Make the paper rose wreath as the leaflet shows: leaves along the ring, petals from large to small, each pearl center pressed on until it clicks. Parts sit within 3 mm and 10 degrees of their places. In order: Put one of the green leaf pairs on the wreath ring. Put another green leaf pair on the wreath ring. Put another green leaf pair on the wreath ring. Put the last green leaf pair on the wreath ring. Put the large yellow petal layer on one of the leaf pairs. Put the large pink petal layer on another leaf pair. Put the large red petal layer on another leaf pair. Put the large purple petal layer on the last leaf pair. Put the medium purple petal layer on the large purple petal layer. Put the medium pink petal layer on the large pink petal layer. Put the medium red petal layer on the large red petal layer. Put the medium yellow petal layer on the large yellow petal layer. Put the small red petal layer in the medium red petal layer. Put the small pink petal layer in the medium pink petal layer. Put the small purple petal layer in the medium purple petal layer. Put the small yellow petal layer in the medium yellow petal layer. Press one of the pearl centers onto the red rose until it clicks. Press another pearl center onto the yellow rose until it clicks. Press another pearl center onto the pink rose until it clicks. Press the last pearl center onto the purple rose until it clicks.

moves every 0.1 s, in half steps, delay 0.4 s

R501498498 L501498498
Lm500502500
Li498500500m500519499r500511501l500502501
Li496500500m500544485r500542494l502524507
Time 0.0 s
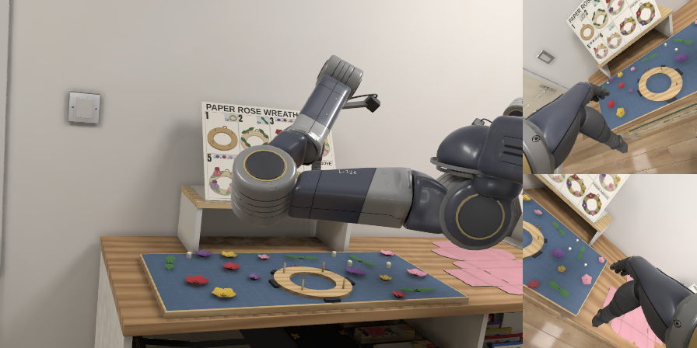C510 R635553598500600500457500590096t515488623i521606624m504606625r487607622l472604602e710544557 L525546530500600500543500410096t515512623i521394624m504394625r487393622l472396602e504536447

Li495500500m501555462r502563467l506554496
Lm502541456r503551448l507561468
Li498500500m502518469l504537454
Lm501504487l502511463
Lm500501494l500500484
Lm500500495r500499495l501500495
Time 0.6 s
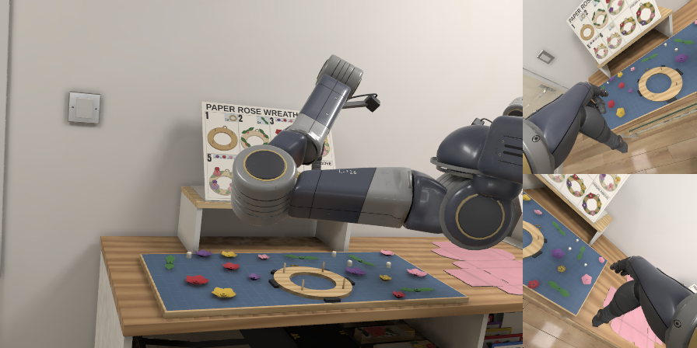C510 R635553598500600500457500590096t515488623i521606624m504606625r487607622l472604602e710544557 L525546530500600500543500410076t515512623i517395624m505447599r488450603l476437606e504535448

Rm500498500 Lm500500497l500500498
Ri498500500m500481499r500489501l500498501
Ri496500500m500456485r500458494l502476507
Ri495500500m502445462r502437467l506446496
Rm502459456r503449447l507439468
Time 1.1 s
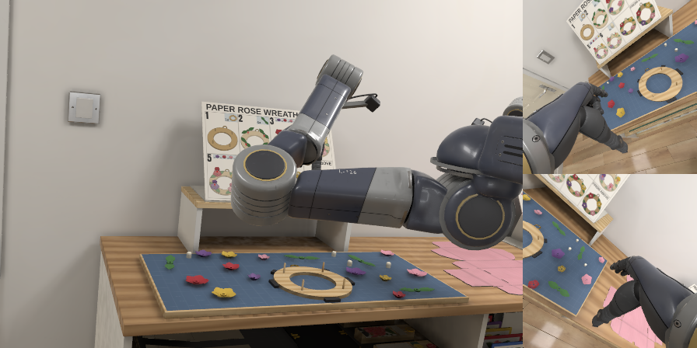C510 R635553598500600500457500590096t515488623i521606624m504606625r487607622l472604602e710544557 L525546530500600500543500410072t515512623i515394624m506456575r490460568l479461560e504535448

Ri498500500m502482469r502477457l505461455
Rl501489465
Rm500499494r500500496l500501484
Rm500500495r500500498l500501494
Rr500501495l501500497 B503502499
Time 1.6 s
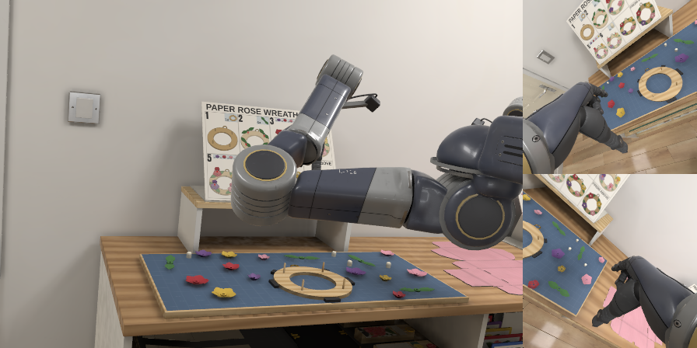C510 R635553598500600500457500590073t515488623i516605624m505548591r489543591l477550598e710544557 L525546530500600500543500410072t515512623i515394624m506456575r490460566l479461560e504535448

Rr500501496 B511509498
Rr500500498 B522517495
Rr500500499 B532525493
B540531492
B546535491
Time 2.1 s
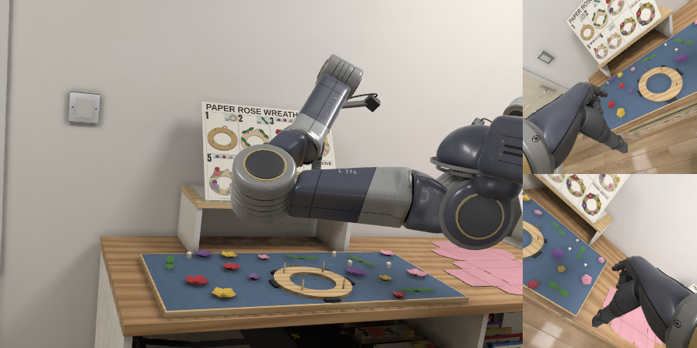C510 R635553598500600500457500590072t515488623i515605624m506544574r490540569l478539560e710544557 L525545531500600500543500410072t515512623i515394624m506456575r490460566l479461560e504535448

B549537489
B549537489
B546535490
B542532491
B535527492
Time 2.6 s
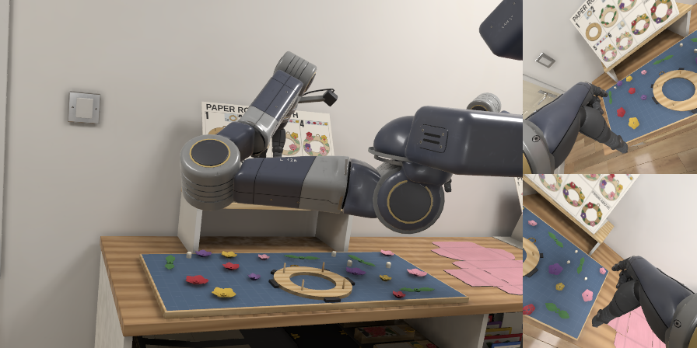C510 R616553611500600500460500592072t515488623i515605624m506543574r490540566l479539560e692544566 L503546546500600500540500408072t515512623i515394624m506456575r490460566l479461560e484536462

B525519494
B514511497
hold
R510498494
hold
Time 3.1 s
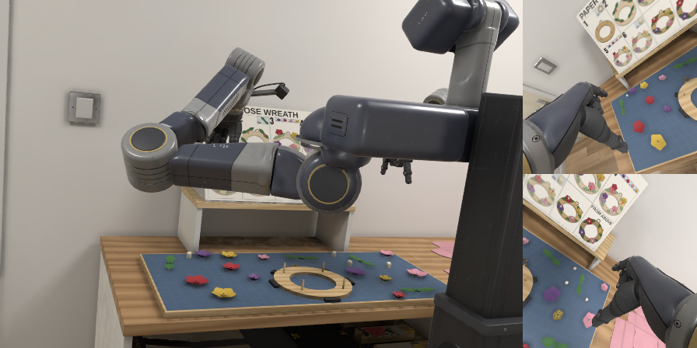C510 R596553625500600500463501593072t515488623i515605624m506543574r490540566l479539560e670544578 L481546564501600500537499407072t515512623i515394624m506456575r490460566l479461560e458535481

hold
hold
hold
hold
hold
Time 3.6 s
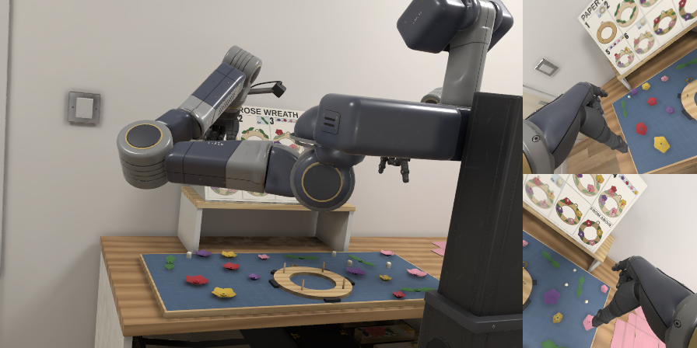C510 R595552625500600500463500593072t515488623i515605624m506543574r490540566l479539560e667544579 L481545565500600500537500407072t515512623i515394624m506456575r490460566l479461560e454535484

hold
hold
R502504501500502500500t500506502i500494502 L506506506t500494502i500506502
R503512504500506500500t500512501i500489501 L513514514500502500500t500488501i500511501
R506522506500512500500i500488501 L527528526500504500500i500512501
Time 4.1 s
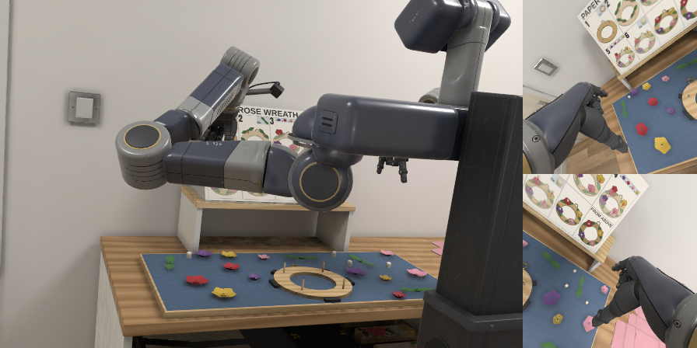C510 R595553626500600500463500593072t515488623i515605624m506543574r490540566l479539560e667544579 L480546565500600500537500407072t515512623i515394624m506456575r490460566l479461560e454535484

R508530507500518500500t500510499i500489496 L537540536500504500500t500489499i500511496
R510538510500522500500t500509495i500488489 L545546543500504500500t500491495i500512489
R512540511500522500500t500511489i500487483 L547546548502506501500t500489489i500513483
R512540511500522500500t501512484i501489487 L549548549502506501500t501489484i501511487e514512551
R512538511502522501500t501510487i501490493 L549548549500506500500t501491487i501510493e515510551
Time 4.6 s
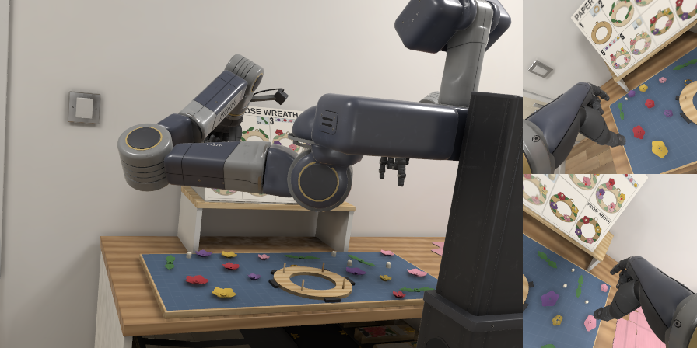C510 R595556627500600500470500595054t515499624i516593625m506543574r490540566l479539560e667546579 L484550570500600500535499406054t515501624i516407625m506456575r490460566l479461560e454537487

R510538510502522501500t501512492i501490498 L549546549t501488492i501510498e517514552
R510538510501522498500t501510497i501494499 L549546549503504499500t501490497i501506499e522516553
R511540513501522498500t500504499i500495500 L550548547502506501500t500495499i501505500e522520548
R511540513500522500500i500498500 L547548548500506500500e525518550
R510540510500522500500t500499500 L547548548500506500500e526518548
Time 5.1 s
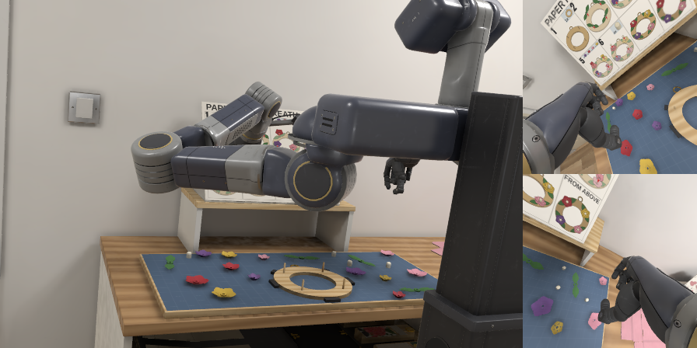C510 R598566630500600500488500599029t517515609i516575608m506543574r490540566l479539560e667551578 L495562582500600499531499405029t517485609i516425608m506456575r490460566l479461560e457541500

R510538510500524500500t500503500 L547548548502506501500t500499500e531520548
R510538510500524500500t500503500 L547546548503506499500t501497500e531520544
R510540510500522500500t500502499i501496499r500500499l500501499 L547546548503504499500e536518547
R510540510500522500500t500502500i500499500r501500500 L547548548502504501500t500500499i500501499e537520545
R510538510501522498500t500502499i500497499r500500499 L548550546500506500500t500499500i499500500e539522542
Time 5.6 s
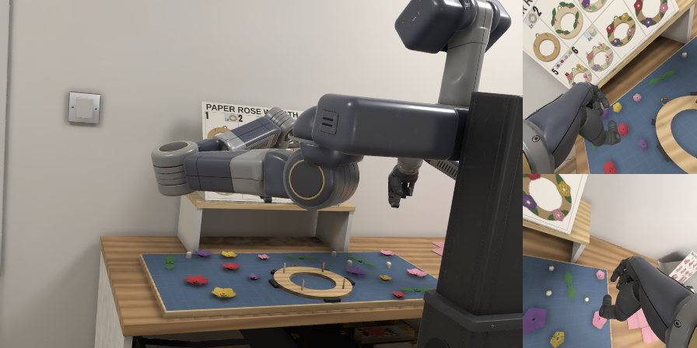C510 R601579634500600500511500599018t517523606i517568608m506543574r490540566l479539560e665556577 L510577598500600499525499403017t517477606i518433608m506456575r490460566l479461560e464545514

R509540509501522498500t500501500i499502500r500500501l500500501 L546550545501506498500e542518541
R509540509500522500500i500501500 L546552545503506499500i500499500
R509540509502522501500 L543552546
R509540509502522501500e485512503 L542552543502504501500
R507540508500522500500 L542554543502506501500
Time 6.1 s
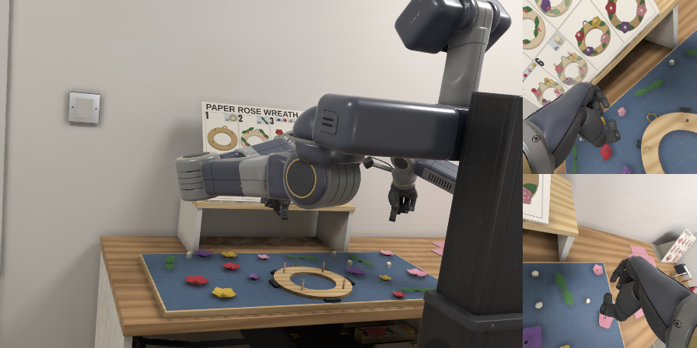C510 R604590638500600500532500595013t517527606i517565607m506543574r490540566l479540559e663561577 L522591611500600499520499402014t517474606i517433608m506456575r490460566l479461560e473550527

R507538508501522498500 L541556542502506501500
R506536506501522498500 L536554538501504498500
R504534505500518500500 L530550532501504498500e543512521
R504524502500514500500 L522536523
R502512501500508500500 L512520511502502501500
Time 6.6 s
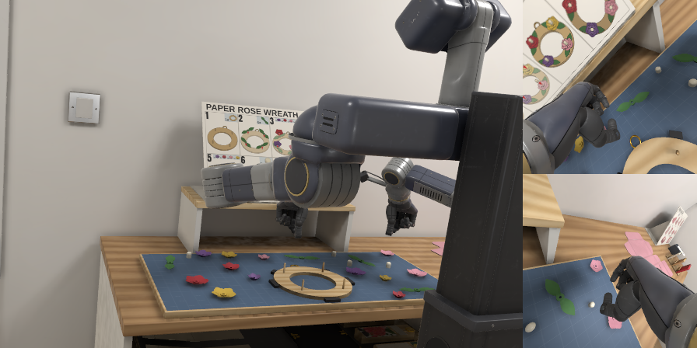C510 R606601641500600500551500586013t517527606i517567607m506543574r490540567l478539560e659565577 L534606624500600499515500401014t517473606i517433607m506456575r490460566l479461560e486555536

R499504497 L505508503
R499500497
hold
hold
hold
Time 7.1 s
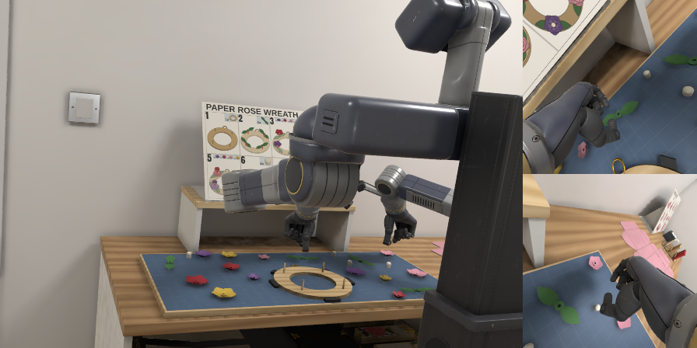C510 R608608642500600500562500578013t517527606i517567607m506543574r490540567l478539560e656568577 L541616631500600499512499401014t517473606i517433607m506456575r490460566l479461560e496559542

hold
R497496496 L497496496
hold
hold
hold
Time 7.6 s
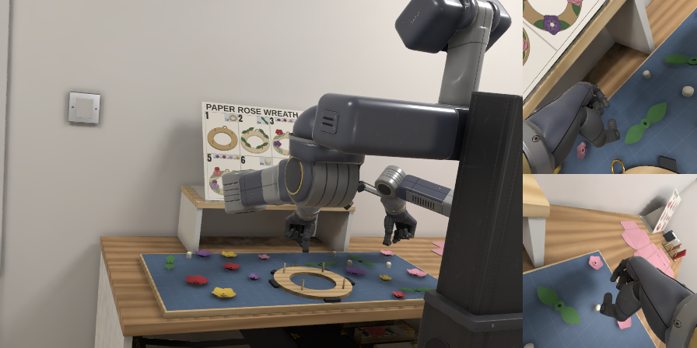C510 R608608642500600500562500578013t517527606i517567607m506543574r490540567l478539560e656568577 L541616631500600500512500401014t517473606i517433607m506456575r490460566l479461560e497559542

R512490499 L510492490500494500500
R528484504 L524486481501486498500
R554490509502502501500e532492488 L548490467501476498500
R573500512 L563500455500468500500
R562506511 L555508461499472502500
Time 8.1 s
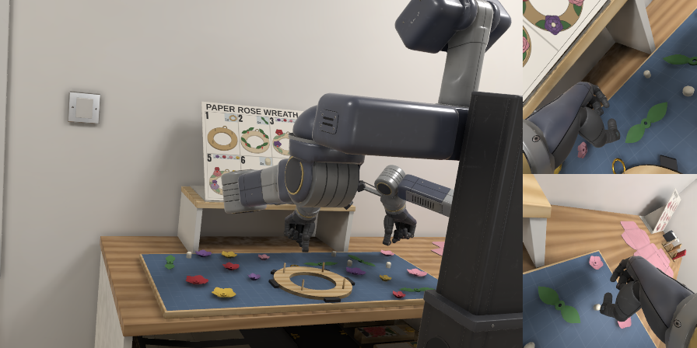C510 R607608642500600500562500579013t517527606i517567607m506543574r490540567l478539560e655568577 L541616631500600500512500401014t517473606i517433607m506456575r490460566l479461560e496559542

R537510507 L531510476499482502500
R514508503 L510508490500490500500
hold
hold
L500498496
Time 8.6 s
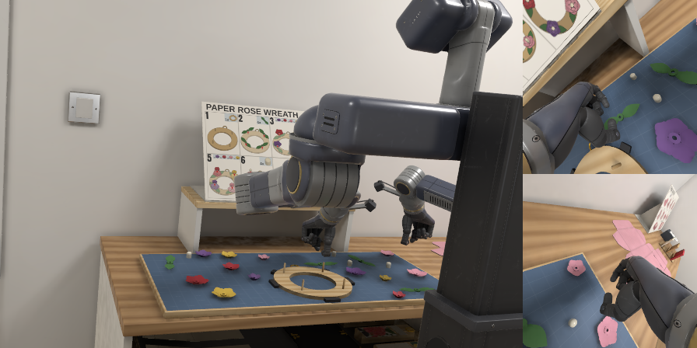C510 R622607645499600500563500578013t517527606i517567607m506543574r490540567l478539560e664568573 L554615623500600500535500406014t517473606i517433607m506456575r490460566l479461560e503560544

L500500496
L501510498
L499520497
L499524497
L498520499e504502500
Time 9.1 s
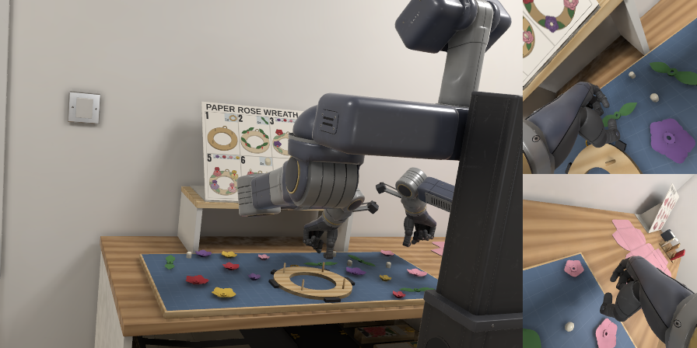C510 R623608646500600500563500578013t517527606i517567607m506543574r490540567l478539560e665569572 L554616622500600500538500407014t517473606i517433607m506456575r490460566l479461560e505560544

L499516497
L499514497
L499510497
L499504497
hold
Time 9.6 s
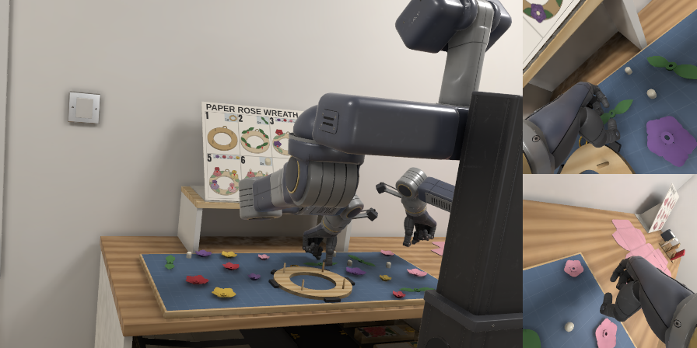C510 R623608646500600500563500578013t517527606i517567607m506543574r490540567l478539560e665568572 L554622622500600500537500407014t517473606i517433607m506456575r490460566l479461560e505562544

hold
L499502497
L499504497
Li500500501
hold
L499504497
hold
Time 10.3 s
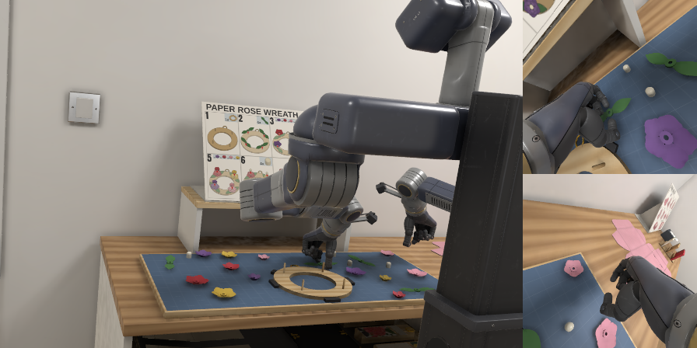C510 R623608646500600500563500578013t517527606i517567607m506543574r490540567l478539560e665568572 L554624622500600500537500407014t517473606i518433607m506456575r490460566l479461560e506563544

hold
L496498498i499500501
L495494497t500496500i500504501
Lt500495500i500505500
L496496498i501505500
Lt500497500i501505500
Li501505500
Lt500498500i500505500
Lt500498500i500505500
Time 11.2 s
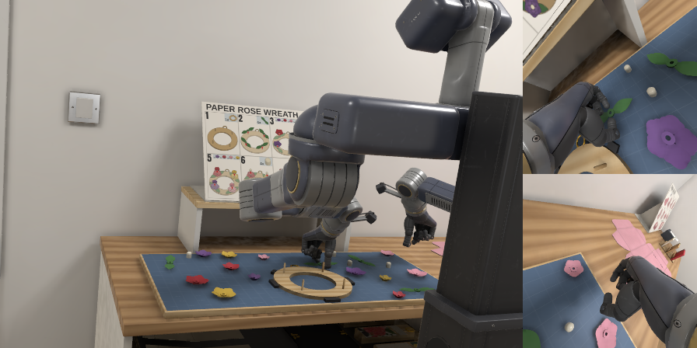C510 R623609646500600500563500578013t517527606i517567607m506543574r490540567l478539560e665568572 L554623622500600500537500407010t517471606i517436608m506456574r490460566l479461560e505563544

Lt500500499i500502499m500500499r500500499
Lt501497497i501504497m500500497r500500497l500499498
Lt501496497l501500497
Lt501495498i501505498m500500497r500500497l501499497
Lm500500497r500500497l501499497
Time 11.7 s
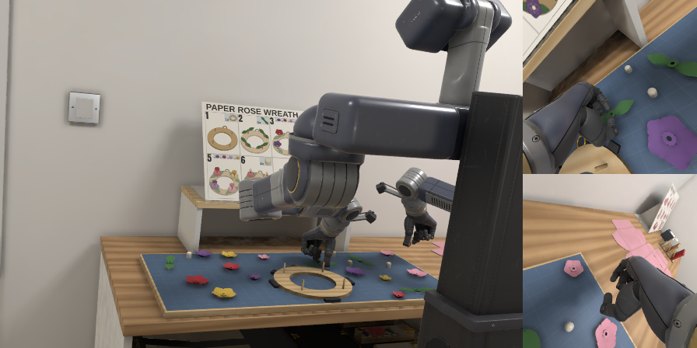C510 R623608646500600500563500578013t517527606i517567607m506543574r490540567l478539560e665568572 L554623623500600500537500407004t517468607i518441609m506456574r490460566l479461560e505563544

Lt500496498i501506497m500500497r500500497
Lm500500497r500500497l500500498
Lm500500497r500500497l500500498
hold
Lm500500497r500499497l500499498
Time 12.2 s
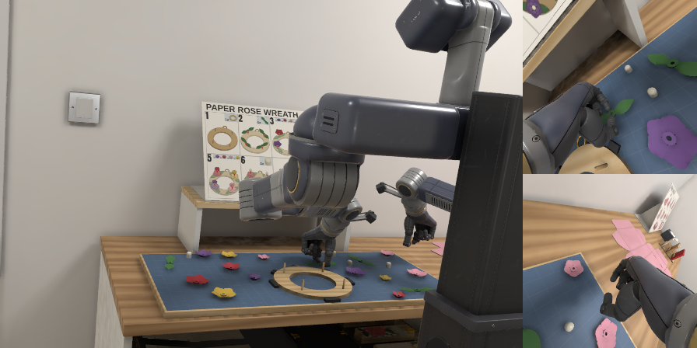C510 R623608646500600500563500578013t517527606i517567607m506543574r490540567l478539560e665568572 L554623622500600500537500407004t518468607i518441608m506456570r490460562l479460556e505563544

hold
hold
L499496497m500499498r499499499l500499499
R497496496 L499490497
R487492495 L499480497
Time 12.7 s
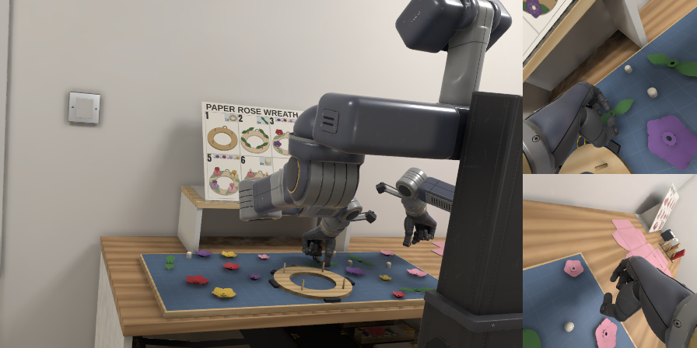C510 R623608646500600500563500578013t517527606i517567607m506543574r490540567l478539560e665568572 L554623622500600500537500407004t518468607i518441608m506456565r490459558l479459553e505563544

R470490493 L498470495500502500500t499496497r500499499l500500499
R440492488 L495458484500512500500
R414496483e447492535 L487450466500522500500e450482487
R399506482 L476452435500532500500e419486465
R397516481 L467458405500542500500e401496444
R406530481 L462468389500546500500e397502426
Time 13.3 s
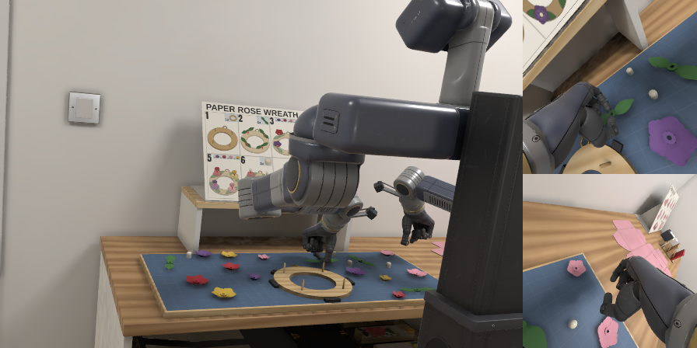C510 R620607645500600500563500578013t517527606i517567607m506543574r490540567l478539560e663568573 L554619622500600500537500407004t518468607i518441608m506455563r490458556l478458551e504562544

R422540485 L461480383498546499500e403502414
R448536490 L463490383498546499500e413500405
R472524494500498500500 L465496383498544499500e421498398
R488512496 L467504389498542499500e432494395
R497504496500500500500 L471510402497538501500
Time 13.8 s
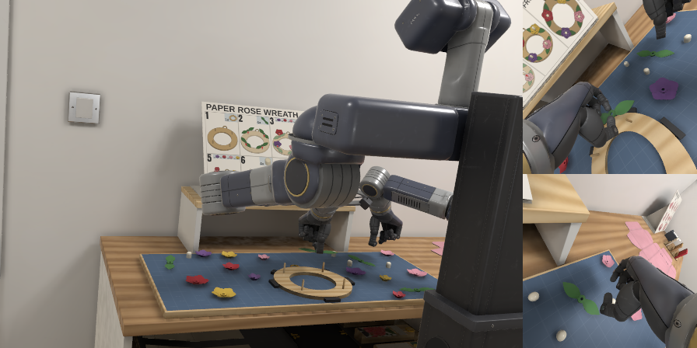C510 R595611641500600500563500578013t517527606i517567607m506543574r490540567l478539560e646568581 L547608603500600501506501400004t517467607i518441608m506455563r490457556l478458551e483559532

L478512431497528501500
L488512459498518499500
L494510481
L499504493500502500500
hold
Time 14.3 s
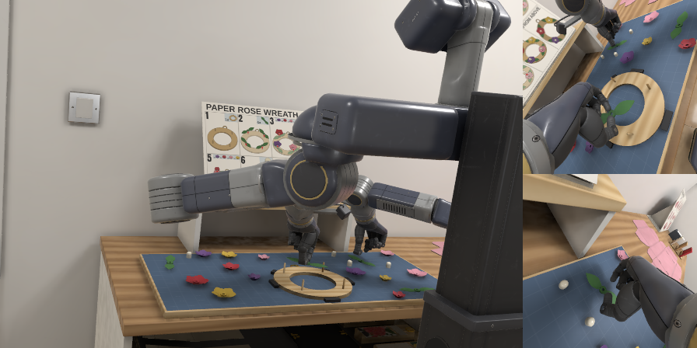C510 R587617640500600500562500578013t517527606i517567607m506543574r490540567l478539560e640570582 L538608574500600501467501406004t517467607i518441608m506455563r490457556l478458551e463559505

hold
hold
hold
hold
L502500501
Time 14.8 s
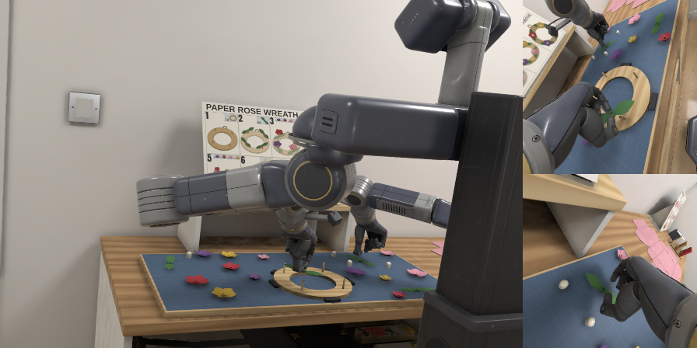C510 R587617640500600500562500578013t517527606i517567607m506543574r490540567l478539560e640570582 L536609569500600500460500408004t517467607i518441608m506455563r490457556l478458551e460558499

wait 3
L503508490500496500500
L505516482500492500500
L505518487500492500500
L501516494
L501512498
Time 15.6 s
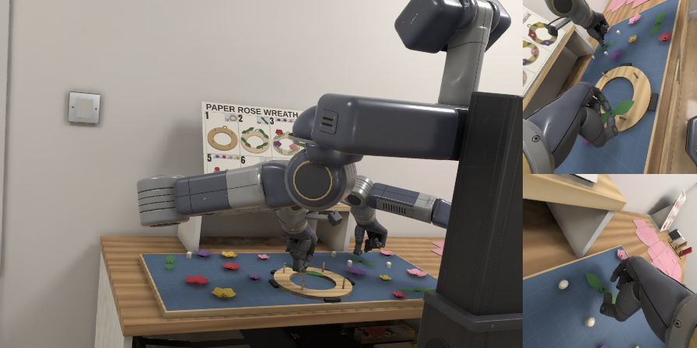C510 R587617640500600500562500578013t517527606i517567607m506543574r490540567l478539560e640570582 L536610569500600500460500408004t517467607i518441608m506455563r490457556l478458551e461558499

L500512500
L500514500
L501516498
L501518498
L501520498e501504498
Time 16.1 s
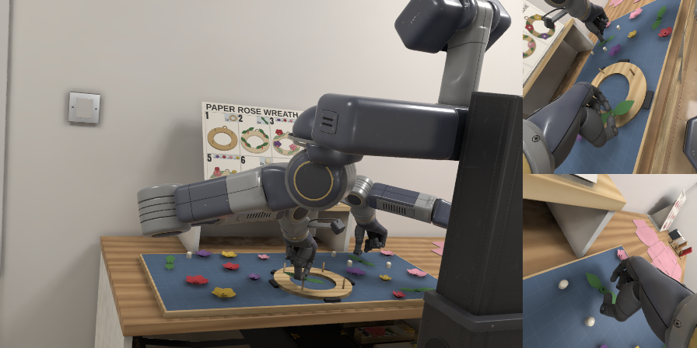C510 R587617640500600500562500578013t517527606i517567607m506543574r490540567l478539560e640570582 L536614567500600500464500407004t517467607i518441608m506455563r490457556l478458551e462563497

L501518498
L501512498t500497498i501505498
L501506498t500499499i500502499
L501502498t500501500i500499500
Lt500503501i500498500
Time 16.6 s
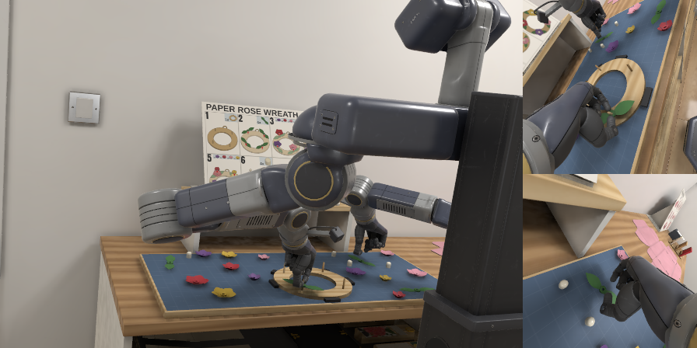C510 R587617640500600500562500578013t517527606i517567607m506543574r490540567l478539560e640570582 L536619567500600500464500407004t517467607i518441608m506455563r490457556l478458551e462565497

Lt500505502i500496500
L501498498t500504500i499494500m500501504r500502502l500501501
L501492498t500502499m500500506r500502506l501502505
L501484498m500500506r500500505l500501504
L502476496i500499499m500500506r500500503l501502504
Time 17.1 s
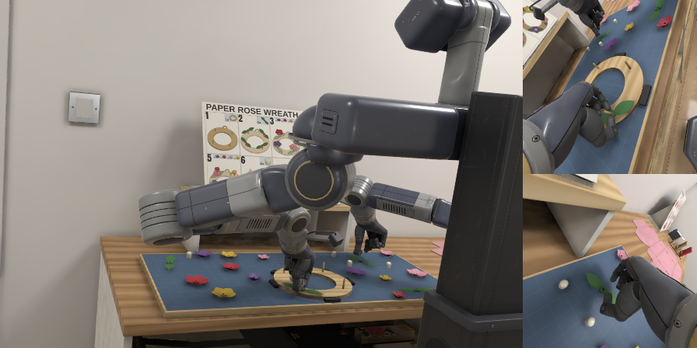C510 R587617640500600500562500578013t517527606i517567607m506543574r490540567l478539560e640570582 L536621567500600500464500407006t517468607i518440608m506455563r490457556l478458551e463566496

L502468496m500501505r500500502l501501504
L496462500500498500500t500501500i500498500r500500502l501501504
L479472505500488500500m500500502r500500502
L459484509500474500500i500499500r500500502
R501498498 L436490518500458500500r500500502l500500501e495504479
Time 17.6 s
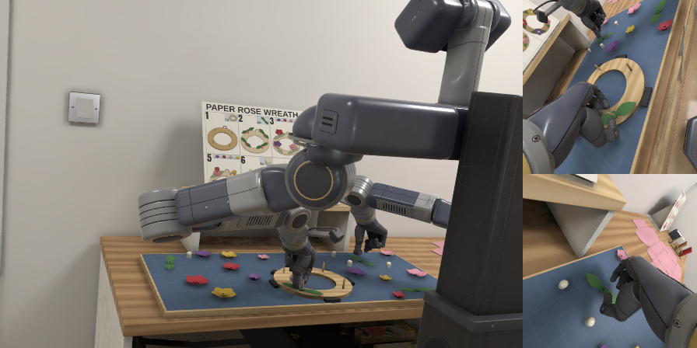C510 R587617640500600500562500578013t517527606i517567607m506543574r490540567l478539560e640570582 L537618567500600500464500407012t517472607i517434608m506456570r490459561l478460555e462564497

L420494523500448500500r500500502e498506478
L412496525500444500500e501510482
L412496525500442500500r500501501
L412498523499442502500
L412500523499444502500
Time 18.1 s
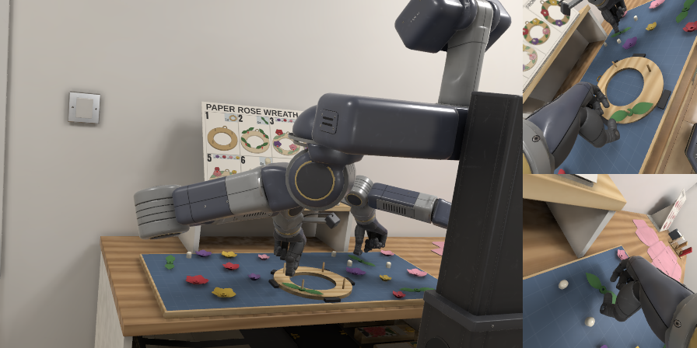C510 R587617640500600500562500578013t517527606i517567607m506543574r490540567l478539560e640570582 L530612569501600500477500403014t517473607i517433608m506456574r490459564l479461559e461563494

L412500525501444503500e506506510
L412502525501444503500e505504516
L414504524500444500500e506504522
R501502498 L414504524500444500500e508504527
R501510498 L414504524501444503500e510502533
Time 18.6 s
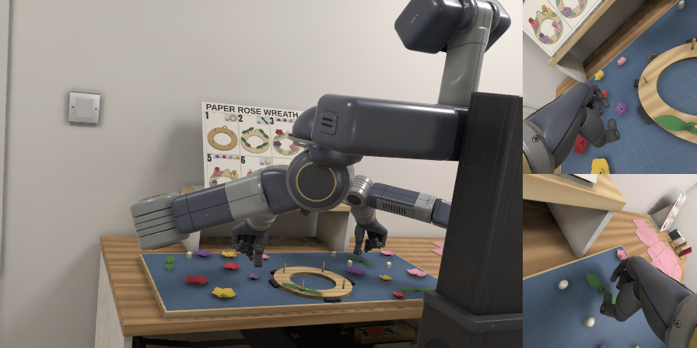C510 R587617640500600500562500578013t517527606i517567607m506543574r490540567l478539560e640570582 L504611576501600500535499406014t517473607i517433608m506456574r490460566l479461560e462566491

R501520498 L414506524501444503500e511500538
R501522498 L412508523500442500500e514498542
R500520500 L414512524500444500500e514494546
R502516501 L421514521499448502500
R503514499 L430514519501454503500
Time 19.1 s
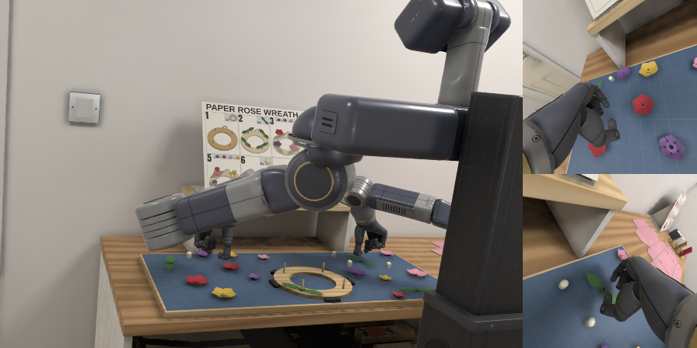C510 R587618640500600500562500578013t517527606i517567607m506543574r490540567l478539560e640571581 L479612583500600500578500437014t517473607i517433608m506456574r490460566l479461560e463567496

R502508496 L449510514501466503500
R502504496 L471508507501478503500
L488504501
L498500499500498500500
hold
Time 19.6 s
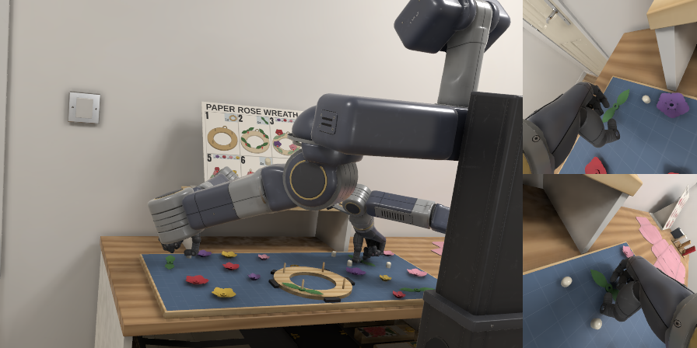C510 R587624640500600500562500578013t517527606i517567607m506543574r490540567l478539560e639573580 L457616590501600500598499483014t517473607i517433608m506456574r490460566l479461560e467566507

Ri499501501
hold
Rt501500501
R501500498
R501496498i499501502
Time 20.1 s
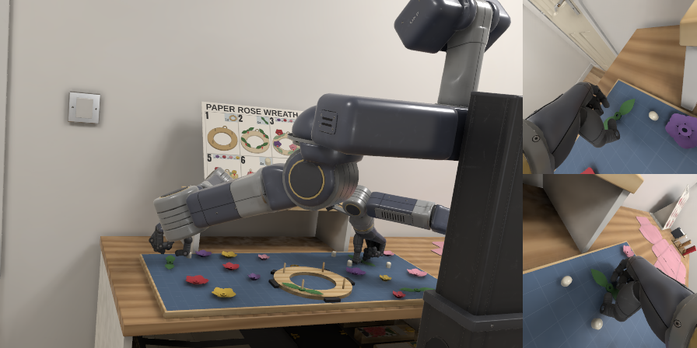C510 R587624640500600500562500578013t517527606i517567607m506543574r490540567l478539560e639573580 L453617591500600500600500493014t517473607i517433608m506456574r490460566l479461560e468566510

R501494498t500505500i500496501
Rt500505500i501495500
Ri501494499
Rt500502500i501494500
Ri500495500
Rt500501500i500495500
Rt500502500i500494500
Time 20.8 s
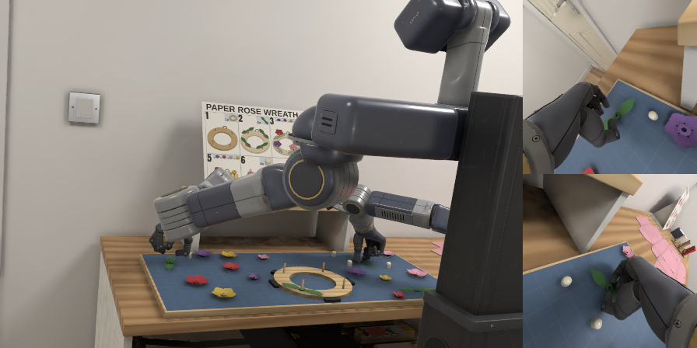C510 R587623640500600500562500578008t517531607i518564608m506543574r490540567l478539560e639573580 L453617591500600500600500492014t517473607i517433608m506456574r490460566l479461560e468566510

Rt500500499i500498499r500500499
Rt501503498i501497497m500500499r500500498l500500498
Rt501505497i501496496m500500497r500500497l501500497
R503498499r500500497
R503494499i501494498m500500497r500500497l501501497
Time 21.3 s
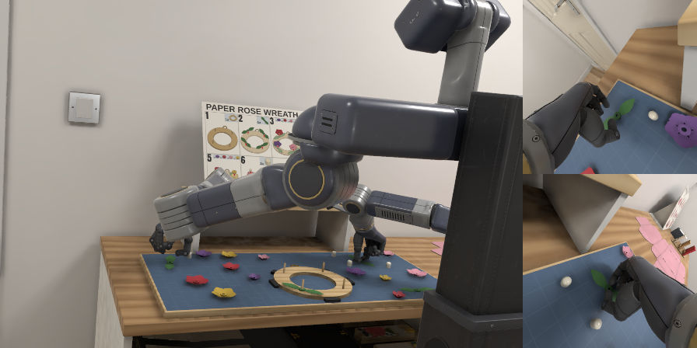C510 R587623640500600500562500578004t517532607i518558609m506543574r490540567l478539560e639573580 L453617591500600500600500492014t517473607i517433608m506456574r490460566l479461560e468566510

R501486498m500500497r500500497
R501476498m500500497r500500497l500500498
R495464488500496500500i501494497m500500497r500500497l500500498
R482454474500490500500
R460452451500480500500m500500497r500501497l500501498
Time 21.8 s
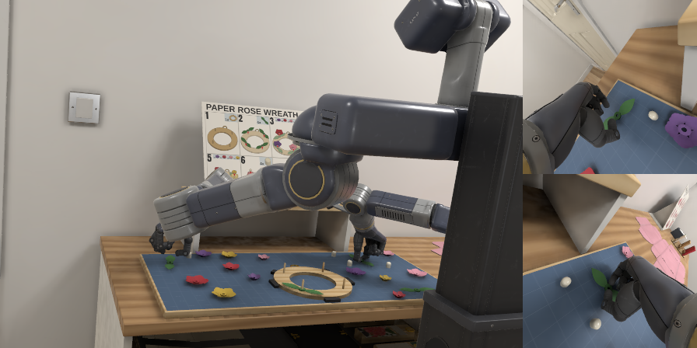C510 R587622640500600500562500578004t518533607i518558608m506543570r490540562l479540556e639572580 L453617591500600500600500492014t517473607i517433608m506456574r490460566l479461560e468566510

R438456426500472500500e489490508
R425466407500466500500m500500497l500501498e478494506
R420480400498466499500t500505497m500501498r500501498l500501498e468500505
R421492403498468499500e460506503
R428502411500470500500e457508500
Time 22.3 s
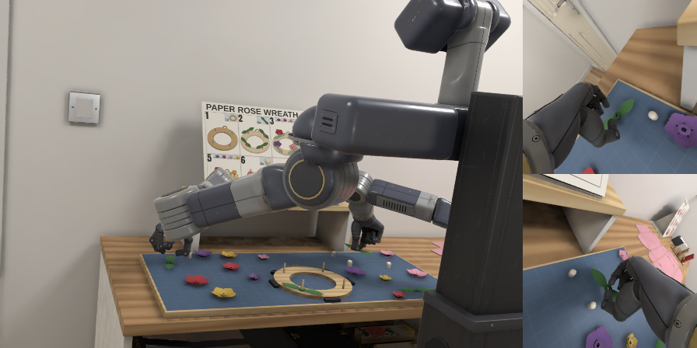C510 R581612633500600500554500584004t518532607i518558609m506543566r490541558l479541553e640571581 L453617591500600500600500492014t517473607i517433608m506456574r490460566l479461560e468566510

R443506428500474500500m500501499r499502499e464508499 L501498498
R463506451500482500500e473504499
R480506473
R494502490499498502500
hold
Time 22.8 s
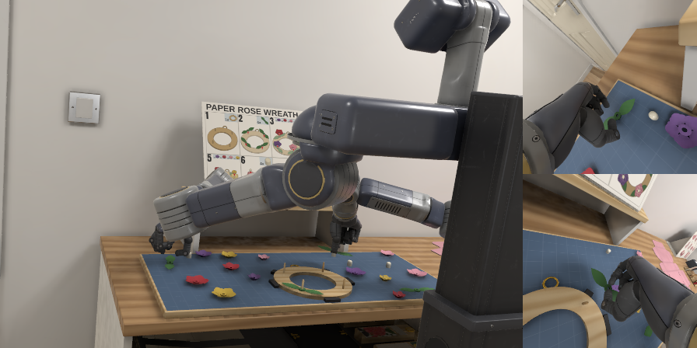C510 R560609608500600501526499597004t518533607i518558609m506544563r490542556l478542551e631571582 L453617591500600500600500492014t517473607i517433608m506456574r490460566l479461560e468566510

hold
hold
hold
R503500499
hold
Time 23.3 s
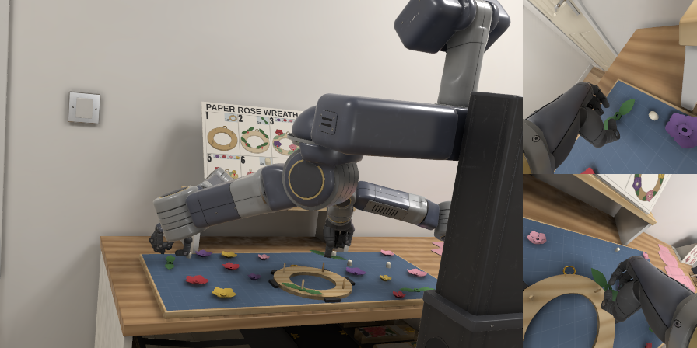C510 R556610603500600500521500598004t518533607i518558609m506545563r490543556l478542551e628572582 L453617591500600500600500492014t517473607i517433608m506456574r490460566l479461560e468566510

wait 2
R496508498500488500500 L502508501
R490516497500480500500 L502518501
R492516498500486500500 L504522502502502501500
R498514499 L502520501
R501512498 L501514498500500500500
R503512499 L501508498t500496500i500504500
R503514499 L501504498t500495500i500505500
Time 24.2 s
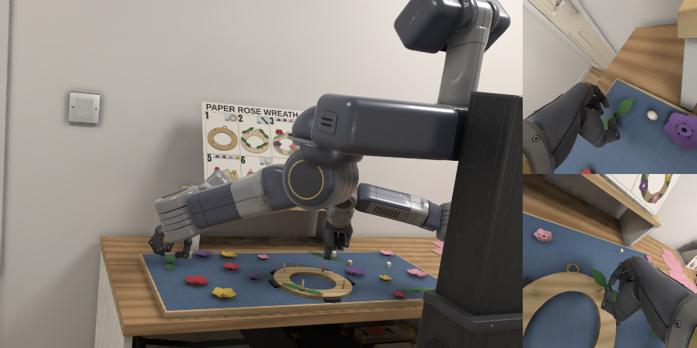C510 R555611603500600500515500599004t518533607i518558609m506545563r490543556l478542551e629572582 L453619591500600500600500492014t517473607i517433608m506456574r490460566l479461560e469567511

R503516499 Li500505500
R501518498 Li501505500
R501520498t499504497 Li501505500
R503518499 Lt501498500i501505500
R503512499t500503498i501495497 Lt500497500i500505500
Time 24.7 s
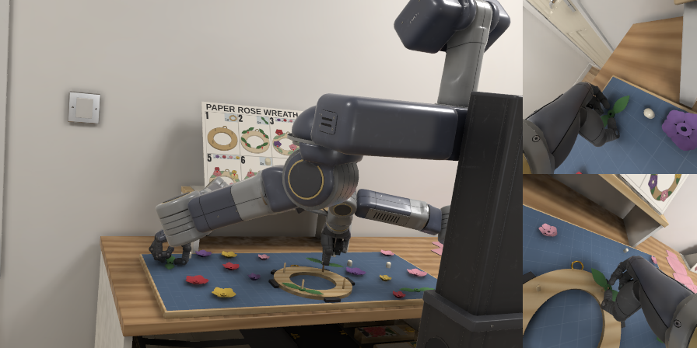C510 R555616603500600500511500599004t518533607i518558609m506545563r490543556l478542551e630574581 L453623592500600500600500492009t517470607i518436608m506456574r490460566l479461560e470569511

R501506498t500501499i500498499 Lt500500499i500501499
R501504498t500499500i500501500e500494504 Lt500498497i500504497m500500498r500500498l500499498
Rt500497500i500502500e500494504 Lm500500497r500500497l501500497
Rt500495501i500504500 L501498498t501495498i501505498m500500497r500500497l501500497
R501496498t500495501i499506500m500500501 L501494498m500500497r500500497l501500497
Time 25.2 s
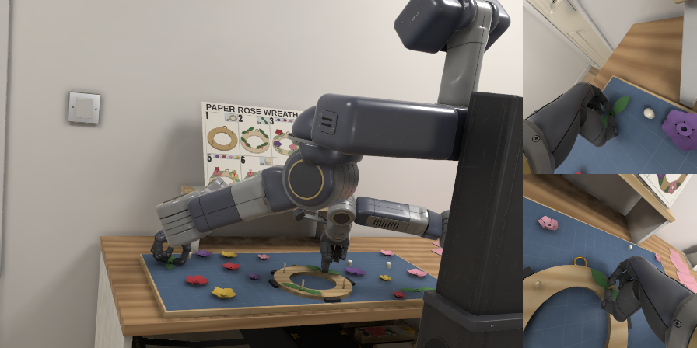C510 R555620603500600500511500599004t518533607i518558609m506545563r490543556l478542551e630576579 L453623592500600500600500492004t517468607i519441608m506456574r490460566l479461560e470569510

R501490498t500499500i499506500m500499505r500499502l500499501 L501490498m500500497r500500497
R501482498i500503499m500499506r500498506l501498505 L503480499t500496498m500500497r500500497l500500498e495486504
R503476499t500501499i500501499m500500506r500498504l500498504 L504472497m500500497r500500497l500500498
R503468499m500500506r500498507l501499506 L513470498500504500500
R506462497500498500500t499498500i499502500m500499505r500499505 L529470497500508500500m500500497r500499498l500499498
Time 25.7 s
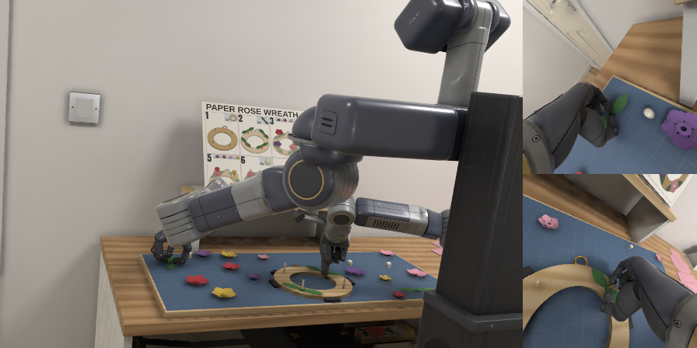C510 R555621603500600500511500599010t518529607i518561609m506545563r490543556l478542551e630575580 L453623591500600500600500492004t518468606i518441608m506456571r490460563l479461557e470569511

R529470493500494500500m500499504l501499504 L560464498500514500500
R559482491500488500500i500501500r500500502l500500502e565496494 L591460499500520500500e501494510
R592490486500482500500l500500501e604498481 L616464499500526500500i501506497m500499498r499499498l500499499e507496517
R615492480500478500500e632498462 L626472498500526500500e514500524
R625498479500476500500e646494440 L632482496500526500500e522502530
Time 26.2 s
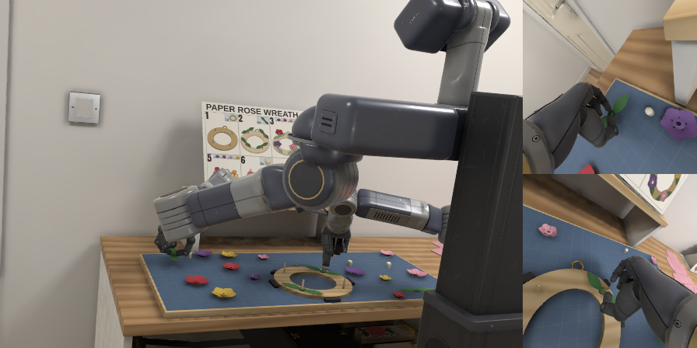C510 R555614603500600500511500599012t518528607i517566608m506544572r490540564l479540558e630573581 L456617591500600500599500489004t518467607i518441608m506456566r490460559l479460553e468566510

R625504479498476499500e647482421 L631490498500528500500r500498499l500499499e529504539
R622508480498476499500e645470401 L628496499498528499500e535506544
R620512481498476499500e634458382 L626498498498526499500e541506547
R612518481500478500500e613448375 L618502496500524500500e542506545
R601520482500482500500 L605506495500522500500e540506540
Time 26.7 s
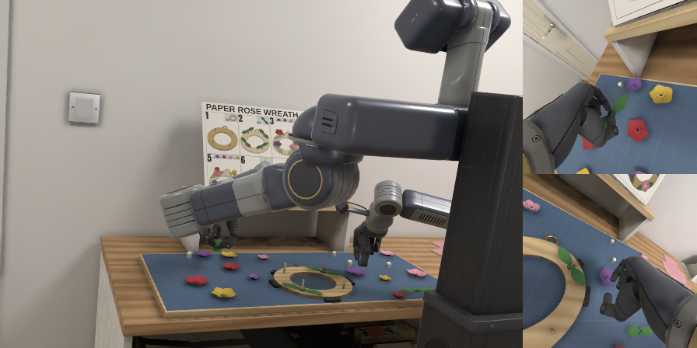C510 R580611599500600501494499600014t517527607i517567608m506543574r490540566l478539560e659572573 L486609591500600501594500467004t518467607i518441608m506455563r490459556l478459552e471566515

R571518486500486500500 L576508498500516500500e532506529
R541514492500492500500 L546506500499510497500e520502518
R518508496 L519504499499506497500e508502507
hold
hold
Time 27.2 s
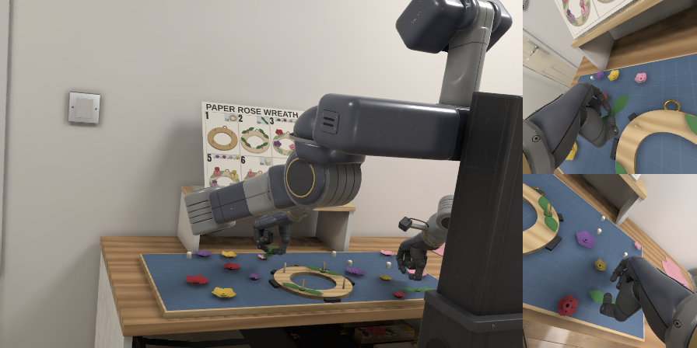C510 R610615594500600500472500596014t517527607i517567608m506543574r490540566l478539560e692561542 L518609591499600500584501446004t518467607i518441608m506455563r490457556l478458551e481567526

R501498498500500500500
R501498498
hold
hold
hold
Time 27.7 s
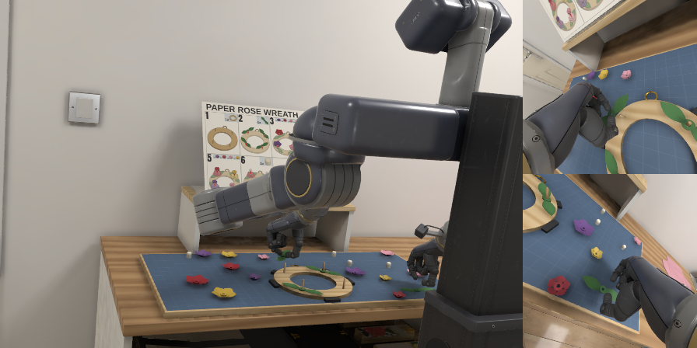C510 R616617593500600500469500595014t517527607i517567608m506543574r490540566l478539560e696557535 L525610591500600500581500441004t518467607i518441608m506455563r490457556l478458551e484568529

R496498498 L496498498
R495498497
hold
hold
hold
R499510497 L505508503500512500500
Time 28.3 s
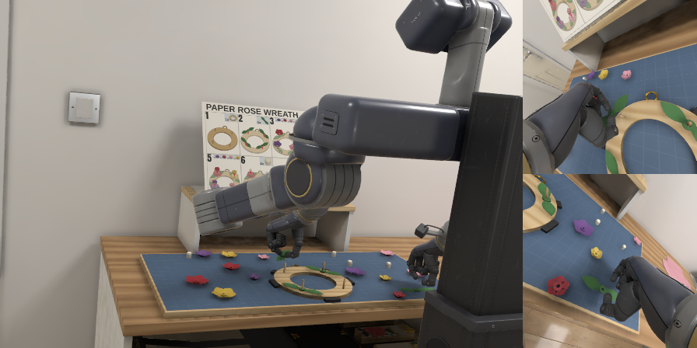C510 R616617593500600500469500595014t517527607i517567608m506543574r490540566l478539560e696557535 L525610591500600500581500441004t518467607i518441608m506455563r490457556l478458551e484568529

R498520499 L512516507500524500500
R498522499 L509518505502518501500
R499520497 L503514499
R499514497 L499512497
R499510497t500505499i500496500 L499512497
Ri500495500 L499514497t499496498
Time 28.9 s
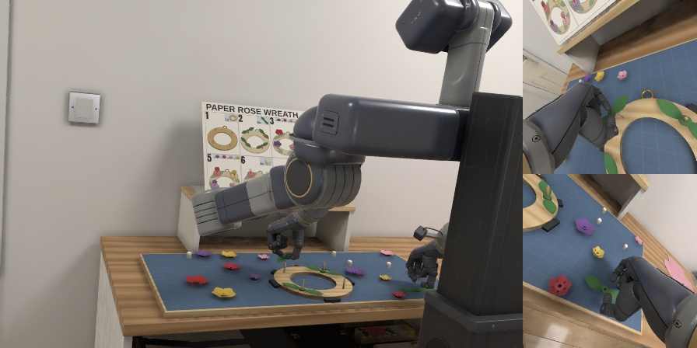C510 R616620593500600500469500595014t517527607i517567608m506543574r490540566l478539560e695559535 L526611592500600500576500435004t518467607i518441608m506455563r490457556l478458551e483568528

R501500498t501505500i501495500 L499516497
Ri501495500 L499518497
Ri501495500 L498520499e501502498
Rt500501500i500495500 L498518499
Rt500498499i500499499 L499512497t499497498i501505497
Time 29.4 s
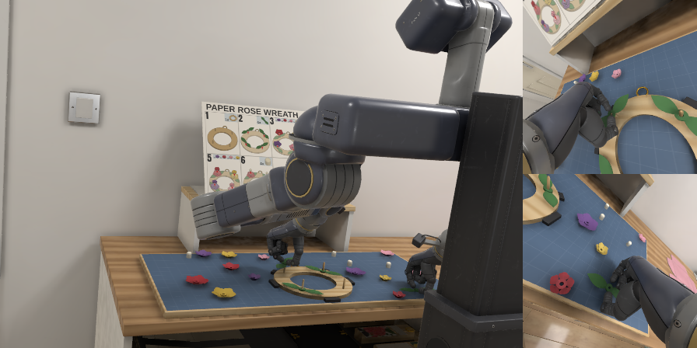C510 R615623593500600500469500595009t517530606i518564608m506543574r490540566l478539560e695561534 L526615592500600500574500432004t518467607i518441608m506455563r490457556l478458551e483570527

Rt500501498i500498498m500500499r500500499l500500499 L499508497t500499499i500502499
Rt500503498i500498498m500500497r500500497l501500497 Lt500501500i500499500
Rt500504499i500496499 Lt500503500i500498500
Rm500500497r500500497 Lt500504502i500496500
R498496499i501495498m500500497r500500497l501500498 L499496497t500504500i499494500m500501504r500501502l500501501
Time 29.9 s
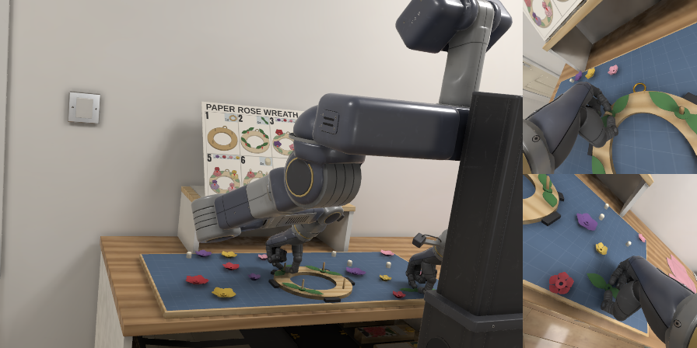C510 R616623593500600500469500595005t518532607i518559608m506543574r490540566l478539560e695561534 L526620592500600500574500432004t517467607i518442608m506455563r490457556l478458551e484571526

R498492499m500500497l501500498 L499492497t500502499m500500506r500502506l501502505
R499480497t500504498m500500497r500500497l500500498 L501484498t500500499m500500506r500501504l500502504
R497470496500498500500m500500497r500501497l500500498 L501476498m500500506r500503504l501502504
R481462492500490500500 L499466497m500501505r500502504l501502503
R461458488500478500500m500500497r500501498l500501498 L497462494500502500500t500504499i500496499m500501504l501501503
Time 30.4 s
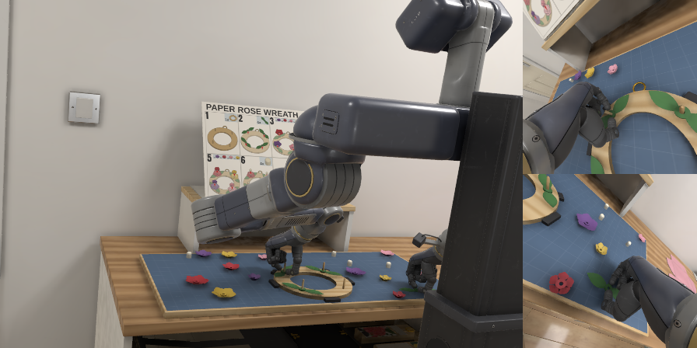C510 R616623593500600500469500595004t518532607i518559608m506543570r490540562l479539557e695561534 L526621592500600500574500433009t517471608i518439608m506455563r490457556l478458551e484571526

R431458481500464500500 L482470479498508499500t499511500i499488499e473486483
R407462475500456500500 L466482459499516497500t498515504i498485504r500500502l500500501e451490456
R394470470500454500500m500501498r500501499l500501499 L446490437500526496500r500499502l500500501e428496414
R390480468500452500500 L433494418500534496500e420496379
R390488468500452500500 L428498411500538496500l500499501e425490357
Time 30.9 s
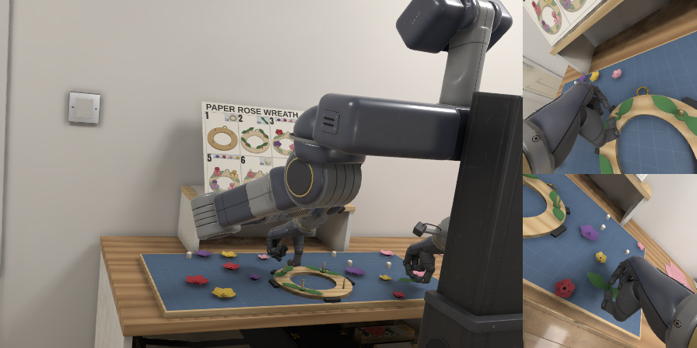C510 R612615592500600500461500592004t518532607i518559608m506544566r490541558l479540553e695556539 L526614592500600501573501432012t517472607i517434608m507457573r490461564l479462557e483569527

R393494467500454500500m500501500r499501499l500501499e423494592 L429502412500538496500e439482344
R398500470500456500500e419496579 L429504412499536497500e455472335
R410506474499460502500e423498563 L431508413500536496500e476460330
R435508481499472502500e444500540 L435514419500534496500e492450343
R463506489501484503500 L443516428500528496500e505446373
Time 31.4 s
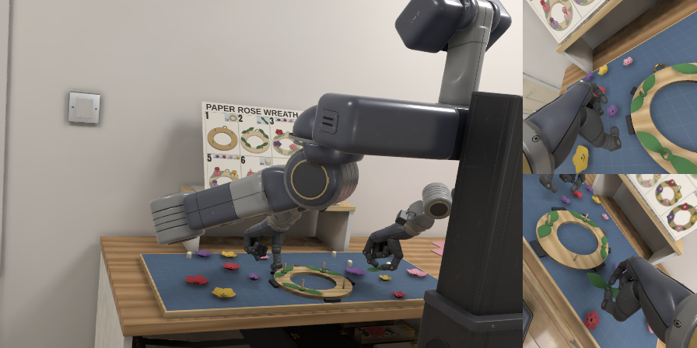C510 R584608585501600500426501567005t518532607i518559608m506545563r490542557l478541552e682552564 L512611575503600500554498416034t515487611i515419612m506457574r490460566l479461559e465567501

R485502494501492503500 L460514449499520497500
L476512469500514500500
L489506487
hold
hold
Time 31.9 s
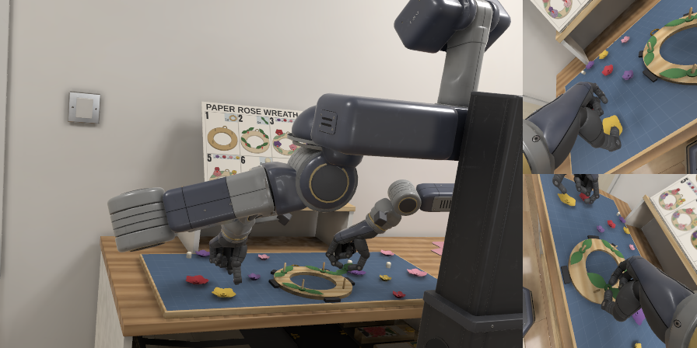C510 R563610579501600500409501541005t518532607i518559608m506545563r490542556l478542551e665551579 L494614553506600499524497403034t515487611i515419612m506457574r490460566l478461559e459556459

hold
hold
hold
R503500499 L504500500
R504500500 L505500498
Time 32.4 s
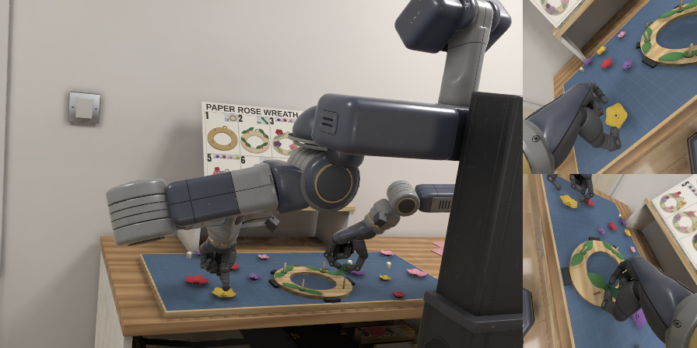C510 R562610579500600500408500540005t518532607i518559608m506545563r490542556l478542551e665552579 L491616549506600498518497402034t515487611i515419612m506457574r490460566l478461559e460552453

hold
L503498499
hold
hold
R506508489500498500500t500503498 L501510498
R509516484500496500500i501496498l501500501 L501520498500502500500
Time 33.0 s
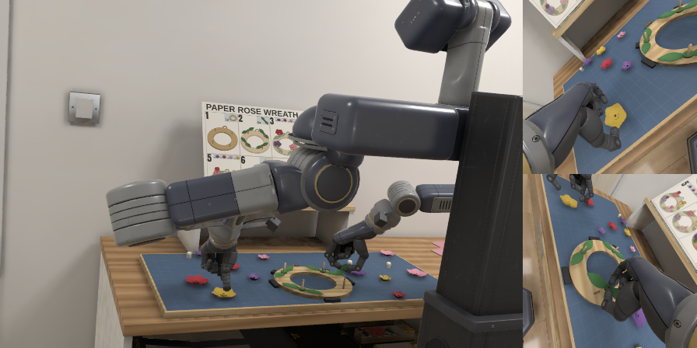C510 R563610579500600500408500540005t518532607i518559608m506545563r490542556l478542551e665552579 L491616549506600498518497402034t515487611i515419612m506457574r490460566l478461559e460553453

R507516488500496500500t500502498m500499501r500500501l501499501 L500522500
R503514495m500499502 L500520500
R501514498i500497498r500500502l501499501 L501516498
R501512498m500500502 L501510498t501496496i501504495
R501512498l500500501 Lt501495496
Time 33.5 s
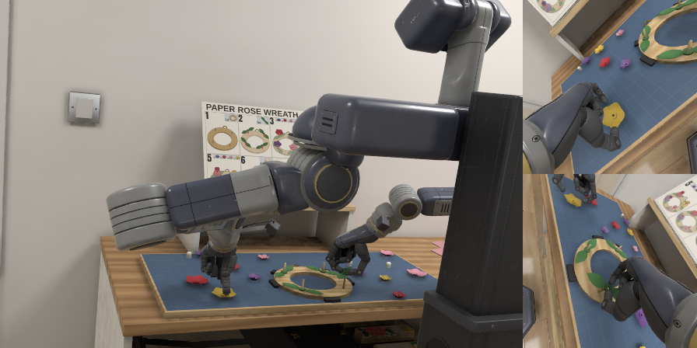C510 R564612577500600500408500538005t518532607i519559608m506545563r490542556l478542551e666553578 L491619549506600498517497402034t515487611i515419612m506457574r490460566l478461559e460554453

R501516498t500501499r500500501l500500501 Li501504497
R501520498m500500501 Lt500496499i500504500
R503520499 Lt500498500i500502500
R503516499 Lt500497500i500503499m500500498r500500497l501500498
R501512498i501497499 Lt500498499m500500497
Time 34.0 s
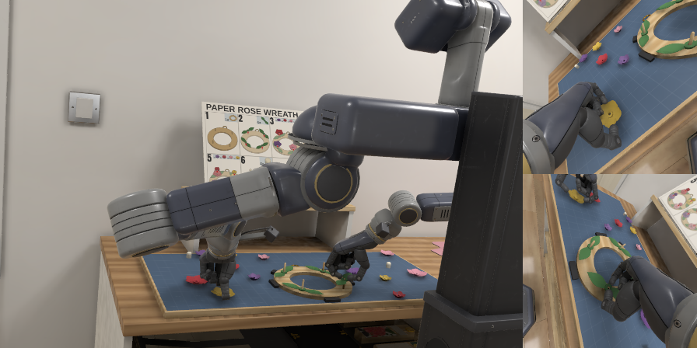C510 R564616577500600500408500538004t518533606i518559608m506544566r490542558l478541553e666555577 L491622549506600498517497402028t516483607i516423608m506457574r490460566l478461559e461556453

R501508498t500500499i500499500 Lt500497499i500503499m500500497r500500497l501500497
Rt500499500i500501500 Lm500500497r500500497
Rt500497501i499502500
Rt500496500i499504500 L503498499m500500497r500499498l500499498
R501496498i500506500m500499502r500500502l500500502 L503496499
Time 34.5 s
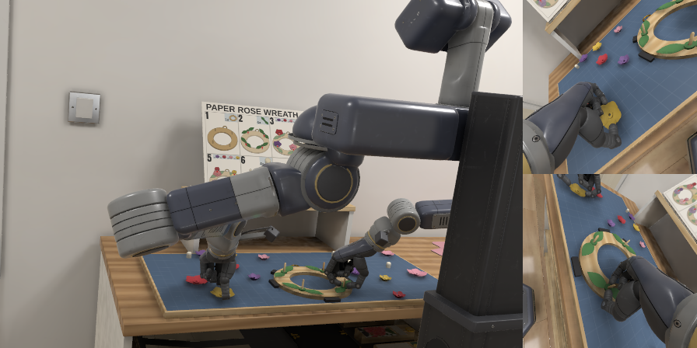C510 R564621577500600500407500538004t518533606i518559608m506544566r490542559l478541553e666558576 L491622549506600498517497402027t516482607i516424608m507457572r490460564l479461558e461556453

R501492498i500504500m500499505r500499504l500499504 L503490499
R501484498m500500506r500499504 L501480498
R501476498t499500500m500500505r500498503l501499503e495480509 L504472502
R501468498r500499503l501499502 L519464515500498500500
R505464503t499496500i499504499r500500502l501500501 L539460533500494500500e484506559
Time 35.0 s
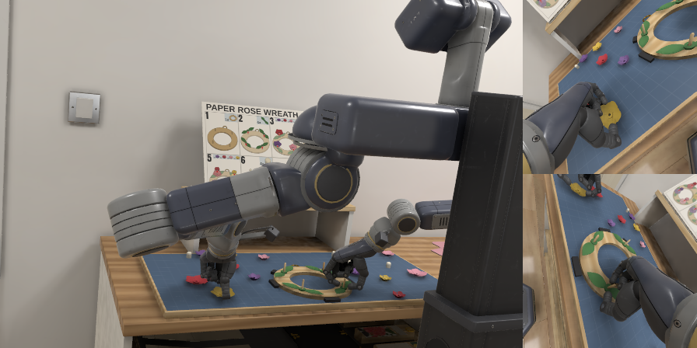C510 R564620577500600500408500538011t518529606i518564608m506544568r490542560l478541554e666559576 L491621549506600498517497402027t516482607i516424608m507457568r490459561l479460555e461556453

R524470518501506498500t499488502i498512499m500500501r500500502l500500501 L567462557500492500500e482522604
R547482535501514498500t498485505i497515504 L586466576500490500500e490534645
R573490555501522498500 L598472585500488500500e507534668
R593494568501528498500 L601480586500488500500e526526671
R599496574501530498500 L601486586500488500500e545518665
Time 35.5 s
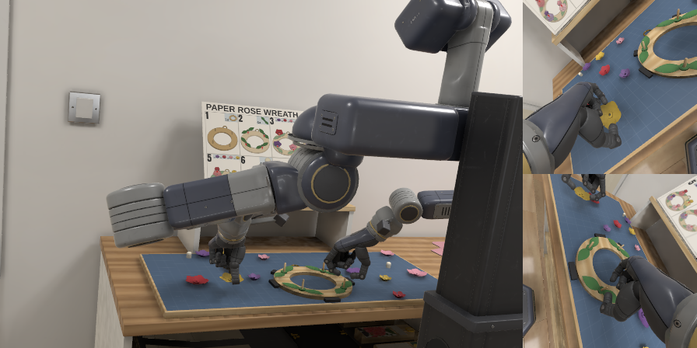C510 R565613578500600500408500538015t517526606i517568608m506543573r490540565l479539559e666554577 L497613555506600498520497402027t516482607i516424608m507457568r490459561l479460555e459555459

R599498574502530496500 L600492584502488501500e562510654
R599500574502530496500 L599496585502490501500e575504638
R599502574502530496500 L599500585502490501500e586500624
R597506573502530496500 L593502580500490500500e589498605
R595510572502530496500 L583504570502492501500e583496581
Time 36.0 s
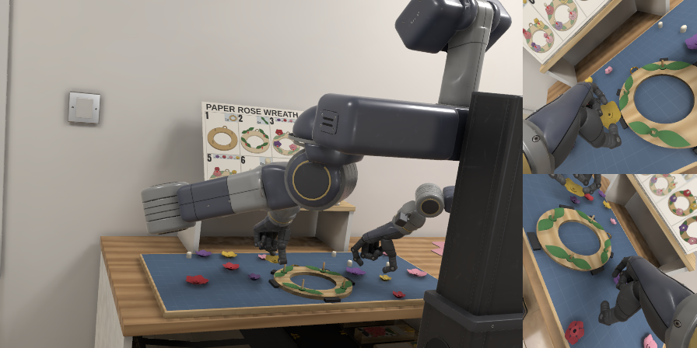C510 R587611595502600501419502559035t515513611i515581612m506543574r490540566l478539559e682546566 L523607578507600498531496405027t516482607i516424608m507457568r490459561l479460555e463562502

R588512568502528496500 L559506550503494499500e563498552
R578514558502524496500 L535504528503496499500e538496530
R555512541502518496500 L512502511
R532508524501512498500
R513504509 L499498497
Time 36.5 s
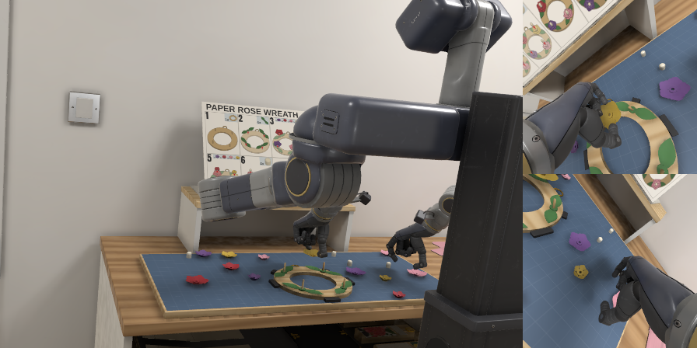C510 R613613615505600500439503579035t515513611i515581612m506543574r490540566l478539559e691542555 L547608600506600499540496408027t516482607i516424608m507457568r490459561l479460555e485562533

hold
hold
hold
hold
hold
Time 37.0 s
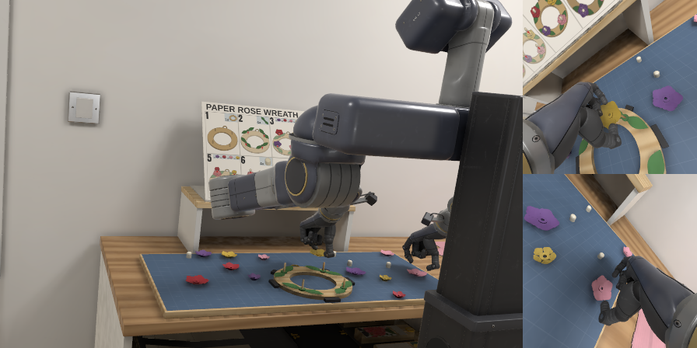C510 R624616624507600500449503586035t515513611i515581612m506543574r490540566l478539559e692542552 L550609602507600500541497409027t516482607i516424608m507457568r490459561l479460555e490562537

L496498498
R495498497 L495498497
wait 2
L499500497
hold
R499502497 L504500497
R499512497 L511504497
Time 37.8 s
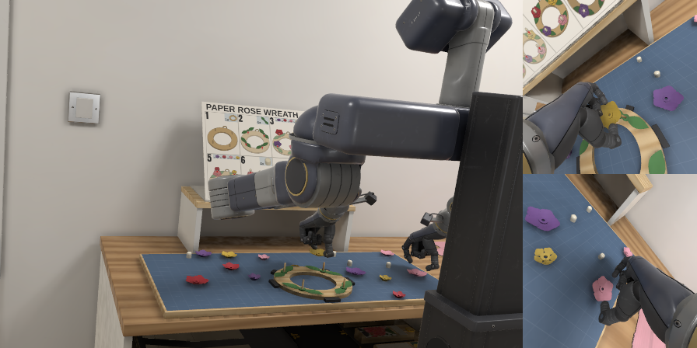C510 R624616624507600500449503586035t515513611i515581612m506543574r490540566l478539559e692543552 L550609602507600500541497409027t516482607i516424608m507457568r490459561l479460555e490562537

R499520497500502500500 L517506498500502500500
R499522497 L521508500
R499518497 L516510500
R499512497 L508512498
R499506497t501505496i501495496 L502512496
L499510497
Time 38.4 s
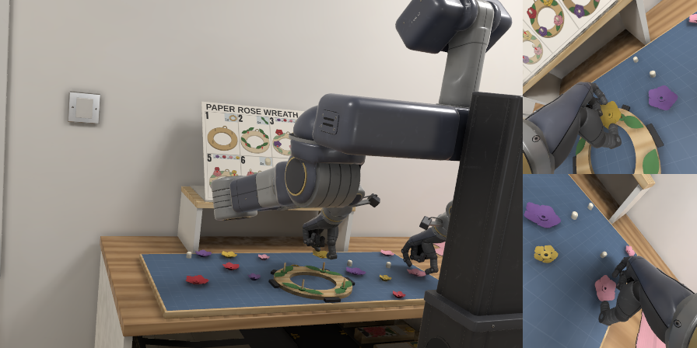C510 R624619624507600500449503586035t515513611i515581612m506543574r490540566l478539559e692545553 L552610602507600500540497409027t516482607i516424608m507457568r490459561l479460555e492562538

Rt501504496 L498510499
Rt500499500i500501500 L498514499
Rt500501501i500499501m500500498r500500498l501500499 L497516496
Rm500500497r500500497l501500497 L497516496
Rt500503498i501497498m500500497r500500497 L499514497
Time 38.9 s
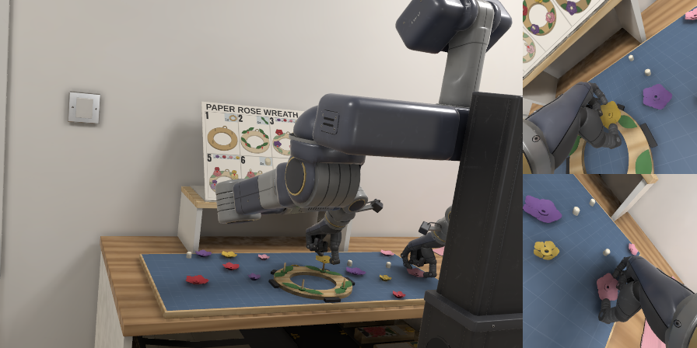C510 R624622624507600500449503586029t516517608i516577608m506543574r490540566l478539559e691547552 L555613603507600500540497408027t516482607i516424608m507457568r490459561l479460555e494564538

Rt500503498m500500497r500500497 L499512497
Rt500503498i500496498m500500497l500501498 L499508497t500498500i501502500
Rt500504499m500500497r500501498 Lt500499500i500501500e499496502
R498496499i500497500r500501498 L499500497t500501500i500499500
R498492499l500500499 Lt500503501i499497501
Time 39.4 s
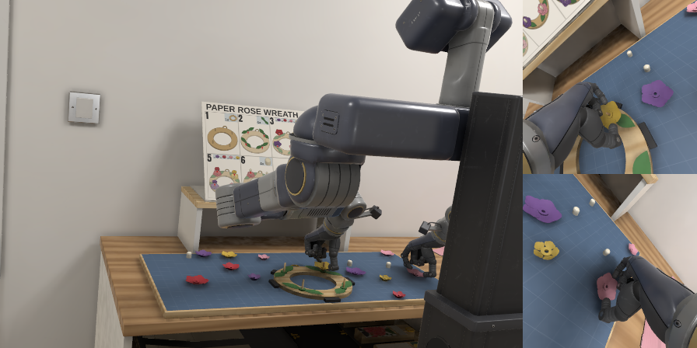C510 R624622624507600500450503586027t516518607i516576608m506543571r490540563l479539557e691547552 L555617603507600500540497408027t516482607i516424608m507457568r490459561l479460555e494566537

R499486497i500498500r500501499 Lt499505503i499495503
R499476497e500482504 L499494497t499505504i499496504m500500502r500500501l500500501
R492468493501496498500e502472505 L499488497m500500504r500500502l500501502
R474460481500486500500 L499480497m500500505r500501503l500502503
R450458462500478500500 L499472497m500500504r500501503
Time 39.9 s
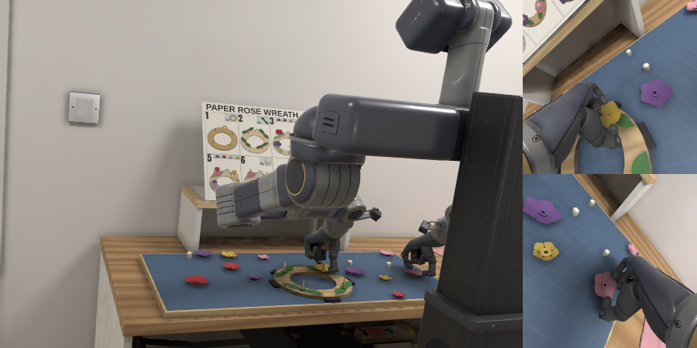C510 R624621624507600500449503586024t516520606i516574607m506544568r490541560l479540555e691547553 L555618603507600500540497408028t516483607i516423608m507457568r490459561l479460555e494566537

R424460443500468500500 L499464497l500500502
R406466433500462500500e484484530 L486466492r500500502
R399476430500462500500e475486541 L462476482m500500501l500500501
R399484427500462500500t500503500i500497500e467492548 L433486468500498500500l500500501
R397488426500462500500t500500501i500501500m500500506r500499505l500499505e459502555 L408492452e424502439
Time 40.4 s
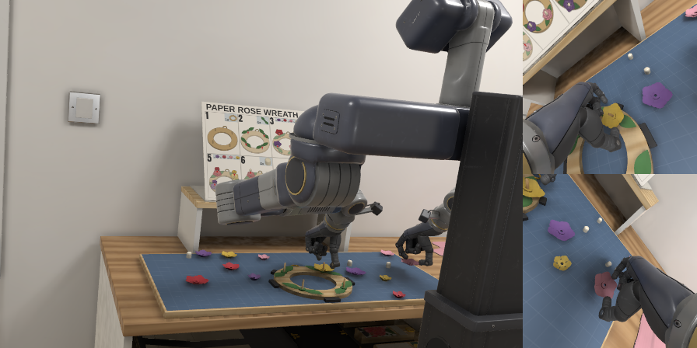C510 R616612618507600501439503580024t516520606i516574608m506543568r490542560l478540554e692541553 L555614603507600500540497408035t515488611i515419612m507457573r490460564l479462558e494564538

R413492437500468500500i500501500e460506549 L409496453500498500500e429502434
R455496466500482500500m500500505r500499505 L451496473
R490500490 L489498492
R503500499499500502500t500500499l501500501
hold
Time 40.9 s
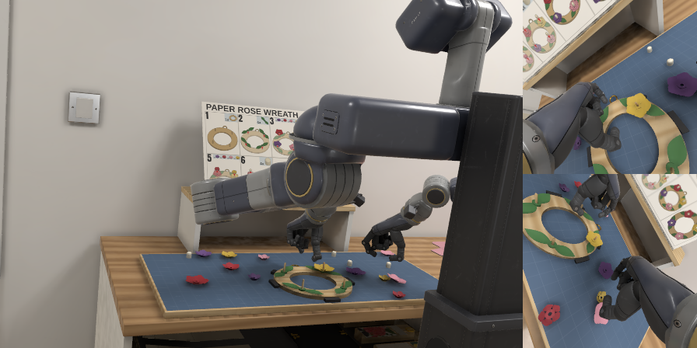C510 R589607600506600504415503553021t516522607i517572607m506543571r490541563l478539557e684538565 L539609595507600500541497409035t515488611i515419612m506457574r490460565l478461559e482563530

hold
hold
R511492501498506504500t500495500i499505500 L485496490
R527490508498512508500t499491505i499509505 L468492483
R553496520496522516500i499508505 L442490469500498500500
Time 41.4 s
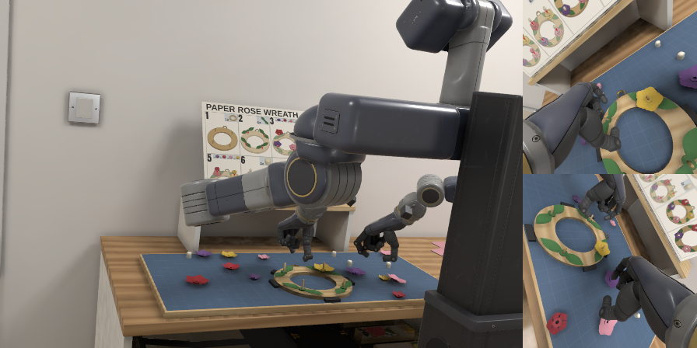C510 R586607598506600504413503549022t516521606i517573607m506543574r490540566l479539560e681538568 L535609593507600500541497409035t515488611i515419612m506457574r490460565l478461559e477563525

R574510527492532523500i499504503 L416492457e447496426
R578532528490536527500 L400496450500496500500e442494405
R565546524491534525500 L393500446e449494393
R542544516495524518500 L391504446500496500500e457496386
R521532507497514510500 L390508447e467494384
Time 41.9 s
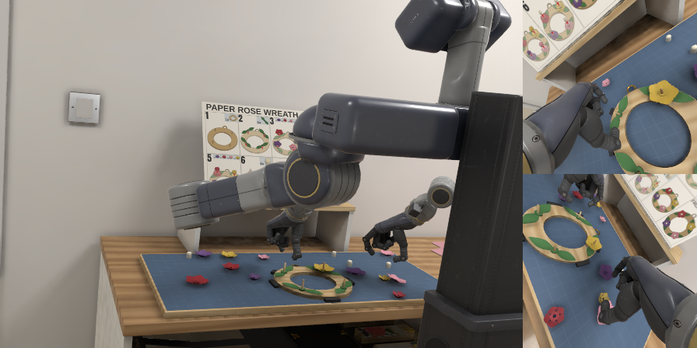C510 R594606601497600501420497559034t515513611i516581612m506543574r490540566l479539560e687540561 L526607589507600500542497409035t515488611i515419612m506457574r490460565l478461559e472564519

R507516499498508504500 L390514447498498499500e480494385
L394518447498496499500e489492390
R501498498 L402526449500496500500e499494404
L415528456e506496421
L439524469500498500500e507500449
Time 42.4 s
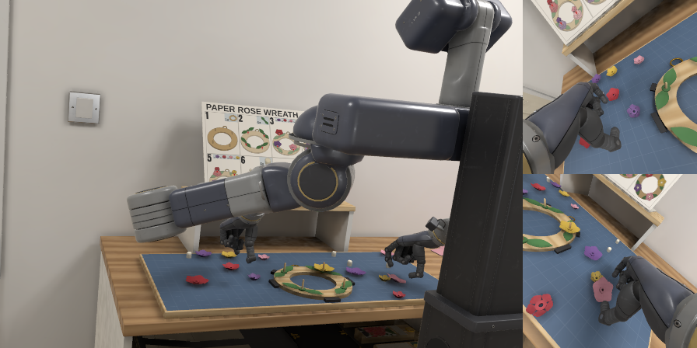C510 R606616606480598497437489577035t515512611i515581612m506543574r490540566l479539560e695550543 L497608575507600500545497411035t515488611i515419612m506457574r490460565l478461559e460562489

L464518483e505502473
L486510492e503502490
Le501500498
hold
hold
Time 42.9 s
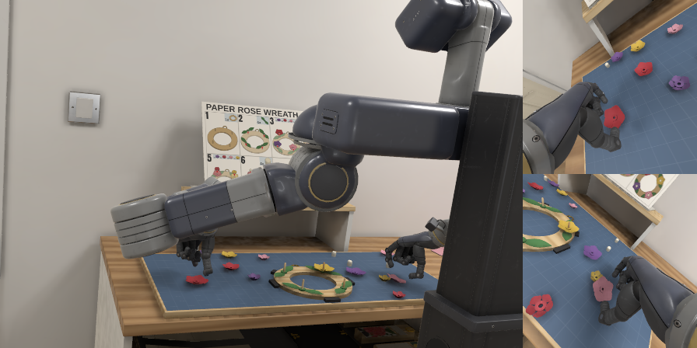C510 R606616605480598497437489577035t515512611i515581612m506543574r490540566l479539560e695551543 L475615564507600500547497412035t515488611i515419612m506457574r490460565l478461559e459561465

hold
hold
R503500499 L503498499
hold
L503500499
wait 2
R496508498502500501500
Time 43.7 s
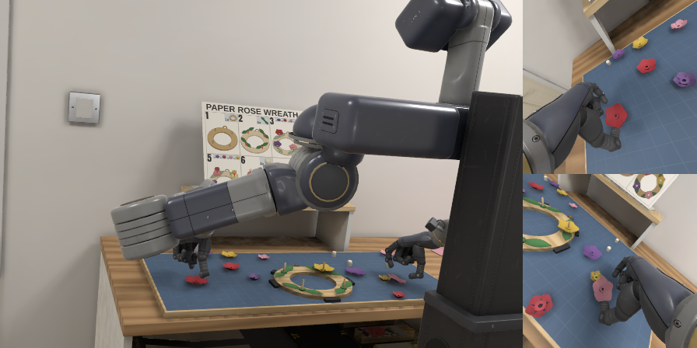C510 R606616606480598497437489577035t515512611i515581612m506543574r490540566l479539560e695550543 L474616564507600500547497412035t515488611i515419612m506457574r490460565l478461559e460561464

R495518497
R493522496
R495520497 L501498498
R496514498
R496508498t501504496i501496496
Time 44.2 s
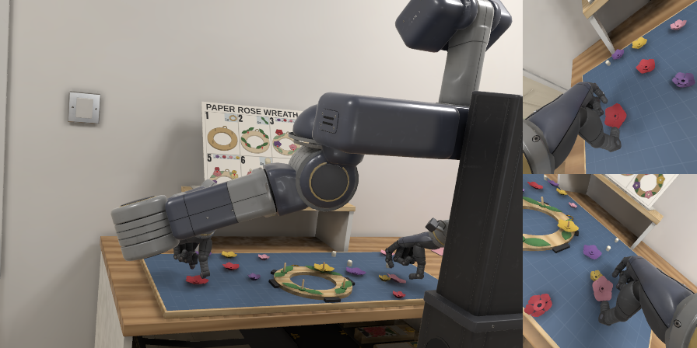C510 R606617606480598498437489577035t515512611i515581612m506543574r490540566l479539560e695551543 L474616564507600500547497412035t515488611i515419612m506457574r490460565l478461559e460561464

R499504497t501505496i501495496
hold
Rt500504498i500496499
Rt499501499i500499499
Rt500502500i500498499m500500498r500500498l500500498
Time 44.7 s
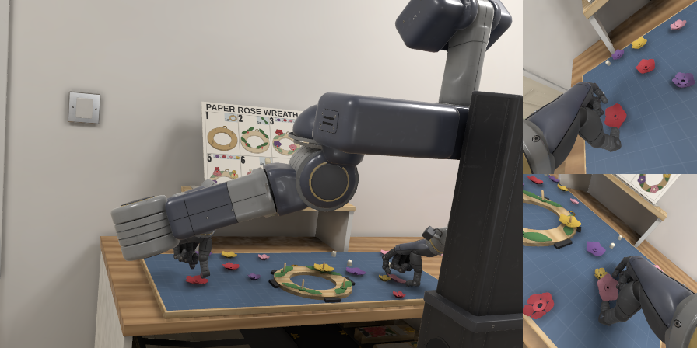C510 R604621605480598498437489577034t515513610i515580611m506543574r490540566l479539560e694555543 L474616564507600500547497412035t515488611i515419612m506457574r490460565l478461559e460561464

Rm500500497r500500497
R500494500t500503499i500497499m500500497l500500497
R501490498t500503499m500500497r500500497
R499482497m500500497l500500498
R497472496m500500497r500501498l500501498e505476507
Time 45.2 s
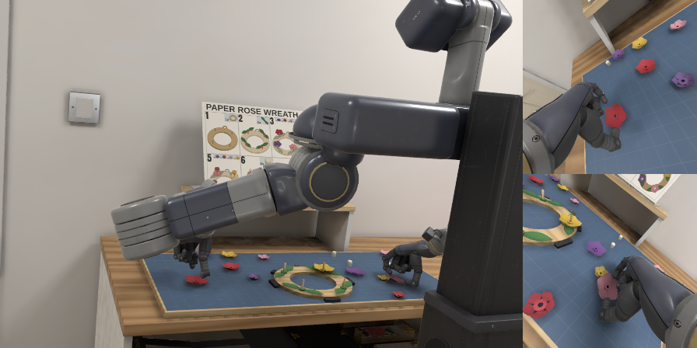C510 R605622605480598498437489577027t516518607i516576607m506543574r490540566l479539559e694555543 L474616564507600500547497412035t515488611i515419612m506457574r490460565l478461559e460561464

R483460489502490496500r500501498e500468521
R462452477504476493500e494462536
R431452460507464488500e478464561
R405460444510456482500e459472585
R391472437510454482500e437482600
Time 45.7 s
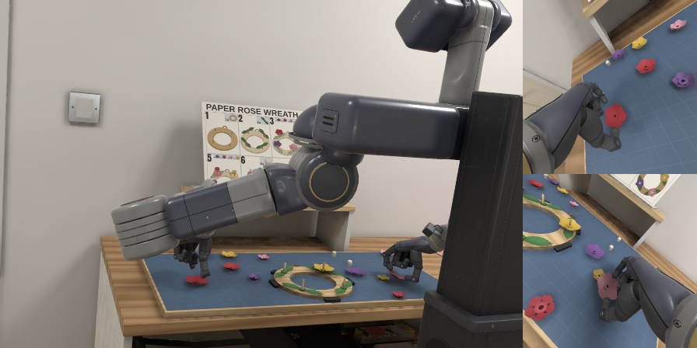C510 R604618605480598498437489577027t516518607i516576607m506543568r490540561l479539556e694553543 L474616564507600500547497412035t515488611i515419612m506457574r490460565l478461559e460561464

R390484434508454481500e421490605
R396496437509456484500e408494598
R408504443508460486500e404494585
R435506460506472489500e423496558
R461506475504484493500
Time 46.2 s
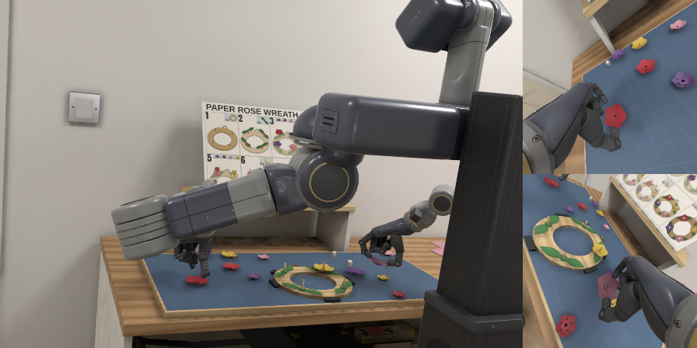C510 R585607594493600500414494551027t516518607i516576607m506543568r490541560l478540555e686545561 L474616564507600500547497412035t515488611i515419612m506457574r490460565l478461559e460561464

R484504487501492498500
hold
hold
hold
R501498498
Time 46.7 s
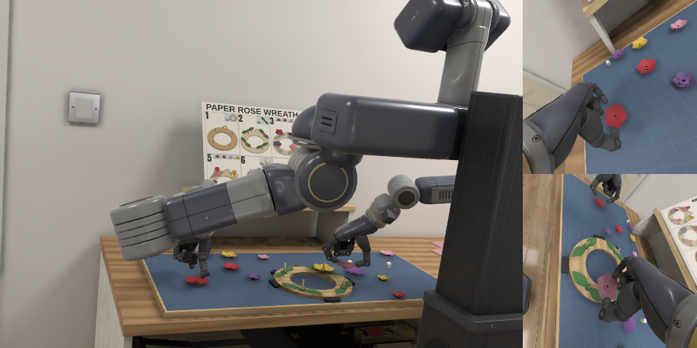C510 R564608582505600505403503523027t516518607i516576607m506543568r490541560l478540555e665543581 L474616564507600500547497412035t515488611i515419612m506457574r490460565l478461559e460561464

R501500494 L501504498
R505504487 L501514498
R508510481503498499500 L501520498
R507510479 L501520498
R504510484 L501518498
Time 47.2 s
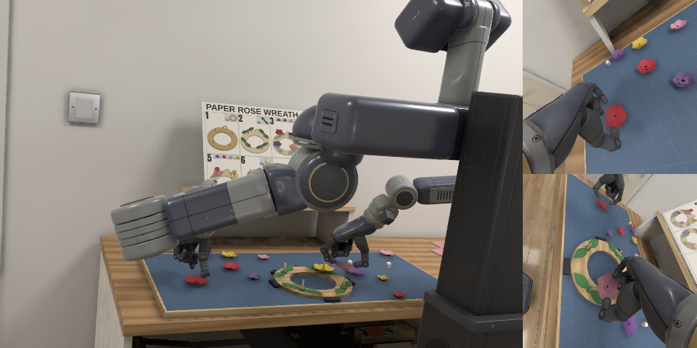C510 R563608581504600505402503522027t516518607i516576607m506543568r490541560l478540555e664544581 L474616564507600500547497412035t515488611i515419612m506457574r490460565l478461559e460561464

R502512492 L500512500
R502514496 L500506500t501495495i501505495
R501512498 L503502499
R501512498 Li501504497
R501514498 Lt499500500i500499500
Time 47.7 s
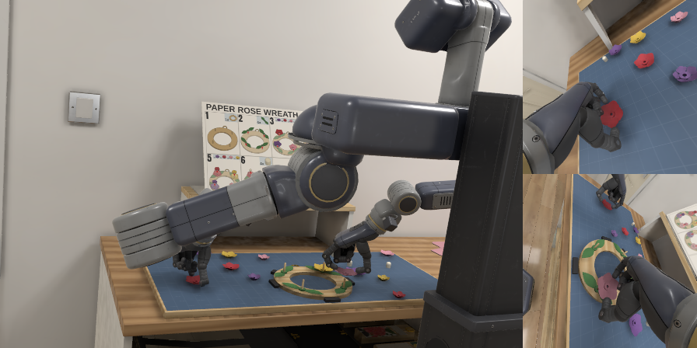C510 R565611577505600506402503521027t516518607i516576607m506543568r490541560l478540555e665546580 L474621564507600500547497412035t515488611i515419612m506457574r490460565l478461559e461564464

R503516499 Lt500499501i500501501m500500498r500500499l501500499
R503516499 Lm500500497r500500497l501500497
R501514498 Lt501496499i501504499m500500497
R501512498 Lm500500497r500500497
R501508498t500502500i500497500 Lt500496499m500500497l500499498
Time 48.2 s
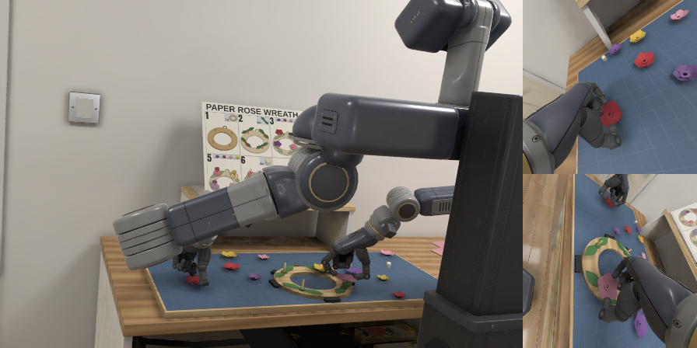C510 R564615577505600506402503521027t516518607i516576607m506543568r490541560l478540555e665549580 L474622564507600500547497412028t516483607i516423608m506457574r490460565l478461559e461565464

Rt500499502i500500502m500500503r500500502l500500502e496496503 Lr499499498
R501500498t499496504i499504504m500500506r499500504l501498503 L501498498m500499498
Rt499494504i499505504m500500506 L501494498
Rr500500502l500499503 L501484498
R501494498r500500502 L501476498e493484505
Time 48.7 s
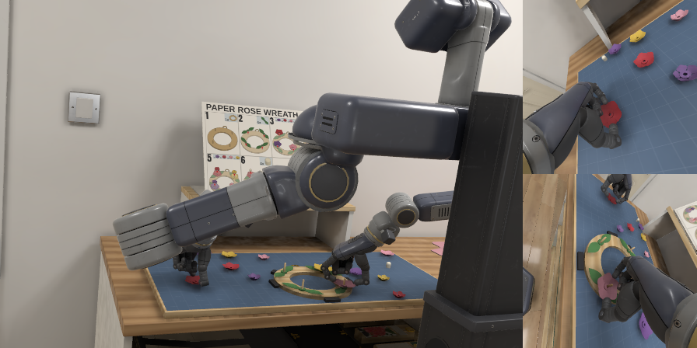C510 R565618577505600506402503521027t516518607i516576607m506543568r490541560l478540555e665551579 L474622564507600500547497412027t516482607i517424608m507457570r491460562l479461556e461565464

R501488498 L510468503500498500500e491482513
R501480498 L527460513500496500500e491488529
R501472498 L553456529500492500500e490496556
R503464499 L579458543500488500500e494504592
R508466515500498500500r500499501 L595468551499486502500e502512615
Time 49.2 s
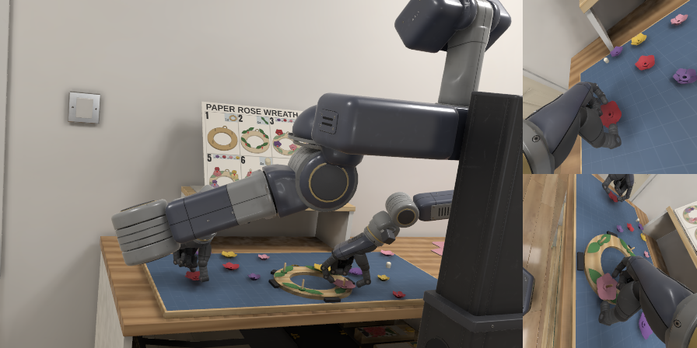C510 R565618577505600506402503521035t515512611i515581612m506543574r490541565l478539559e664551579 L474618564507600500547497412028t516482607i517424608m507456568r490459561l479460555e461563464

R518476542500494500500 L602478555499486502500e513510627
R531486573500490500500 L605486554500488500500e527508631
R541498604498486499500 L605492554500488500500e542506629
R543510614499484502500e519510485 L600498554500488500500e553508620
R540522608499484502500 L593504550502488501500e559506605
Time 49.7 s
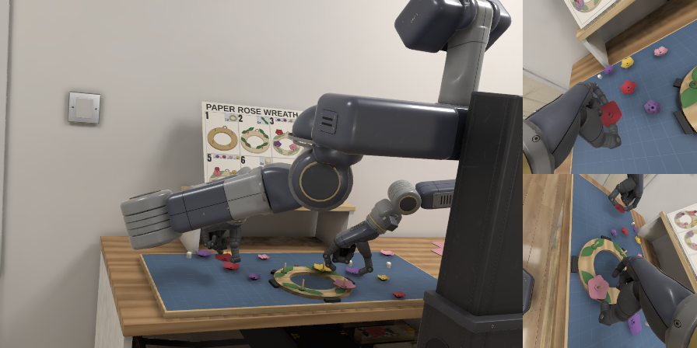C510 R565610580505600506402503519035t515512611i515581612m506543574r490540566l478539559e665545580 L492608574507600501555497417028t516482607i517424608m507456568r490459561l479460555e459563482

R533530582499486502500 L575508538502490501500e554504581
R521526550502490501500 L551506523
R510518524503494499500 L526502512501498498500
L508500502
hold
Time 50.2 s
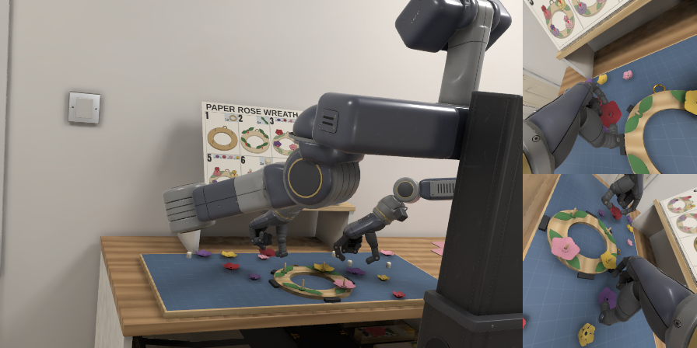C510 R576613607504600506400503507035t515512611i515581612m506543574r490540566l478539559e670543577 L519608589506600502565497424027t516482607i517424608m507456568r490459561l479460555e471565515

R499498497500500500500
hold
hold
hold
hold
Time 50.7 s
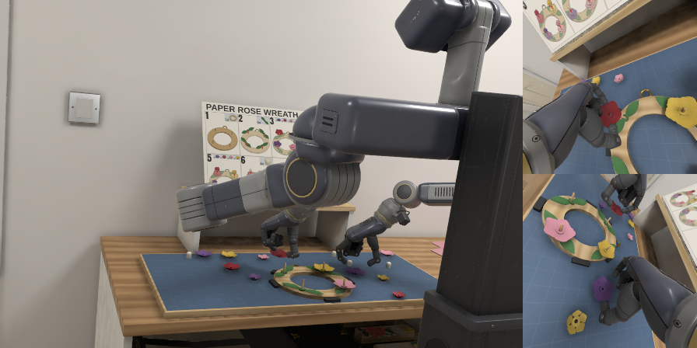C510 R578616612503600506400503503035t515512611i515581612m506543574r490540566l478539559e670548577 L524609592507600502566497425028t516482607i517424608m507456568r490459561l479460555e476565522

L497498496
hold
hold
hold
R499510497 L509504500
R499520497 L517506502
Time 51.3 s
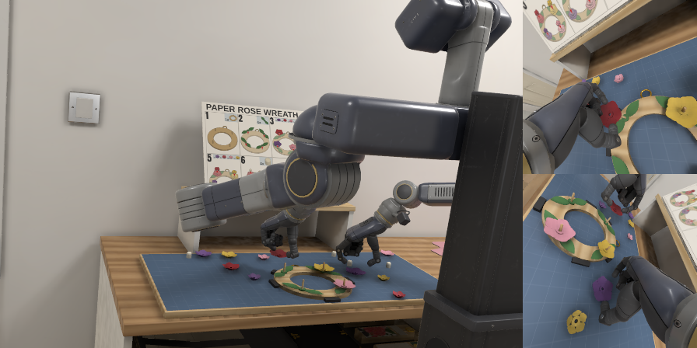C510 R578616612503600506400503503035t515512611i515581612m506543574r490540566l478539559e670548577 L524609592507600502566497425028t516482607i517424608m507456568r490459561l479460555e476565522

R499524497 L519508503
R501520498 L519508503
R499514497 L511510501
R499508497t501504496i501496496 L503512499
R499504497t501505495 L499512497
Ri501496496 L499510497
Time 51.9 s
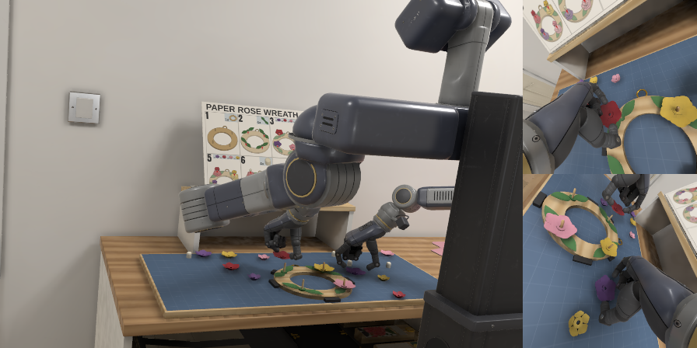C510 R578619612503600506400503503035t515512611i515581612m506543574r490540566l478539559e669550577 L526610592507600502566497425028t516482607i517424608m507456568r490459561l479460555e478566524

Rt500502499i500500499 L499512497
Ri500499500m500500499r500500499 L499514497
Rt500501501m500500497r500500497l501501498 L499516497
Rt500504499i500497499 L499516497e502500501
Ri501496499m500500497r500500497l501501497 L499514497
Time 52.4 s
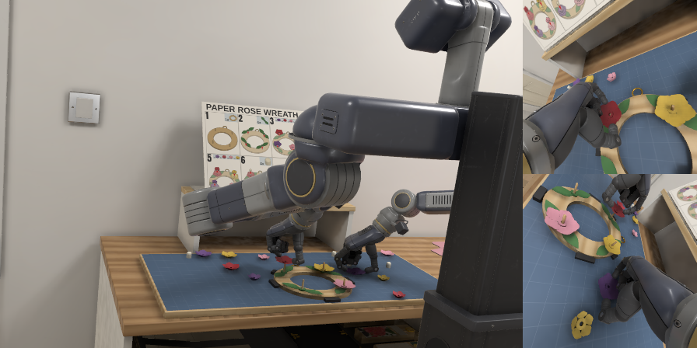C510 R577622612503600506400503503029t516517607i516577608m506543574r490540566l478539559e669552576 L528613593507600502566497425027t516482607i517424608m507456568r490459561l479460555e479568524

Rm500500497r500500497 L499510497t501498499i500503499r500499499
Rm500500497l500500498 L499506497t500499500i500501500r500500499
Rr500501498l500501498 Lt500501500i500499500r500501500
R501496498i500497499m500501498 Lt499502500i500498500r500500501
R501490498r500501499 Lt498504502i499496502
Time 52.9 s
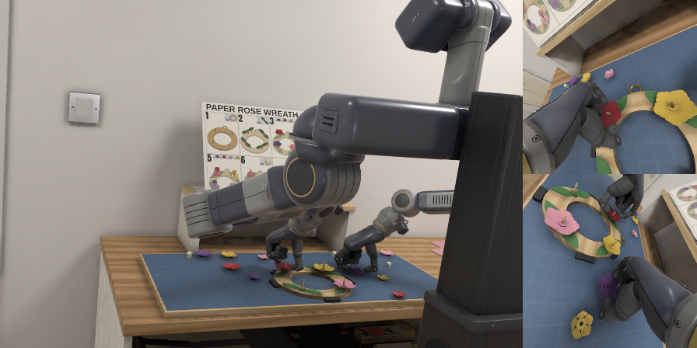C510 R578622612503600506400503503027t516518607i516576608m506543571r490540563l479540557e669552576 L528617593507600502566497425027t516482607i517424608m507456568r490459561l479460555e479569523

R498480499 L501496498t499505504i499496504m500500502r500500502l500500501
R499474497e499478506 L501492498m500501504l500500502
R499482497e500484504 L501484498m500501505r500501503l500500503
R499492497 L499476497m500500504r500500502l500500502
L499466497r500500502l500500502
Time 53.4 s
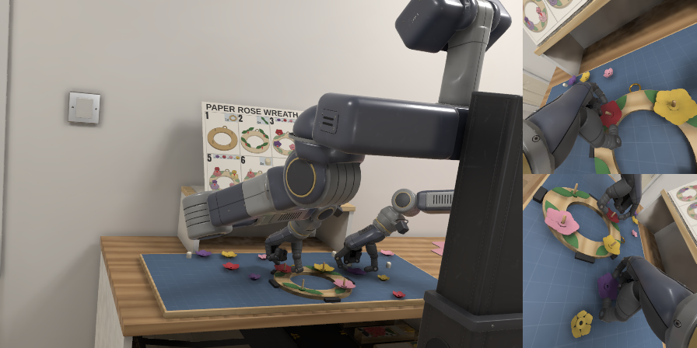C510 R578621612503600506400503503027t516518607i516576608m506544567r490541561l479541555e669551576 L528618593507600502566497425031t516484607i516421609m507456568r490459561l479460555e479569523

R498496495500502500500 L496462500t500502504i500496506r500500502
R486480483500508500500 L479470505499508502500t500507511i500491513m500500501
R471462469500514500500 L459482509501516503500t500517513i500484512e470478479
R450456446501520498500 L435488515501524503500t499517509l501501501
R431460426501526498500 L417492519501530503500t502512503i500492501
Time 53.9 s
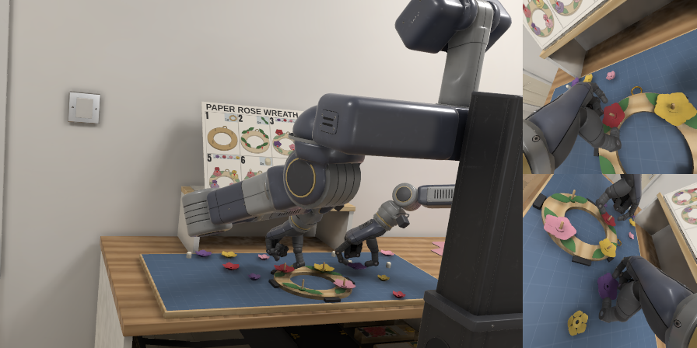C510 R577618612503600506400503503027t516518607i516576608m506544567r490541560l479541554e669548577 L528613593507600502566497425036t515488611i515419612m506456573r490460564l478460558e479568524

R420470416500528500500 L410496520501532503500t500504500i500496500
R420482413499528502500 L409498521501532503500e462482448
R421490414499528502500 L411500522501532503500t499500500e467478455
R421494414499530502500 L412502523501534503500
R426500419500528500500 L413506521501534503500
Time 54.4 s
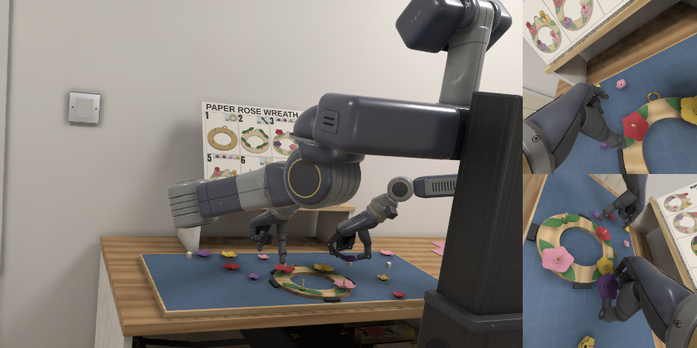C510 R568609602505600506402504518027t516518607i516576608m506544567r490541560l479541554e665538581 L515608596505600501553498415064t515507625i515401625m506456574r490460566l479461559e471563517

R434504428502524501500 L413506521503532504500
R453506448502518501500 L419510520503530504500
R472506467500512500500 L430512517501528503500
R490504485 L452510513501520503500e501496503
L474508506501512503500
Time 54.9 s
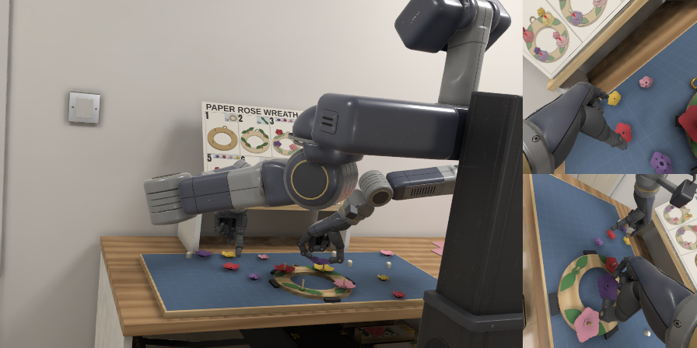C510 R546607579506600504409503542027t516518607i516576607m506544567r490541560l479541554e642542590 L490609603502600499524499403065t515508624i515400626m506456574r490460566l479461560e463558505

L490504501
R503498499 L500500500502502501500
R501498498
hold
hold
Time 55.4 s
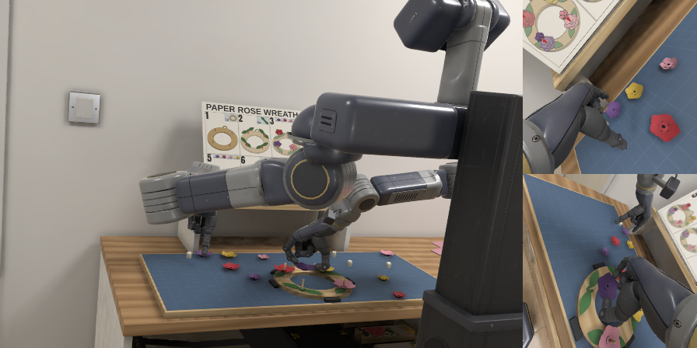C510 R539608571506600504414503551027t516518607i516576607m506544567r490541560l479541554e629546591 L473612607500600500503500400065t515508624i515400626m506456574r490460566l479461560e462557504

hold
L505498498
R504500500
hold
hold
hold
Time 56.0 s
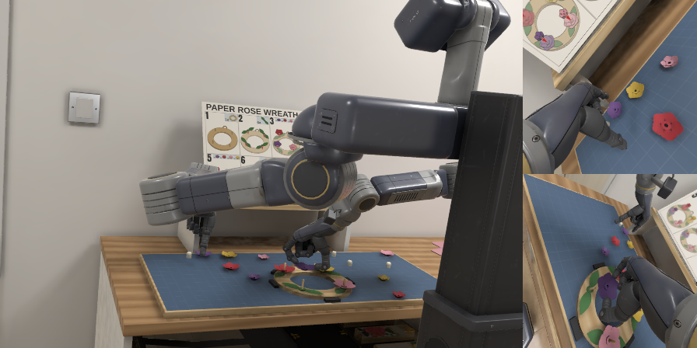C510 R539608571506600504414503551027t516518607i516576607m506544567r490541560l479541554e629546591 L473613607500600500502500400065t515508624i515400626m506456574r490460566l479461560e462558503

R499502488 L504508497
R499506481500498500500e488500501 L504516497
R501510478503498499500 L503520499
R502510480503498499500 L501520498
R500510487 L501516498
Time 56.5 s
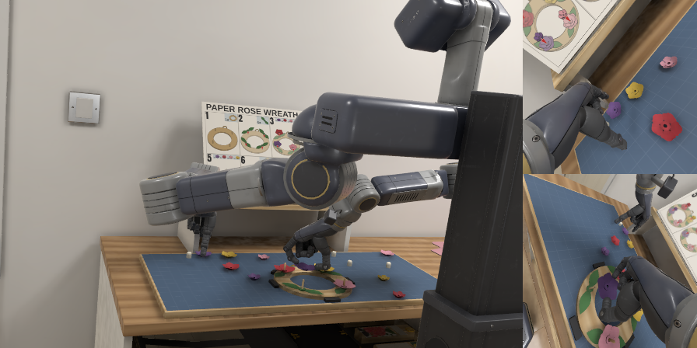C510 R539608571506600504414503551027t516518607i516576607m506544567r490541560l479541554e630546591 L473613607500600500502500400065t515508624i515400626m506456574r490460566l479461560e462558503

R501512494 L501512498
R501512498 L503504495
R503512499 L501500489
R503514499 L500498479
R503514499 L498498470
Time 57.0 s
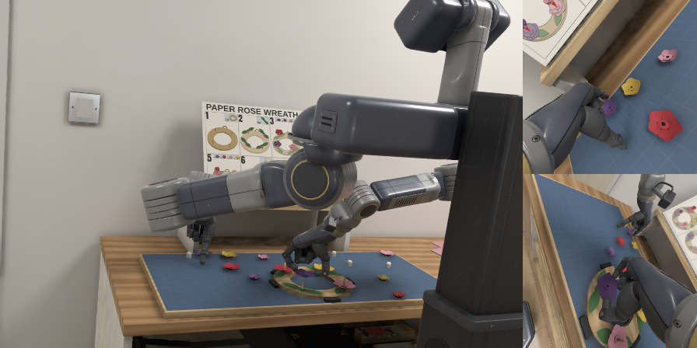C510 R539611567507600505413503549027t516518607i516576607m506544567r490541560l479541554e627548591 L473618607500600500502500400065t515508624i515400626m506456574r490460566l479461560e463561503

R501516498 L497498464e490498472
R501516498 L498498462
R501514498 L498498465
R503510499t501502500 L499498468
Rt500501500i500499500 L500500475498500499500
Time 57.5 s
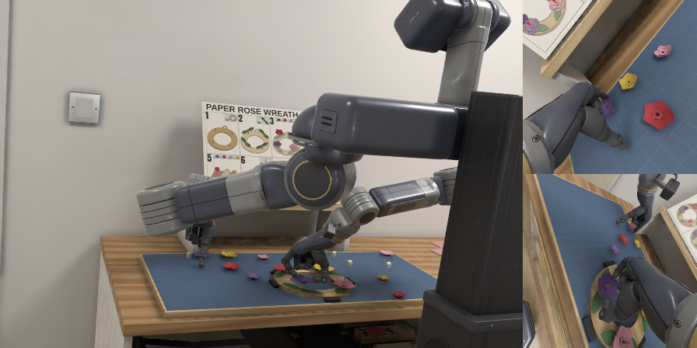C510 R539615567507600505413503549027t516519607i516576607m506544567r490541560l479541554e627550590 L473619602500600501502501400065t515508624i515400626m506456574r490460566l479461560e462562499

R503502499t500499500i500501500 L501500485
Rt499498501i500503501 L502498496
Rt499496502i499504503 L503494504
R501496498t499495504i499504504m500499503r500500502l500500502 L503490504
R501492498m500499505r500499503 L502486501
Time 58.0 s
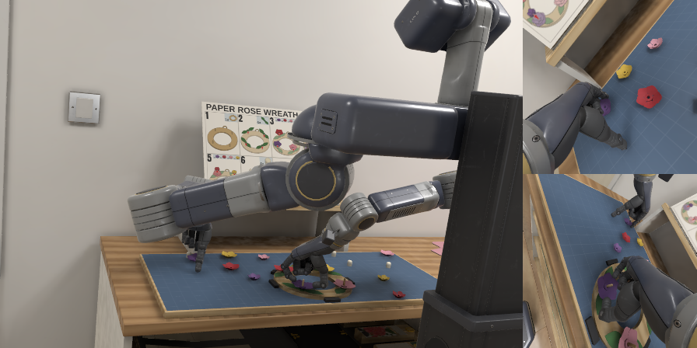C510 R539618567507600505413503549027t516518607i516576607m506544567r490541560l479541554e627552590 L472619595500600500502500400065t515508624i515400626m506456574r490460566l479461560e460562491

R501484498m500500505r500499504e498486504 L503478499
R504476497m500500504r500500502l500500502e495476504 L503474499t500496500i500502500
R504466497r500500502e500478504 L502480501500504500500t500488500i500510500
R505462503t501503496i501497496m500500502r500500502l501498503 L500488504500508500500t500489499
R519472524500506500500t500503500i500497500m499500500r500500501l501498501 L501494507498512499500t500490494i500505498
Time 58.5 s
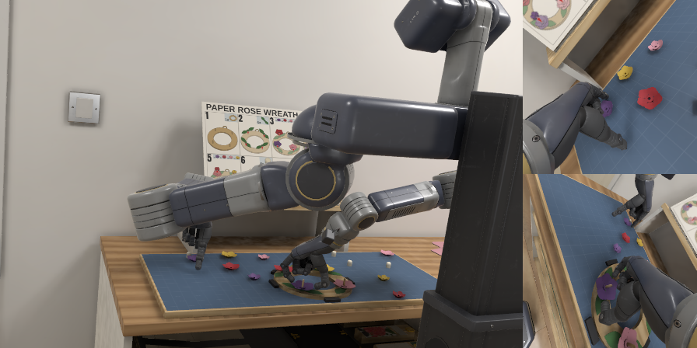C510 R538617567507600505413503549035t515513611i515581612m506543571r490540563l478541556e627552590 L472617595500600500502500400065t515508624i515400626m506456574r490460566l479461560e460562491

R538484548500514500500t501503497i501498497m500500501r500500501l501499501 L501496510496516498500t500490488i500507488
R559490575500522500500t500502500i500498499m500500499r500501500e575486495 L501496512498516499500t500489484i500511483
R574494595500526500500t500501498i500499498m500500501r500500501l500500501e590482489 L501496512498516499500t500492491i500508490
R580496600500528500500t500501500i500499499m500500499r500500499l499500500e591482483 L501500512499516497500t499497499m500500498r500499498l500500498
R580496600500530500500t500499500i500501500m500500501r499500500l500500501e582488478 L501500512499516497500t500500499i500499499m499500500r500499500l501500500
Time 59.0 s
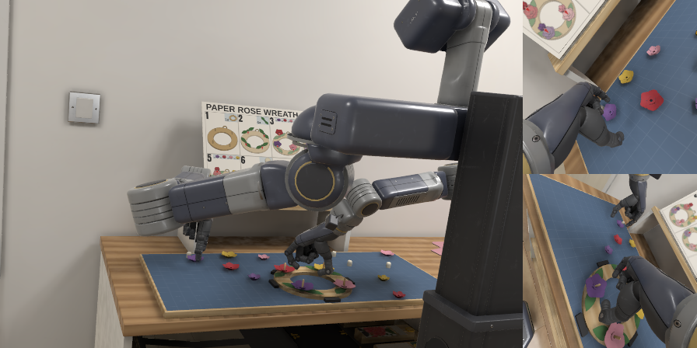C510 R541610570507600505415503552031t515515609i515579610m506544574r490540566l479539559e629547591 L472613596501600499495499400045t516494622i515411625m506456574r490460566l479461560e459560493

R577498601500530500500t500502499i500498499m500500499r500500499l500500499e571486477 L500502509498516499500t500499498i500502498m500500499r500500499l500500499
R577500601499528502500t500499499i500501500m500500501r500500501l501500500e566488474 L500504509498518499500m500500497r500500498l500499498
R579500602500528500500e552494476 L499504511499516497500t500500497i500501496m500500501r500500501l500500501
R578502599500530500500e541496479 L500506509497516496500t499500500i500501499m500500501r500500501l500500501
R578504599500530500500e532494483 L501506507498516499500t500500499i500500498m500500503r500500502
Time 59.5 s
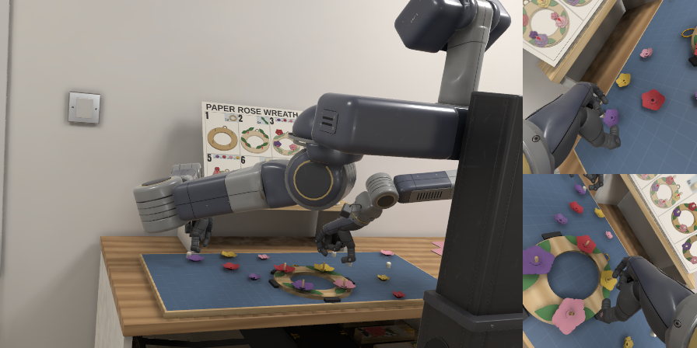C510 R561609596508600503431503572029t516516608i516578608m506543574r490540566l478539560e651543587 L472613600503600497480497402031t516485610i515421612m506456573r490459565l479461559e461560498

R577504601500528500500e524500486 L501506503498514499500t500498499i500501500m501500500r499500500
R577506601500528500500e517504489 L502504501498510499500t501501500i500498500m500500501r500500501
R578508599502530501500e507504495 L500502500t501498499i501502498m500500499r500500499
R578512599502530501500e497510501 L500502500501502498500t500501500i500499499m499500500r500500501
R577512598500528500500e491512504 Li500500499
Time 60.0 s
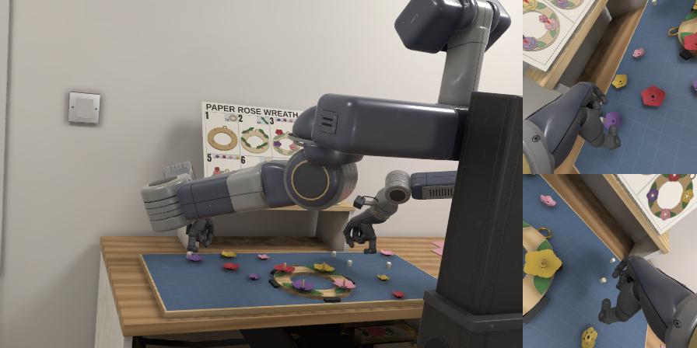C510 R582610624508600500453504588030t516516607i516578608m506543575r490540566l479539559e665541581 L471615602503600495465496407029t515484608i516423609m506456574r490460566l479461559e463560504

R571516591500526500500e480512512 Lm500500501r500500501
R561518581503524499500 Lt500501500
R545514556503518499500
R526510532502510501500
R511504513
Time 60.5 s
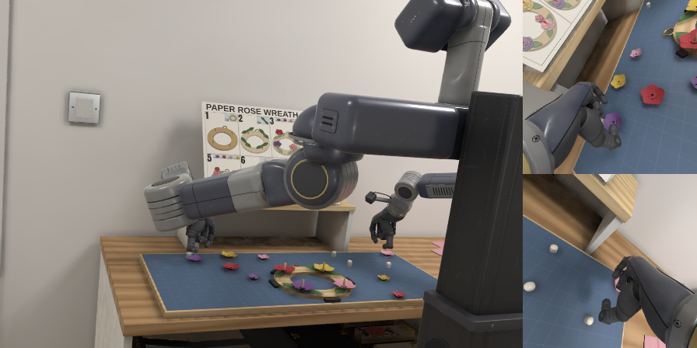C510 R603613652507600497478505597030t516516607i516578608m506543575r490540566l479539559e667542579 L471616603505600494461496408029t516483607i516422607m506456574r490460566l479461559e464560506

R504500502501502498500
hold
hold
hold
hold
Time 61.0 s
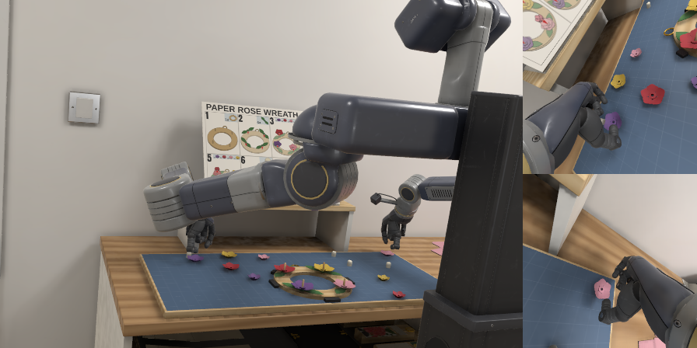C510 R611616663506600497489504599030t516516607i516578608m506543575r490540566l479539559e664545581 L471616603504600494461496408030t516484607i516422607m506456574r490460566l479461559e464561506

R497498496
L499498497
hold
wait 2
L496504495499506502500
L489510494499514502500
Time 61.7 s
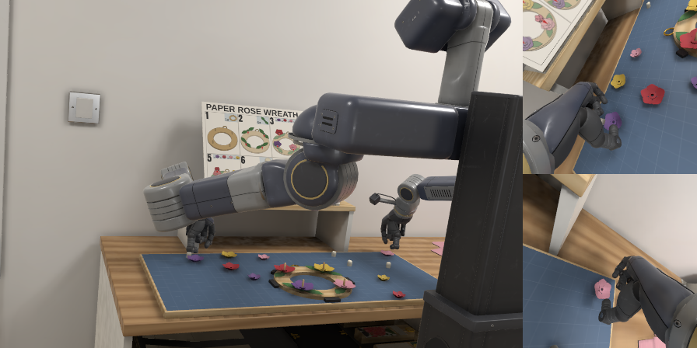C510 R611616663507600497490504599030t516516607i516578608m506543575r490540566l479539559e663545581 L471616603504600494461496408030t516484607i516422607m506456575r490460566l479461559e464561506

L485512494500516500500
L487512495501514498500
L493514496
L500516496500504500500
L502514496
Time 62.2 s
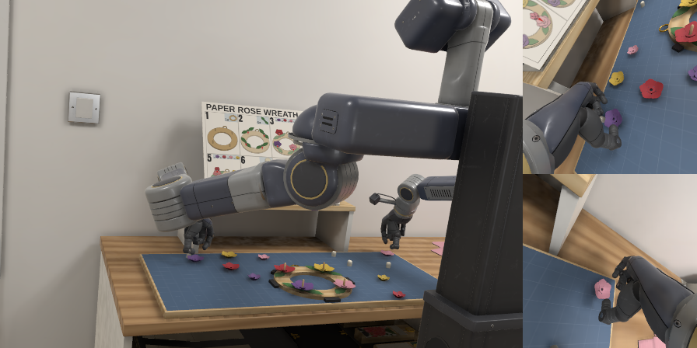C510 R611616663507600497490504599030t516516607i516578608m506543575r490540566l479539559e663545581 L469617602503600493455496411030t516484607i516422607m506456575r490460566l479461559e464561507

L501508498t500497499i500504500
Lt501495499i501505500
L501500498
Lt501496500i501505500
Li500505500
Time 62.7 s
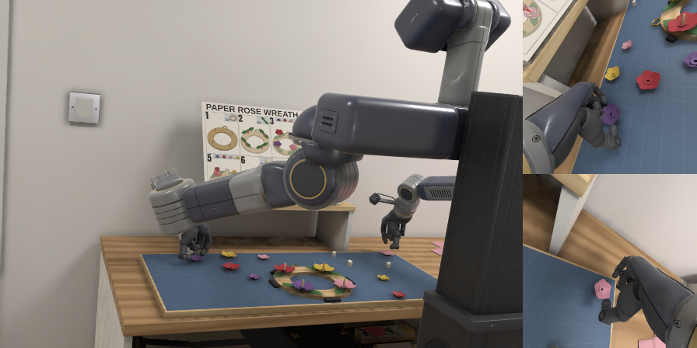C510 R611616663507600497490504599030t516516607i516578608m506543575r490540566l479539559e663545581 L468622602504600493450496413030t516484607i516422607m506456575r490460566l479461559e466563509

Lt499502500i499500500
Lt499499499i500502499m500500498r500500498l500500499
Li500501499m500500497r500500497l500500497
Li500502500m500500497
L501494498m500500497r500500497e498492504
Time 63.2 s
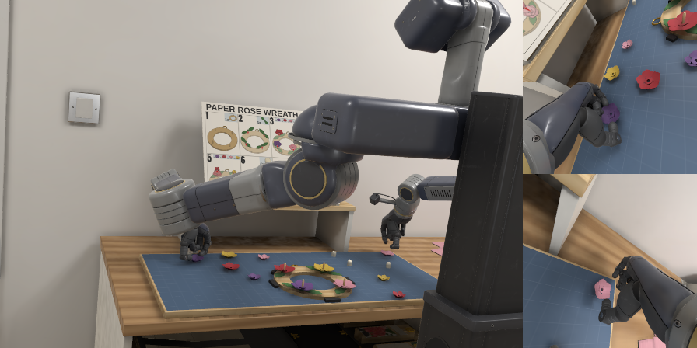C510 R611616663507600497490504599030t516516607i516578608m506543575r490540566l479539559e663545581 L468622602503600493450496413022t517479607i517429608m506456575r490460566l479461559e466563509

L501490498m500500497l501499498e498490504
L499480497r500499498e497488501
L502472496m500500498
L509472491500494500500
L521472486500488500500
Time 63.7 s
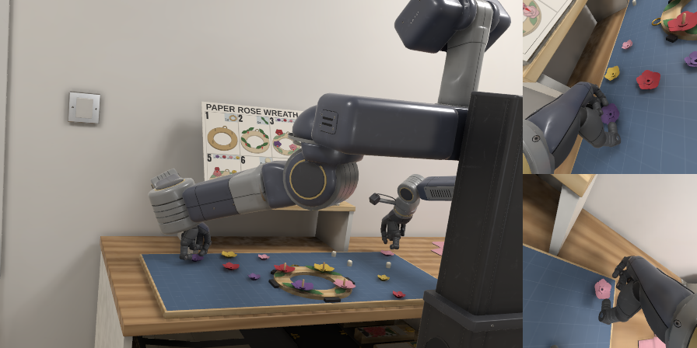C510 R611616663507600497490504599030t516516607i516578608m506543575r490540566l479539559e663545581 L468621602503600493450496413022t516479606i517428608m506456571r490460563l478461556e466562509

L546468475500478500500
L569462460500470500500
L588466450500464500500e477484442
L597474448500462500500e481480456
L602482446501460498500
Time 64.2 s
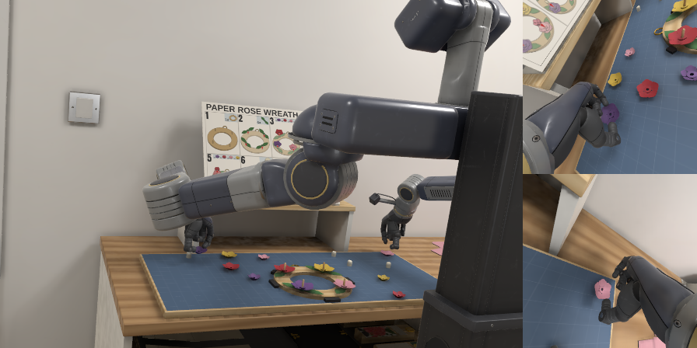C510 R611616663507600497490504599030t516516607i516578608m506543575r490540566l479539559e663545581 L471615600504600494456496410022t516479606i517428608m506456568r490459561l479460555e463560505

L603486444499460497500
L603492444498460499500
L602496446500460500500i501503498r500500499
L602498446500460500500
L600500445498460499500m500500499e530532562
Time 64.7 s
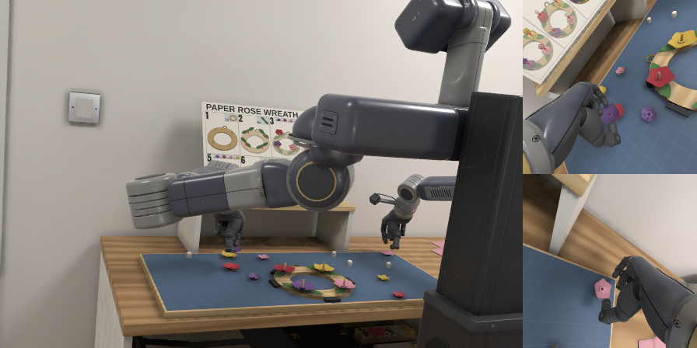C510 R611616663507600497490504599030t516516607i516578608m506543575r490540566l479539559e663545581 L496608587505600496489496401022t516479606i517428608m506456568r490459561l479460555e458557492

L594502448500462500500t500499500i500503499r500499499e538532573
L583506456500466500500e546534575
L561508467498476499500e541528559
L536506479498486499500
L517502489
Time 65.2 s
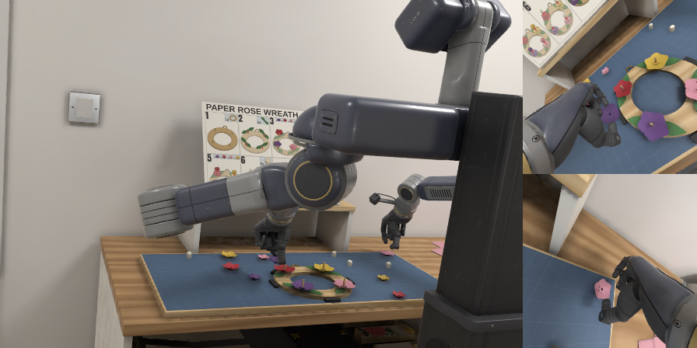C510 R611616663507600497490504599030t516516607i516578608m506543575r490540566l479539559e663545581 L523607572507600498526496403022t516479606i517429607m506456568r490459561l479460555e462563499

L506500494500498500500
L499500497
hold
hold
hold
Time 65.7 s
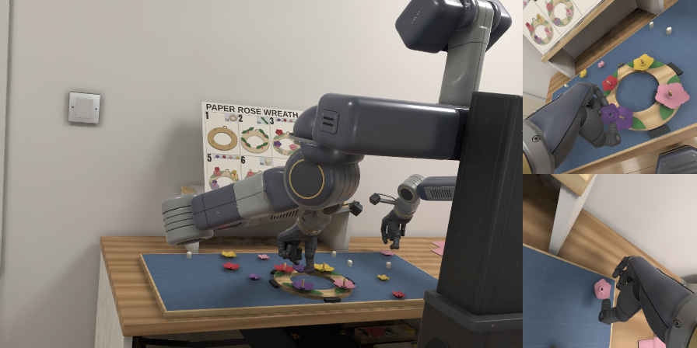C510 R611616663507600497490504599030t516516607i516578608m506543575r490540566l479539559e663545581 L535608566507600499541496409022t516479607i517429607m506456567r490458560l479460555e471569511

R499508497 L510508499497506496500
R499518497 L519514499498512492500
R499522497 L514516499498510495500
R499520497 L504516497
R499514497 L499514497
R501508498t501503500i501496500e494500503 L499512497
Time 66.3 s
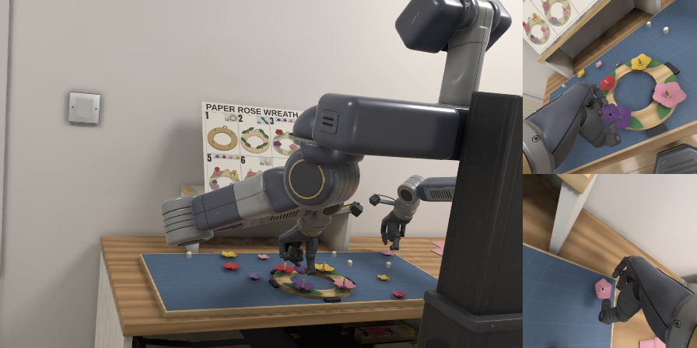C510 R611617663507600497490504599030t516516607i516578608m506543575r490540566l479539559e663546581 L536610566509600498538494408022t516479607i517429607m506456567r490458560l479460555e471570511

R501502498t501509500i501492500 L499512497
Rt500503499i500498499m500500498r500500498l500500499 L499514497
Ri500497500m500500499r500500499l500500501 L501514498
Rl500500501 L501514498i500501500m500500501
Rt500501499i500496499m500500498r500500499l500500499 L501510498t500499500m500500501
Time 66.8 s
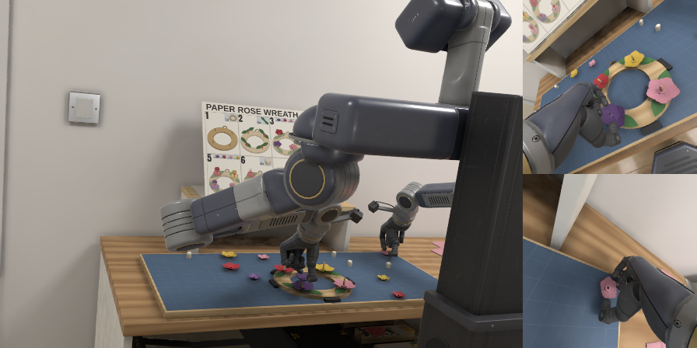C510 R611622663507600497490504599028t516517607i516576608m506543575r490540566l479539559e662548581 L538614566510599497535493407022t516479607i517429607m506456567r490458560l479460555e471571509

Rt501502500m500500497r500500497l500500497 Lt500501500i500499500m500500499
Rt501504500i500497500m500500501r500500501l501500500 L499500497t500503500i500498500m500500499
Rt500499500i500500501l500500501 Lt499504500i499496500
Rt500501500i501498500m500500501r500501500l500501500 L499496497t499504501i499495500m500500503r500500502l500500502
Rm500500497r500500497l500500498 L499492497t500503500m500500505
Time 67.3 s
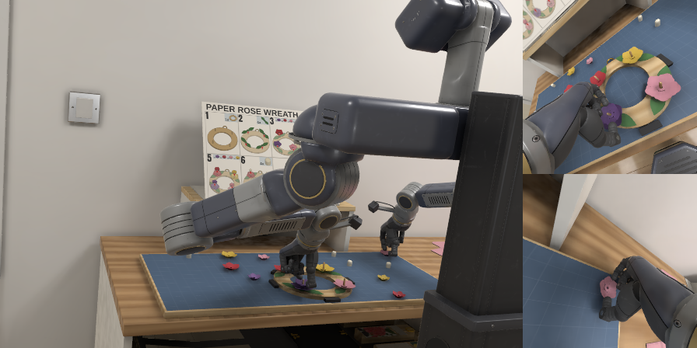C510 R611622663507600497490504599022t516520606i517571607m506544572r490540565l479539559e662548582 L538617566510599497535493407022t516479607i517429607m506456568r490458560l479460555e471573508

R499496497t500503500i500496499r500500497 L499484497m500500505r499500503e496490507
R499490497m500500497r500500497l500500498 L497476501500502500500i500499500m500500504l500500502e493484508
R499480497m500500497l500501498 L483472511500508500500i500499500r500500502e484478496
R498470495r500501498l500501498 L464472521502516501500m500500502r500500502e471470478
R488464475500496500500m500500498 L435478536502524501500l500501501e459460458
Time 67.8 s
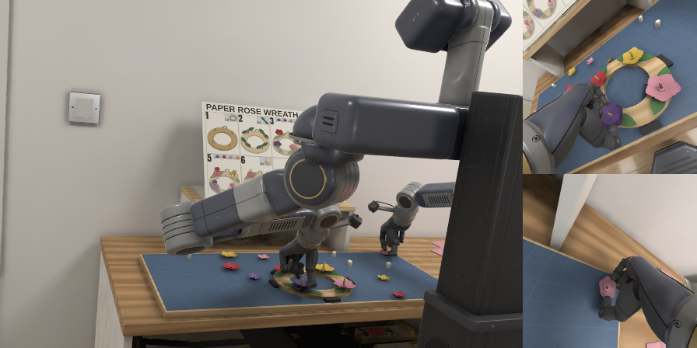C510 R611622663507600497490504599021t517521607i517570608m506544572r490540563l479539558e662548582 L538616566510599497535493407029t516484607i516423607m506456571r490458562l479460556e471573508

R473458449500488500500 L415484547502530501500r500501501e457456445
R457460420500482500500 L407492554502532501500r500501501e465458451
R444464397500476500500 L406498556502534501500l501500501e474462463
R437472384500474500500 L406504556502534501500e483468477
R437480382500474500500 L407508554502532501500e490474490
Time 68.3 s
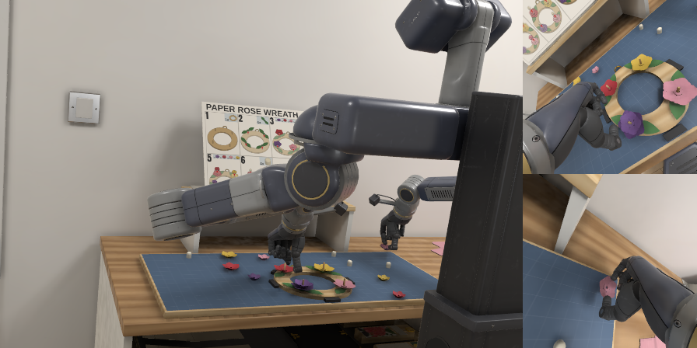C510 R610616661507600497488504599021t516521607i517570608m506544568r490541561l478540555e664545581 L530610571509599496524494403030t516484607i516422607m506457574r490459565l478460558e465566504

R438486380497474501500 L413516551504530502500
R438490380497476501500e496496503 L425522546504528502500
R435494381498476499500e484498512 L452526531502520501500
R435498381500474500500e475508516 L475522514502512501500
R436500379500474500500e468512521 L491512504
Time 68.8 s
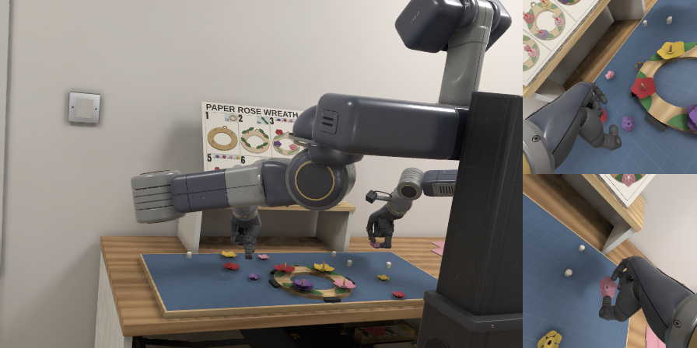C510 R594607631507600500466503594021t516521607i517570608m506544568r490541561l478540555e671539577 L502611588506600494491495401030t516484607i516422607m506457574r490459566l479461560e459556496

R438500380498474499500e458514527 L498502499502502501500
R442504389498476499500e450518530
R449508402499480502500e445518527
R461506429499484502500e456516519
R476504455498490499500
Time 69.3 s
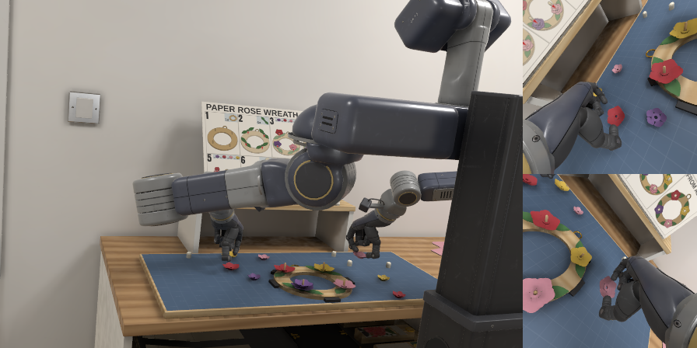C510 R576606599507600501445503583021t516521607i517570608m506544568r490541561l478540555e667540580 L492616594505600494478496403030t516484607i516422607m506457574r490459566l479461560e460557497

R491502479
hold
hold
hold
hold
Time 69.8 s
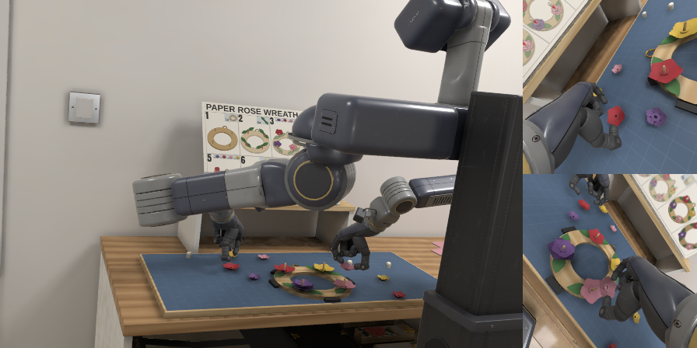C510 R566608580507600501433504574021t516521607i517570608m506544568r490541561l478540555e655544586 L492616594505600495478496403030t516484607i516422607m506457574r490459566l479461560e460557497

hold
R503500499
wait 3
R497508489503500499500 L501510498
R494516478504502497500 L501520498
R495516484 L501522498
R498514495 L500520500
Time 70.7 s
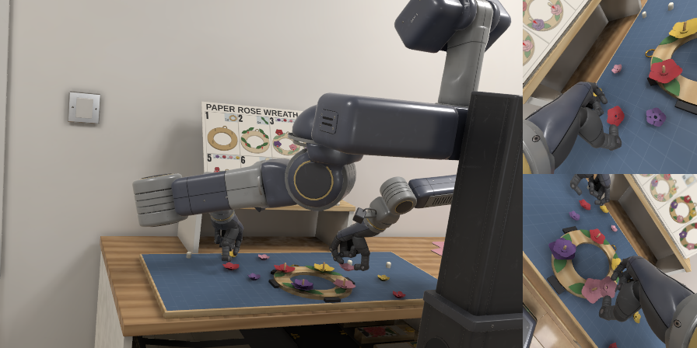C510 R566608580507600501433504574021t516521607i517570608m506544568r490541561l478540555e654545586 L492616594505600495478496403030t516484607i516422607m506457574r490459566l479461560e460557497

R501514498 L503514499
R501512498 L504508497t500497499i500504500
R501512498 L501504498t501492500i501505500
R501514498 Lt500497500i500503500m500500498r500500499l500500499
R501514498 Lt500498500i500503500m499500500r500500501l500501500
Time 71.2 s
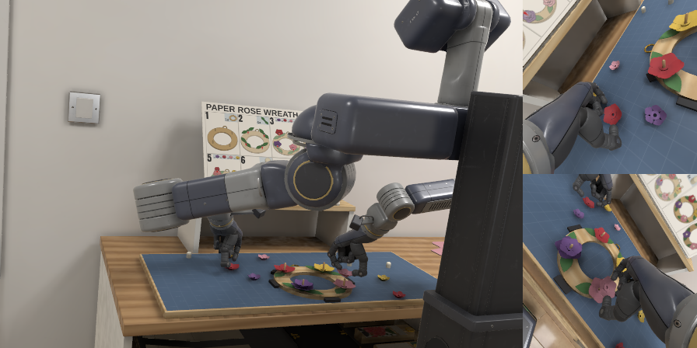C510 R565611577509600502434504575021t516521607i517570608m506544568r490541561l478540555e651548587 L492621594505600495478496403030t516484607i516422607m506457574r490459566l479461560e461560497

R503514499i501497500l500500499 Lt500503500i500501500m500500501
R503508499t500501500i500499500l500500499 Lt500499499i500503499m500500499r500500499l500500499
R501504498t500499500i500501500l500500501e499496502 Lt500499499m501500497r500500497l501499498
Rt500497500i500502499l500500501 Li500502500l501500497
Rt499496500i499504500 Lt500499500m500500497r500500497l500500498
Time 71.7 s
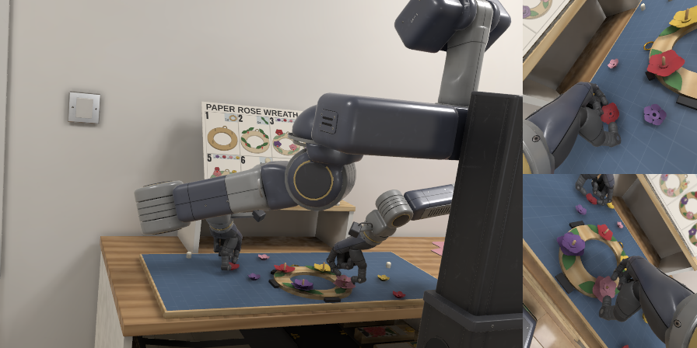C510 R565615577509600502434504575021t516521607i517570608m506544568r490541561l478540555e650550586 L492622594505600495478496403023t516480607i516426607m506456573r490460565l479461559e461561497

R501496498t499496500i499506500m500500503r500500502l500500501 Lt500498500i500502500m500500497l500500498
R503492499t500498500m500500504r500499503l501499503 L501498498r500499498
R501484498i500502499m500500505r500499504 L501496498l500499499
R505478498500502500500t501503499i501497499m500500504r500499504l501499503 L503490499
R528474499500512500500t500504499m500500502r500500502l500500501 L503480499i500503499
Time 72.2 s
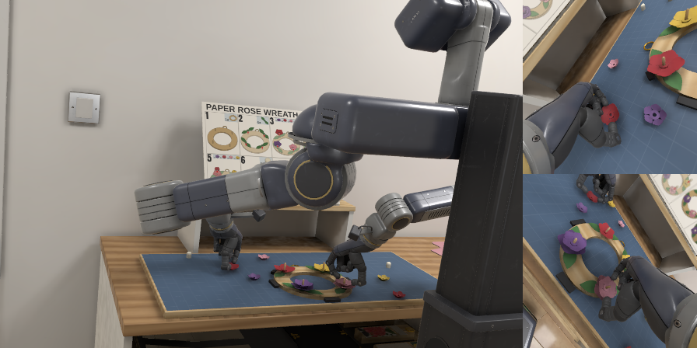C510 R565617577508600502434504575024t516519607i517572608m506544568r490541561l478540555e650550586 L492622594505600495478496403022t516479606i517429607m507456571r490460563l479461557e461561497

R557474499499524502500m500500502r500500501l500500501e544488485 L504470497
R592484502499536502500t500502500m500501500e573490469 L518456496500494500500e492474507
R617496502497544501500t501500500m500500501e593494450 L540448497500484500500
R620510501497544501500t501500500i500498500m500500499e598500437 L574448497500476500500
R606520501498540499500t500501500i500497500m500500497r500500498l500500498e586502437 L604458497500470500500
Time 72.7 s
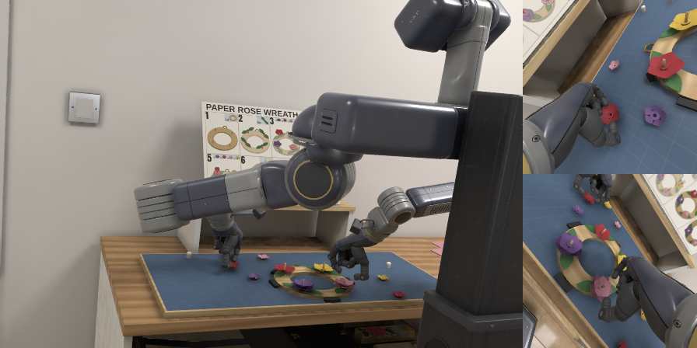C510 R567612577509600502437504577025t516519606i517574607m506543573r490540566l479539559e652549586 L492620594505600495478496403021t516479606i517428608m507456569r490459561l478460555e461560497

R572526501498530499500t499500500i499500500m500500501r500500501l500500501e552506455 L613478497500468500500
R537524499500518500500m500500501l500500501 L603494499500472500500
R513516500t500499500i500502500m500500502 L573506499500480500500t500498499m500500499r500500499l501500499
L545508497500486500500
L521504495
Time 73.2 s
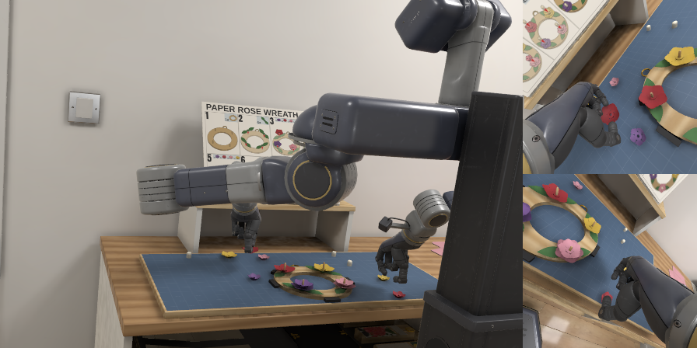C510 R595613578507600497469505595022t517521606i517572607m506544573r490540565l479539559e676548572 L507608594506600496494496400021t516479607i517428607m507456569r490459561l478460555e460553503

hold
hold
hold
R500498500500502500500 L510508494
L521516491500498500500
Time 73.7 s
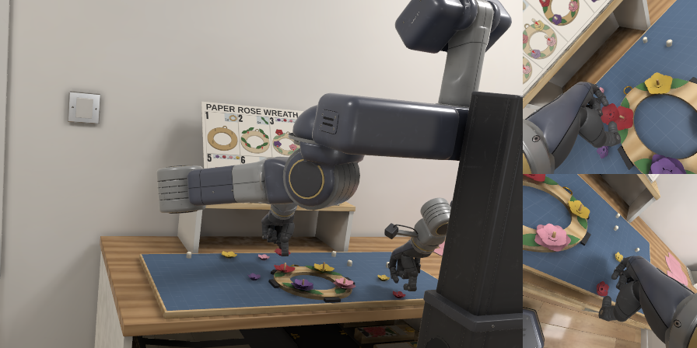C510 R600616578507600497477505597023t516520606i517573607m506544574r490540567l479539560e679549568 L525608594506600497511496401021t517479606i517428607m507456568r490459560l479460554e466555515

R499500497 L515516492
L505514496
L499512497
L498512499
L498512499
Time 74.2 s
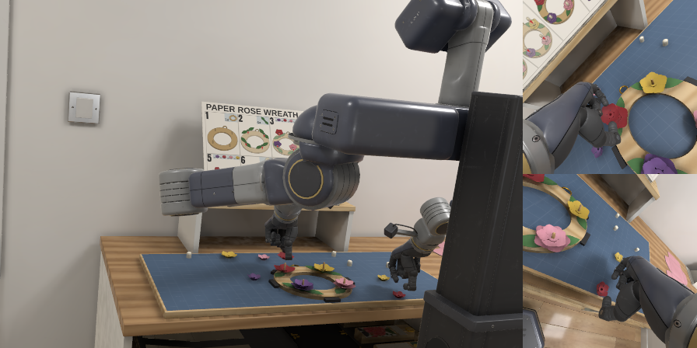C510 R600616578507600497478505597023t516520606i517573607m506544574r490540567l479539560e679549569 L528611593506600497511496401021t517479606i517428607m507456568r490459560l479460554e467557515

L501514498
L501514498
L501514498
L499510497t500499500i500501500
L499504497t500501500i500499500
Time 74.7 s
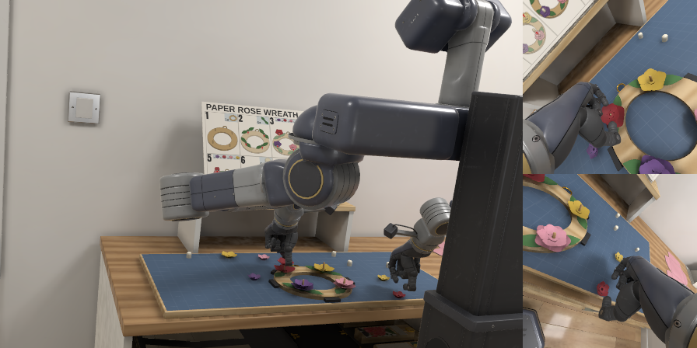C510 R600616578507600497477505597023t516520606i517573607m506544574r490540567l479539560e679549569 L527614593506600497512496401021t517479606i517428607m507456568r490459560l479460554e468559515

Lt500503500i500498500
Lt499504500i499496500
L501496498t499505501i499495500m500500502r500500502l500500502
L501492498m500500504r500501503
L501484498m500500505l500500503
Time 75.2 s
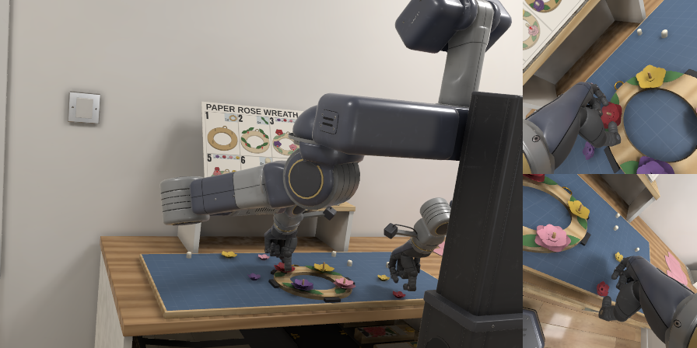C510 R600616578507600497477505597023t516520606i517573607m506544574r490540567l479539560e679549569 L528617593506600497512496401022t517479606i517428608m507456568r490459560l479460554e468561515

L496476500i500499500m500500504r500501503e495482504
L478474511500496500500l500500502e493480501
L457476525500490500500r500500502e492482498
L431482540500486500500m500500501e491484495
L408490553500484500500l500501501e493486496
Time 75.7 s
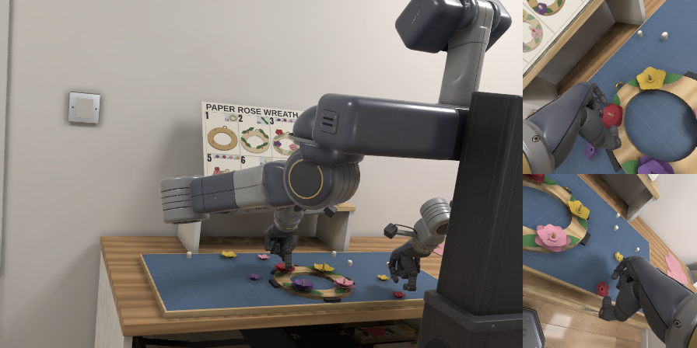C510 R600616578507600497477505597023t516520606i517573607m506544574r490540567l479539560e679549569 L528615593506600497512496401030t516484607i516423608m507457572r490460563l479460557e468560515

L398498559500482500500r500500501e497490501
L400504559501482498500e502494508
L409514555503482499500e508504511
L420522548502484501500e512506516
L448522533502490501500
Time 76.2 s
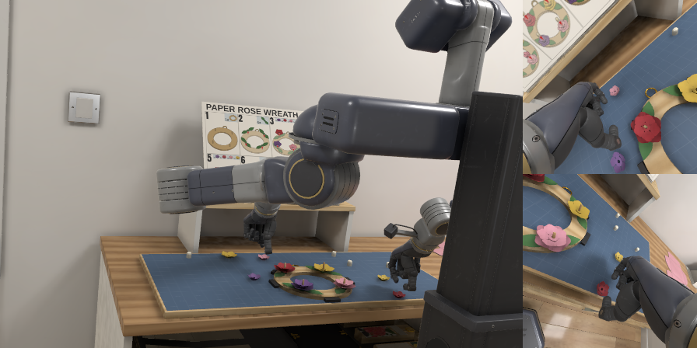C510 R600616578507600497477505597023t516520606i517573607m506544574r490540567l479539560e679549569 L513611601506600497521496402030t516485607i516422608m507457574r490460565l478460559e466555514

L472516521502494501500
L490508510
L499502502
hold
hold
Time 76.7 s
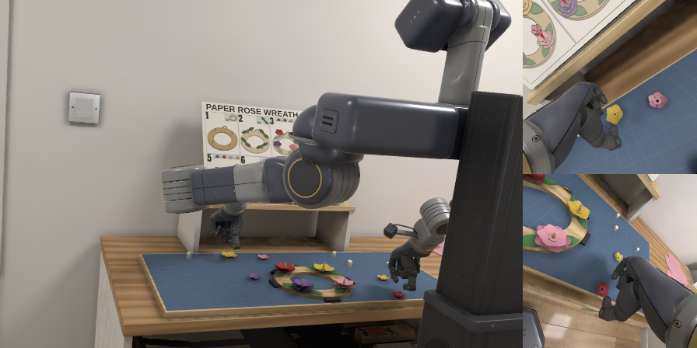C510 R600616578507600497477505597023t516520606i517573607m506544574r490540567l479539560e679549569 L490615616508600498535496406030t516485607i516422608m506457574r490460566l478461559e468556517

L501510498
L502520496500502500500
L502522496
L501520498
L501516498
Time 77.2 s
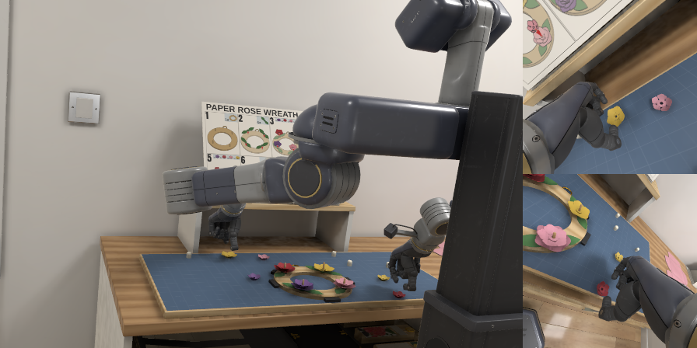C510 R600616578507600497477505597023t516520606i517573607m506544574r490540567l479539560e679549569 L489616617507600499536496407030t516485607i516422608m506457574r490460566l478461559e469556518

L501508498t501497499i501504500
L499502497t502490499i501505500
Li500505500
L499500497t500496500i500505500
Lt499504500i500501500
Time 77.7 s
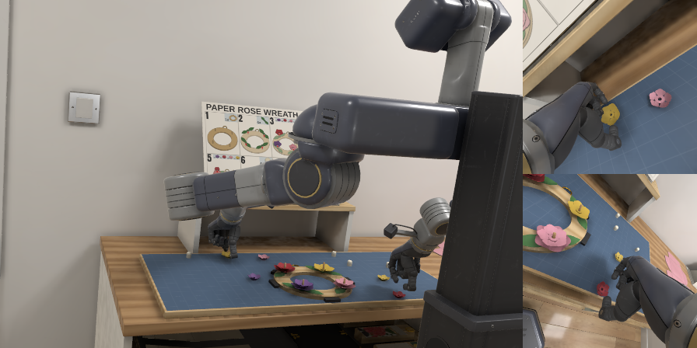C510 R600616578507600497477505597023t516520606i517573607m506544574r490540567l479539560e679549569 L490622617507600498535496406030t516484607i516422608m506457574r490460566l478461559e470559518

Lt499502500i501503499m500500498r500499498l501500499
Li500502499m500500497r500500497l501500497
L501496498t500498499i500503499m500500497
L501490498t500497499m500500497r500500497
L501480498m500500497l500499498
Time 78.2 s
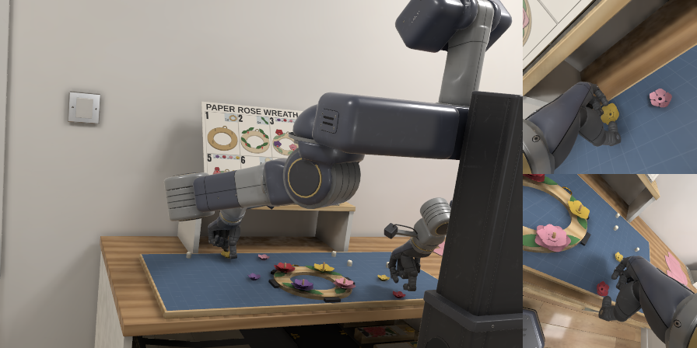C510 R600616578507600497477505597023t516520606i517573607m506544574r490540567l479539560e679549569 L490622617507600499535496406022t516479607i517428608m506457574r490460566l478461559e470559518

L502472496r500499498e494480503
L508470493500502500500e493480501
R501498498 L522472489500508500500
L551464486500516500500
L578460483500522500500
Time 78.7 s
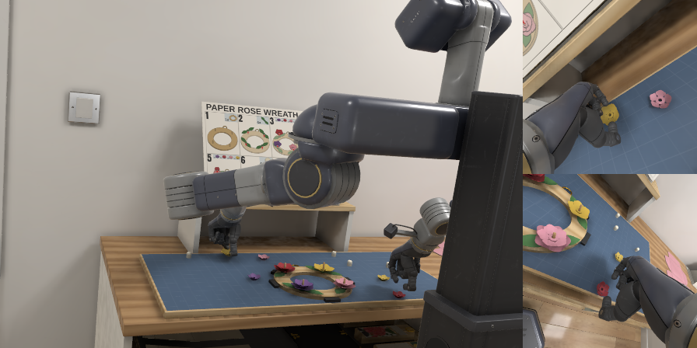C510 R600616578507600497477505597023t516520606i517573607m506544574r490540567l479539560e679549569 L490619617507600499535496406021t516479606i517429607m507457569r490460562l479460556e470559518

L597464480500526500500e507486517
L607472478500528500500e511488522
L613482477500528500500e517492527
L613490477498528499500e522498530
L613494477498528499500e526500532
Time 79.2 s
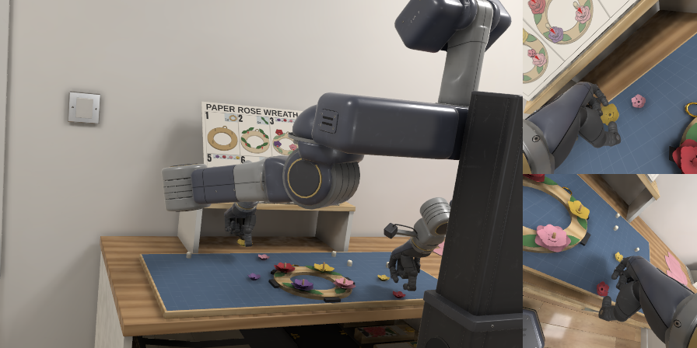C510 R600616578507600497477505597023t516520606i517573607m506544574r490540567l479539560e679549569 L500611614507600498525496403021t516478606i517429607m507457569r491459561l479460555e468555518

L610498478500528500500e531502535
L604502479500526500500e534506534
L593506480500524500500e533506531
L568506484501518498500e526504523
L540504490501510498500
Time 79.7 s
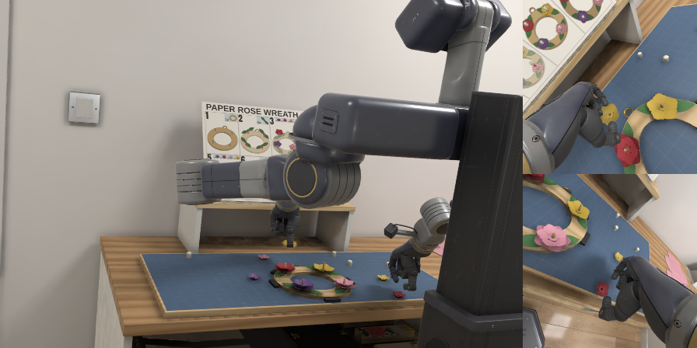C510 R600616578507600497477505597023t516520606i517573607m506544574r490540567l479539560e679549569 L533607608506600496496496400021t516478606i517429607m507457569r491459561l479460555e473553525

L516502495
hold
hold
L499498497
R499500497 L500500496
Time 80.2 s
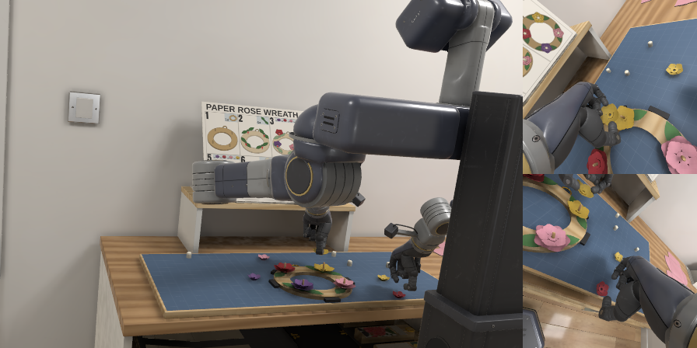C510 R600616578507600497477505597023t516520606i517573607m506544574r490540567l479539560e679549569 L551608605505600495480496402021t516478606i517429607m507457569r491459561l479460555e481554533

R499510497 L507506490
R499520497 L515514485500498500500
R499522497 L513516489
R499520497 L506516494
R499514497 L499514497
R498508499t500504500i500496500 L499512497
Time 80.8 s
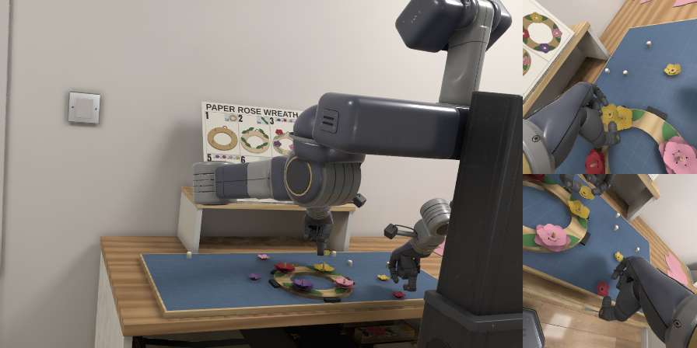C510 R600617578507600497477505597023t516520606i517573607m506544574r490540567l479539560e679550569 L552609604505600495480496402021t516478606i517429607m507457569r491459561l479460555e481554533

R499504497t501509500i501492500 L499512497
Rt500503500i500498500m500500499r500500498l500500499 L501512498
Ri500498500m500499500r499500500l501500500 L501514498
Rt501500500i500495500 L499514497t500499500
Rt501502500i501495500m500500501 L498508499i500501500
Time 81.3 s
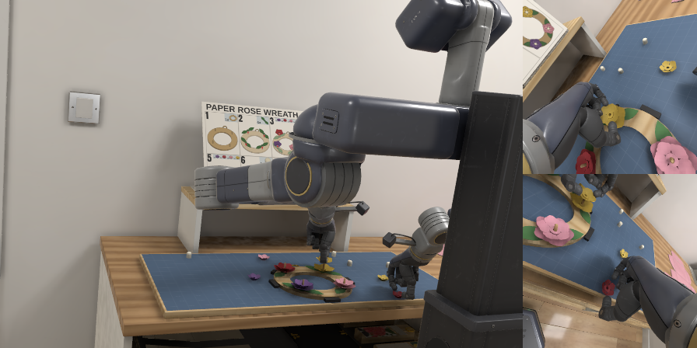C510 R600622578507600497477505597022t516521606i517573607m506544574r490540567l479539560e678552568 L554613603505600495481496402021t516478606i517429607m507457569r491459561l479460555e482557533

Rt501504500i501496500 L498504499t500501500i500499500
Rt500501499i500499499m500501500r500500499 Lt500502500i500497500
Rt500502499i500498499m500500497r500500497l500500498 Lt499504500i500496500
Rl500500497 L499496497t499505500i499495500m500500502r500500502l500500502
Rt500503499i501497499m500500497r500500497 L499490497m500500504l500501502
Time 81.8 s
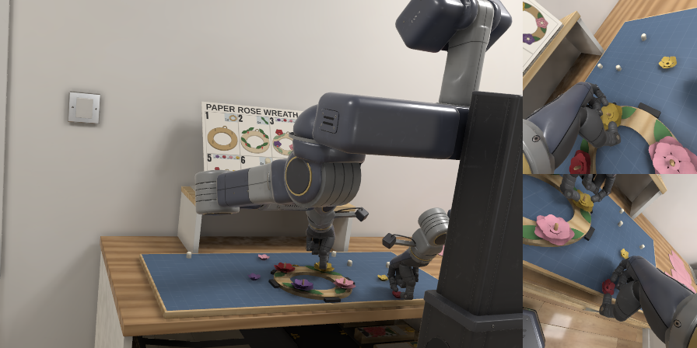C510 R600622578507600497477505597014t517525606i517566608m506543574r490540566l479539560e678553568 L554617603505600495481496402021t516478607i517429607m507457569r491459561l479460555e483559532

R501496498m500500497r500500497l501500497 L499482497t500502500m500500504r500501503l500501503e497484505
R501492498 L496476495t501496499i500503500m500500504r499501504l500501503
R499482497m500500497r500501498l500501498 L482464488t500497500i500502500m500500501r499500502
R496472500500498500500 L462456477t500498500i500503500m500500501r500500502
R478462504500494500500e481480522 L430458462t500499500r500499500
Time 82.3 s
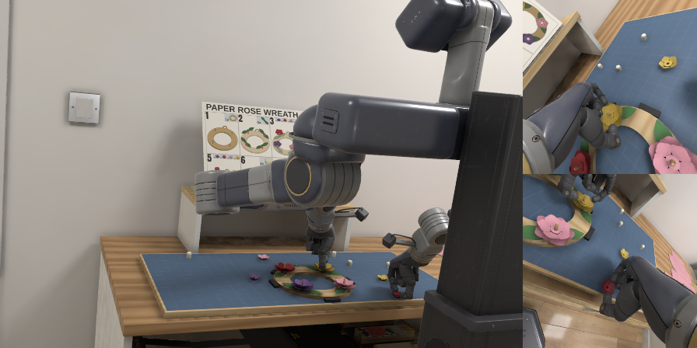C510 R600622578507600497477505597013t518526606i517566608m506543572r490540563l479539557e678553568 L554616603505600495481496402028t516483607i516423607m507457571r491459563l479460556e483559532

R453458507501488498500 L403466448498502499500t500498499i500502499m500500498r500499498l501499498
R422460515501482498500 L388476442t501500500i500501500m499500500r500499500l501500500e428484406
R396464524500478500500r500501499 L386486441t500498500i500503500m500500498r500500499l500500499e436484400
R384470526500476500500 L387494439497502501500t500501500i500501500m500500501r500501501l500500501e444490390
R382478525500476500500 L387496439t501500500i500499500m500500501l500500501e456494388
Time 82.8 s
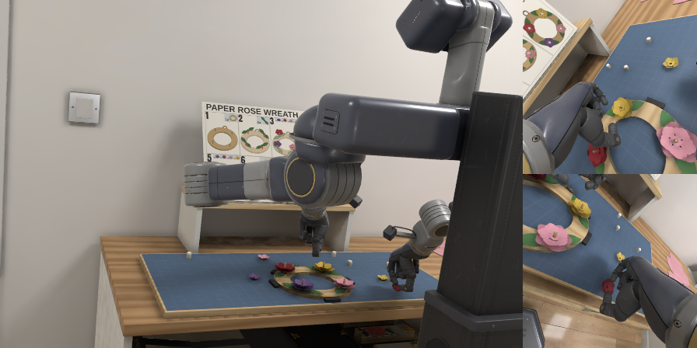C510 R598616579506600497476505597013t518527606i518566608m506543568r490540561l478540555e677550570 L546607598505600495481496402025t516481607i516426607m507457574r490460566l478461559e475554527

R384486526500476500500 L389500440499502502500t501500500m500500502e468496387
R384490526501476503500 L391506441e479498391
R383494528501476503500 L398514445498502499500e490500401
R385500529502476501500 L410520452498502499500
R391504525502478501500e414496508 L438522467
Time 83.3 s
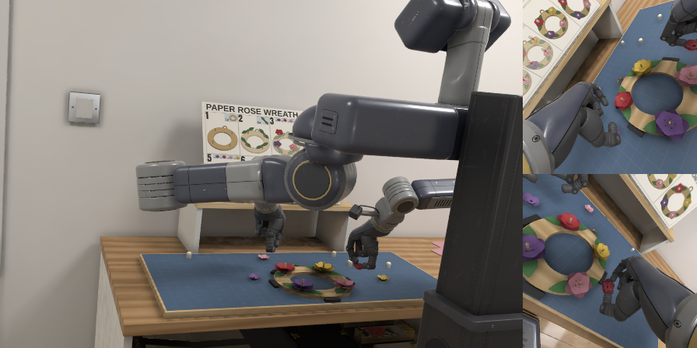C510 R571608585508600498457506590013t518527606i518566608m506543568r490541560l478540555e654548585 L515604583505600494480495402023t516480606i517428607m506457573r490460565l479461559e458551498

R404506523501480503500e424498502 L468518480
R433506518501486503500e448500499 L489510492
R464506512501490503500 L499502497
R487502507
R499500502
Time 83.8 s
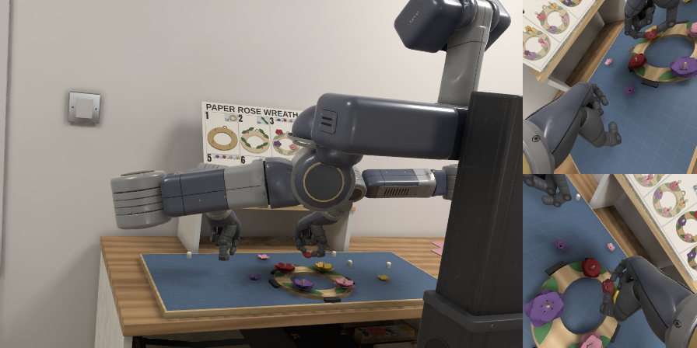C510 R539607592509600499438506578013t518527606i518566608m506543568r490541560l478540555e628547591 L490608569505600494478495403023t517479606i517426607m506457574r490460566l479461560e456553473

hold
R503500499
hold
hold
hold
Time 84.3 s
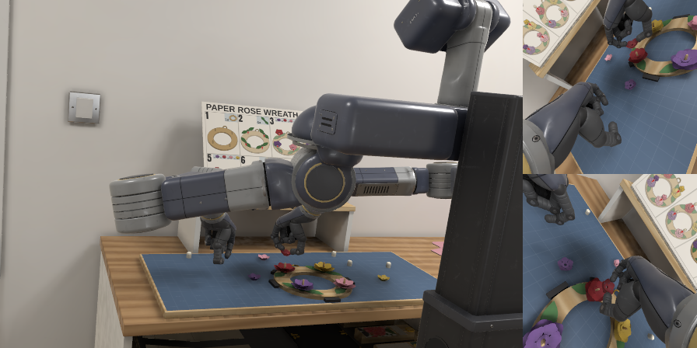C510 R528608595508600500432505573013t518527606i518566608m506543568r490541560l478540555e620547590 L488609568505600493478495403023t517479606i517426607m506457574r490460566l479461560e456553472

R505500498 L504498500
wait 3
R501506494
R501514489
R503516490
R503514495
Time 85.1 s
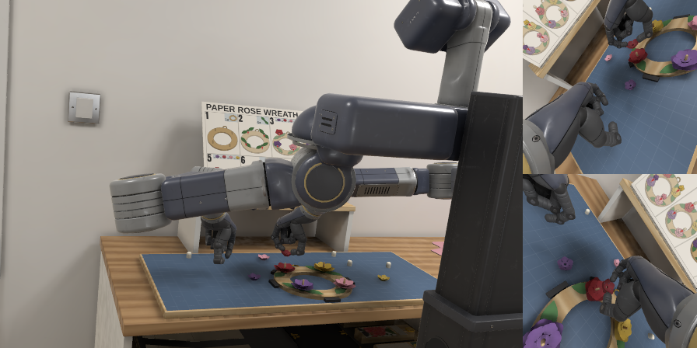C510 R529608595508600500432505573013t518527606i518566608m506543568r490541560l478540555e621548590 L488609568505600493478495403023t517479606i517426607m506457574r490460566l479461560e456553472

R501512498
R503512499
R503510499
R503510499
R503510499
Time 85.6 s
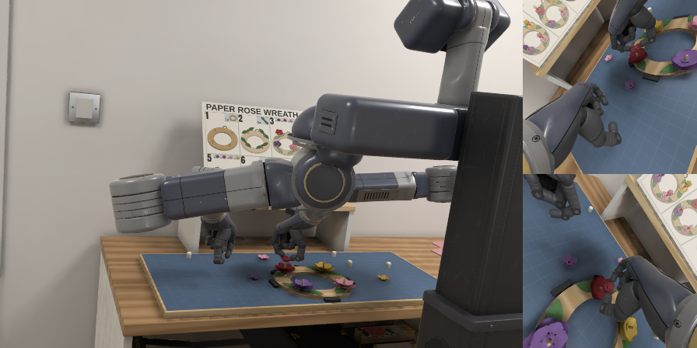C510 R529612593508600500432505573013t518527606i518566608m506543568r490541560l478540555e620550590 L488609568505600493478495403023t517479606i517426607m506457574r490460566l479461560e456553472

R503508499t500501500i500497499
R503504499i500499500
R503502499t500499500i500501500
Rt500498500i500502500
Rt500496500i500504500
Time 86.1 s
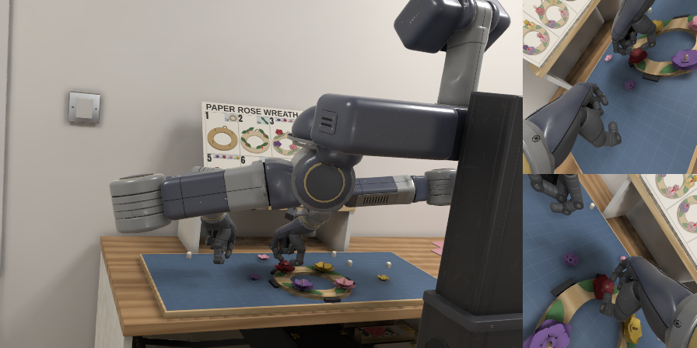C510 R529615594508600500432505573013t518527606i518566608m506543568r490541560l478540555e620551590 L488609568505600493478495403023t517479606i517426607m506457574r490460566l479461560e456553472

R501496498t499495500i499505500m500500502r500500502l500500502
R501492498m500500504r500500503
R503484499m500500505r500501503l500500503
R501476503500502500500t500499500i500502500m500500504r500500502e498482504
R491476520500508500500t500499500r500500502
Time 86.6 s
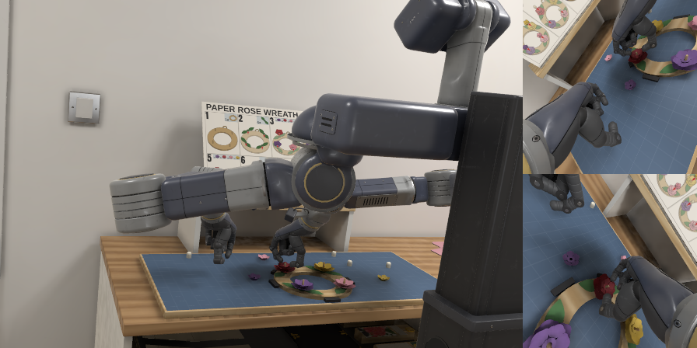C510 R529616594508600500432505573016t518525607i518568608m506543568r490541560l478540555e620552589 L488609568505600493478495403023t517479606i517426607m506457574r490460566l479461560e456553472

R479482543500512500500l501500501
R465492570500518500500m500500501r500500502
R455500587500524500500r500499501e439498490
R457512588500524500500r500499501l500499501e437498486
R463520578502522501500r500499501e442504482
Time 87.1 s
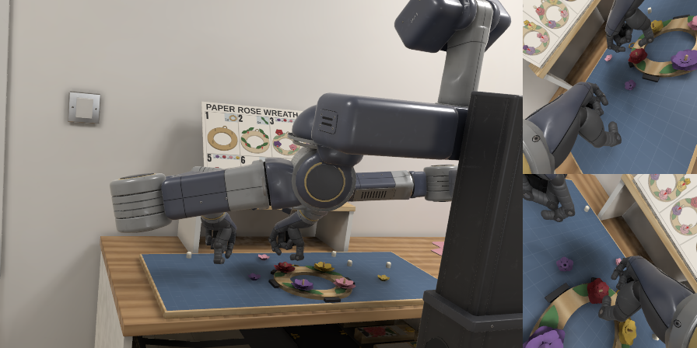C510 R527611597508600500435505576023t517521607i517573608m506543573r490541564l478540558e619549590 L489609568505600493478495403023t517479606i517426607m506457574r490460566l479461560e456553472

R476522553502516501500
R487518529502510501500
R495510513 L503498499
hold
hold
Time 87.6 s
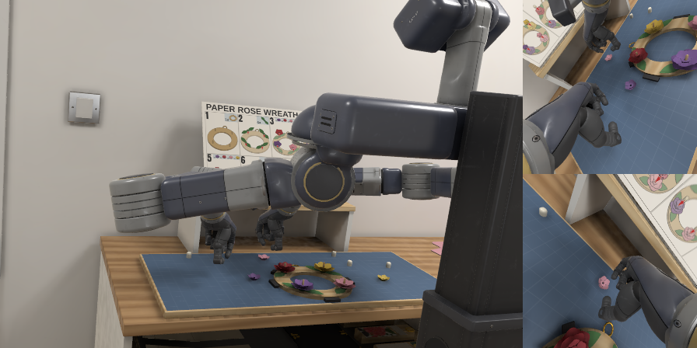C510 R516614618508600498451506587023t517520607i517573608m506543574r490540566l478539559e605549587 L488609568505600493478495403023t517479606i517426607m506457574r490460566l479461560e456553472

hold
R504510497
R504520497500502500500
R504522497
R503518499
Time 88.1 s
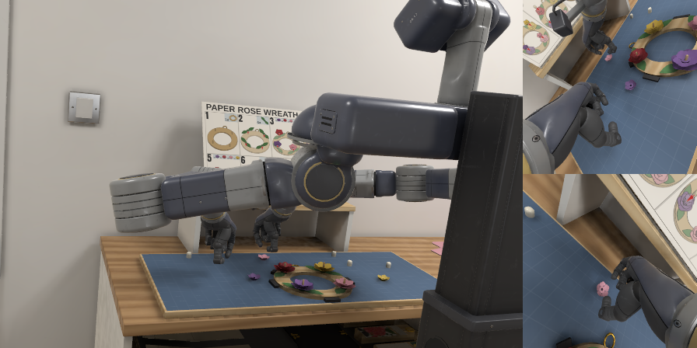C510 R515616621508600498454505588023t517520607i517573608m506543574r490540566l478539559e601550585 L488609569505600493478495403023t517479606i517426607m506457574r490460566l479461560e456553472

R503514499
R503510499t500505500i500495500
Rt500510500
Ri500494500
Rt500502500i500494500
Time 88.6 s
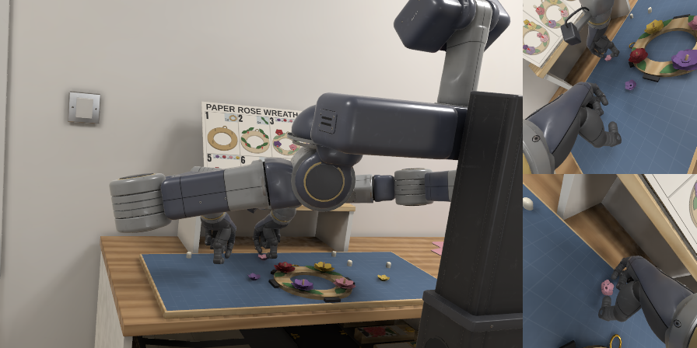C510 R515621621508600498454506589023t517520607i517573608m506543574r490540566l478539559e600553585 L488609569505600493478495403023t517479606i517426607m506457574r490460566l479461560e456553472

Rt500494499i500499499
Rt500497499i500497498m500500499r500500499l501500499
Rt500500499i500497498m500500497r500500497l501500497
hold
Rt500502501i500498501m500500501r500500501l500500501
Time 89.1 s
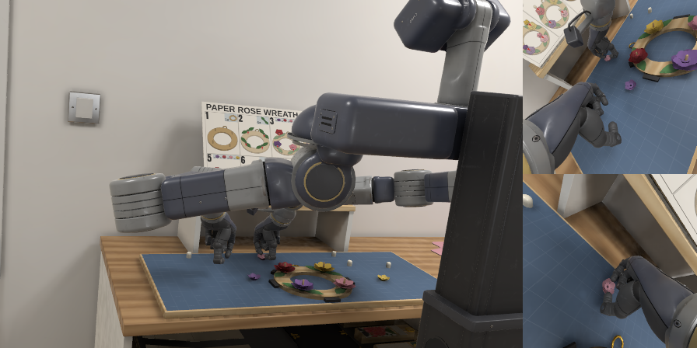C510 R515622621508600498454506589013t517527607i517567609m506543574r490540566l478539559e600554584 L488609568505600493478495403023t517479606i517426607m506457574r490460566l479461560e456553472

Rt500501500i500499500
Rt500502499i500498499m500500499r500501499l500501500
R503498499t501503499i501497499m500500497r500500497l500500498
R507490495500496500500r500500497 L510494503
R513476489500490500500m500500497r500500497l500500498 L519490510
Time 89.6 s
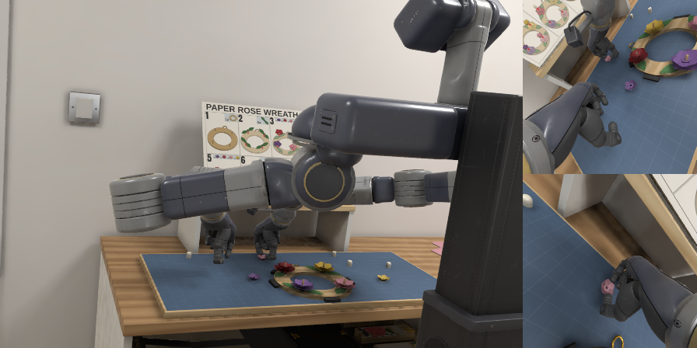C510 R515622621508600498454506589014t517526607i517565608m506543573r490540565l479539558e600554584 L488609569505600493478495403023t517479606i517426607m506457574r490460566l479461560e456553472

R531460476500480500500l500501498 L542492523
R553448456500468500500t499502499m500501498r500501498 L566498538
R574450440500460500500e605480525 L576514544e505508575
R585460430500456500500e613480518 L571530541e511516572
R589472423498454499500e615488505 L551534528e513520552
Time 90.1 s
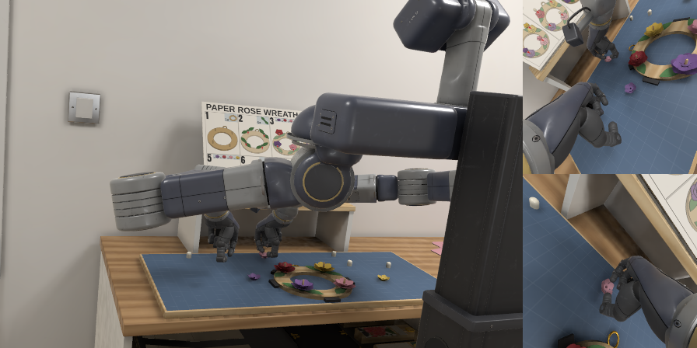C510 R516619619508600498450506586013t518527607i518565608m506543569r490540561l478539556e602553585 L491608570505600494478495403023t517479606i517426607m506457574r490460566l479461560e456553474

R591480420498454499500e614490496 L528528515t499501500
R592486418498454499500e612494486 L512518504502500501500
R592494418498454499500e605494477 L504506500
R590502421498456499500e598492471 L503500499
R584506429498460499500e591490467
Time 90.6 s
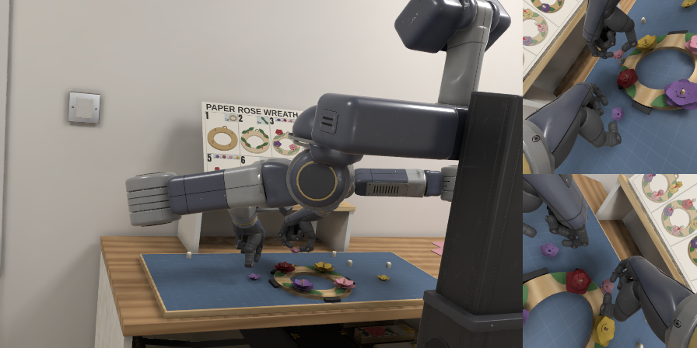C510 R537608602508600502421505561013t517527607i518565608m506544568r490541560l478540555e630548590 L507614580505600493478494403023t517479606i517426607m506457574r490460566l479461560e458556490

R563506446498470499500e565490472
R540506465498480499500
R519506481498488499500
R507504490
R502500496
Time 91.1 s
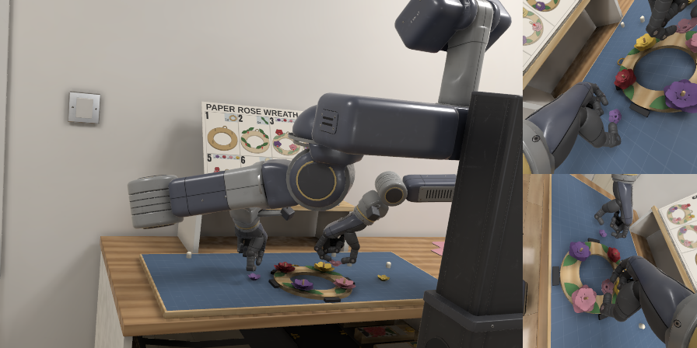C510 R558607584506600505404505529013t517527607i518565608m506544568r490541560l478540555e658546584 L508616581505600494478495403024t516480606i517426607m506457574r490460566l479461560e458557492

hold
hold
hold
hold
R499498497 L499498497
hold
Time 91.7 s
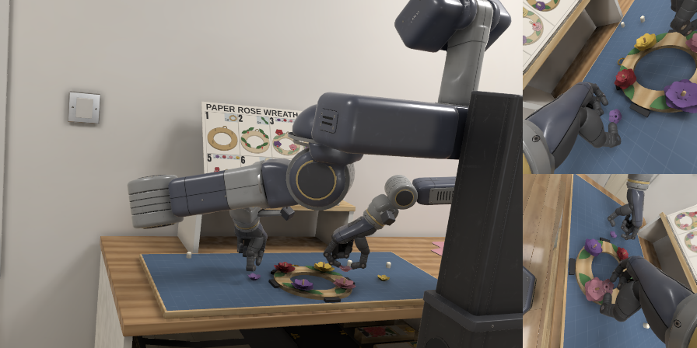C510 R564608579506600505402505519013t517527607i518565608m506544568r490541560l478540555e664546581 L508616581505600494478495403024t516480606i517426607m506457574r490460566l479461560e458557492

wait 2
R504508493507500499500 L501510498500502500500
R504516488512502499500 L501520498500504500500
R503518490 L501522498
R500514496503500499500 L501520498
R501512498 L501516498
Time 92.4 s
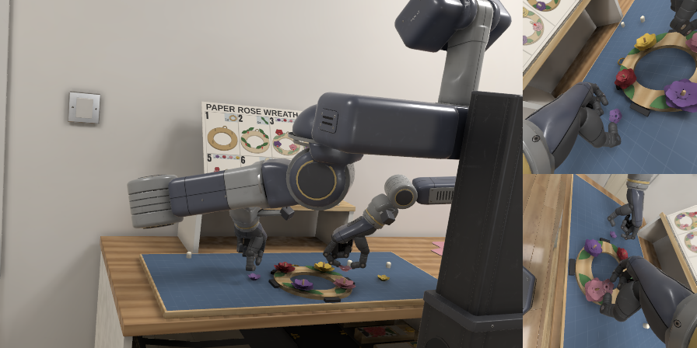C510 R564608579506600506402505519013t517527607i518565608m506544568r490541560l478540555e663546581 L508616581505600494478495403024t516480606i517426607m506457574r490460566l479461560e458557492

R501512498 L501510498t500497500i500504500
R501510498 Lt501489500i501511501
R501508498 Lt500498500i500502500m500500499l500500499
R501508498 Lt501500500i500502500m500499500l501500500
R501510498t500501499i500497499m500500499 Lt500504500i500502500
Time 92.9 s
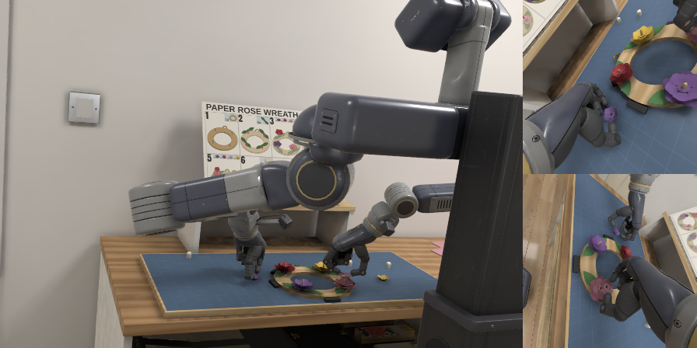C510 R564612578507599510402505520013t517527607i518565608m506544568r490541560l478540555e663549581 L508621581505600493476495403024t516480606i517426607m506457574r490460566l479461560e459560491

Ri500499500m500500499 Lt500500499i501505499m500500498r500499498l500500499
R501504498t500499500i500501500m500500501 Lt500498500i500503500m500501500r500500501l500500501
Rt500497500i500502500m500500501 Lt500495500i500503500m500500501r500500501
Rt500496500i500504499 Lt500499500i500501500r500500501l500500501
R501496498t499496500i499506500m500500502r500500502l500500501 Lt500499499i500503498m500500498r500500498l500500498
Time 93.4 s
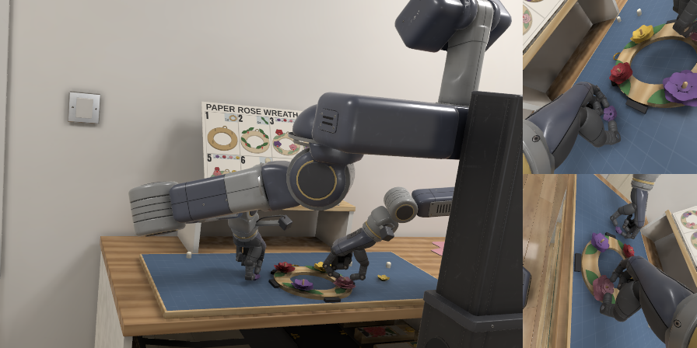C510 R564615578507599510402505520013t517527607i518565608m506544568r490541560l478540555e663551580 L508622581505600493476495403017t517477606i517433608m506456574r490460566l479461559e459560491

R501492498i499504500m500500504l500500502e500488504 Li501503498m500500497r500500497
R501484498m500499504 L501496498t501497499i501504498m500500497r500500497l501500497
R503478499500502500500t500498500i499502500m500500503r500500502l500500502 L501490498t500497499m500500497r500500497l501500497
R515478510500514500500i500502500m500500502 L501480498
R531484526499528502500r500500502 L504470497i500504499m500500497r500499498l500499498
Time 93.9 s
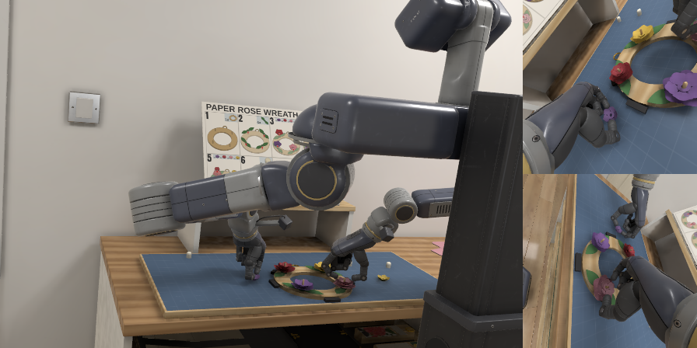C510 R564615578507599510402505520020t517522607i517571608m506544569r490541561l478540555e663551580 L508622581505600493476495403015t517476606i517435608m506456573r490460565l479461559e459560491

R549490540499542502500m500500501r500500502l500500501 L515458492500498500500
R562494549497552501500e545510467 L534448484e493476508
R566498554496556503500r500499502l501499502e542510464 L565448469500498500500e496480516
R567502557499556502500 L592458456500496500500e504494527
R567506557499558502500 L599478451500496500500r500499499l500500499e513508539
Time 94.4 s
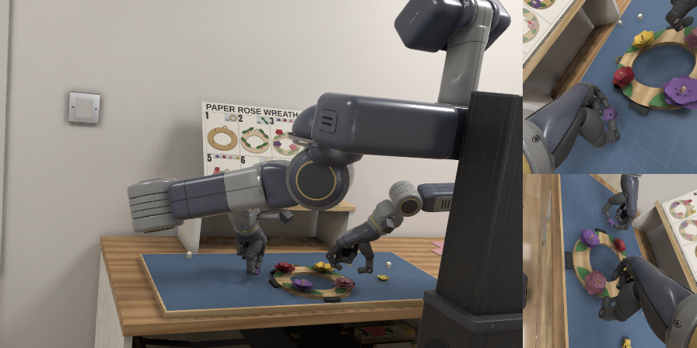C510 R567611581508599509405504530023t516520607i517573608m506544573r490541564l478540558e666549579 L508618581505600494476495403014t517475607i518434608m506456569r490460561l479461555e459559491

R565510553497558501500 L592494456500496500500
R559516550497552501500 L567504468
R551520544499546502500 L541508479
R537518529500534500500 L517506489498500499500
R521512516500522500500
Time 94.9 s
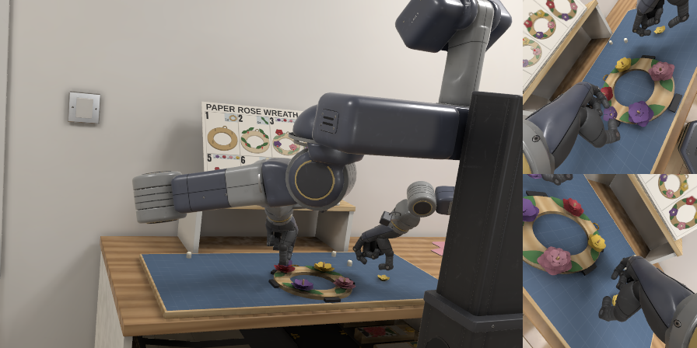C510 R586611597508600502436504577024t516520607i517573608m506544574r490540566l479539560e677553569 L528607571505600494480495402014t517474607i517434608m506456568r490459560l479460554e459556497

R511506506e497500501
hold
hold
hold
hold
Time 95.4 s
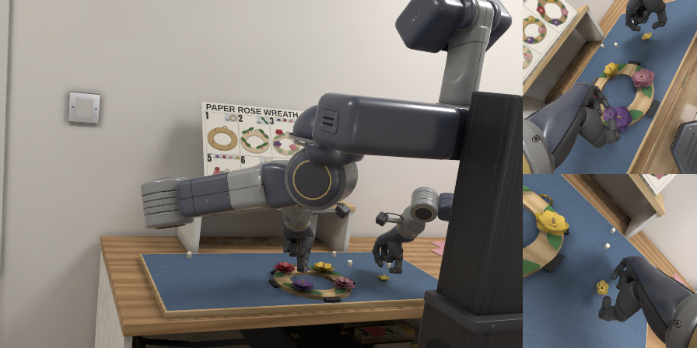C510 R597616606507600497465505594024t516520607i517573608m506544574r490540566l479539560e680559564 L536608567505600493480495402014t517474607i517434608m506456568r490458560l479460554e462560502

R496510500500502500500 L506506494498508495500
R494520499 L509514491496514491500
R495522497 L505518491497510494500
R498518499 L500516496499504497500
R501514498 L501512498
R501510498t500505500i500495500 L501510498
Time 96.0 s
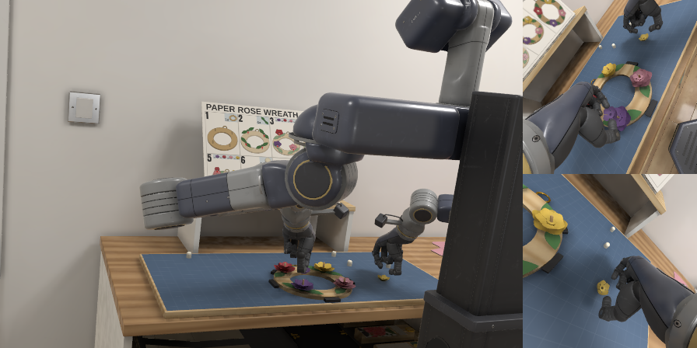C510 R597617606507600497465505594024t516520607i517573608m506544574r490540566l479539560e679559564 L537609567506600493478494403014t517474607i517434608m506456568r490458560l479460554e462560501

Rt501508500i501494500 L501510498
Rt500503499i500497499m500500499r500500498l500500499 L501510498
Ri500497500m500500501r499500500l500499500 L501510498
Rt500501500i500495500 L499508497t499499499i501504499
Rm500500501r500500501l500500501 L499506497i500501500
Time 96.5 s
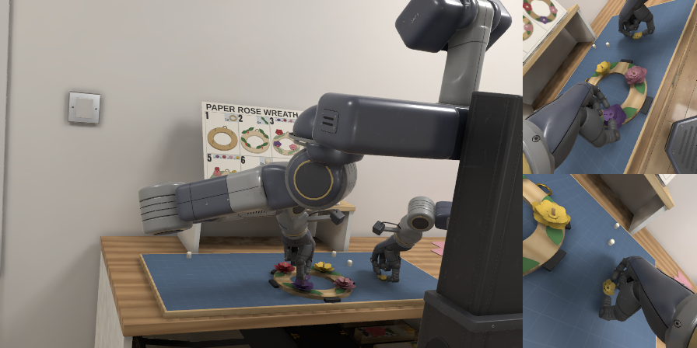C510 R596622606507600497466505594020t516522607i517571608m506544574r490540566l479539560e678562563 L537613566509599491473493404014t517474607i517434608m506456568r490458560l479460554e462562499

Rt501503500l500501500 Lt500501500i500499500
R499500497t500501499i500498499m500500499r500500499 Lt500503500i499498500
Rt500502499m500500497r500500497l501500497 Lt500504501i499496500
Rt500503499i501496499l501500497 L501496498t500504500i499494499m500500502r500500502l500500502
Rm500500497r500500497 L501492498t500502500m500500504r500502503l500501502
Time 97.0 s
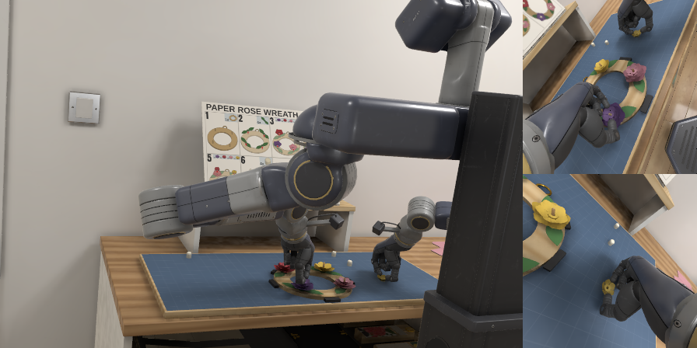C510 R596622606507600497466505594014t517526607i517565608m506544575r490540566l479539560e678562563 L537616566509599491473493404014t517474607i517434609m506456568r490458560l479460554e462563498

R501496498m500500497r500500497l500500498 L501484498m500500505r500502503l501502503e496486507
R501492498 L496480500t501495500i501505500m500500505r500501504l501501504
R500482500m500500497r500501498l500501498 L476480510500492500500i501505500m500500503
R496472498 L451484523501484503500i500505500l500499502
R484460496 L424490536503476504500t500498499i500503500
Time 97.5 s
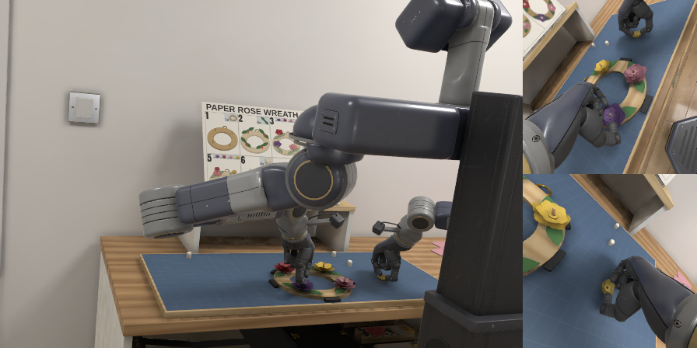C510 R596622606507600497466505594014t517526607i518566608m506544571r490540563l479539557e678562563 L538615566509599491473494404022t517479607i517428608m506457571r490459562l478461556e462563498

R467454498501498498500e473476538 L402494547502470505500e488486480
R437454498499494497500e448478558 L395496552502466505500t500498500e491484486
R411458497498494499500e423486567 L394496554502466505500t499500500i500502500m500500499e494488494
R396470494500494500500e407494568 L395500552503466506500t500499500i501503499m500500497r500500498l500500498e497494496
R392482494502494501500e401498558 L395502552503468506500i500501500m499500500r500500501l500501500e500496504
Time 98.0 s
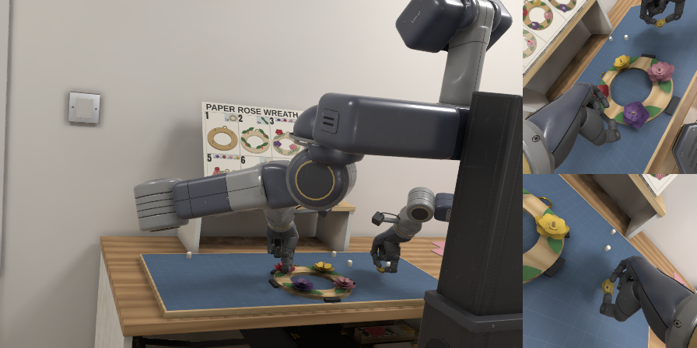C510 R594615606507600497466505594013t517527607i518566609m506544568r490541560l479540555e678560565 L525611573508599493487494401014t518474606i517434608m506457574r490460566l479461559e460560496

R399494493502494501500e403500545 L397504551503468506500i500499500m500500501l500500501e501496510
R412502495500496500500e412502532 L397506551503466506500e504498518
R436506497e438504519 L397508551503466506500e506502523
R462506498501498503500 L400512551503468506500e510502533
R485504499 L409514551503470506500e511500538
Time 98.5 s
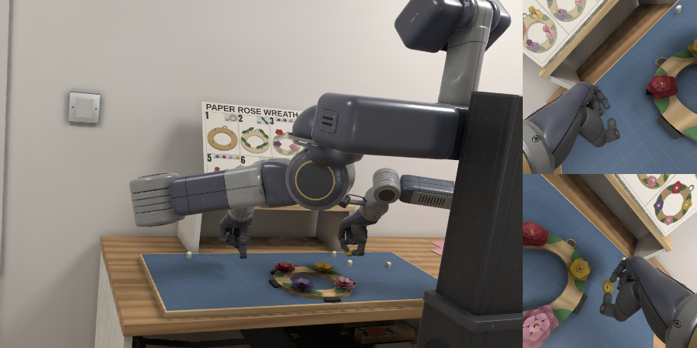C510 R568607605508600498460505592013t517527607i518566609m506544568r490541560l479540555e657557582 L495611588505600496518495402011t517472606i518436607m506457573r490460565l479461559e459557494

L423514549503474506500e515502540
L450510539503484504500e514500537
L474506527502492501500
L491502516
hold
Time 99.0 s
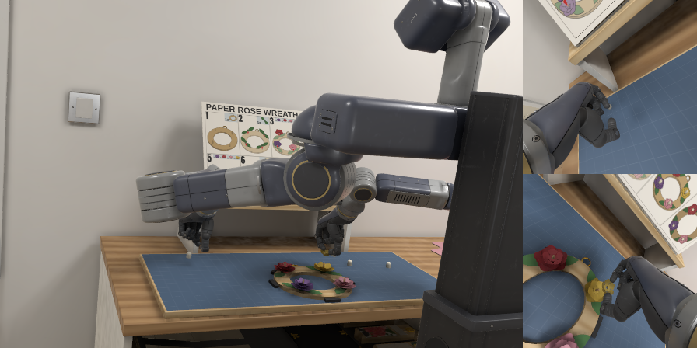C510 R556608605508600498458505591013t517527607i518566609m506544568r490541560l479540555e642557586 L468614602501600499547499412012t517472606i518434608m506457574r490460566l479461560e461556501

hold
L502498496
R500500496 L502500496
R498506492500504500500 L501508498
R495514488500506500500 L503518499
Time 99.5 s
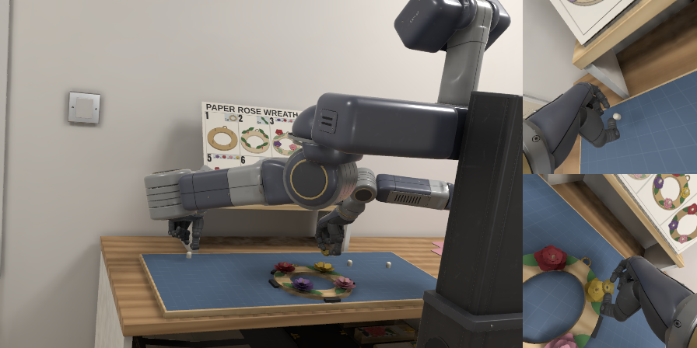C510 R556608605507600498458505591013t517527607i518566609m506544568r490541560l479540555e642557586 L463616608500600500552500414012t517472606i518434608m506457574r490460566l479461560e463556507

R498516492500506500500 L503522499
R500514496 L502520496
R501512498 L502514496
R501510498 L501508498t500496500i500504500
R501510498 Lt500495500i500505500
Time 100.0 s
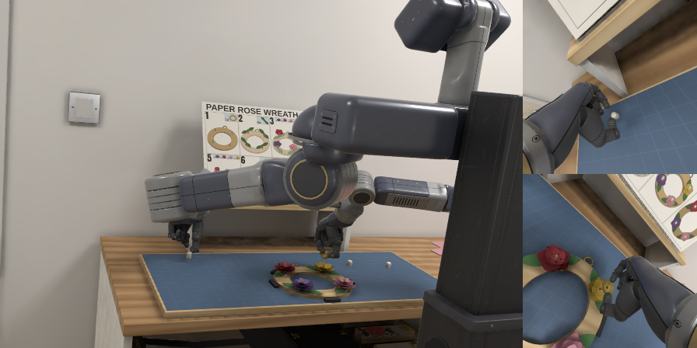C510 R555610603507600498460505592013t517527607i518566609m506544568r490541560l479540555e641559586 L463618608500600500552500414012t517472606i518434608m506457574r490460566l479461560e463558507

R503510499 L503500499
R503510499 Li501505500
R501508498t500501499i501497498r500501499 Lt500499500i501505500
R501504498i500499500r500501500 L501498498t500498500i501505500
R501502498t500499500i500501500r500499500 Lt500502500i500501500
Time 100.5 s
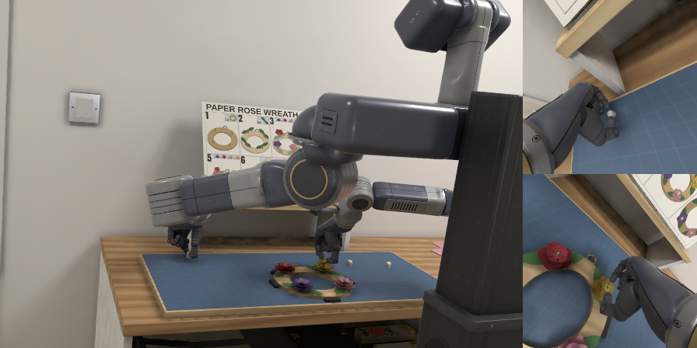C510 R555614603507600497462505592013t517527607i518566609m506544568r490541560l479540555e641561586 L463622607500600500552500414006t517468606i518438608m506457574r490460567l479461560e464560507

Rt500497500i500502500r500499500 Lt500499499i500502499m500500499r500500498l500500498
Rt499496501i499504500 Lm500500497r500500497
R501496498t499496500i499506499m500500502r500500502l500500502 Lt500497499i500503499l501500497
R502492496i499504499m500500504l500499503 Lm500500497r500500497
R502484496t500499499m500500505l500499504 L501494498t501497499m500500497r500500497l500500498
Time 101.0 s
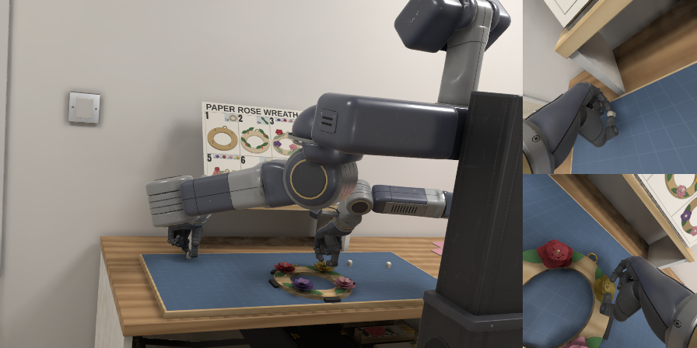C510 R555616603507600498462505592014t517526607i518566609m506544568r490540560l479540555e641562585 L463622608500600500552500414004t517468606i519442608m506457574r490460566l479461560e464560507

R503478504500498500500t501505500i501495500m500500505r500500504l500499503e501480507 L501490498i501503498m500500497l500500498
R509478525500492500500t501505500e516478504 L501480498r499499498l500499498
R518484551499482502500i501495500e533484497 L505474496
R528490579500474504500t500502500e550488491 L511474488499502502500
R533494599501468507500e551486489 L521478477499504502500
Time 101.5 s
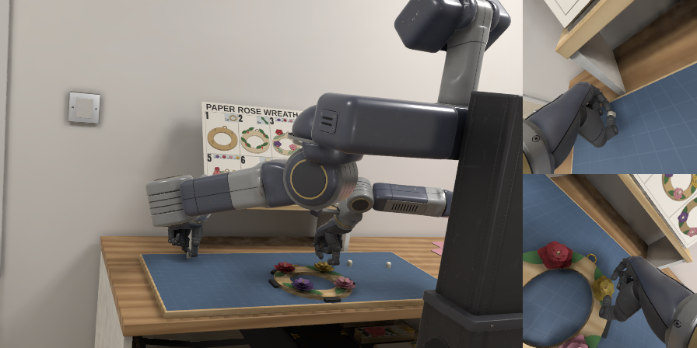C510 R555614603507600497462505592021t516522607i517572608m506543571r490540562l478539557e641561585 L463622607500600500552500414002t517466606i518442608m507457570r491460562l479461556e464560507

R537502609501464507500t500499500e540488490 L546470470500512500500
R537508609501464507500t500500499i500497499m500500498r500500499l501500499e524494493 L573460467500518500500
R532516601501466507500t500501500i499500500m499500500r499500500l501500500e506504497 L595460472500522500500e494484494
R528522590503470506500t500502499i500498499m500500499e491514500 L609468479500526500500e500486509
R518522564502480505500t500501500i500501500m500500501r500500501l500500501e483516502 L616478483498528499500e506494519
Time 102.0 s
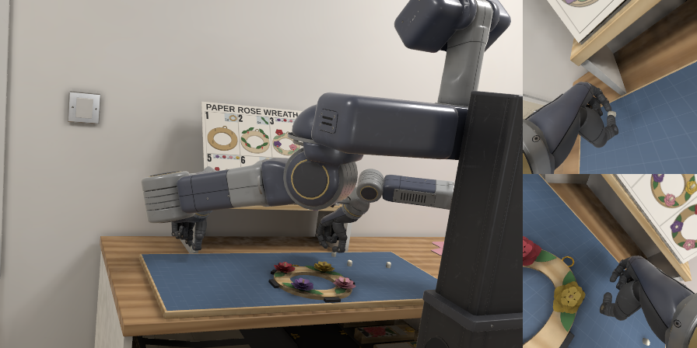C510 R560611619505600498445504583013t517527607i518566608m506543574r491540566l478539559e650556585 L465616605500600500550500414002t518466606i519442608m507457568r490459560l479460555e462557505

R507514538501488503500 L617486481498528499500e509498525
R499506515 L618492480500528500500e512502529
R499500502 L616498479500528500500e517504536
L610502482498526499500e519508537
L597504484498524499500e521508536
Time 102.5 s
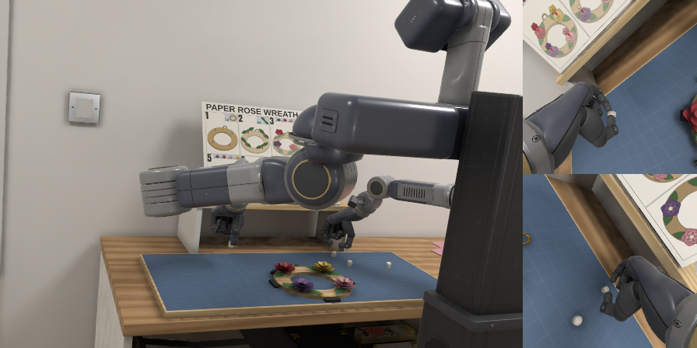C510 R567616645500600499423501564011t517528606i518565607m506543574r490540566l479539559e651557584 L493607598500600500528500404002t518466606i519442608m507457568r490459560l479460555e461554503

R501500498 L570506488500518500500e517506527
L542506493501510498500e511504517
L518504496
L506500497
hold
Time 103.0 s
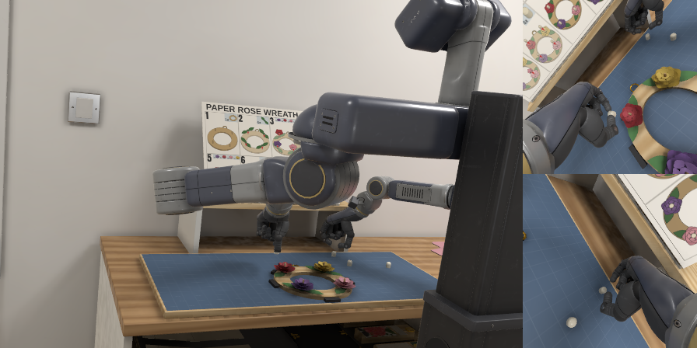C510 R567616647500600500422500563011t517528606i518565607m506543574r490540566l479539560e650558584 L522607594499600500505500400002t518466606i519442608m507457568r490459560l479460555e465556512

hold
R501508498 L502508496i500504498m500499499r500499499
R501520498 L506516494t500496498i501505498m500499498r500499498l500499498
R499524497 L505518496m500500497r500499497
R499520497 L502514496t500495498i501506498m500500497l500499498
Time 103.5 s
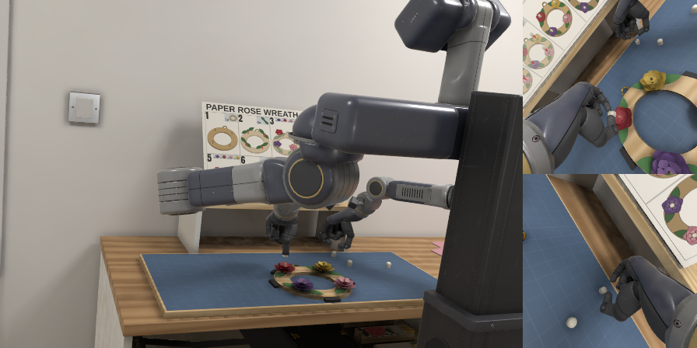C510 R567616647500600500422500563011t517528606i518565607m506543574r490540566l479539560e650558584 L526608593500600500502500400002t518466606i519442608m507457568r490459560l479460555e467556514

R501514498 L501512498r500499498l500500498
R501508498t500504500i500496500 L501510498m500499498r500499498
Rt500505500 L501510498
Ri500495500 L499510497
Ri500495500 L499510497
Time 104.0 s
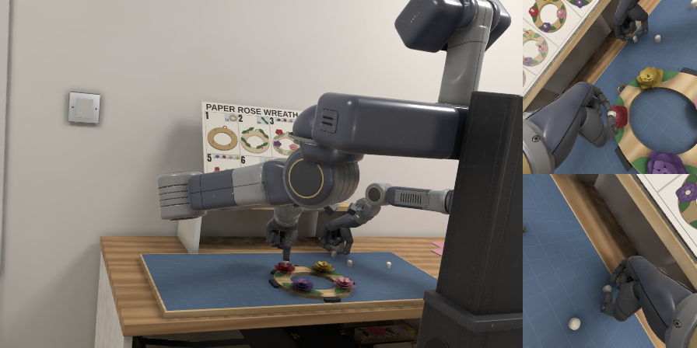C510 R567621647500600500422500563011t517528606i518565607m506543574r490540566l479539560e649560584 L527612593500600500502500400002t518466606i519443609m507456565r490458558l478459552e467558514

L499512497
R501500498t500502500i500495500 L499516497
Rt500499499i500499499 L499518497
Rt501501498i501498498m500500498r500500498l500500498 L499518497
Rt501503498i501497498m500500497r500500497l501500497 L499514497
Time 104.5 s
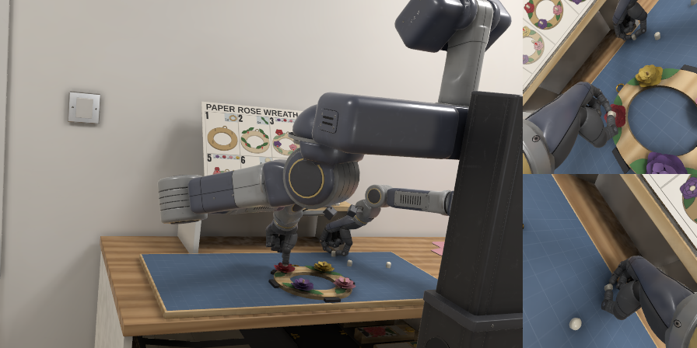C510 R567622647500600500422500563004t517533606i518560608m506543574r490540566l479539560e649561583 L527614593500600501502501400002t518466606i518443609m507455563r490457556l478459551e468560513

Rm500500497 L499506497
R500498500t500504499i500496499m500500497r500500497l501501497 L499498497t500498500i501505497
R499494497m500500497r500500497 L499496497t500499500i500502499
R499488497i500496499m500500497l500500498 L499496497t500501500i500499500
R502480496t501504498i501495498m500500497r500500497l500500498 Lt500503501i500498500
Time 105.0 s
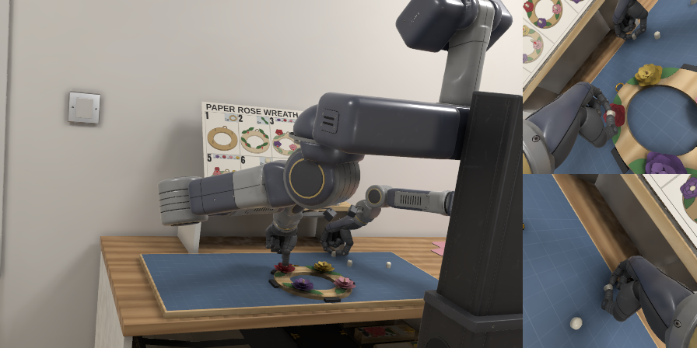C510 R567622647500600500422500563003t518533605i519558607m506544572r490540564l479539558e648561583 L527615593500600501502501400002t518466605i518442608m507455563r490457556l478459551e468561513

R503472495m500500497l500500498 Lt500504501i500496500
R502474483 L501496498t500504500i500496500e499490506
R502474467m500500497r500501498l500501498e519486499 L501492498t500501499i499495500m500501502r500501502l500500501e499488506
R491460441e527478496 L501482498t500501499m500501506r500500504l500501503
R478448415e523474499 L500474496t500503500i499496499m500502507r500501503
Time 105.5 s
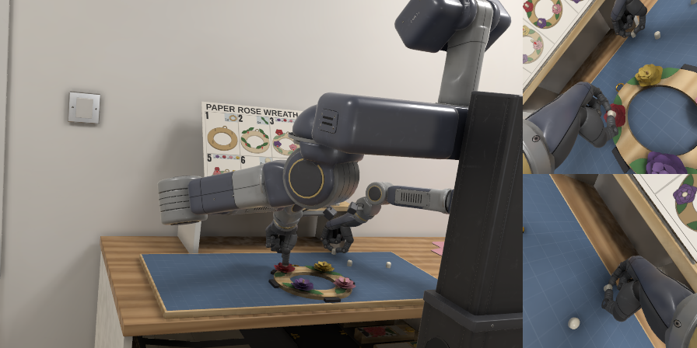C510 R567619647500600500422500563002t518534606i518558608m506544567r491540560l479540554e649560584 L527614593500600500502500400005t518468606i518440609m507455563r490457556l478459551e468561513

R467456393m500501499r499501499l500501499e517482498 L490460490t499511501i499489499m500501507r500502506l501502505
R460472381e507492499 L474446481t498511502i499488499m500500505l501500503
R459488382e495504502 L448438465t498509501r500501505l501500503
R463500396t500504499m500501499r500501499e487514502 L426440448m500499502r500500502
R471506423e485512503 L412456436r500500502l500500502
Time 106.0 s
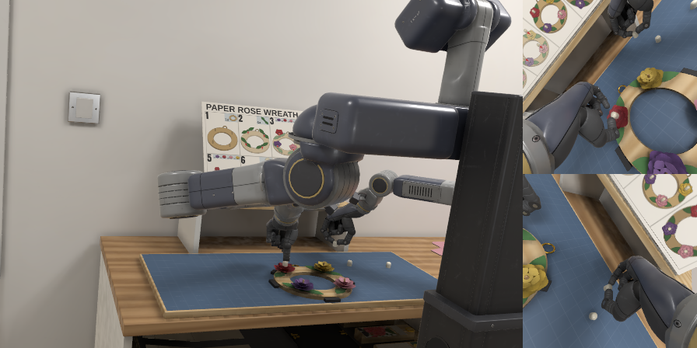C510 R564609632500600500422500563002t518534606i519558608m506544564r491541557l479541552e655555583 L526610593500600500502500400012t518472606i517434608m507457569r490458560l478460554e467558514

R483508452e487508502 L406474433
R492504477 L409488437t501500500
L419498443l500501501
R501500498 L443506458
L466508475
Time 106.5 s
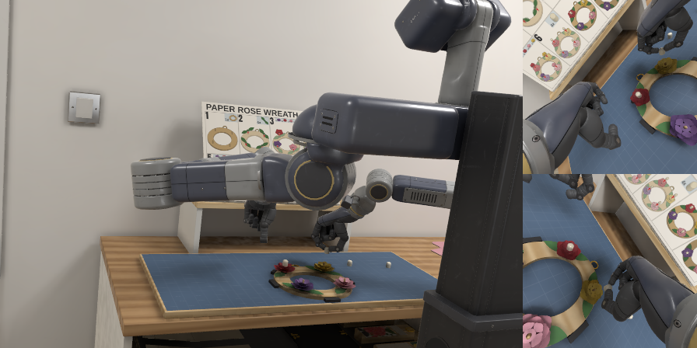C510 R555608606500600500422500563003t518534606i519558608m506545562r490542556l478542551e655556583 L509596580500600501502501400029t515483607i516423607m507456574r490460565l478460558e458550497

L485504490l501500500
hold
L501500498
hold
R502500496
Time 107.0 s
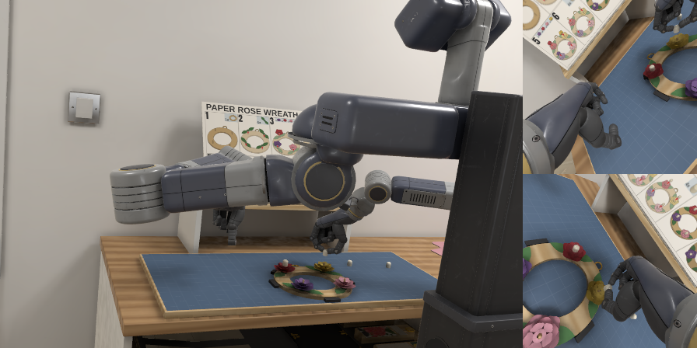C510 R554608604500600500422500563003t518534606i519558608m506545562r490542556l478542551e654557583 L492597569500600500502500400029t516483607i516423607m507456574r490460566l478461559e455550474

R501508494
R500516491 L503498499
R499516493
R499514497
R501512498
R501512498
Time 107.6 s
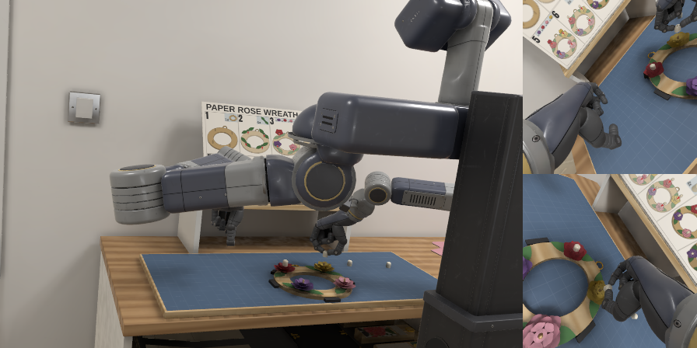C510 R554609604500600500422500563003t518534606i519558608m506545562r490542556l478542551e654557583 L492597569500600500502500400029t516483607i516423607m507456574r490460566l479461559e455550473

R503510499
R503510499
R503510499
R501512498
R501514498
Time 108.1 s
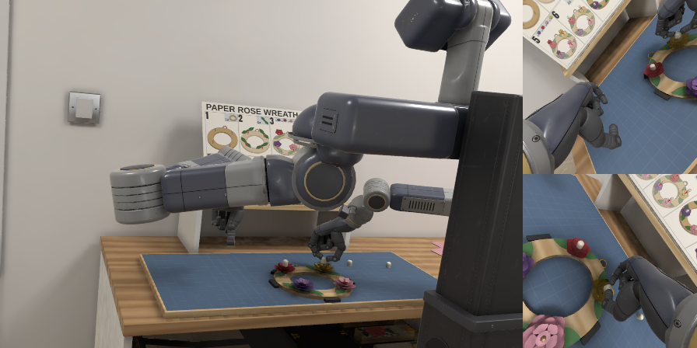C510 R554613603500600500422500563003t518534606i519557608m506545562r490542556l478542551e653560582 L492597569500600500502500400029t516483607i516423607m507456574r490460566l479461559e455550473

R501516498
hold
hold
R501504498
R501496498t500503499i501496499r500501500e500492504
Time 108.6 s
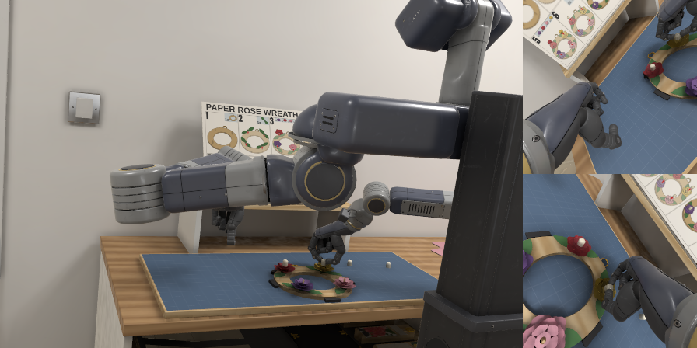C510 R554615604500600500422500563003t518534606i519558607m506545562r490542556l478542551e653561581 L492597569500600500502500400029t516483607i516423607m507456574r490460566l479461559e455550473

R501494498t500501499i500499499e500492504
R501494498t500499499i500501499r500499500e501494503
Rt500498499i500502499r500499500
Rt500496501i500503500
R501494498t500496500i500503500
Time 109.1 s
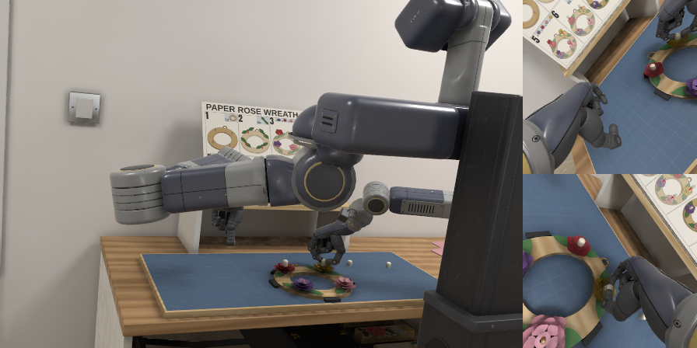C510 R554615604500600500422500563003t518533607i519558608m506545562r490543556l478542551e653561582 L492597569500600500502500400029t516483607i516423607m507456574r490460566l479461559e455550473

R503490499t499498500i499504500m500499502r500500502l500499501
R501484498m500498507r500500504l500499503
R506478501t499499500i499503500m500498507r500499503l500499503
R520478518i500502501m500499507r500499506l501499506
R539484542m500500505
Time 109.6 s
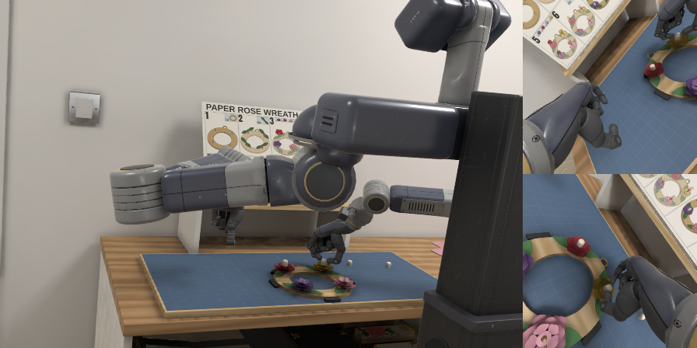C510 R554614604500600500422500563009t518529606i519562607m506545562r490542556l478542551e653560582 L492597569500600500502500400029t516483607i516423607m507456574r490460566l479461559e455550473

R560492566m500501504r500499504e542482486
R573504583r500500502l500500502e546484482
R575518584r500500502e537494481
R566526572m500500501e525506484
R544526549e513510489
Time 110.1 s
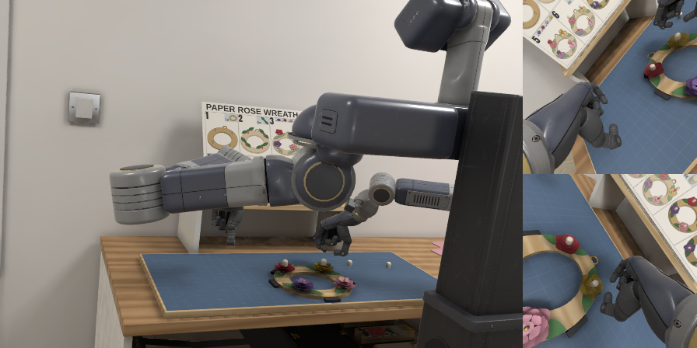C510 R559610610500600500422500563011t517528606i518565608m506543572r490540564l479540558e657557581 L492597569500600500502500400029t516483607i516423607m507456574r490460566l479461559e455550473

R524522527
R511512508
hold
R501498498
hold
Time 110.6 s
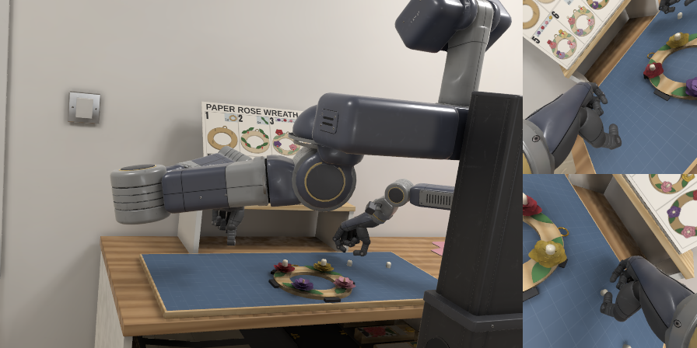C510 R575615628500600499422500563012t517528606i518565608m506544574r490540566l479540559e665556577 L492597569500600500502500400029t516483607i516423607m507456574r490460566l479461559e455550473

R500500500
R499510497
R499520497
R501522498
R501520498
R501514498
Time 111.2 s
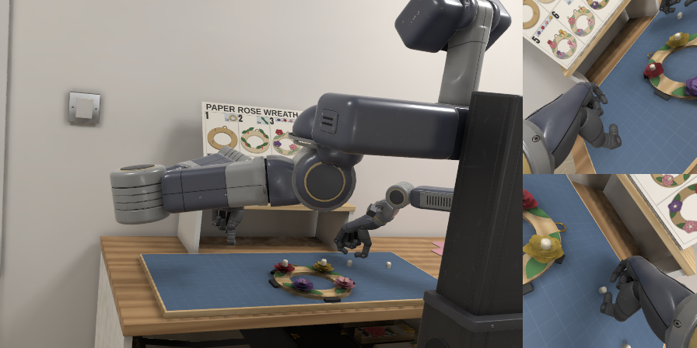C510 R576616629500600500422500563012t517528606i518565608m506544574r490540566l479540559e666557577 L492597569500600500502500400029t516483607i516423607m507456574r490460566l479461559e455550473

R501510498
hold
hold
Rt501504500i500496500
Ri500495500
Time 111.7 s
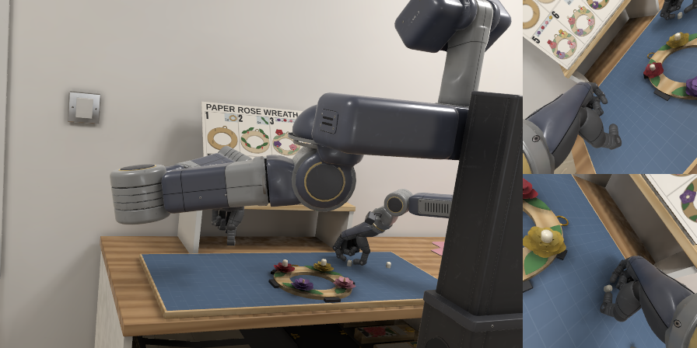C510 R576622629500600500422500563012t517528606i518565608m506544574r490540566l479540559e665560576 L492597569500600500502500400029t516483607i516423607m507456574r490460566l479461559e455550473

Rt500504500i500495500
Rt500503500i501495500
Ri501495500
Rt500502500i501495500
Rt500499500i500499499
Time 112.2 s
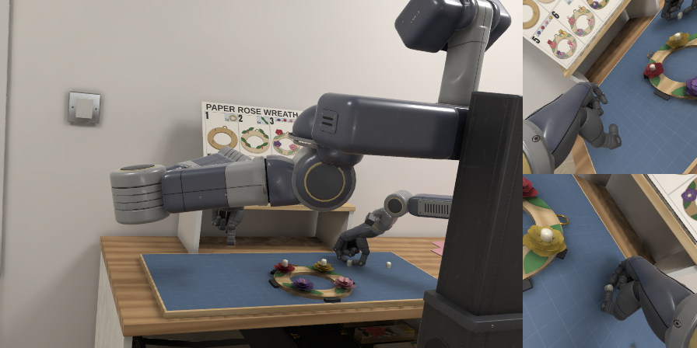C510 R576622629500600500422500563007t518531606i518562608m506544574r490540566l479540559e665561576 L492597569500600500502500400029t516483607i516423607m507456574r490460566l479461559e455550473

Rt500502498i500497497m500500498r500500498l500500498
Rt501503498m500500497r500500497
R501496498t501505498i501496498m500500497l501500497
R501490498m500500497r500500497
R501480498i501495498m500500497r500500497l501501498
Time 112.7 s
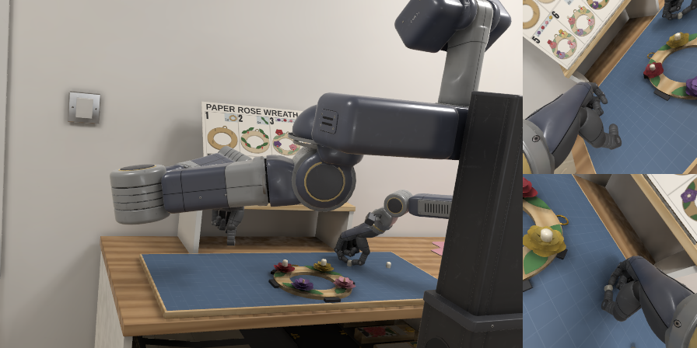C510 R576622629500600500422500563004t517532607i519558608m506544574r490540566l479540559e665561576 L492597569500600500502500400029t516483607i516423607m507456574r490460566l479461559e455550473

R500472496m500500497l500500498e504482505
R496462482m500500497r500500497l500500498e507478504
R493456462e511478501
R486456433m500500497r500501497l500501498
R480460410
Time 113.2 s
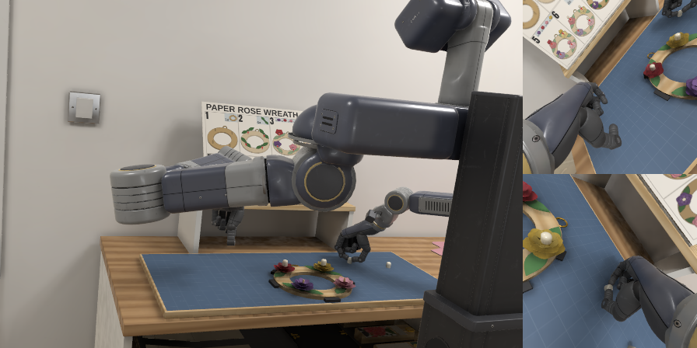C510 R576619629500600500422500563002t518534606i519558608m506544569r490540561l479540555e665560576 L492597569500600500502500400029t516483607i516423607m507456574r490460566l479461559e455550473

R477470399m500500497l500501498
R477480395r499501498e501504498
R477490392e492508502
R476496394m500501499r499501499l500501499e484518505
R477502399e478524506
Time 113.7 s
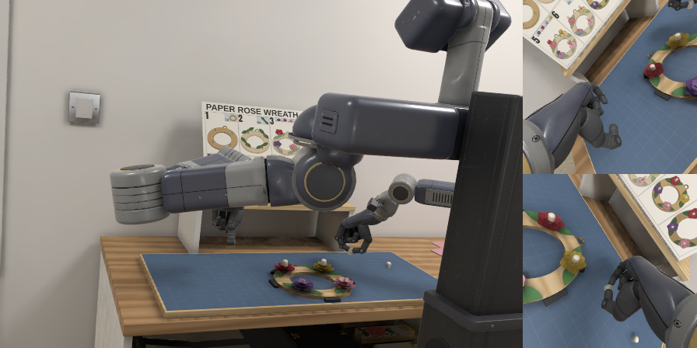C510 R573609616500600500422500563002t518534606i519558608m506544565r491541558l479541553e668555575 L492597569500600500502500400029t516483607i516423607m507456574r490460566l479461559e455550473

R480506410e476526507
R485506435e478522506
R491506459e484514505
R497504480
hold
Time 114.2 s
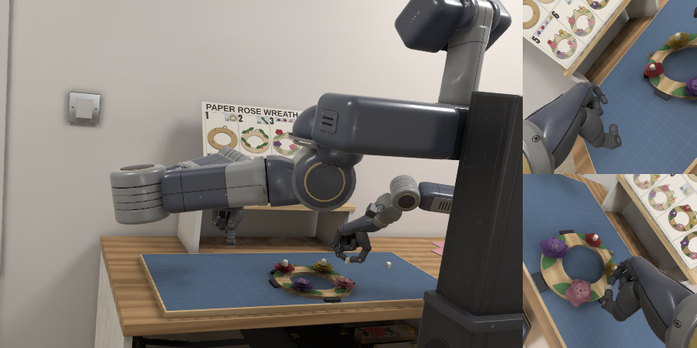C510 R566607585500600500422500563003t518534606i519558608m506545563r490542556l478542551e666559576 L492597569500600500502500400029t516483607i516423607m507456574r490460566l479461559e455550473

hold
hold
R500508496
R499516490
R500518491
R502516496
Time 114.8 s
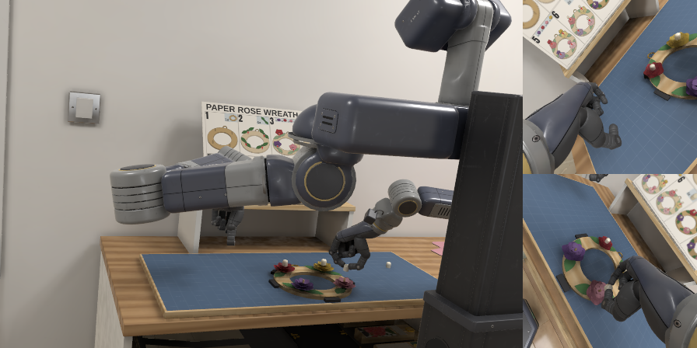C510 R564608578500600500422500563003t518534606i519558608m506545563r490542556l478542551e662563576 L492597569500600500502500400029t516483607i516423607m507456574r490460566l479461559e455550473

R503512499
R501510498
R501510498
R501510498
R501512498
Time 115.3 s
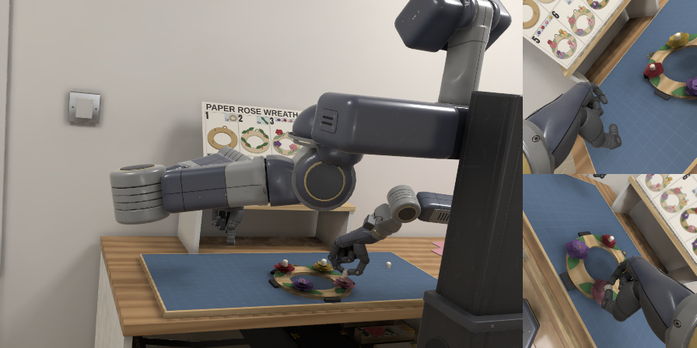C510 R564611577500600500422500563003t518534606i519558608m506545563r490542556l478542551e662565575 L492597569500600500502500400029t516483607i516423607m507456574r490460566l479461559e455550473

R501512498
R504512497
R504514497500500500500
R501514498
hold
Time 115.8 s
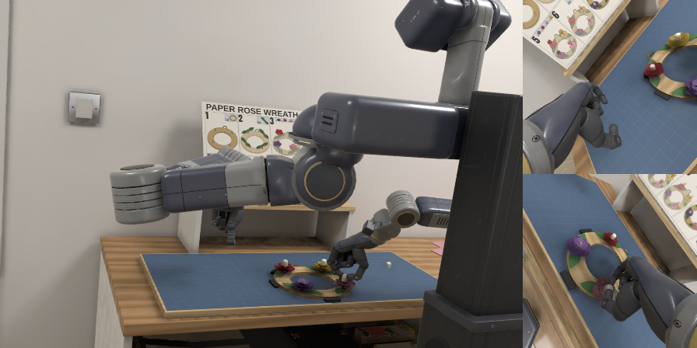C510 R564615577500600500422500563002t518534606i519558608m506545563r490542556l478542551e662566574 L492597569500600500502500400029t516483607i516423607m507456574r490460566l479461559e455550473

R501502498
R501494498t500502499i501496499r500501500
R501492498t500501500i500498500
Rt500499500i500501500r500499500
Rt500498499i500502499r500499500
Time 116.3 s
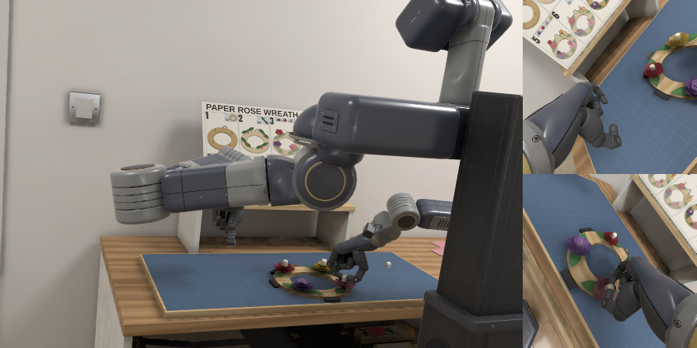C510 R564616577500600500422499563002t518534605i519558607m506545563r490542556l478542551e663567574 L492597569500600500502500400029t516483607i516423607m507456574r490460566l479461559e455550473

R501496498t500496499i500503499
R501494498t500496500i500503499
R501492498t500498501i499504500m500499503r500499502l500499501e499492506
R503484499t500499501m500499506r500499506l501497503e498486508
R505478503t499499501i499503501l500499504
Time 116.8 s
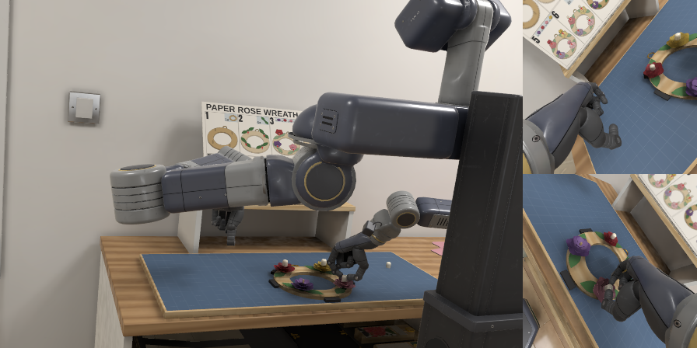C510 R564615577500600500422500563004t518533605i519559608m506545563r490542556l478542551e663567574 L492597569500600500502500400029t516483607i516423607m507456574r490460566l479461559e455550473

R517480518m500500506l500499503
R534486543m500500505r500500502l500501504
R552490569m500500504r500500502
R563494586m500500503r500500502l500500502e561456472
R568496593r500500502l500500501e556454471
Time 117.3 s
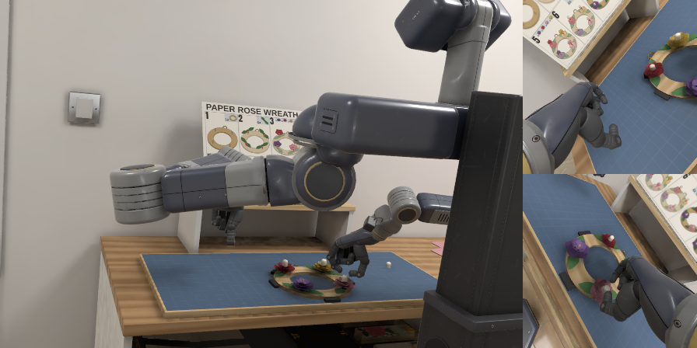C510 R564612577500600500422500563010t518529606i518564607m506544568r490540561l478540554e663564575 L492597569500600500502500400029t516483607i516423607m507456574r490460566l479461559e455550473

R569500594r500500502e544460474
R570502593r500500502l501500501e533468477
R570506593e520478484
R568510593e513490489
R567514591l500499501e506500494
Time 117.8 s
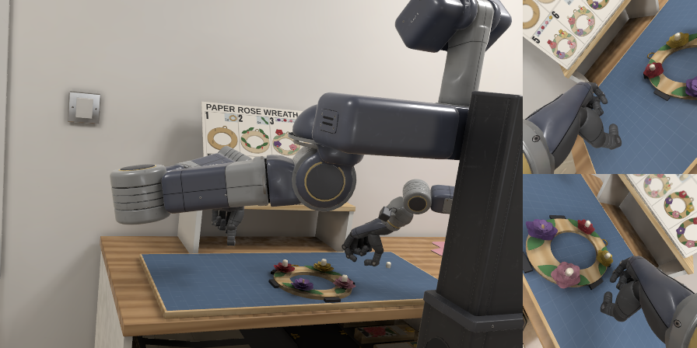C510 R578609596500600500422500563011t517529606i517565608m507544574r490540564l478540558e676555569 L492597569500600500502500400029t516483607i516423607m507456574r490460566l479461559e455550473

R564518584e498508499
R556520573e491518504
R538518552e490516506
R522514530
R509506512
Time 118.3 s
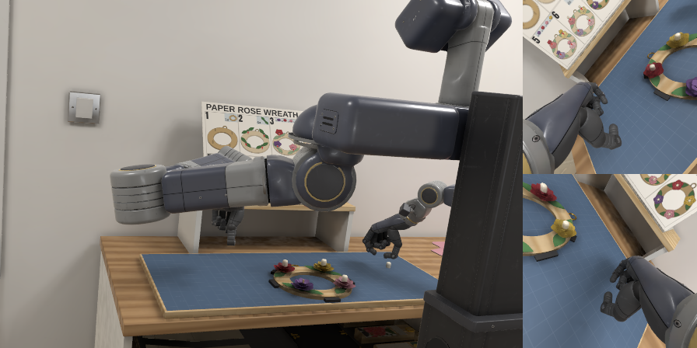C510 R596612622500600500422500563011t517529606i517565608m507544574r490540566l479540559e682550565 L492597569500600500502500400029t516483607i516423607m507456574r490460566l479461559e455550473

hold
hold
hold
R501510498
R501520498
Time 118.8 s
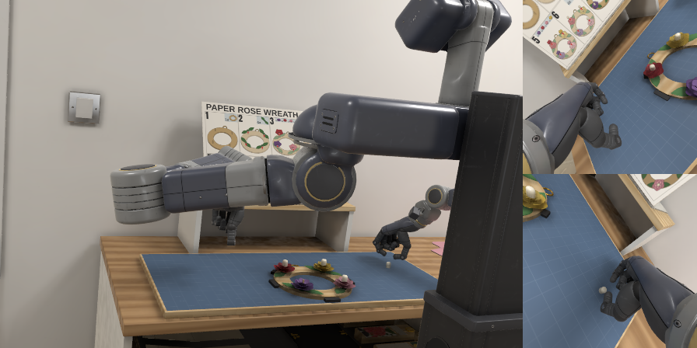C510 R605616635500600500422500563011t517529606i517565608m507544574r490540566l478539559e681553565 L492597569500600500502500400029t516483607i516423607m507456574r490460566l479461559e455550473

R499524497
R501520498
R501514498
R501508498t501504500i501496500
R501504498t501505500i501495500
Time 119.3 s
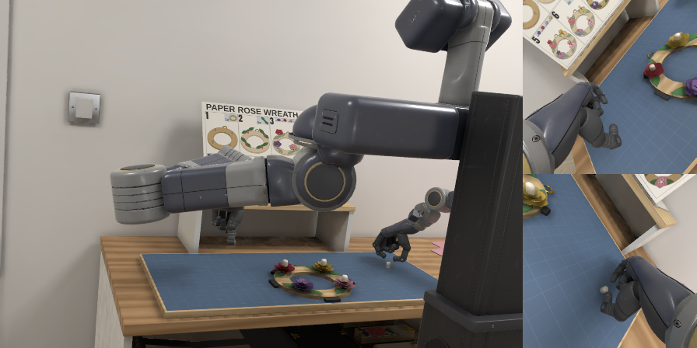C510 R605618635500600500422500563011t517529606i517565608m507544574r490540566l478539559e680554565 L492597569500600500502500400029t516483607i516423607m507456574r490460566l479461559e455550473

Rt500504500i500495500
Rt500502500i500495500
Rt500501500i501495500
Ri500499500
Rt500500499i500498498m500500499r500500499
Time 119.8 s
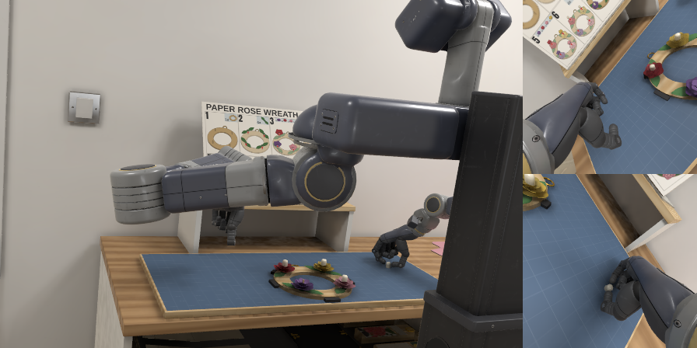C510 R605622635500600500422500563008t517530606i518564608m507544574r490540566l478539559e680557565 L492597569500600500502500400029t516483607i516423607m507456574r490460566l479461559e455550473

Rt500502498i500497497m500500497r500500497l501500497
hold
R499494497t501504498i501495498m500500497r500500497
R499490497i501495499m500500497r500500497l501500498
R501480498m500500497l501500498
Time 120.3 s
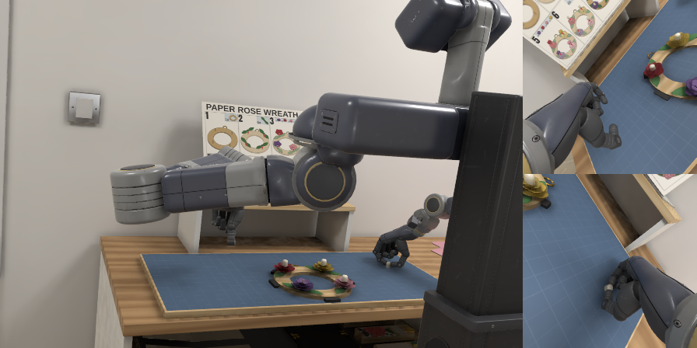C510 R605622635500600500422500563004t518533607i518559608m507544574r490540566l478539559e680557565 L492597569500600500502500400029t516483607i516423607m507456574r490460566l479461559e455550473

R497472496m500500497r500500497l500500498e504478505
R483464482m500500497r500500497l500500498
R462460461
R437460436m500500497r500501497l500501498
R418466417
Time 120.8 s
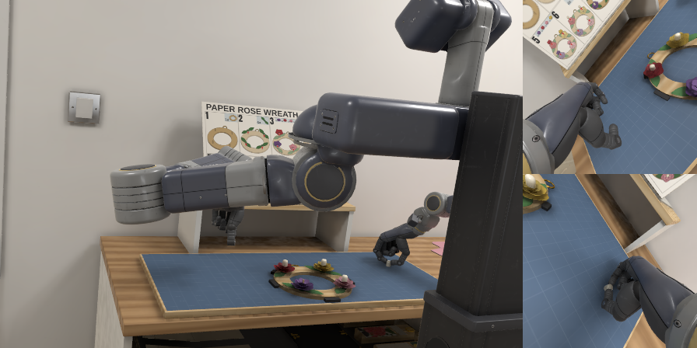C510 R605621635500600500422500563002t518534606i519558608m507544570r490540562l479539556e680556565 L492597569500600500502500400029t516483607i516423607m507456574r490460566l479461559e455550473

R407474407e479484527
R405480406m500501498r500501499l500501499e465494536
R405484406e453508541
R406488404e438522544
R406492404r499501499l500501499e424524548
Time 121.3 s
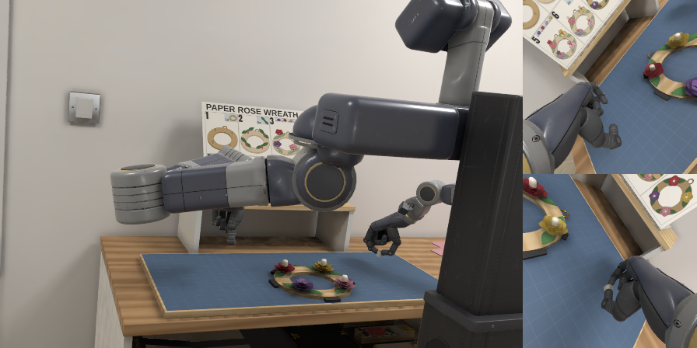C510 R592610622500600500422500563002t518534606i519558608m507544565r490541557l479540552e680549567 L492597569500600500502500400029t516483607i516423607m507456574r490460566l479461559e455550473

R405496406e410526549
R405500406e396530546
R408502405e384530537
R414504410e383528528
R423506420e388522517
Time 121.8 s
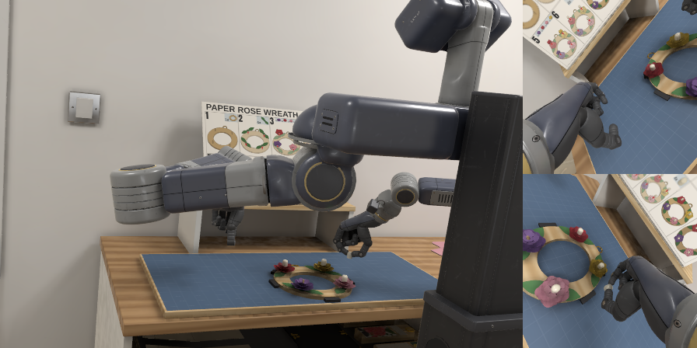C510 R569607599500600500422500563003t518534606i519558608m507545563r490542557l478541551e666551578 L492597569500600500502500400029t516483607i516423607m507456574r490460566l479461559e455550473

R445506443e417516507
R466502466e449508502
R486502483
hold
hold
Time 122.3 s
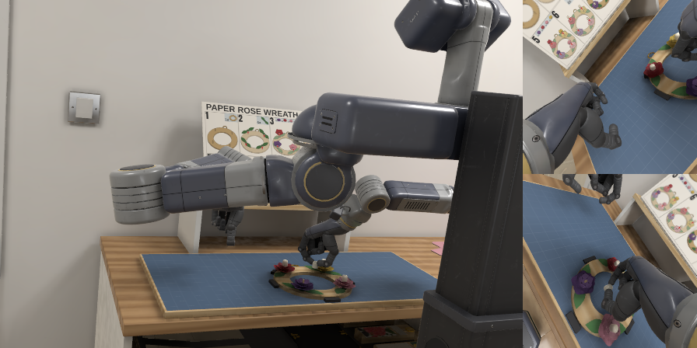C510 R543608573500600500422500563003t518534606i519558608m507545563r490542556l478542551e636559587 L492597569500600500502500400029t516483607i516423607m507456574r490460566l479461559e455550473

hold
hold
hold
R501506494
R501516489
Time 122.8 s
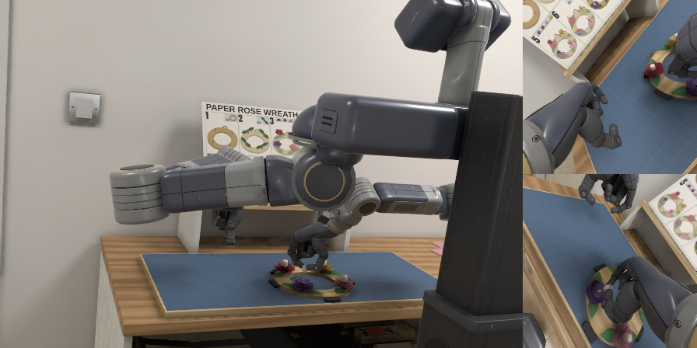C510 R538608568500600500422500563003t518534606i519558608m507545563r490542556l478542551e629560587 L492597569500600500502500400029t516483607i516423607m507456574r490460566l479461559e455550473

R500518491
R502516496
R504512497
R503510499
R503510499
R503510499
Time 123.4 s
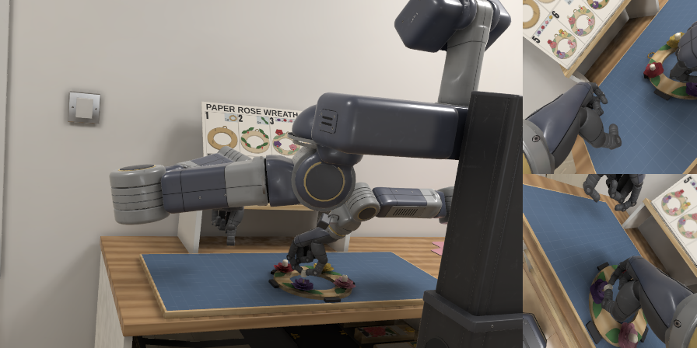C510 R537611567500600500422500563003t518534606i519558608m507545563r490542556l478542551e629562587 L492597569500600500502500400029t516483607i516423607m507456574r490460566l479461559e455550473

R501510498
R501512498
R503512499
R503514499t499502499i500495497r500501500
R503514499
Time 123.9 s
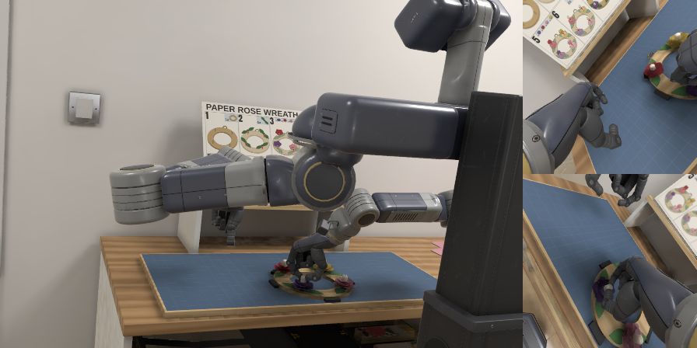C510 R538615567500600500422500563003t518534606i519558608m507545563r490542556l478542551e629564586 L492597569500600500502500400029t516483607i516423607m507456574r490460566l479461559e455550473

Re497498501
R503504499
R503496499t500502500i501496499
R501492498t500501500i500499500
Rt500499499i500501499
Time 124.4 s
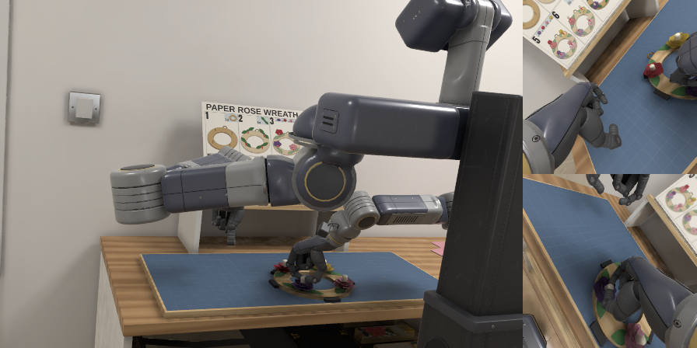C510 R538616567499600500422499563003t518534605i518558607m507545563r490543556l478542551e630565585 L492597569500600500502500400029t516483607i516423607m507456574r490460566l479461559e455550473

Rt500498500i499502499
R504496497t500496500i499503499
R503494499t500497500
R503492499i499503500m500499503r500499502l500499501
R503484499i500503501m500499506r500500504l501497503
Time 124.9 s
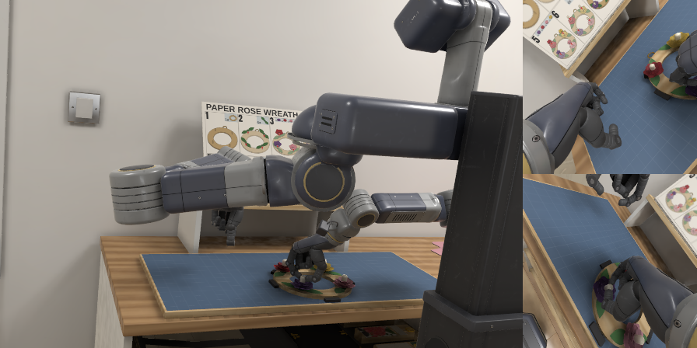C510 R537615567500600500422500563004t518533606i518559607m507545563r490543556l478542551e629563586 L492597569500600500502500400029t516483607i516423607m507456574r490460566l479461559e455550473

R504476500t499496500i499506501r500499503l501498506
R516464504t498488502i498513501m500500506r500498506l501498505
R535452512t497490500i498512500m500500506l500500502e535472507
R565448524t498492501r500500503l500500502e571464504
R589448532t500497500r500500502e606466494
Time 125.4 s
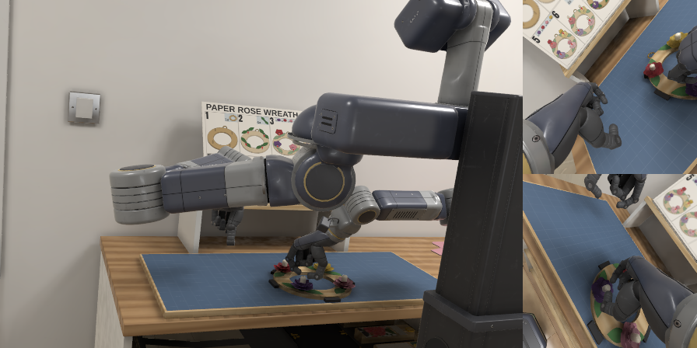C510 R538612567500600500422500563009t518530606i518564607m507544567r490542559l478540553e629563586 L492597569500600500502500400029t516483607i516423607m507456574r490460566l479461559e455550473

R605458536t501498500i500501500r500500502l501499502e627470475
R609470538l501500502e635472457
R610480541r500500502e636474437
R611488539r500500501e632476419
R611492539e622476405
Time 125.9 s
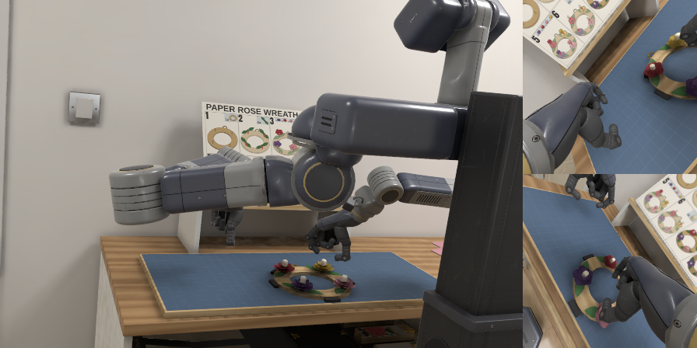C510 R553600573500600500422500563028t515518607i516577607m507544574r490541564l478539558e644556587 L492597569500600500502500400029t516483607i516423607m507456574r490460566l479461559e455550473

R610496541e604478395
R604502538e584480395
R593506534e564480407
R566506524
R540506515
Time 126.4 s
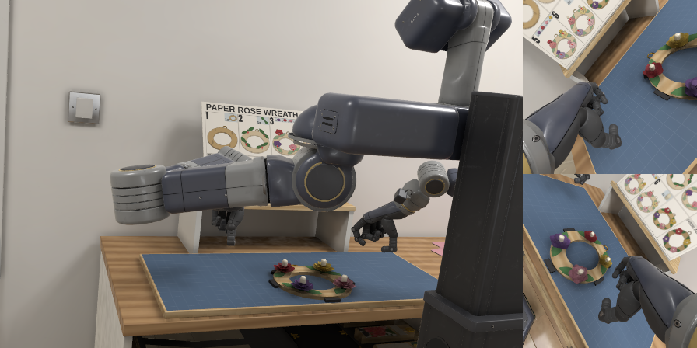C510 R583595584500600500422500563028t516517607i516577607m507544574r490540566l479539559e680549568 L492597569500600500502500400029t516483607i516423607m507456574r490460566l479461559e455550473

R519504506
hold
hold
R499498497
hold
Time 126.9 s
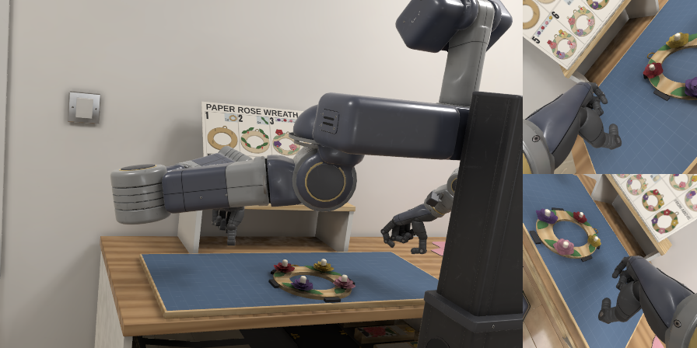C510 R601597591500600500422500563028t516517607i516577607m507544574r490540566l479539559e695545547 L492597569500600500502500400029t516483607i516423607m507456574r490460566l479461559e455550473

hold
hold
hold
hold
hold
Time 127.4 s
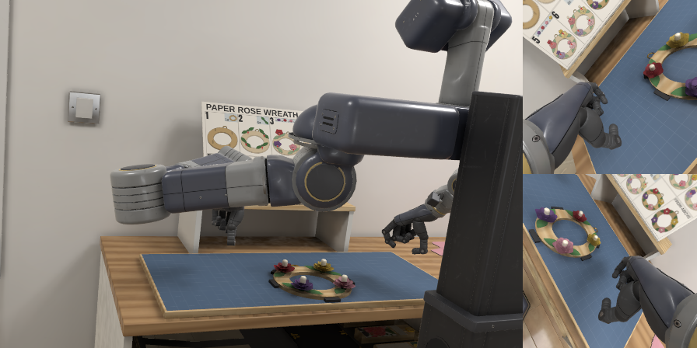C510 R601597591500600500422500563028t516517607i516577607m507544574r490540566l479539559e695545546 L492597569500600500502500400029t516483607i516423607m507456574r490460566l479461559e455550473

hold
hold
hold
hold
hold
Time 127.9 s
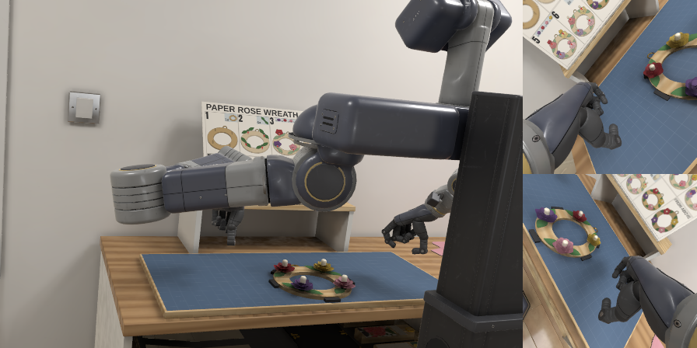C510 R601597591500600500422500563028t516517607i516577607m507544574r490540566l479539559e695545546 L492597569500600500502500400029t516483607i516423607m507456574r490460566l479461559e455550473

done
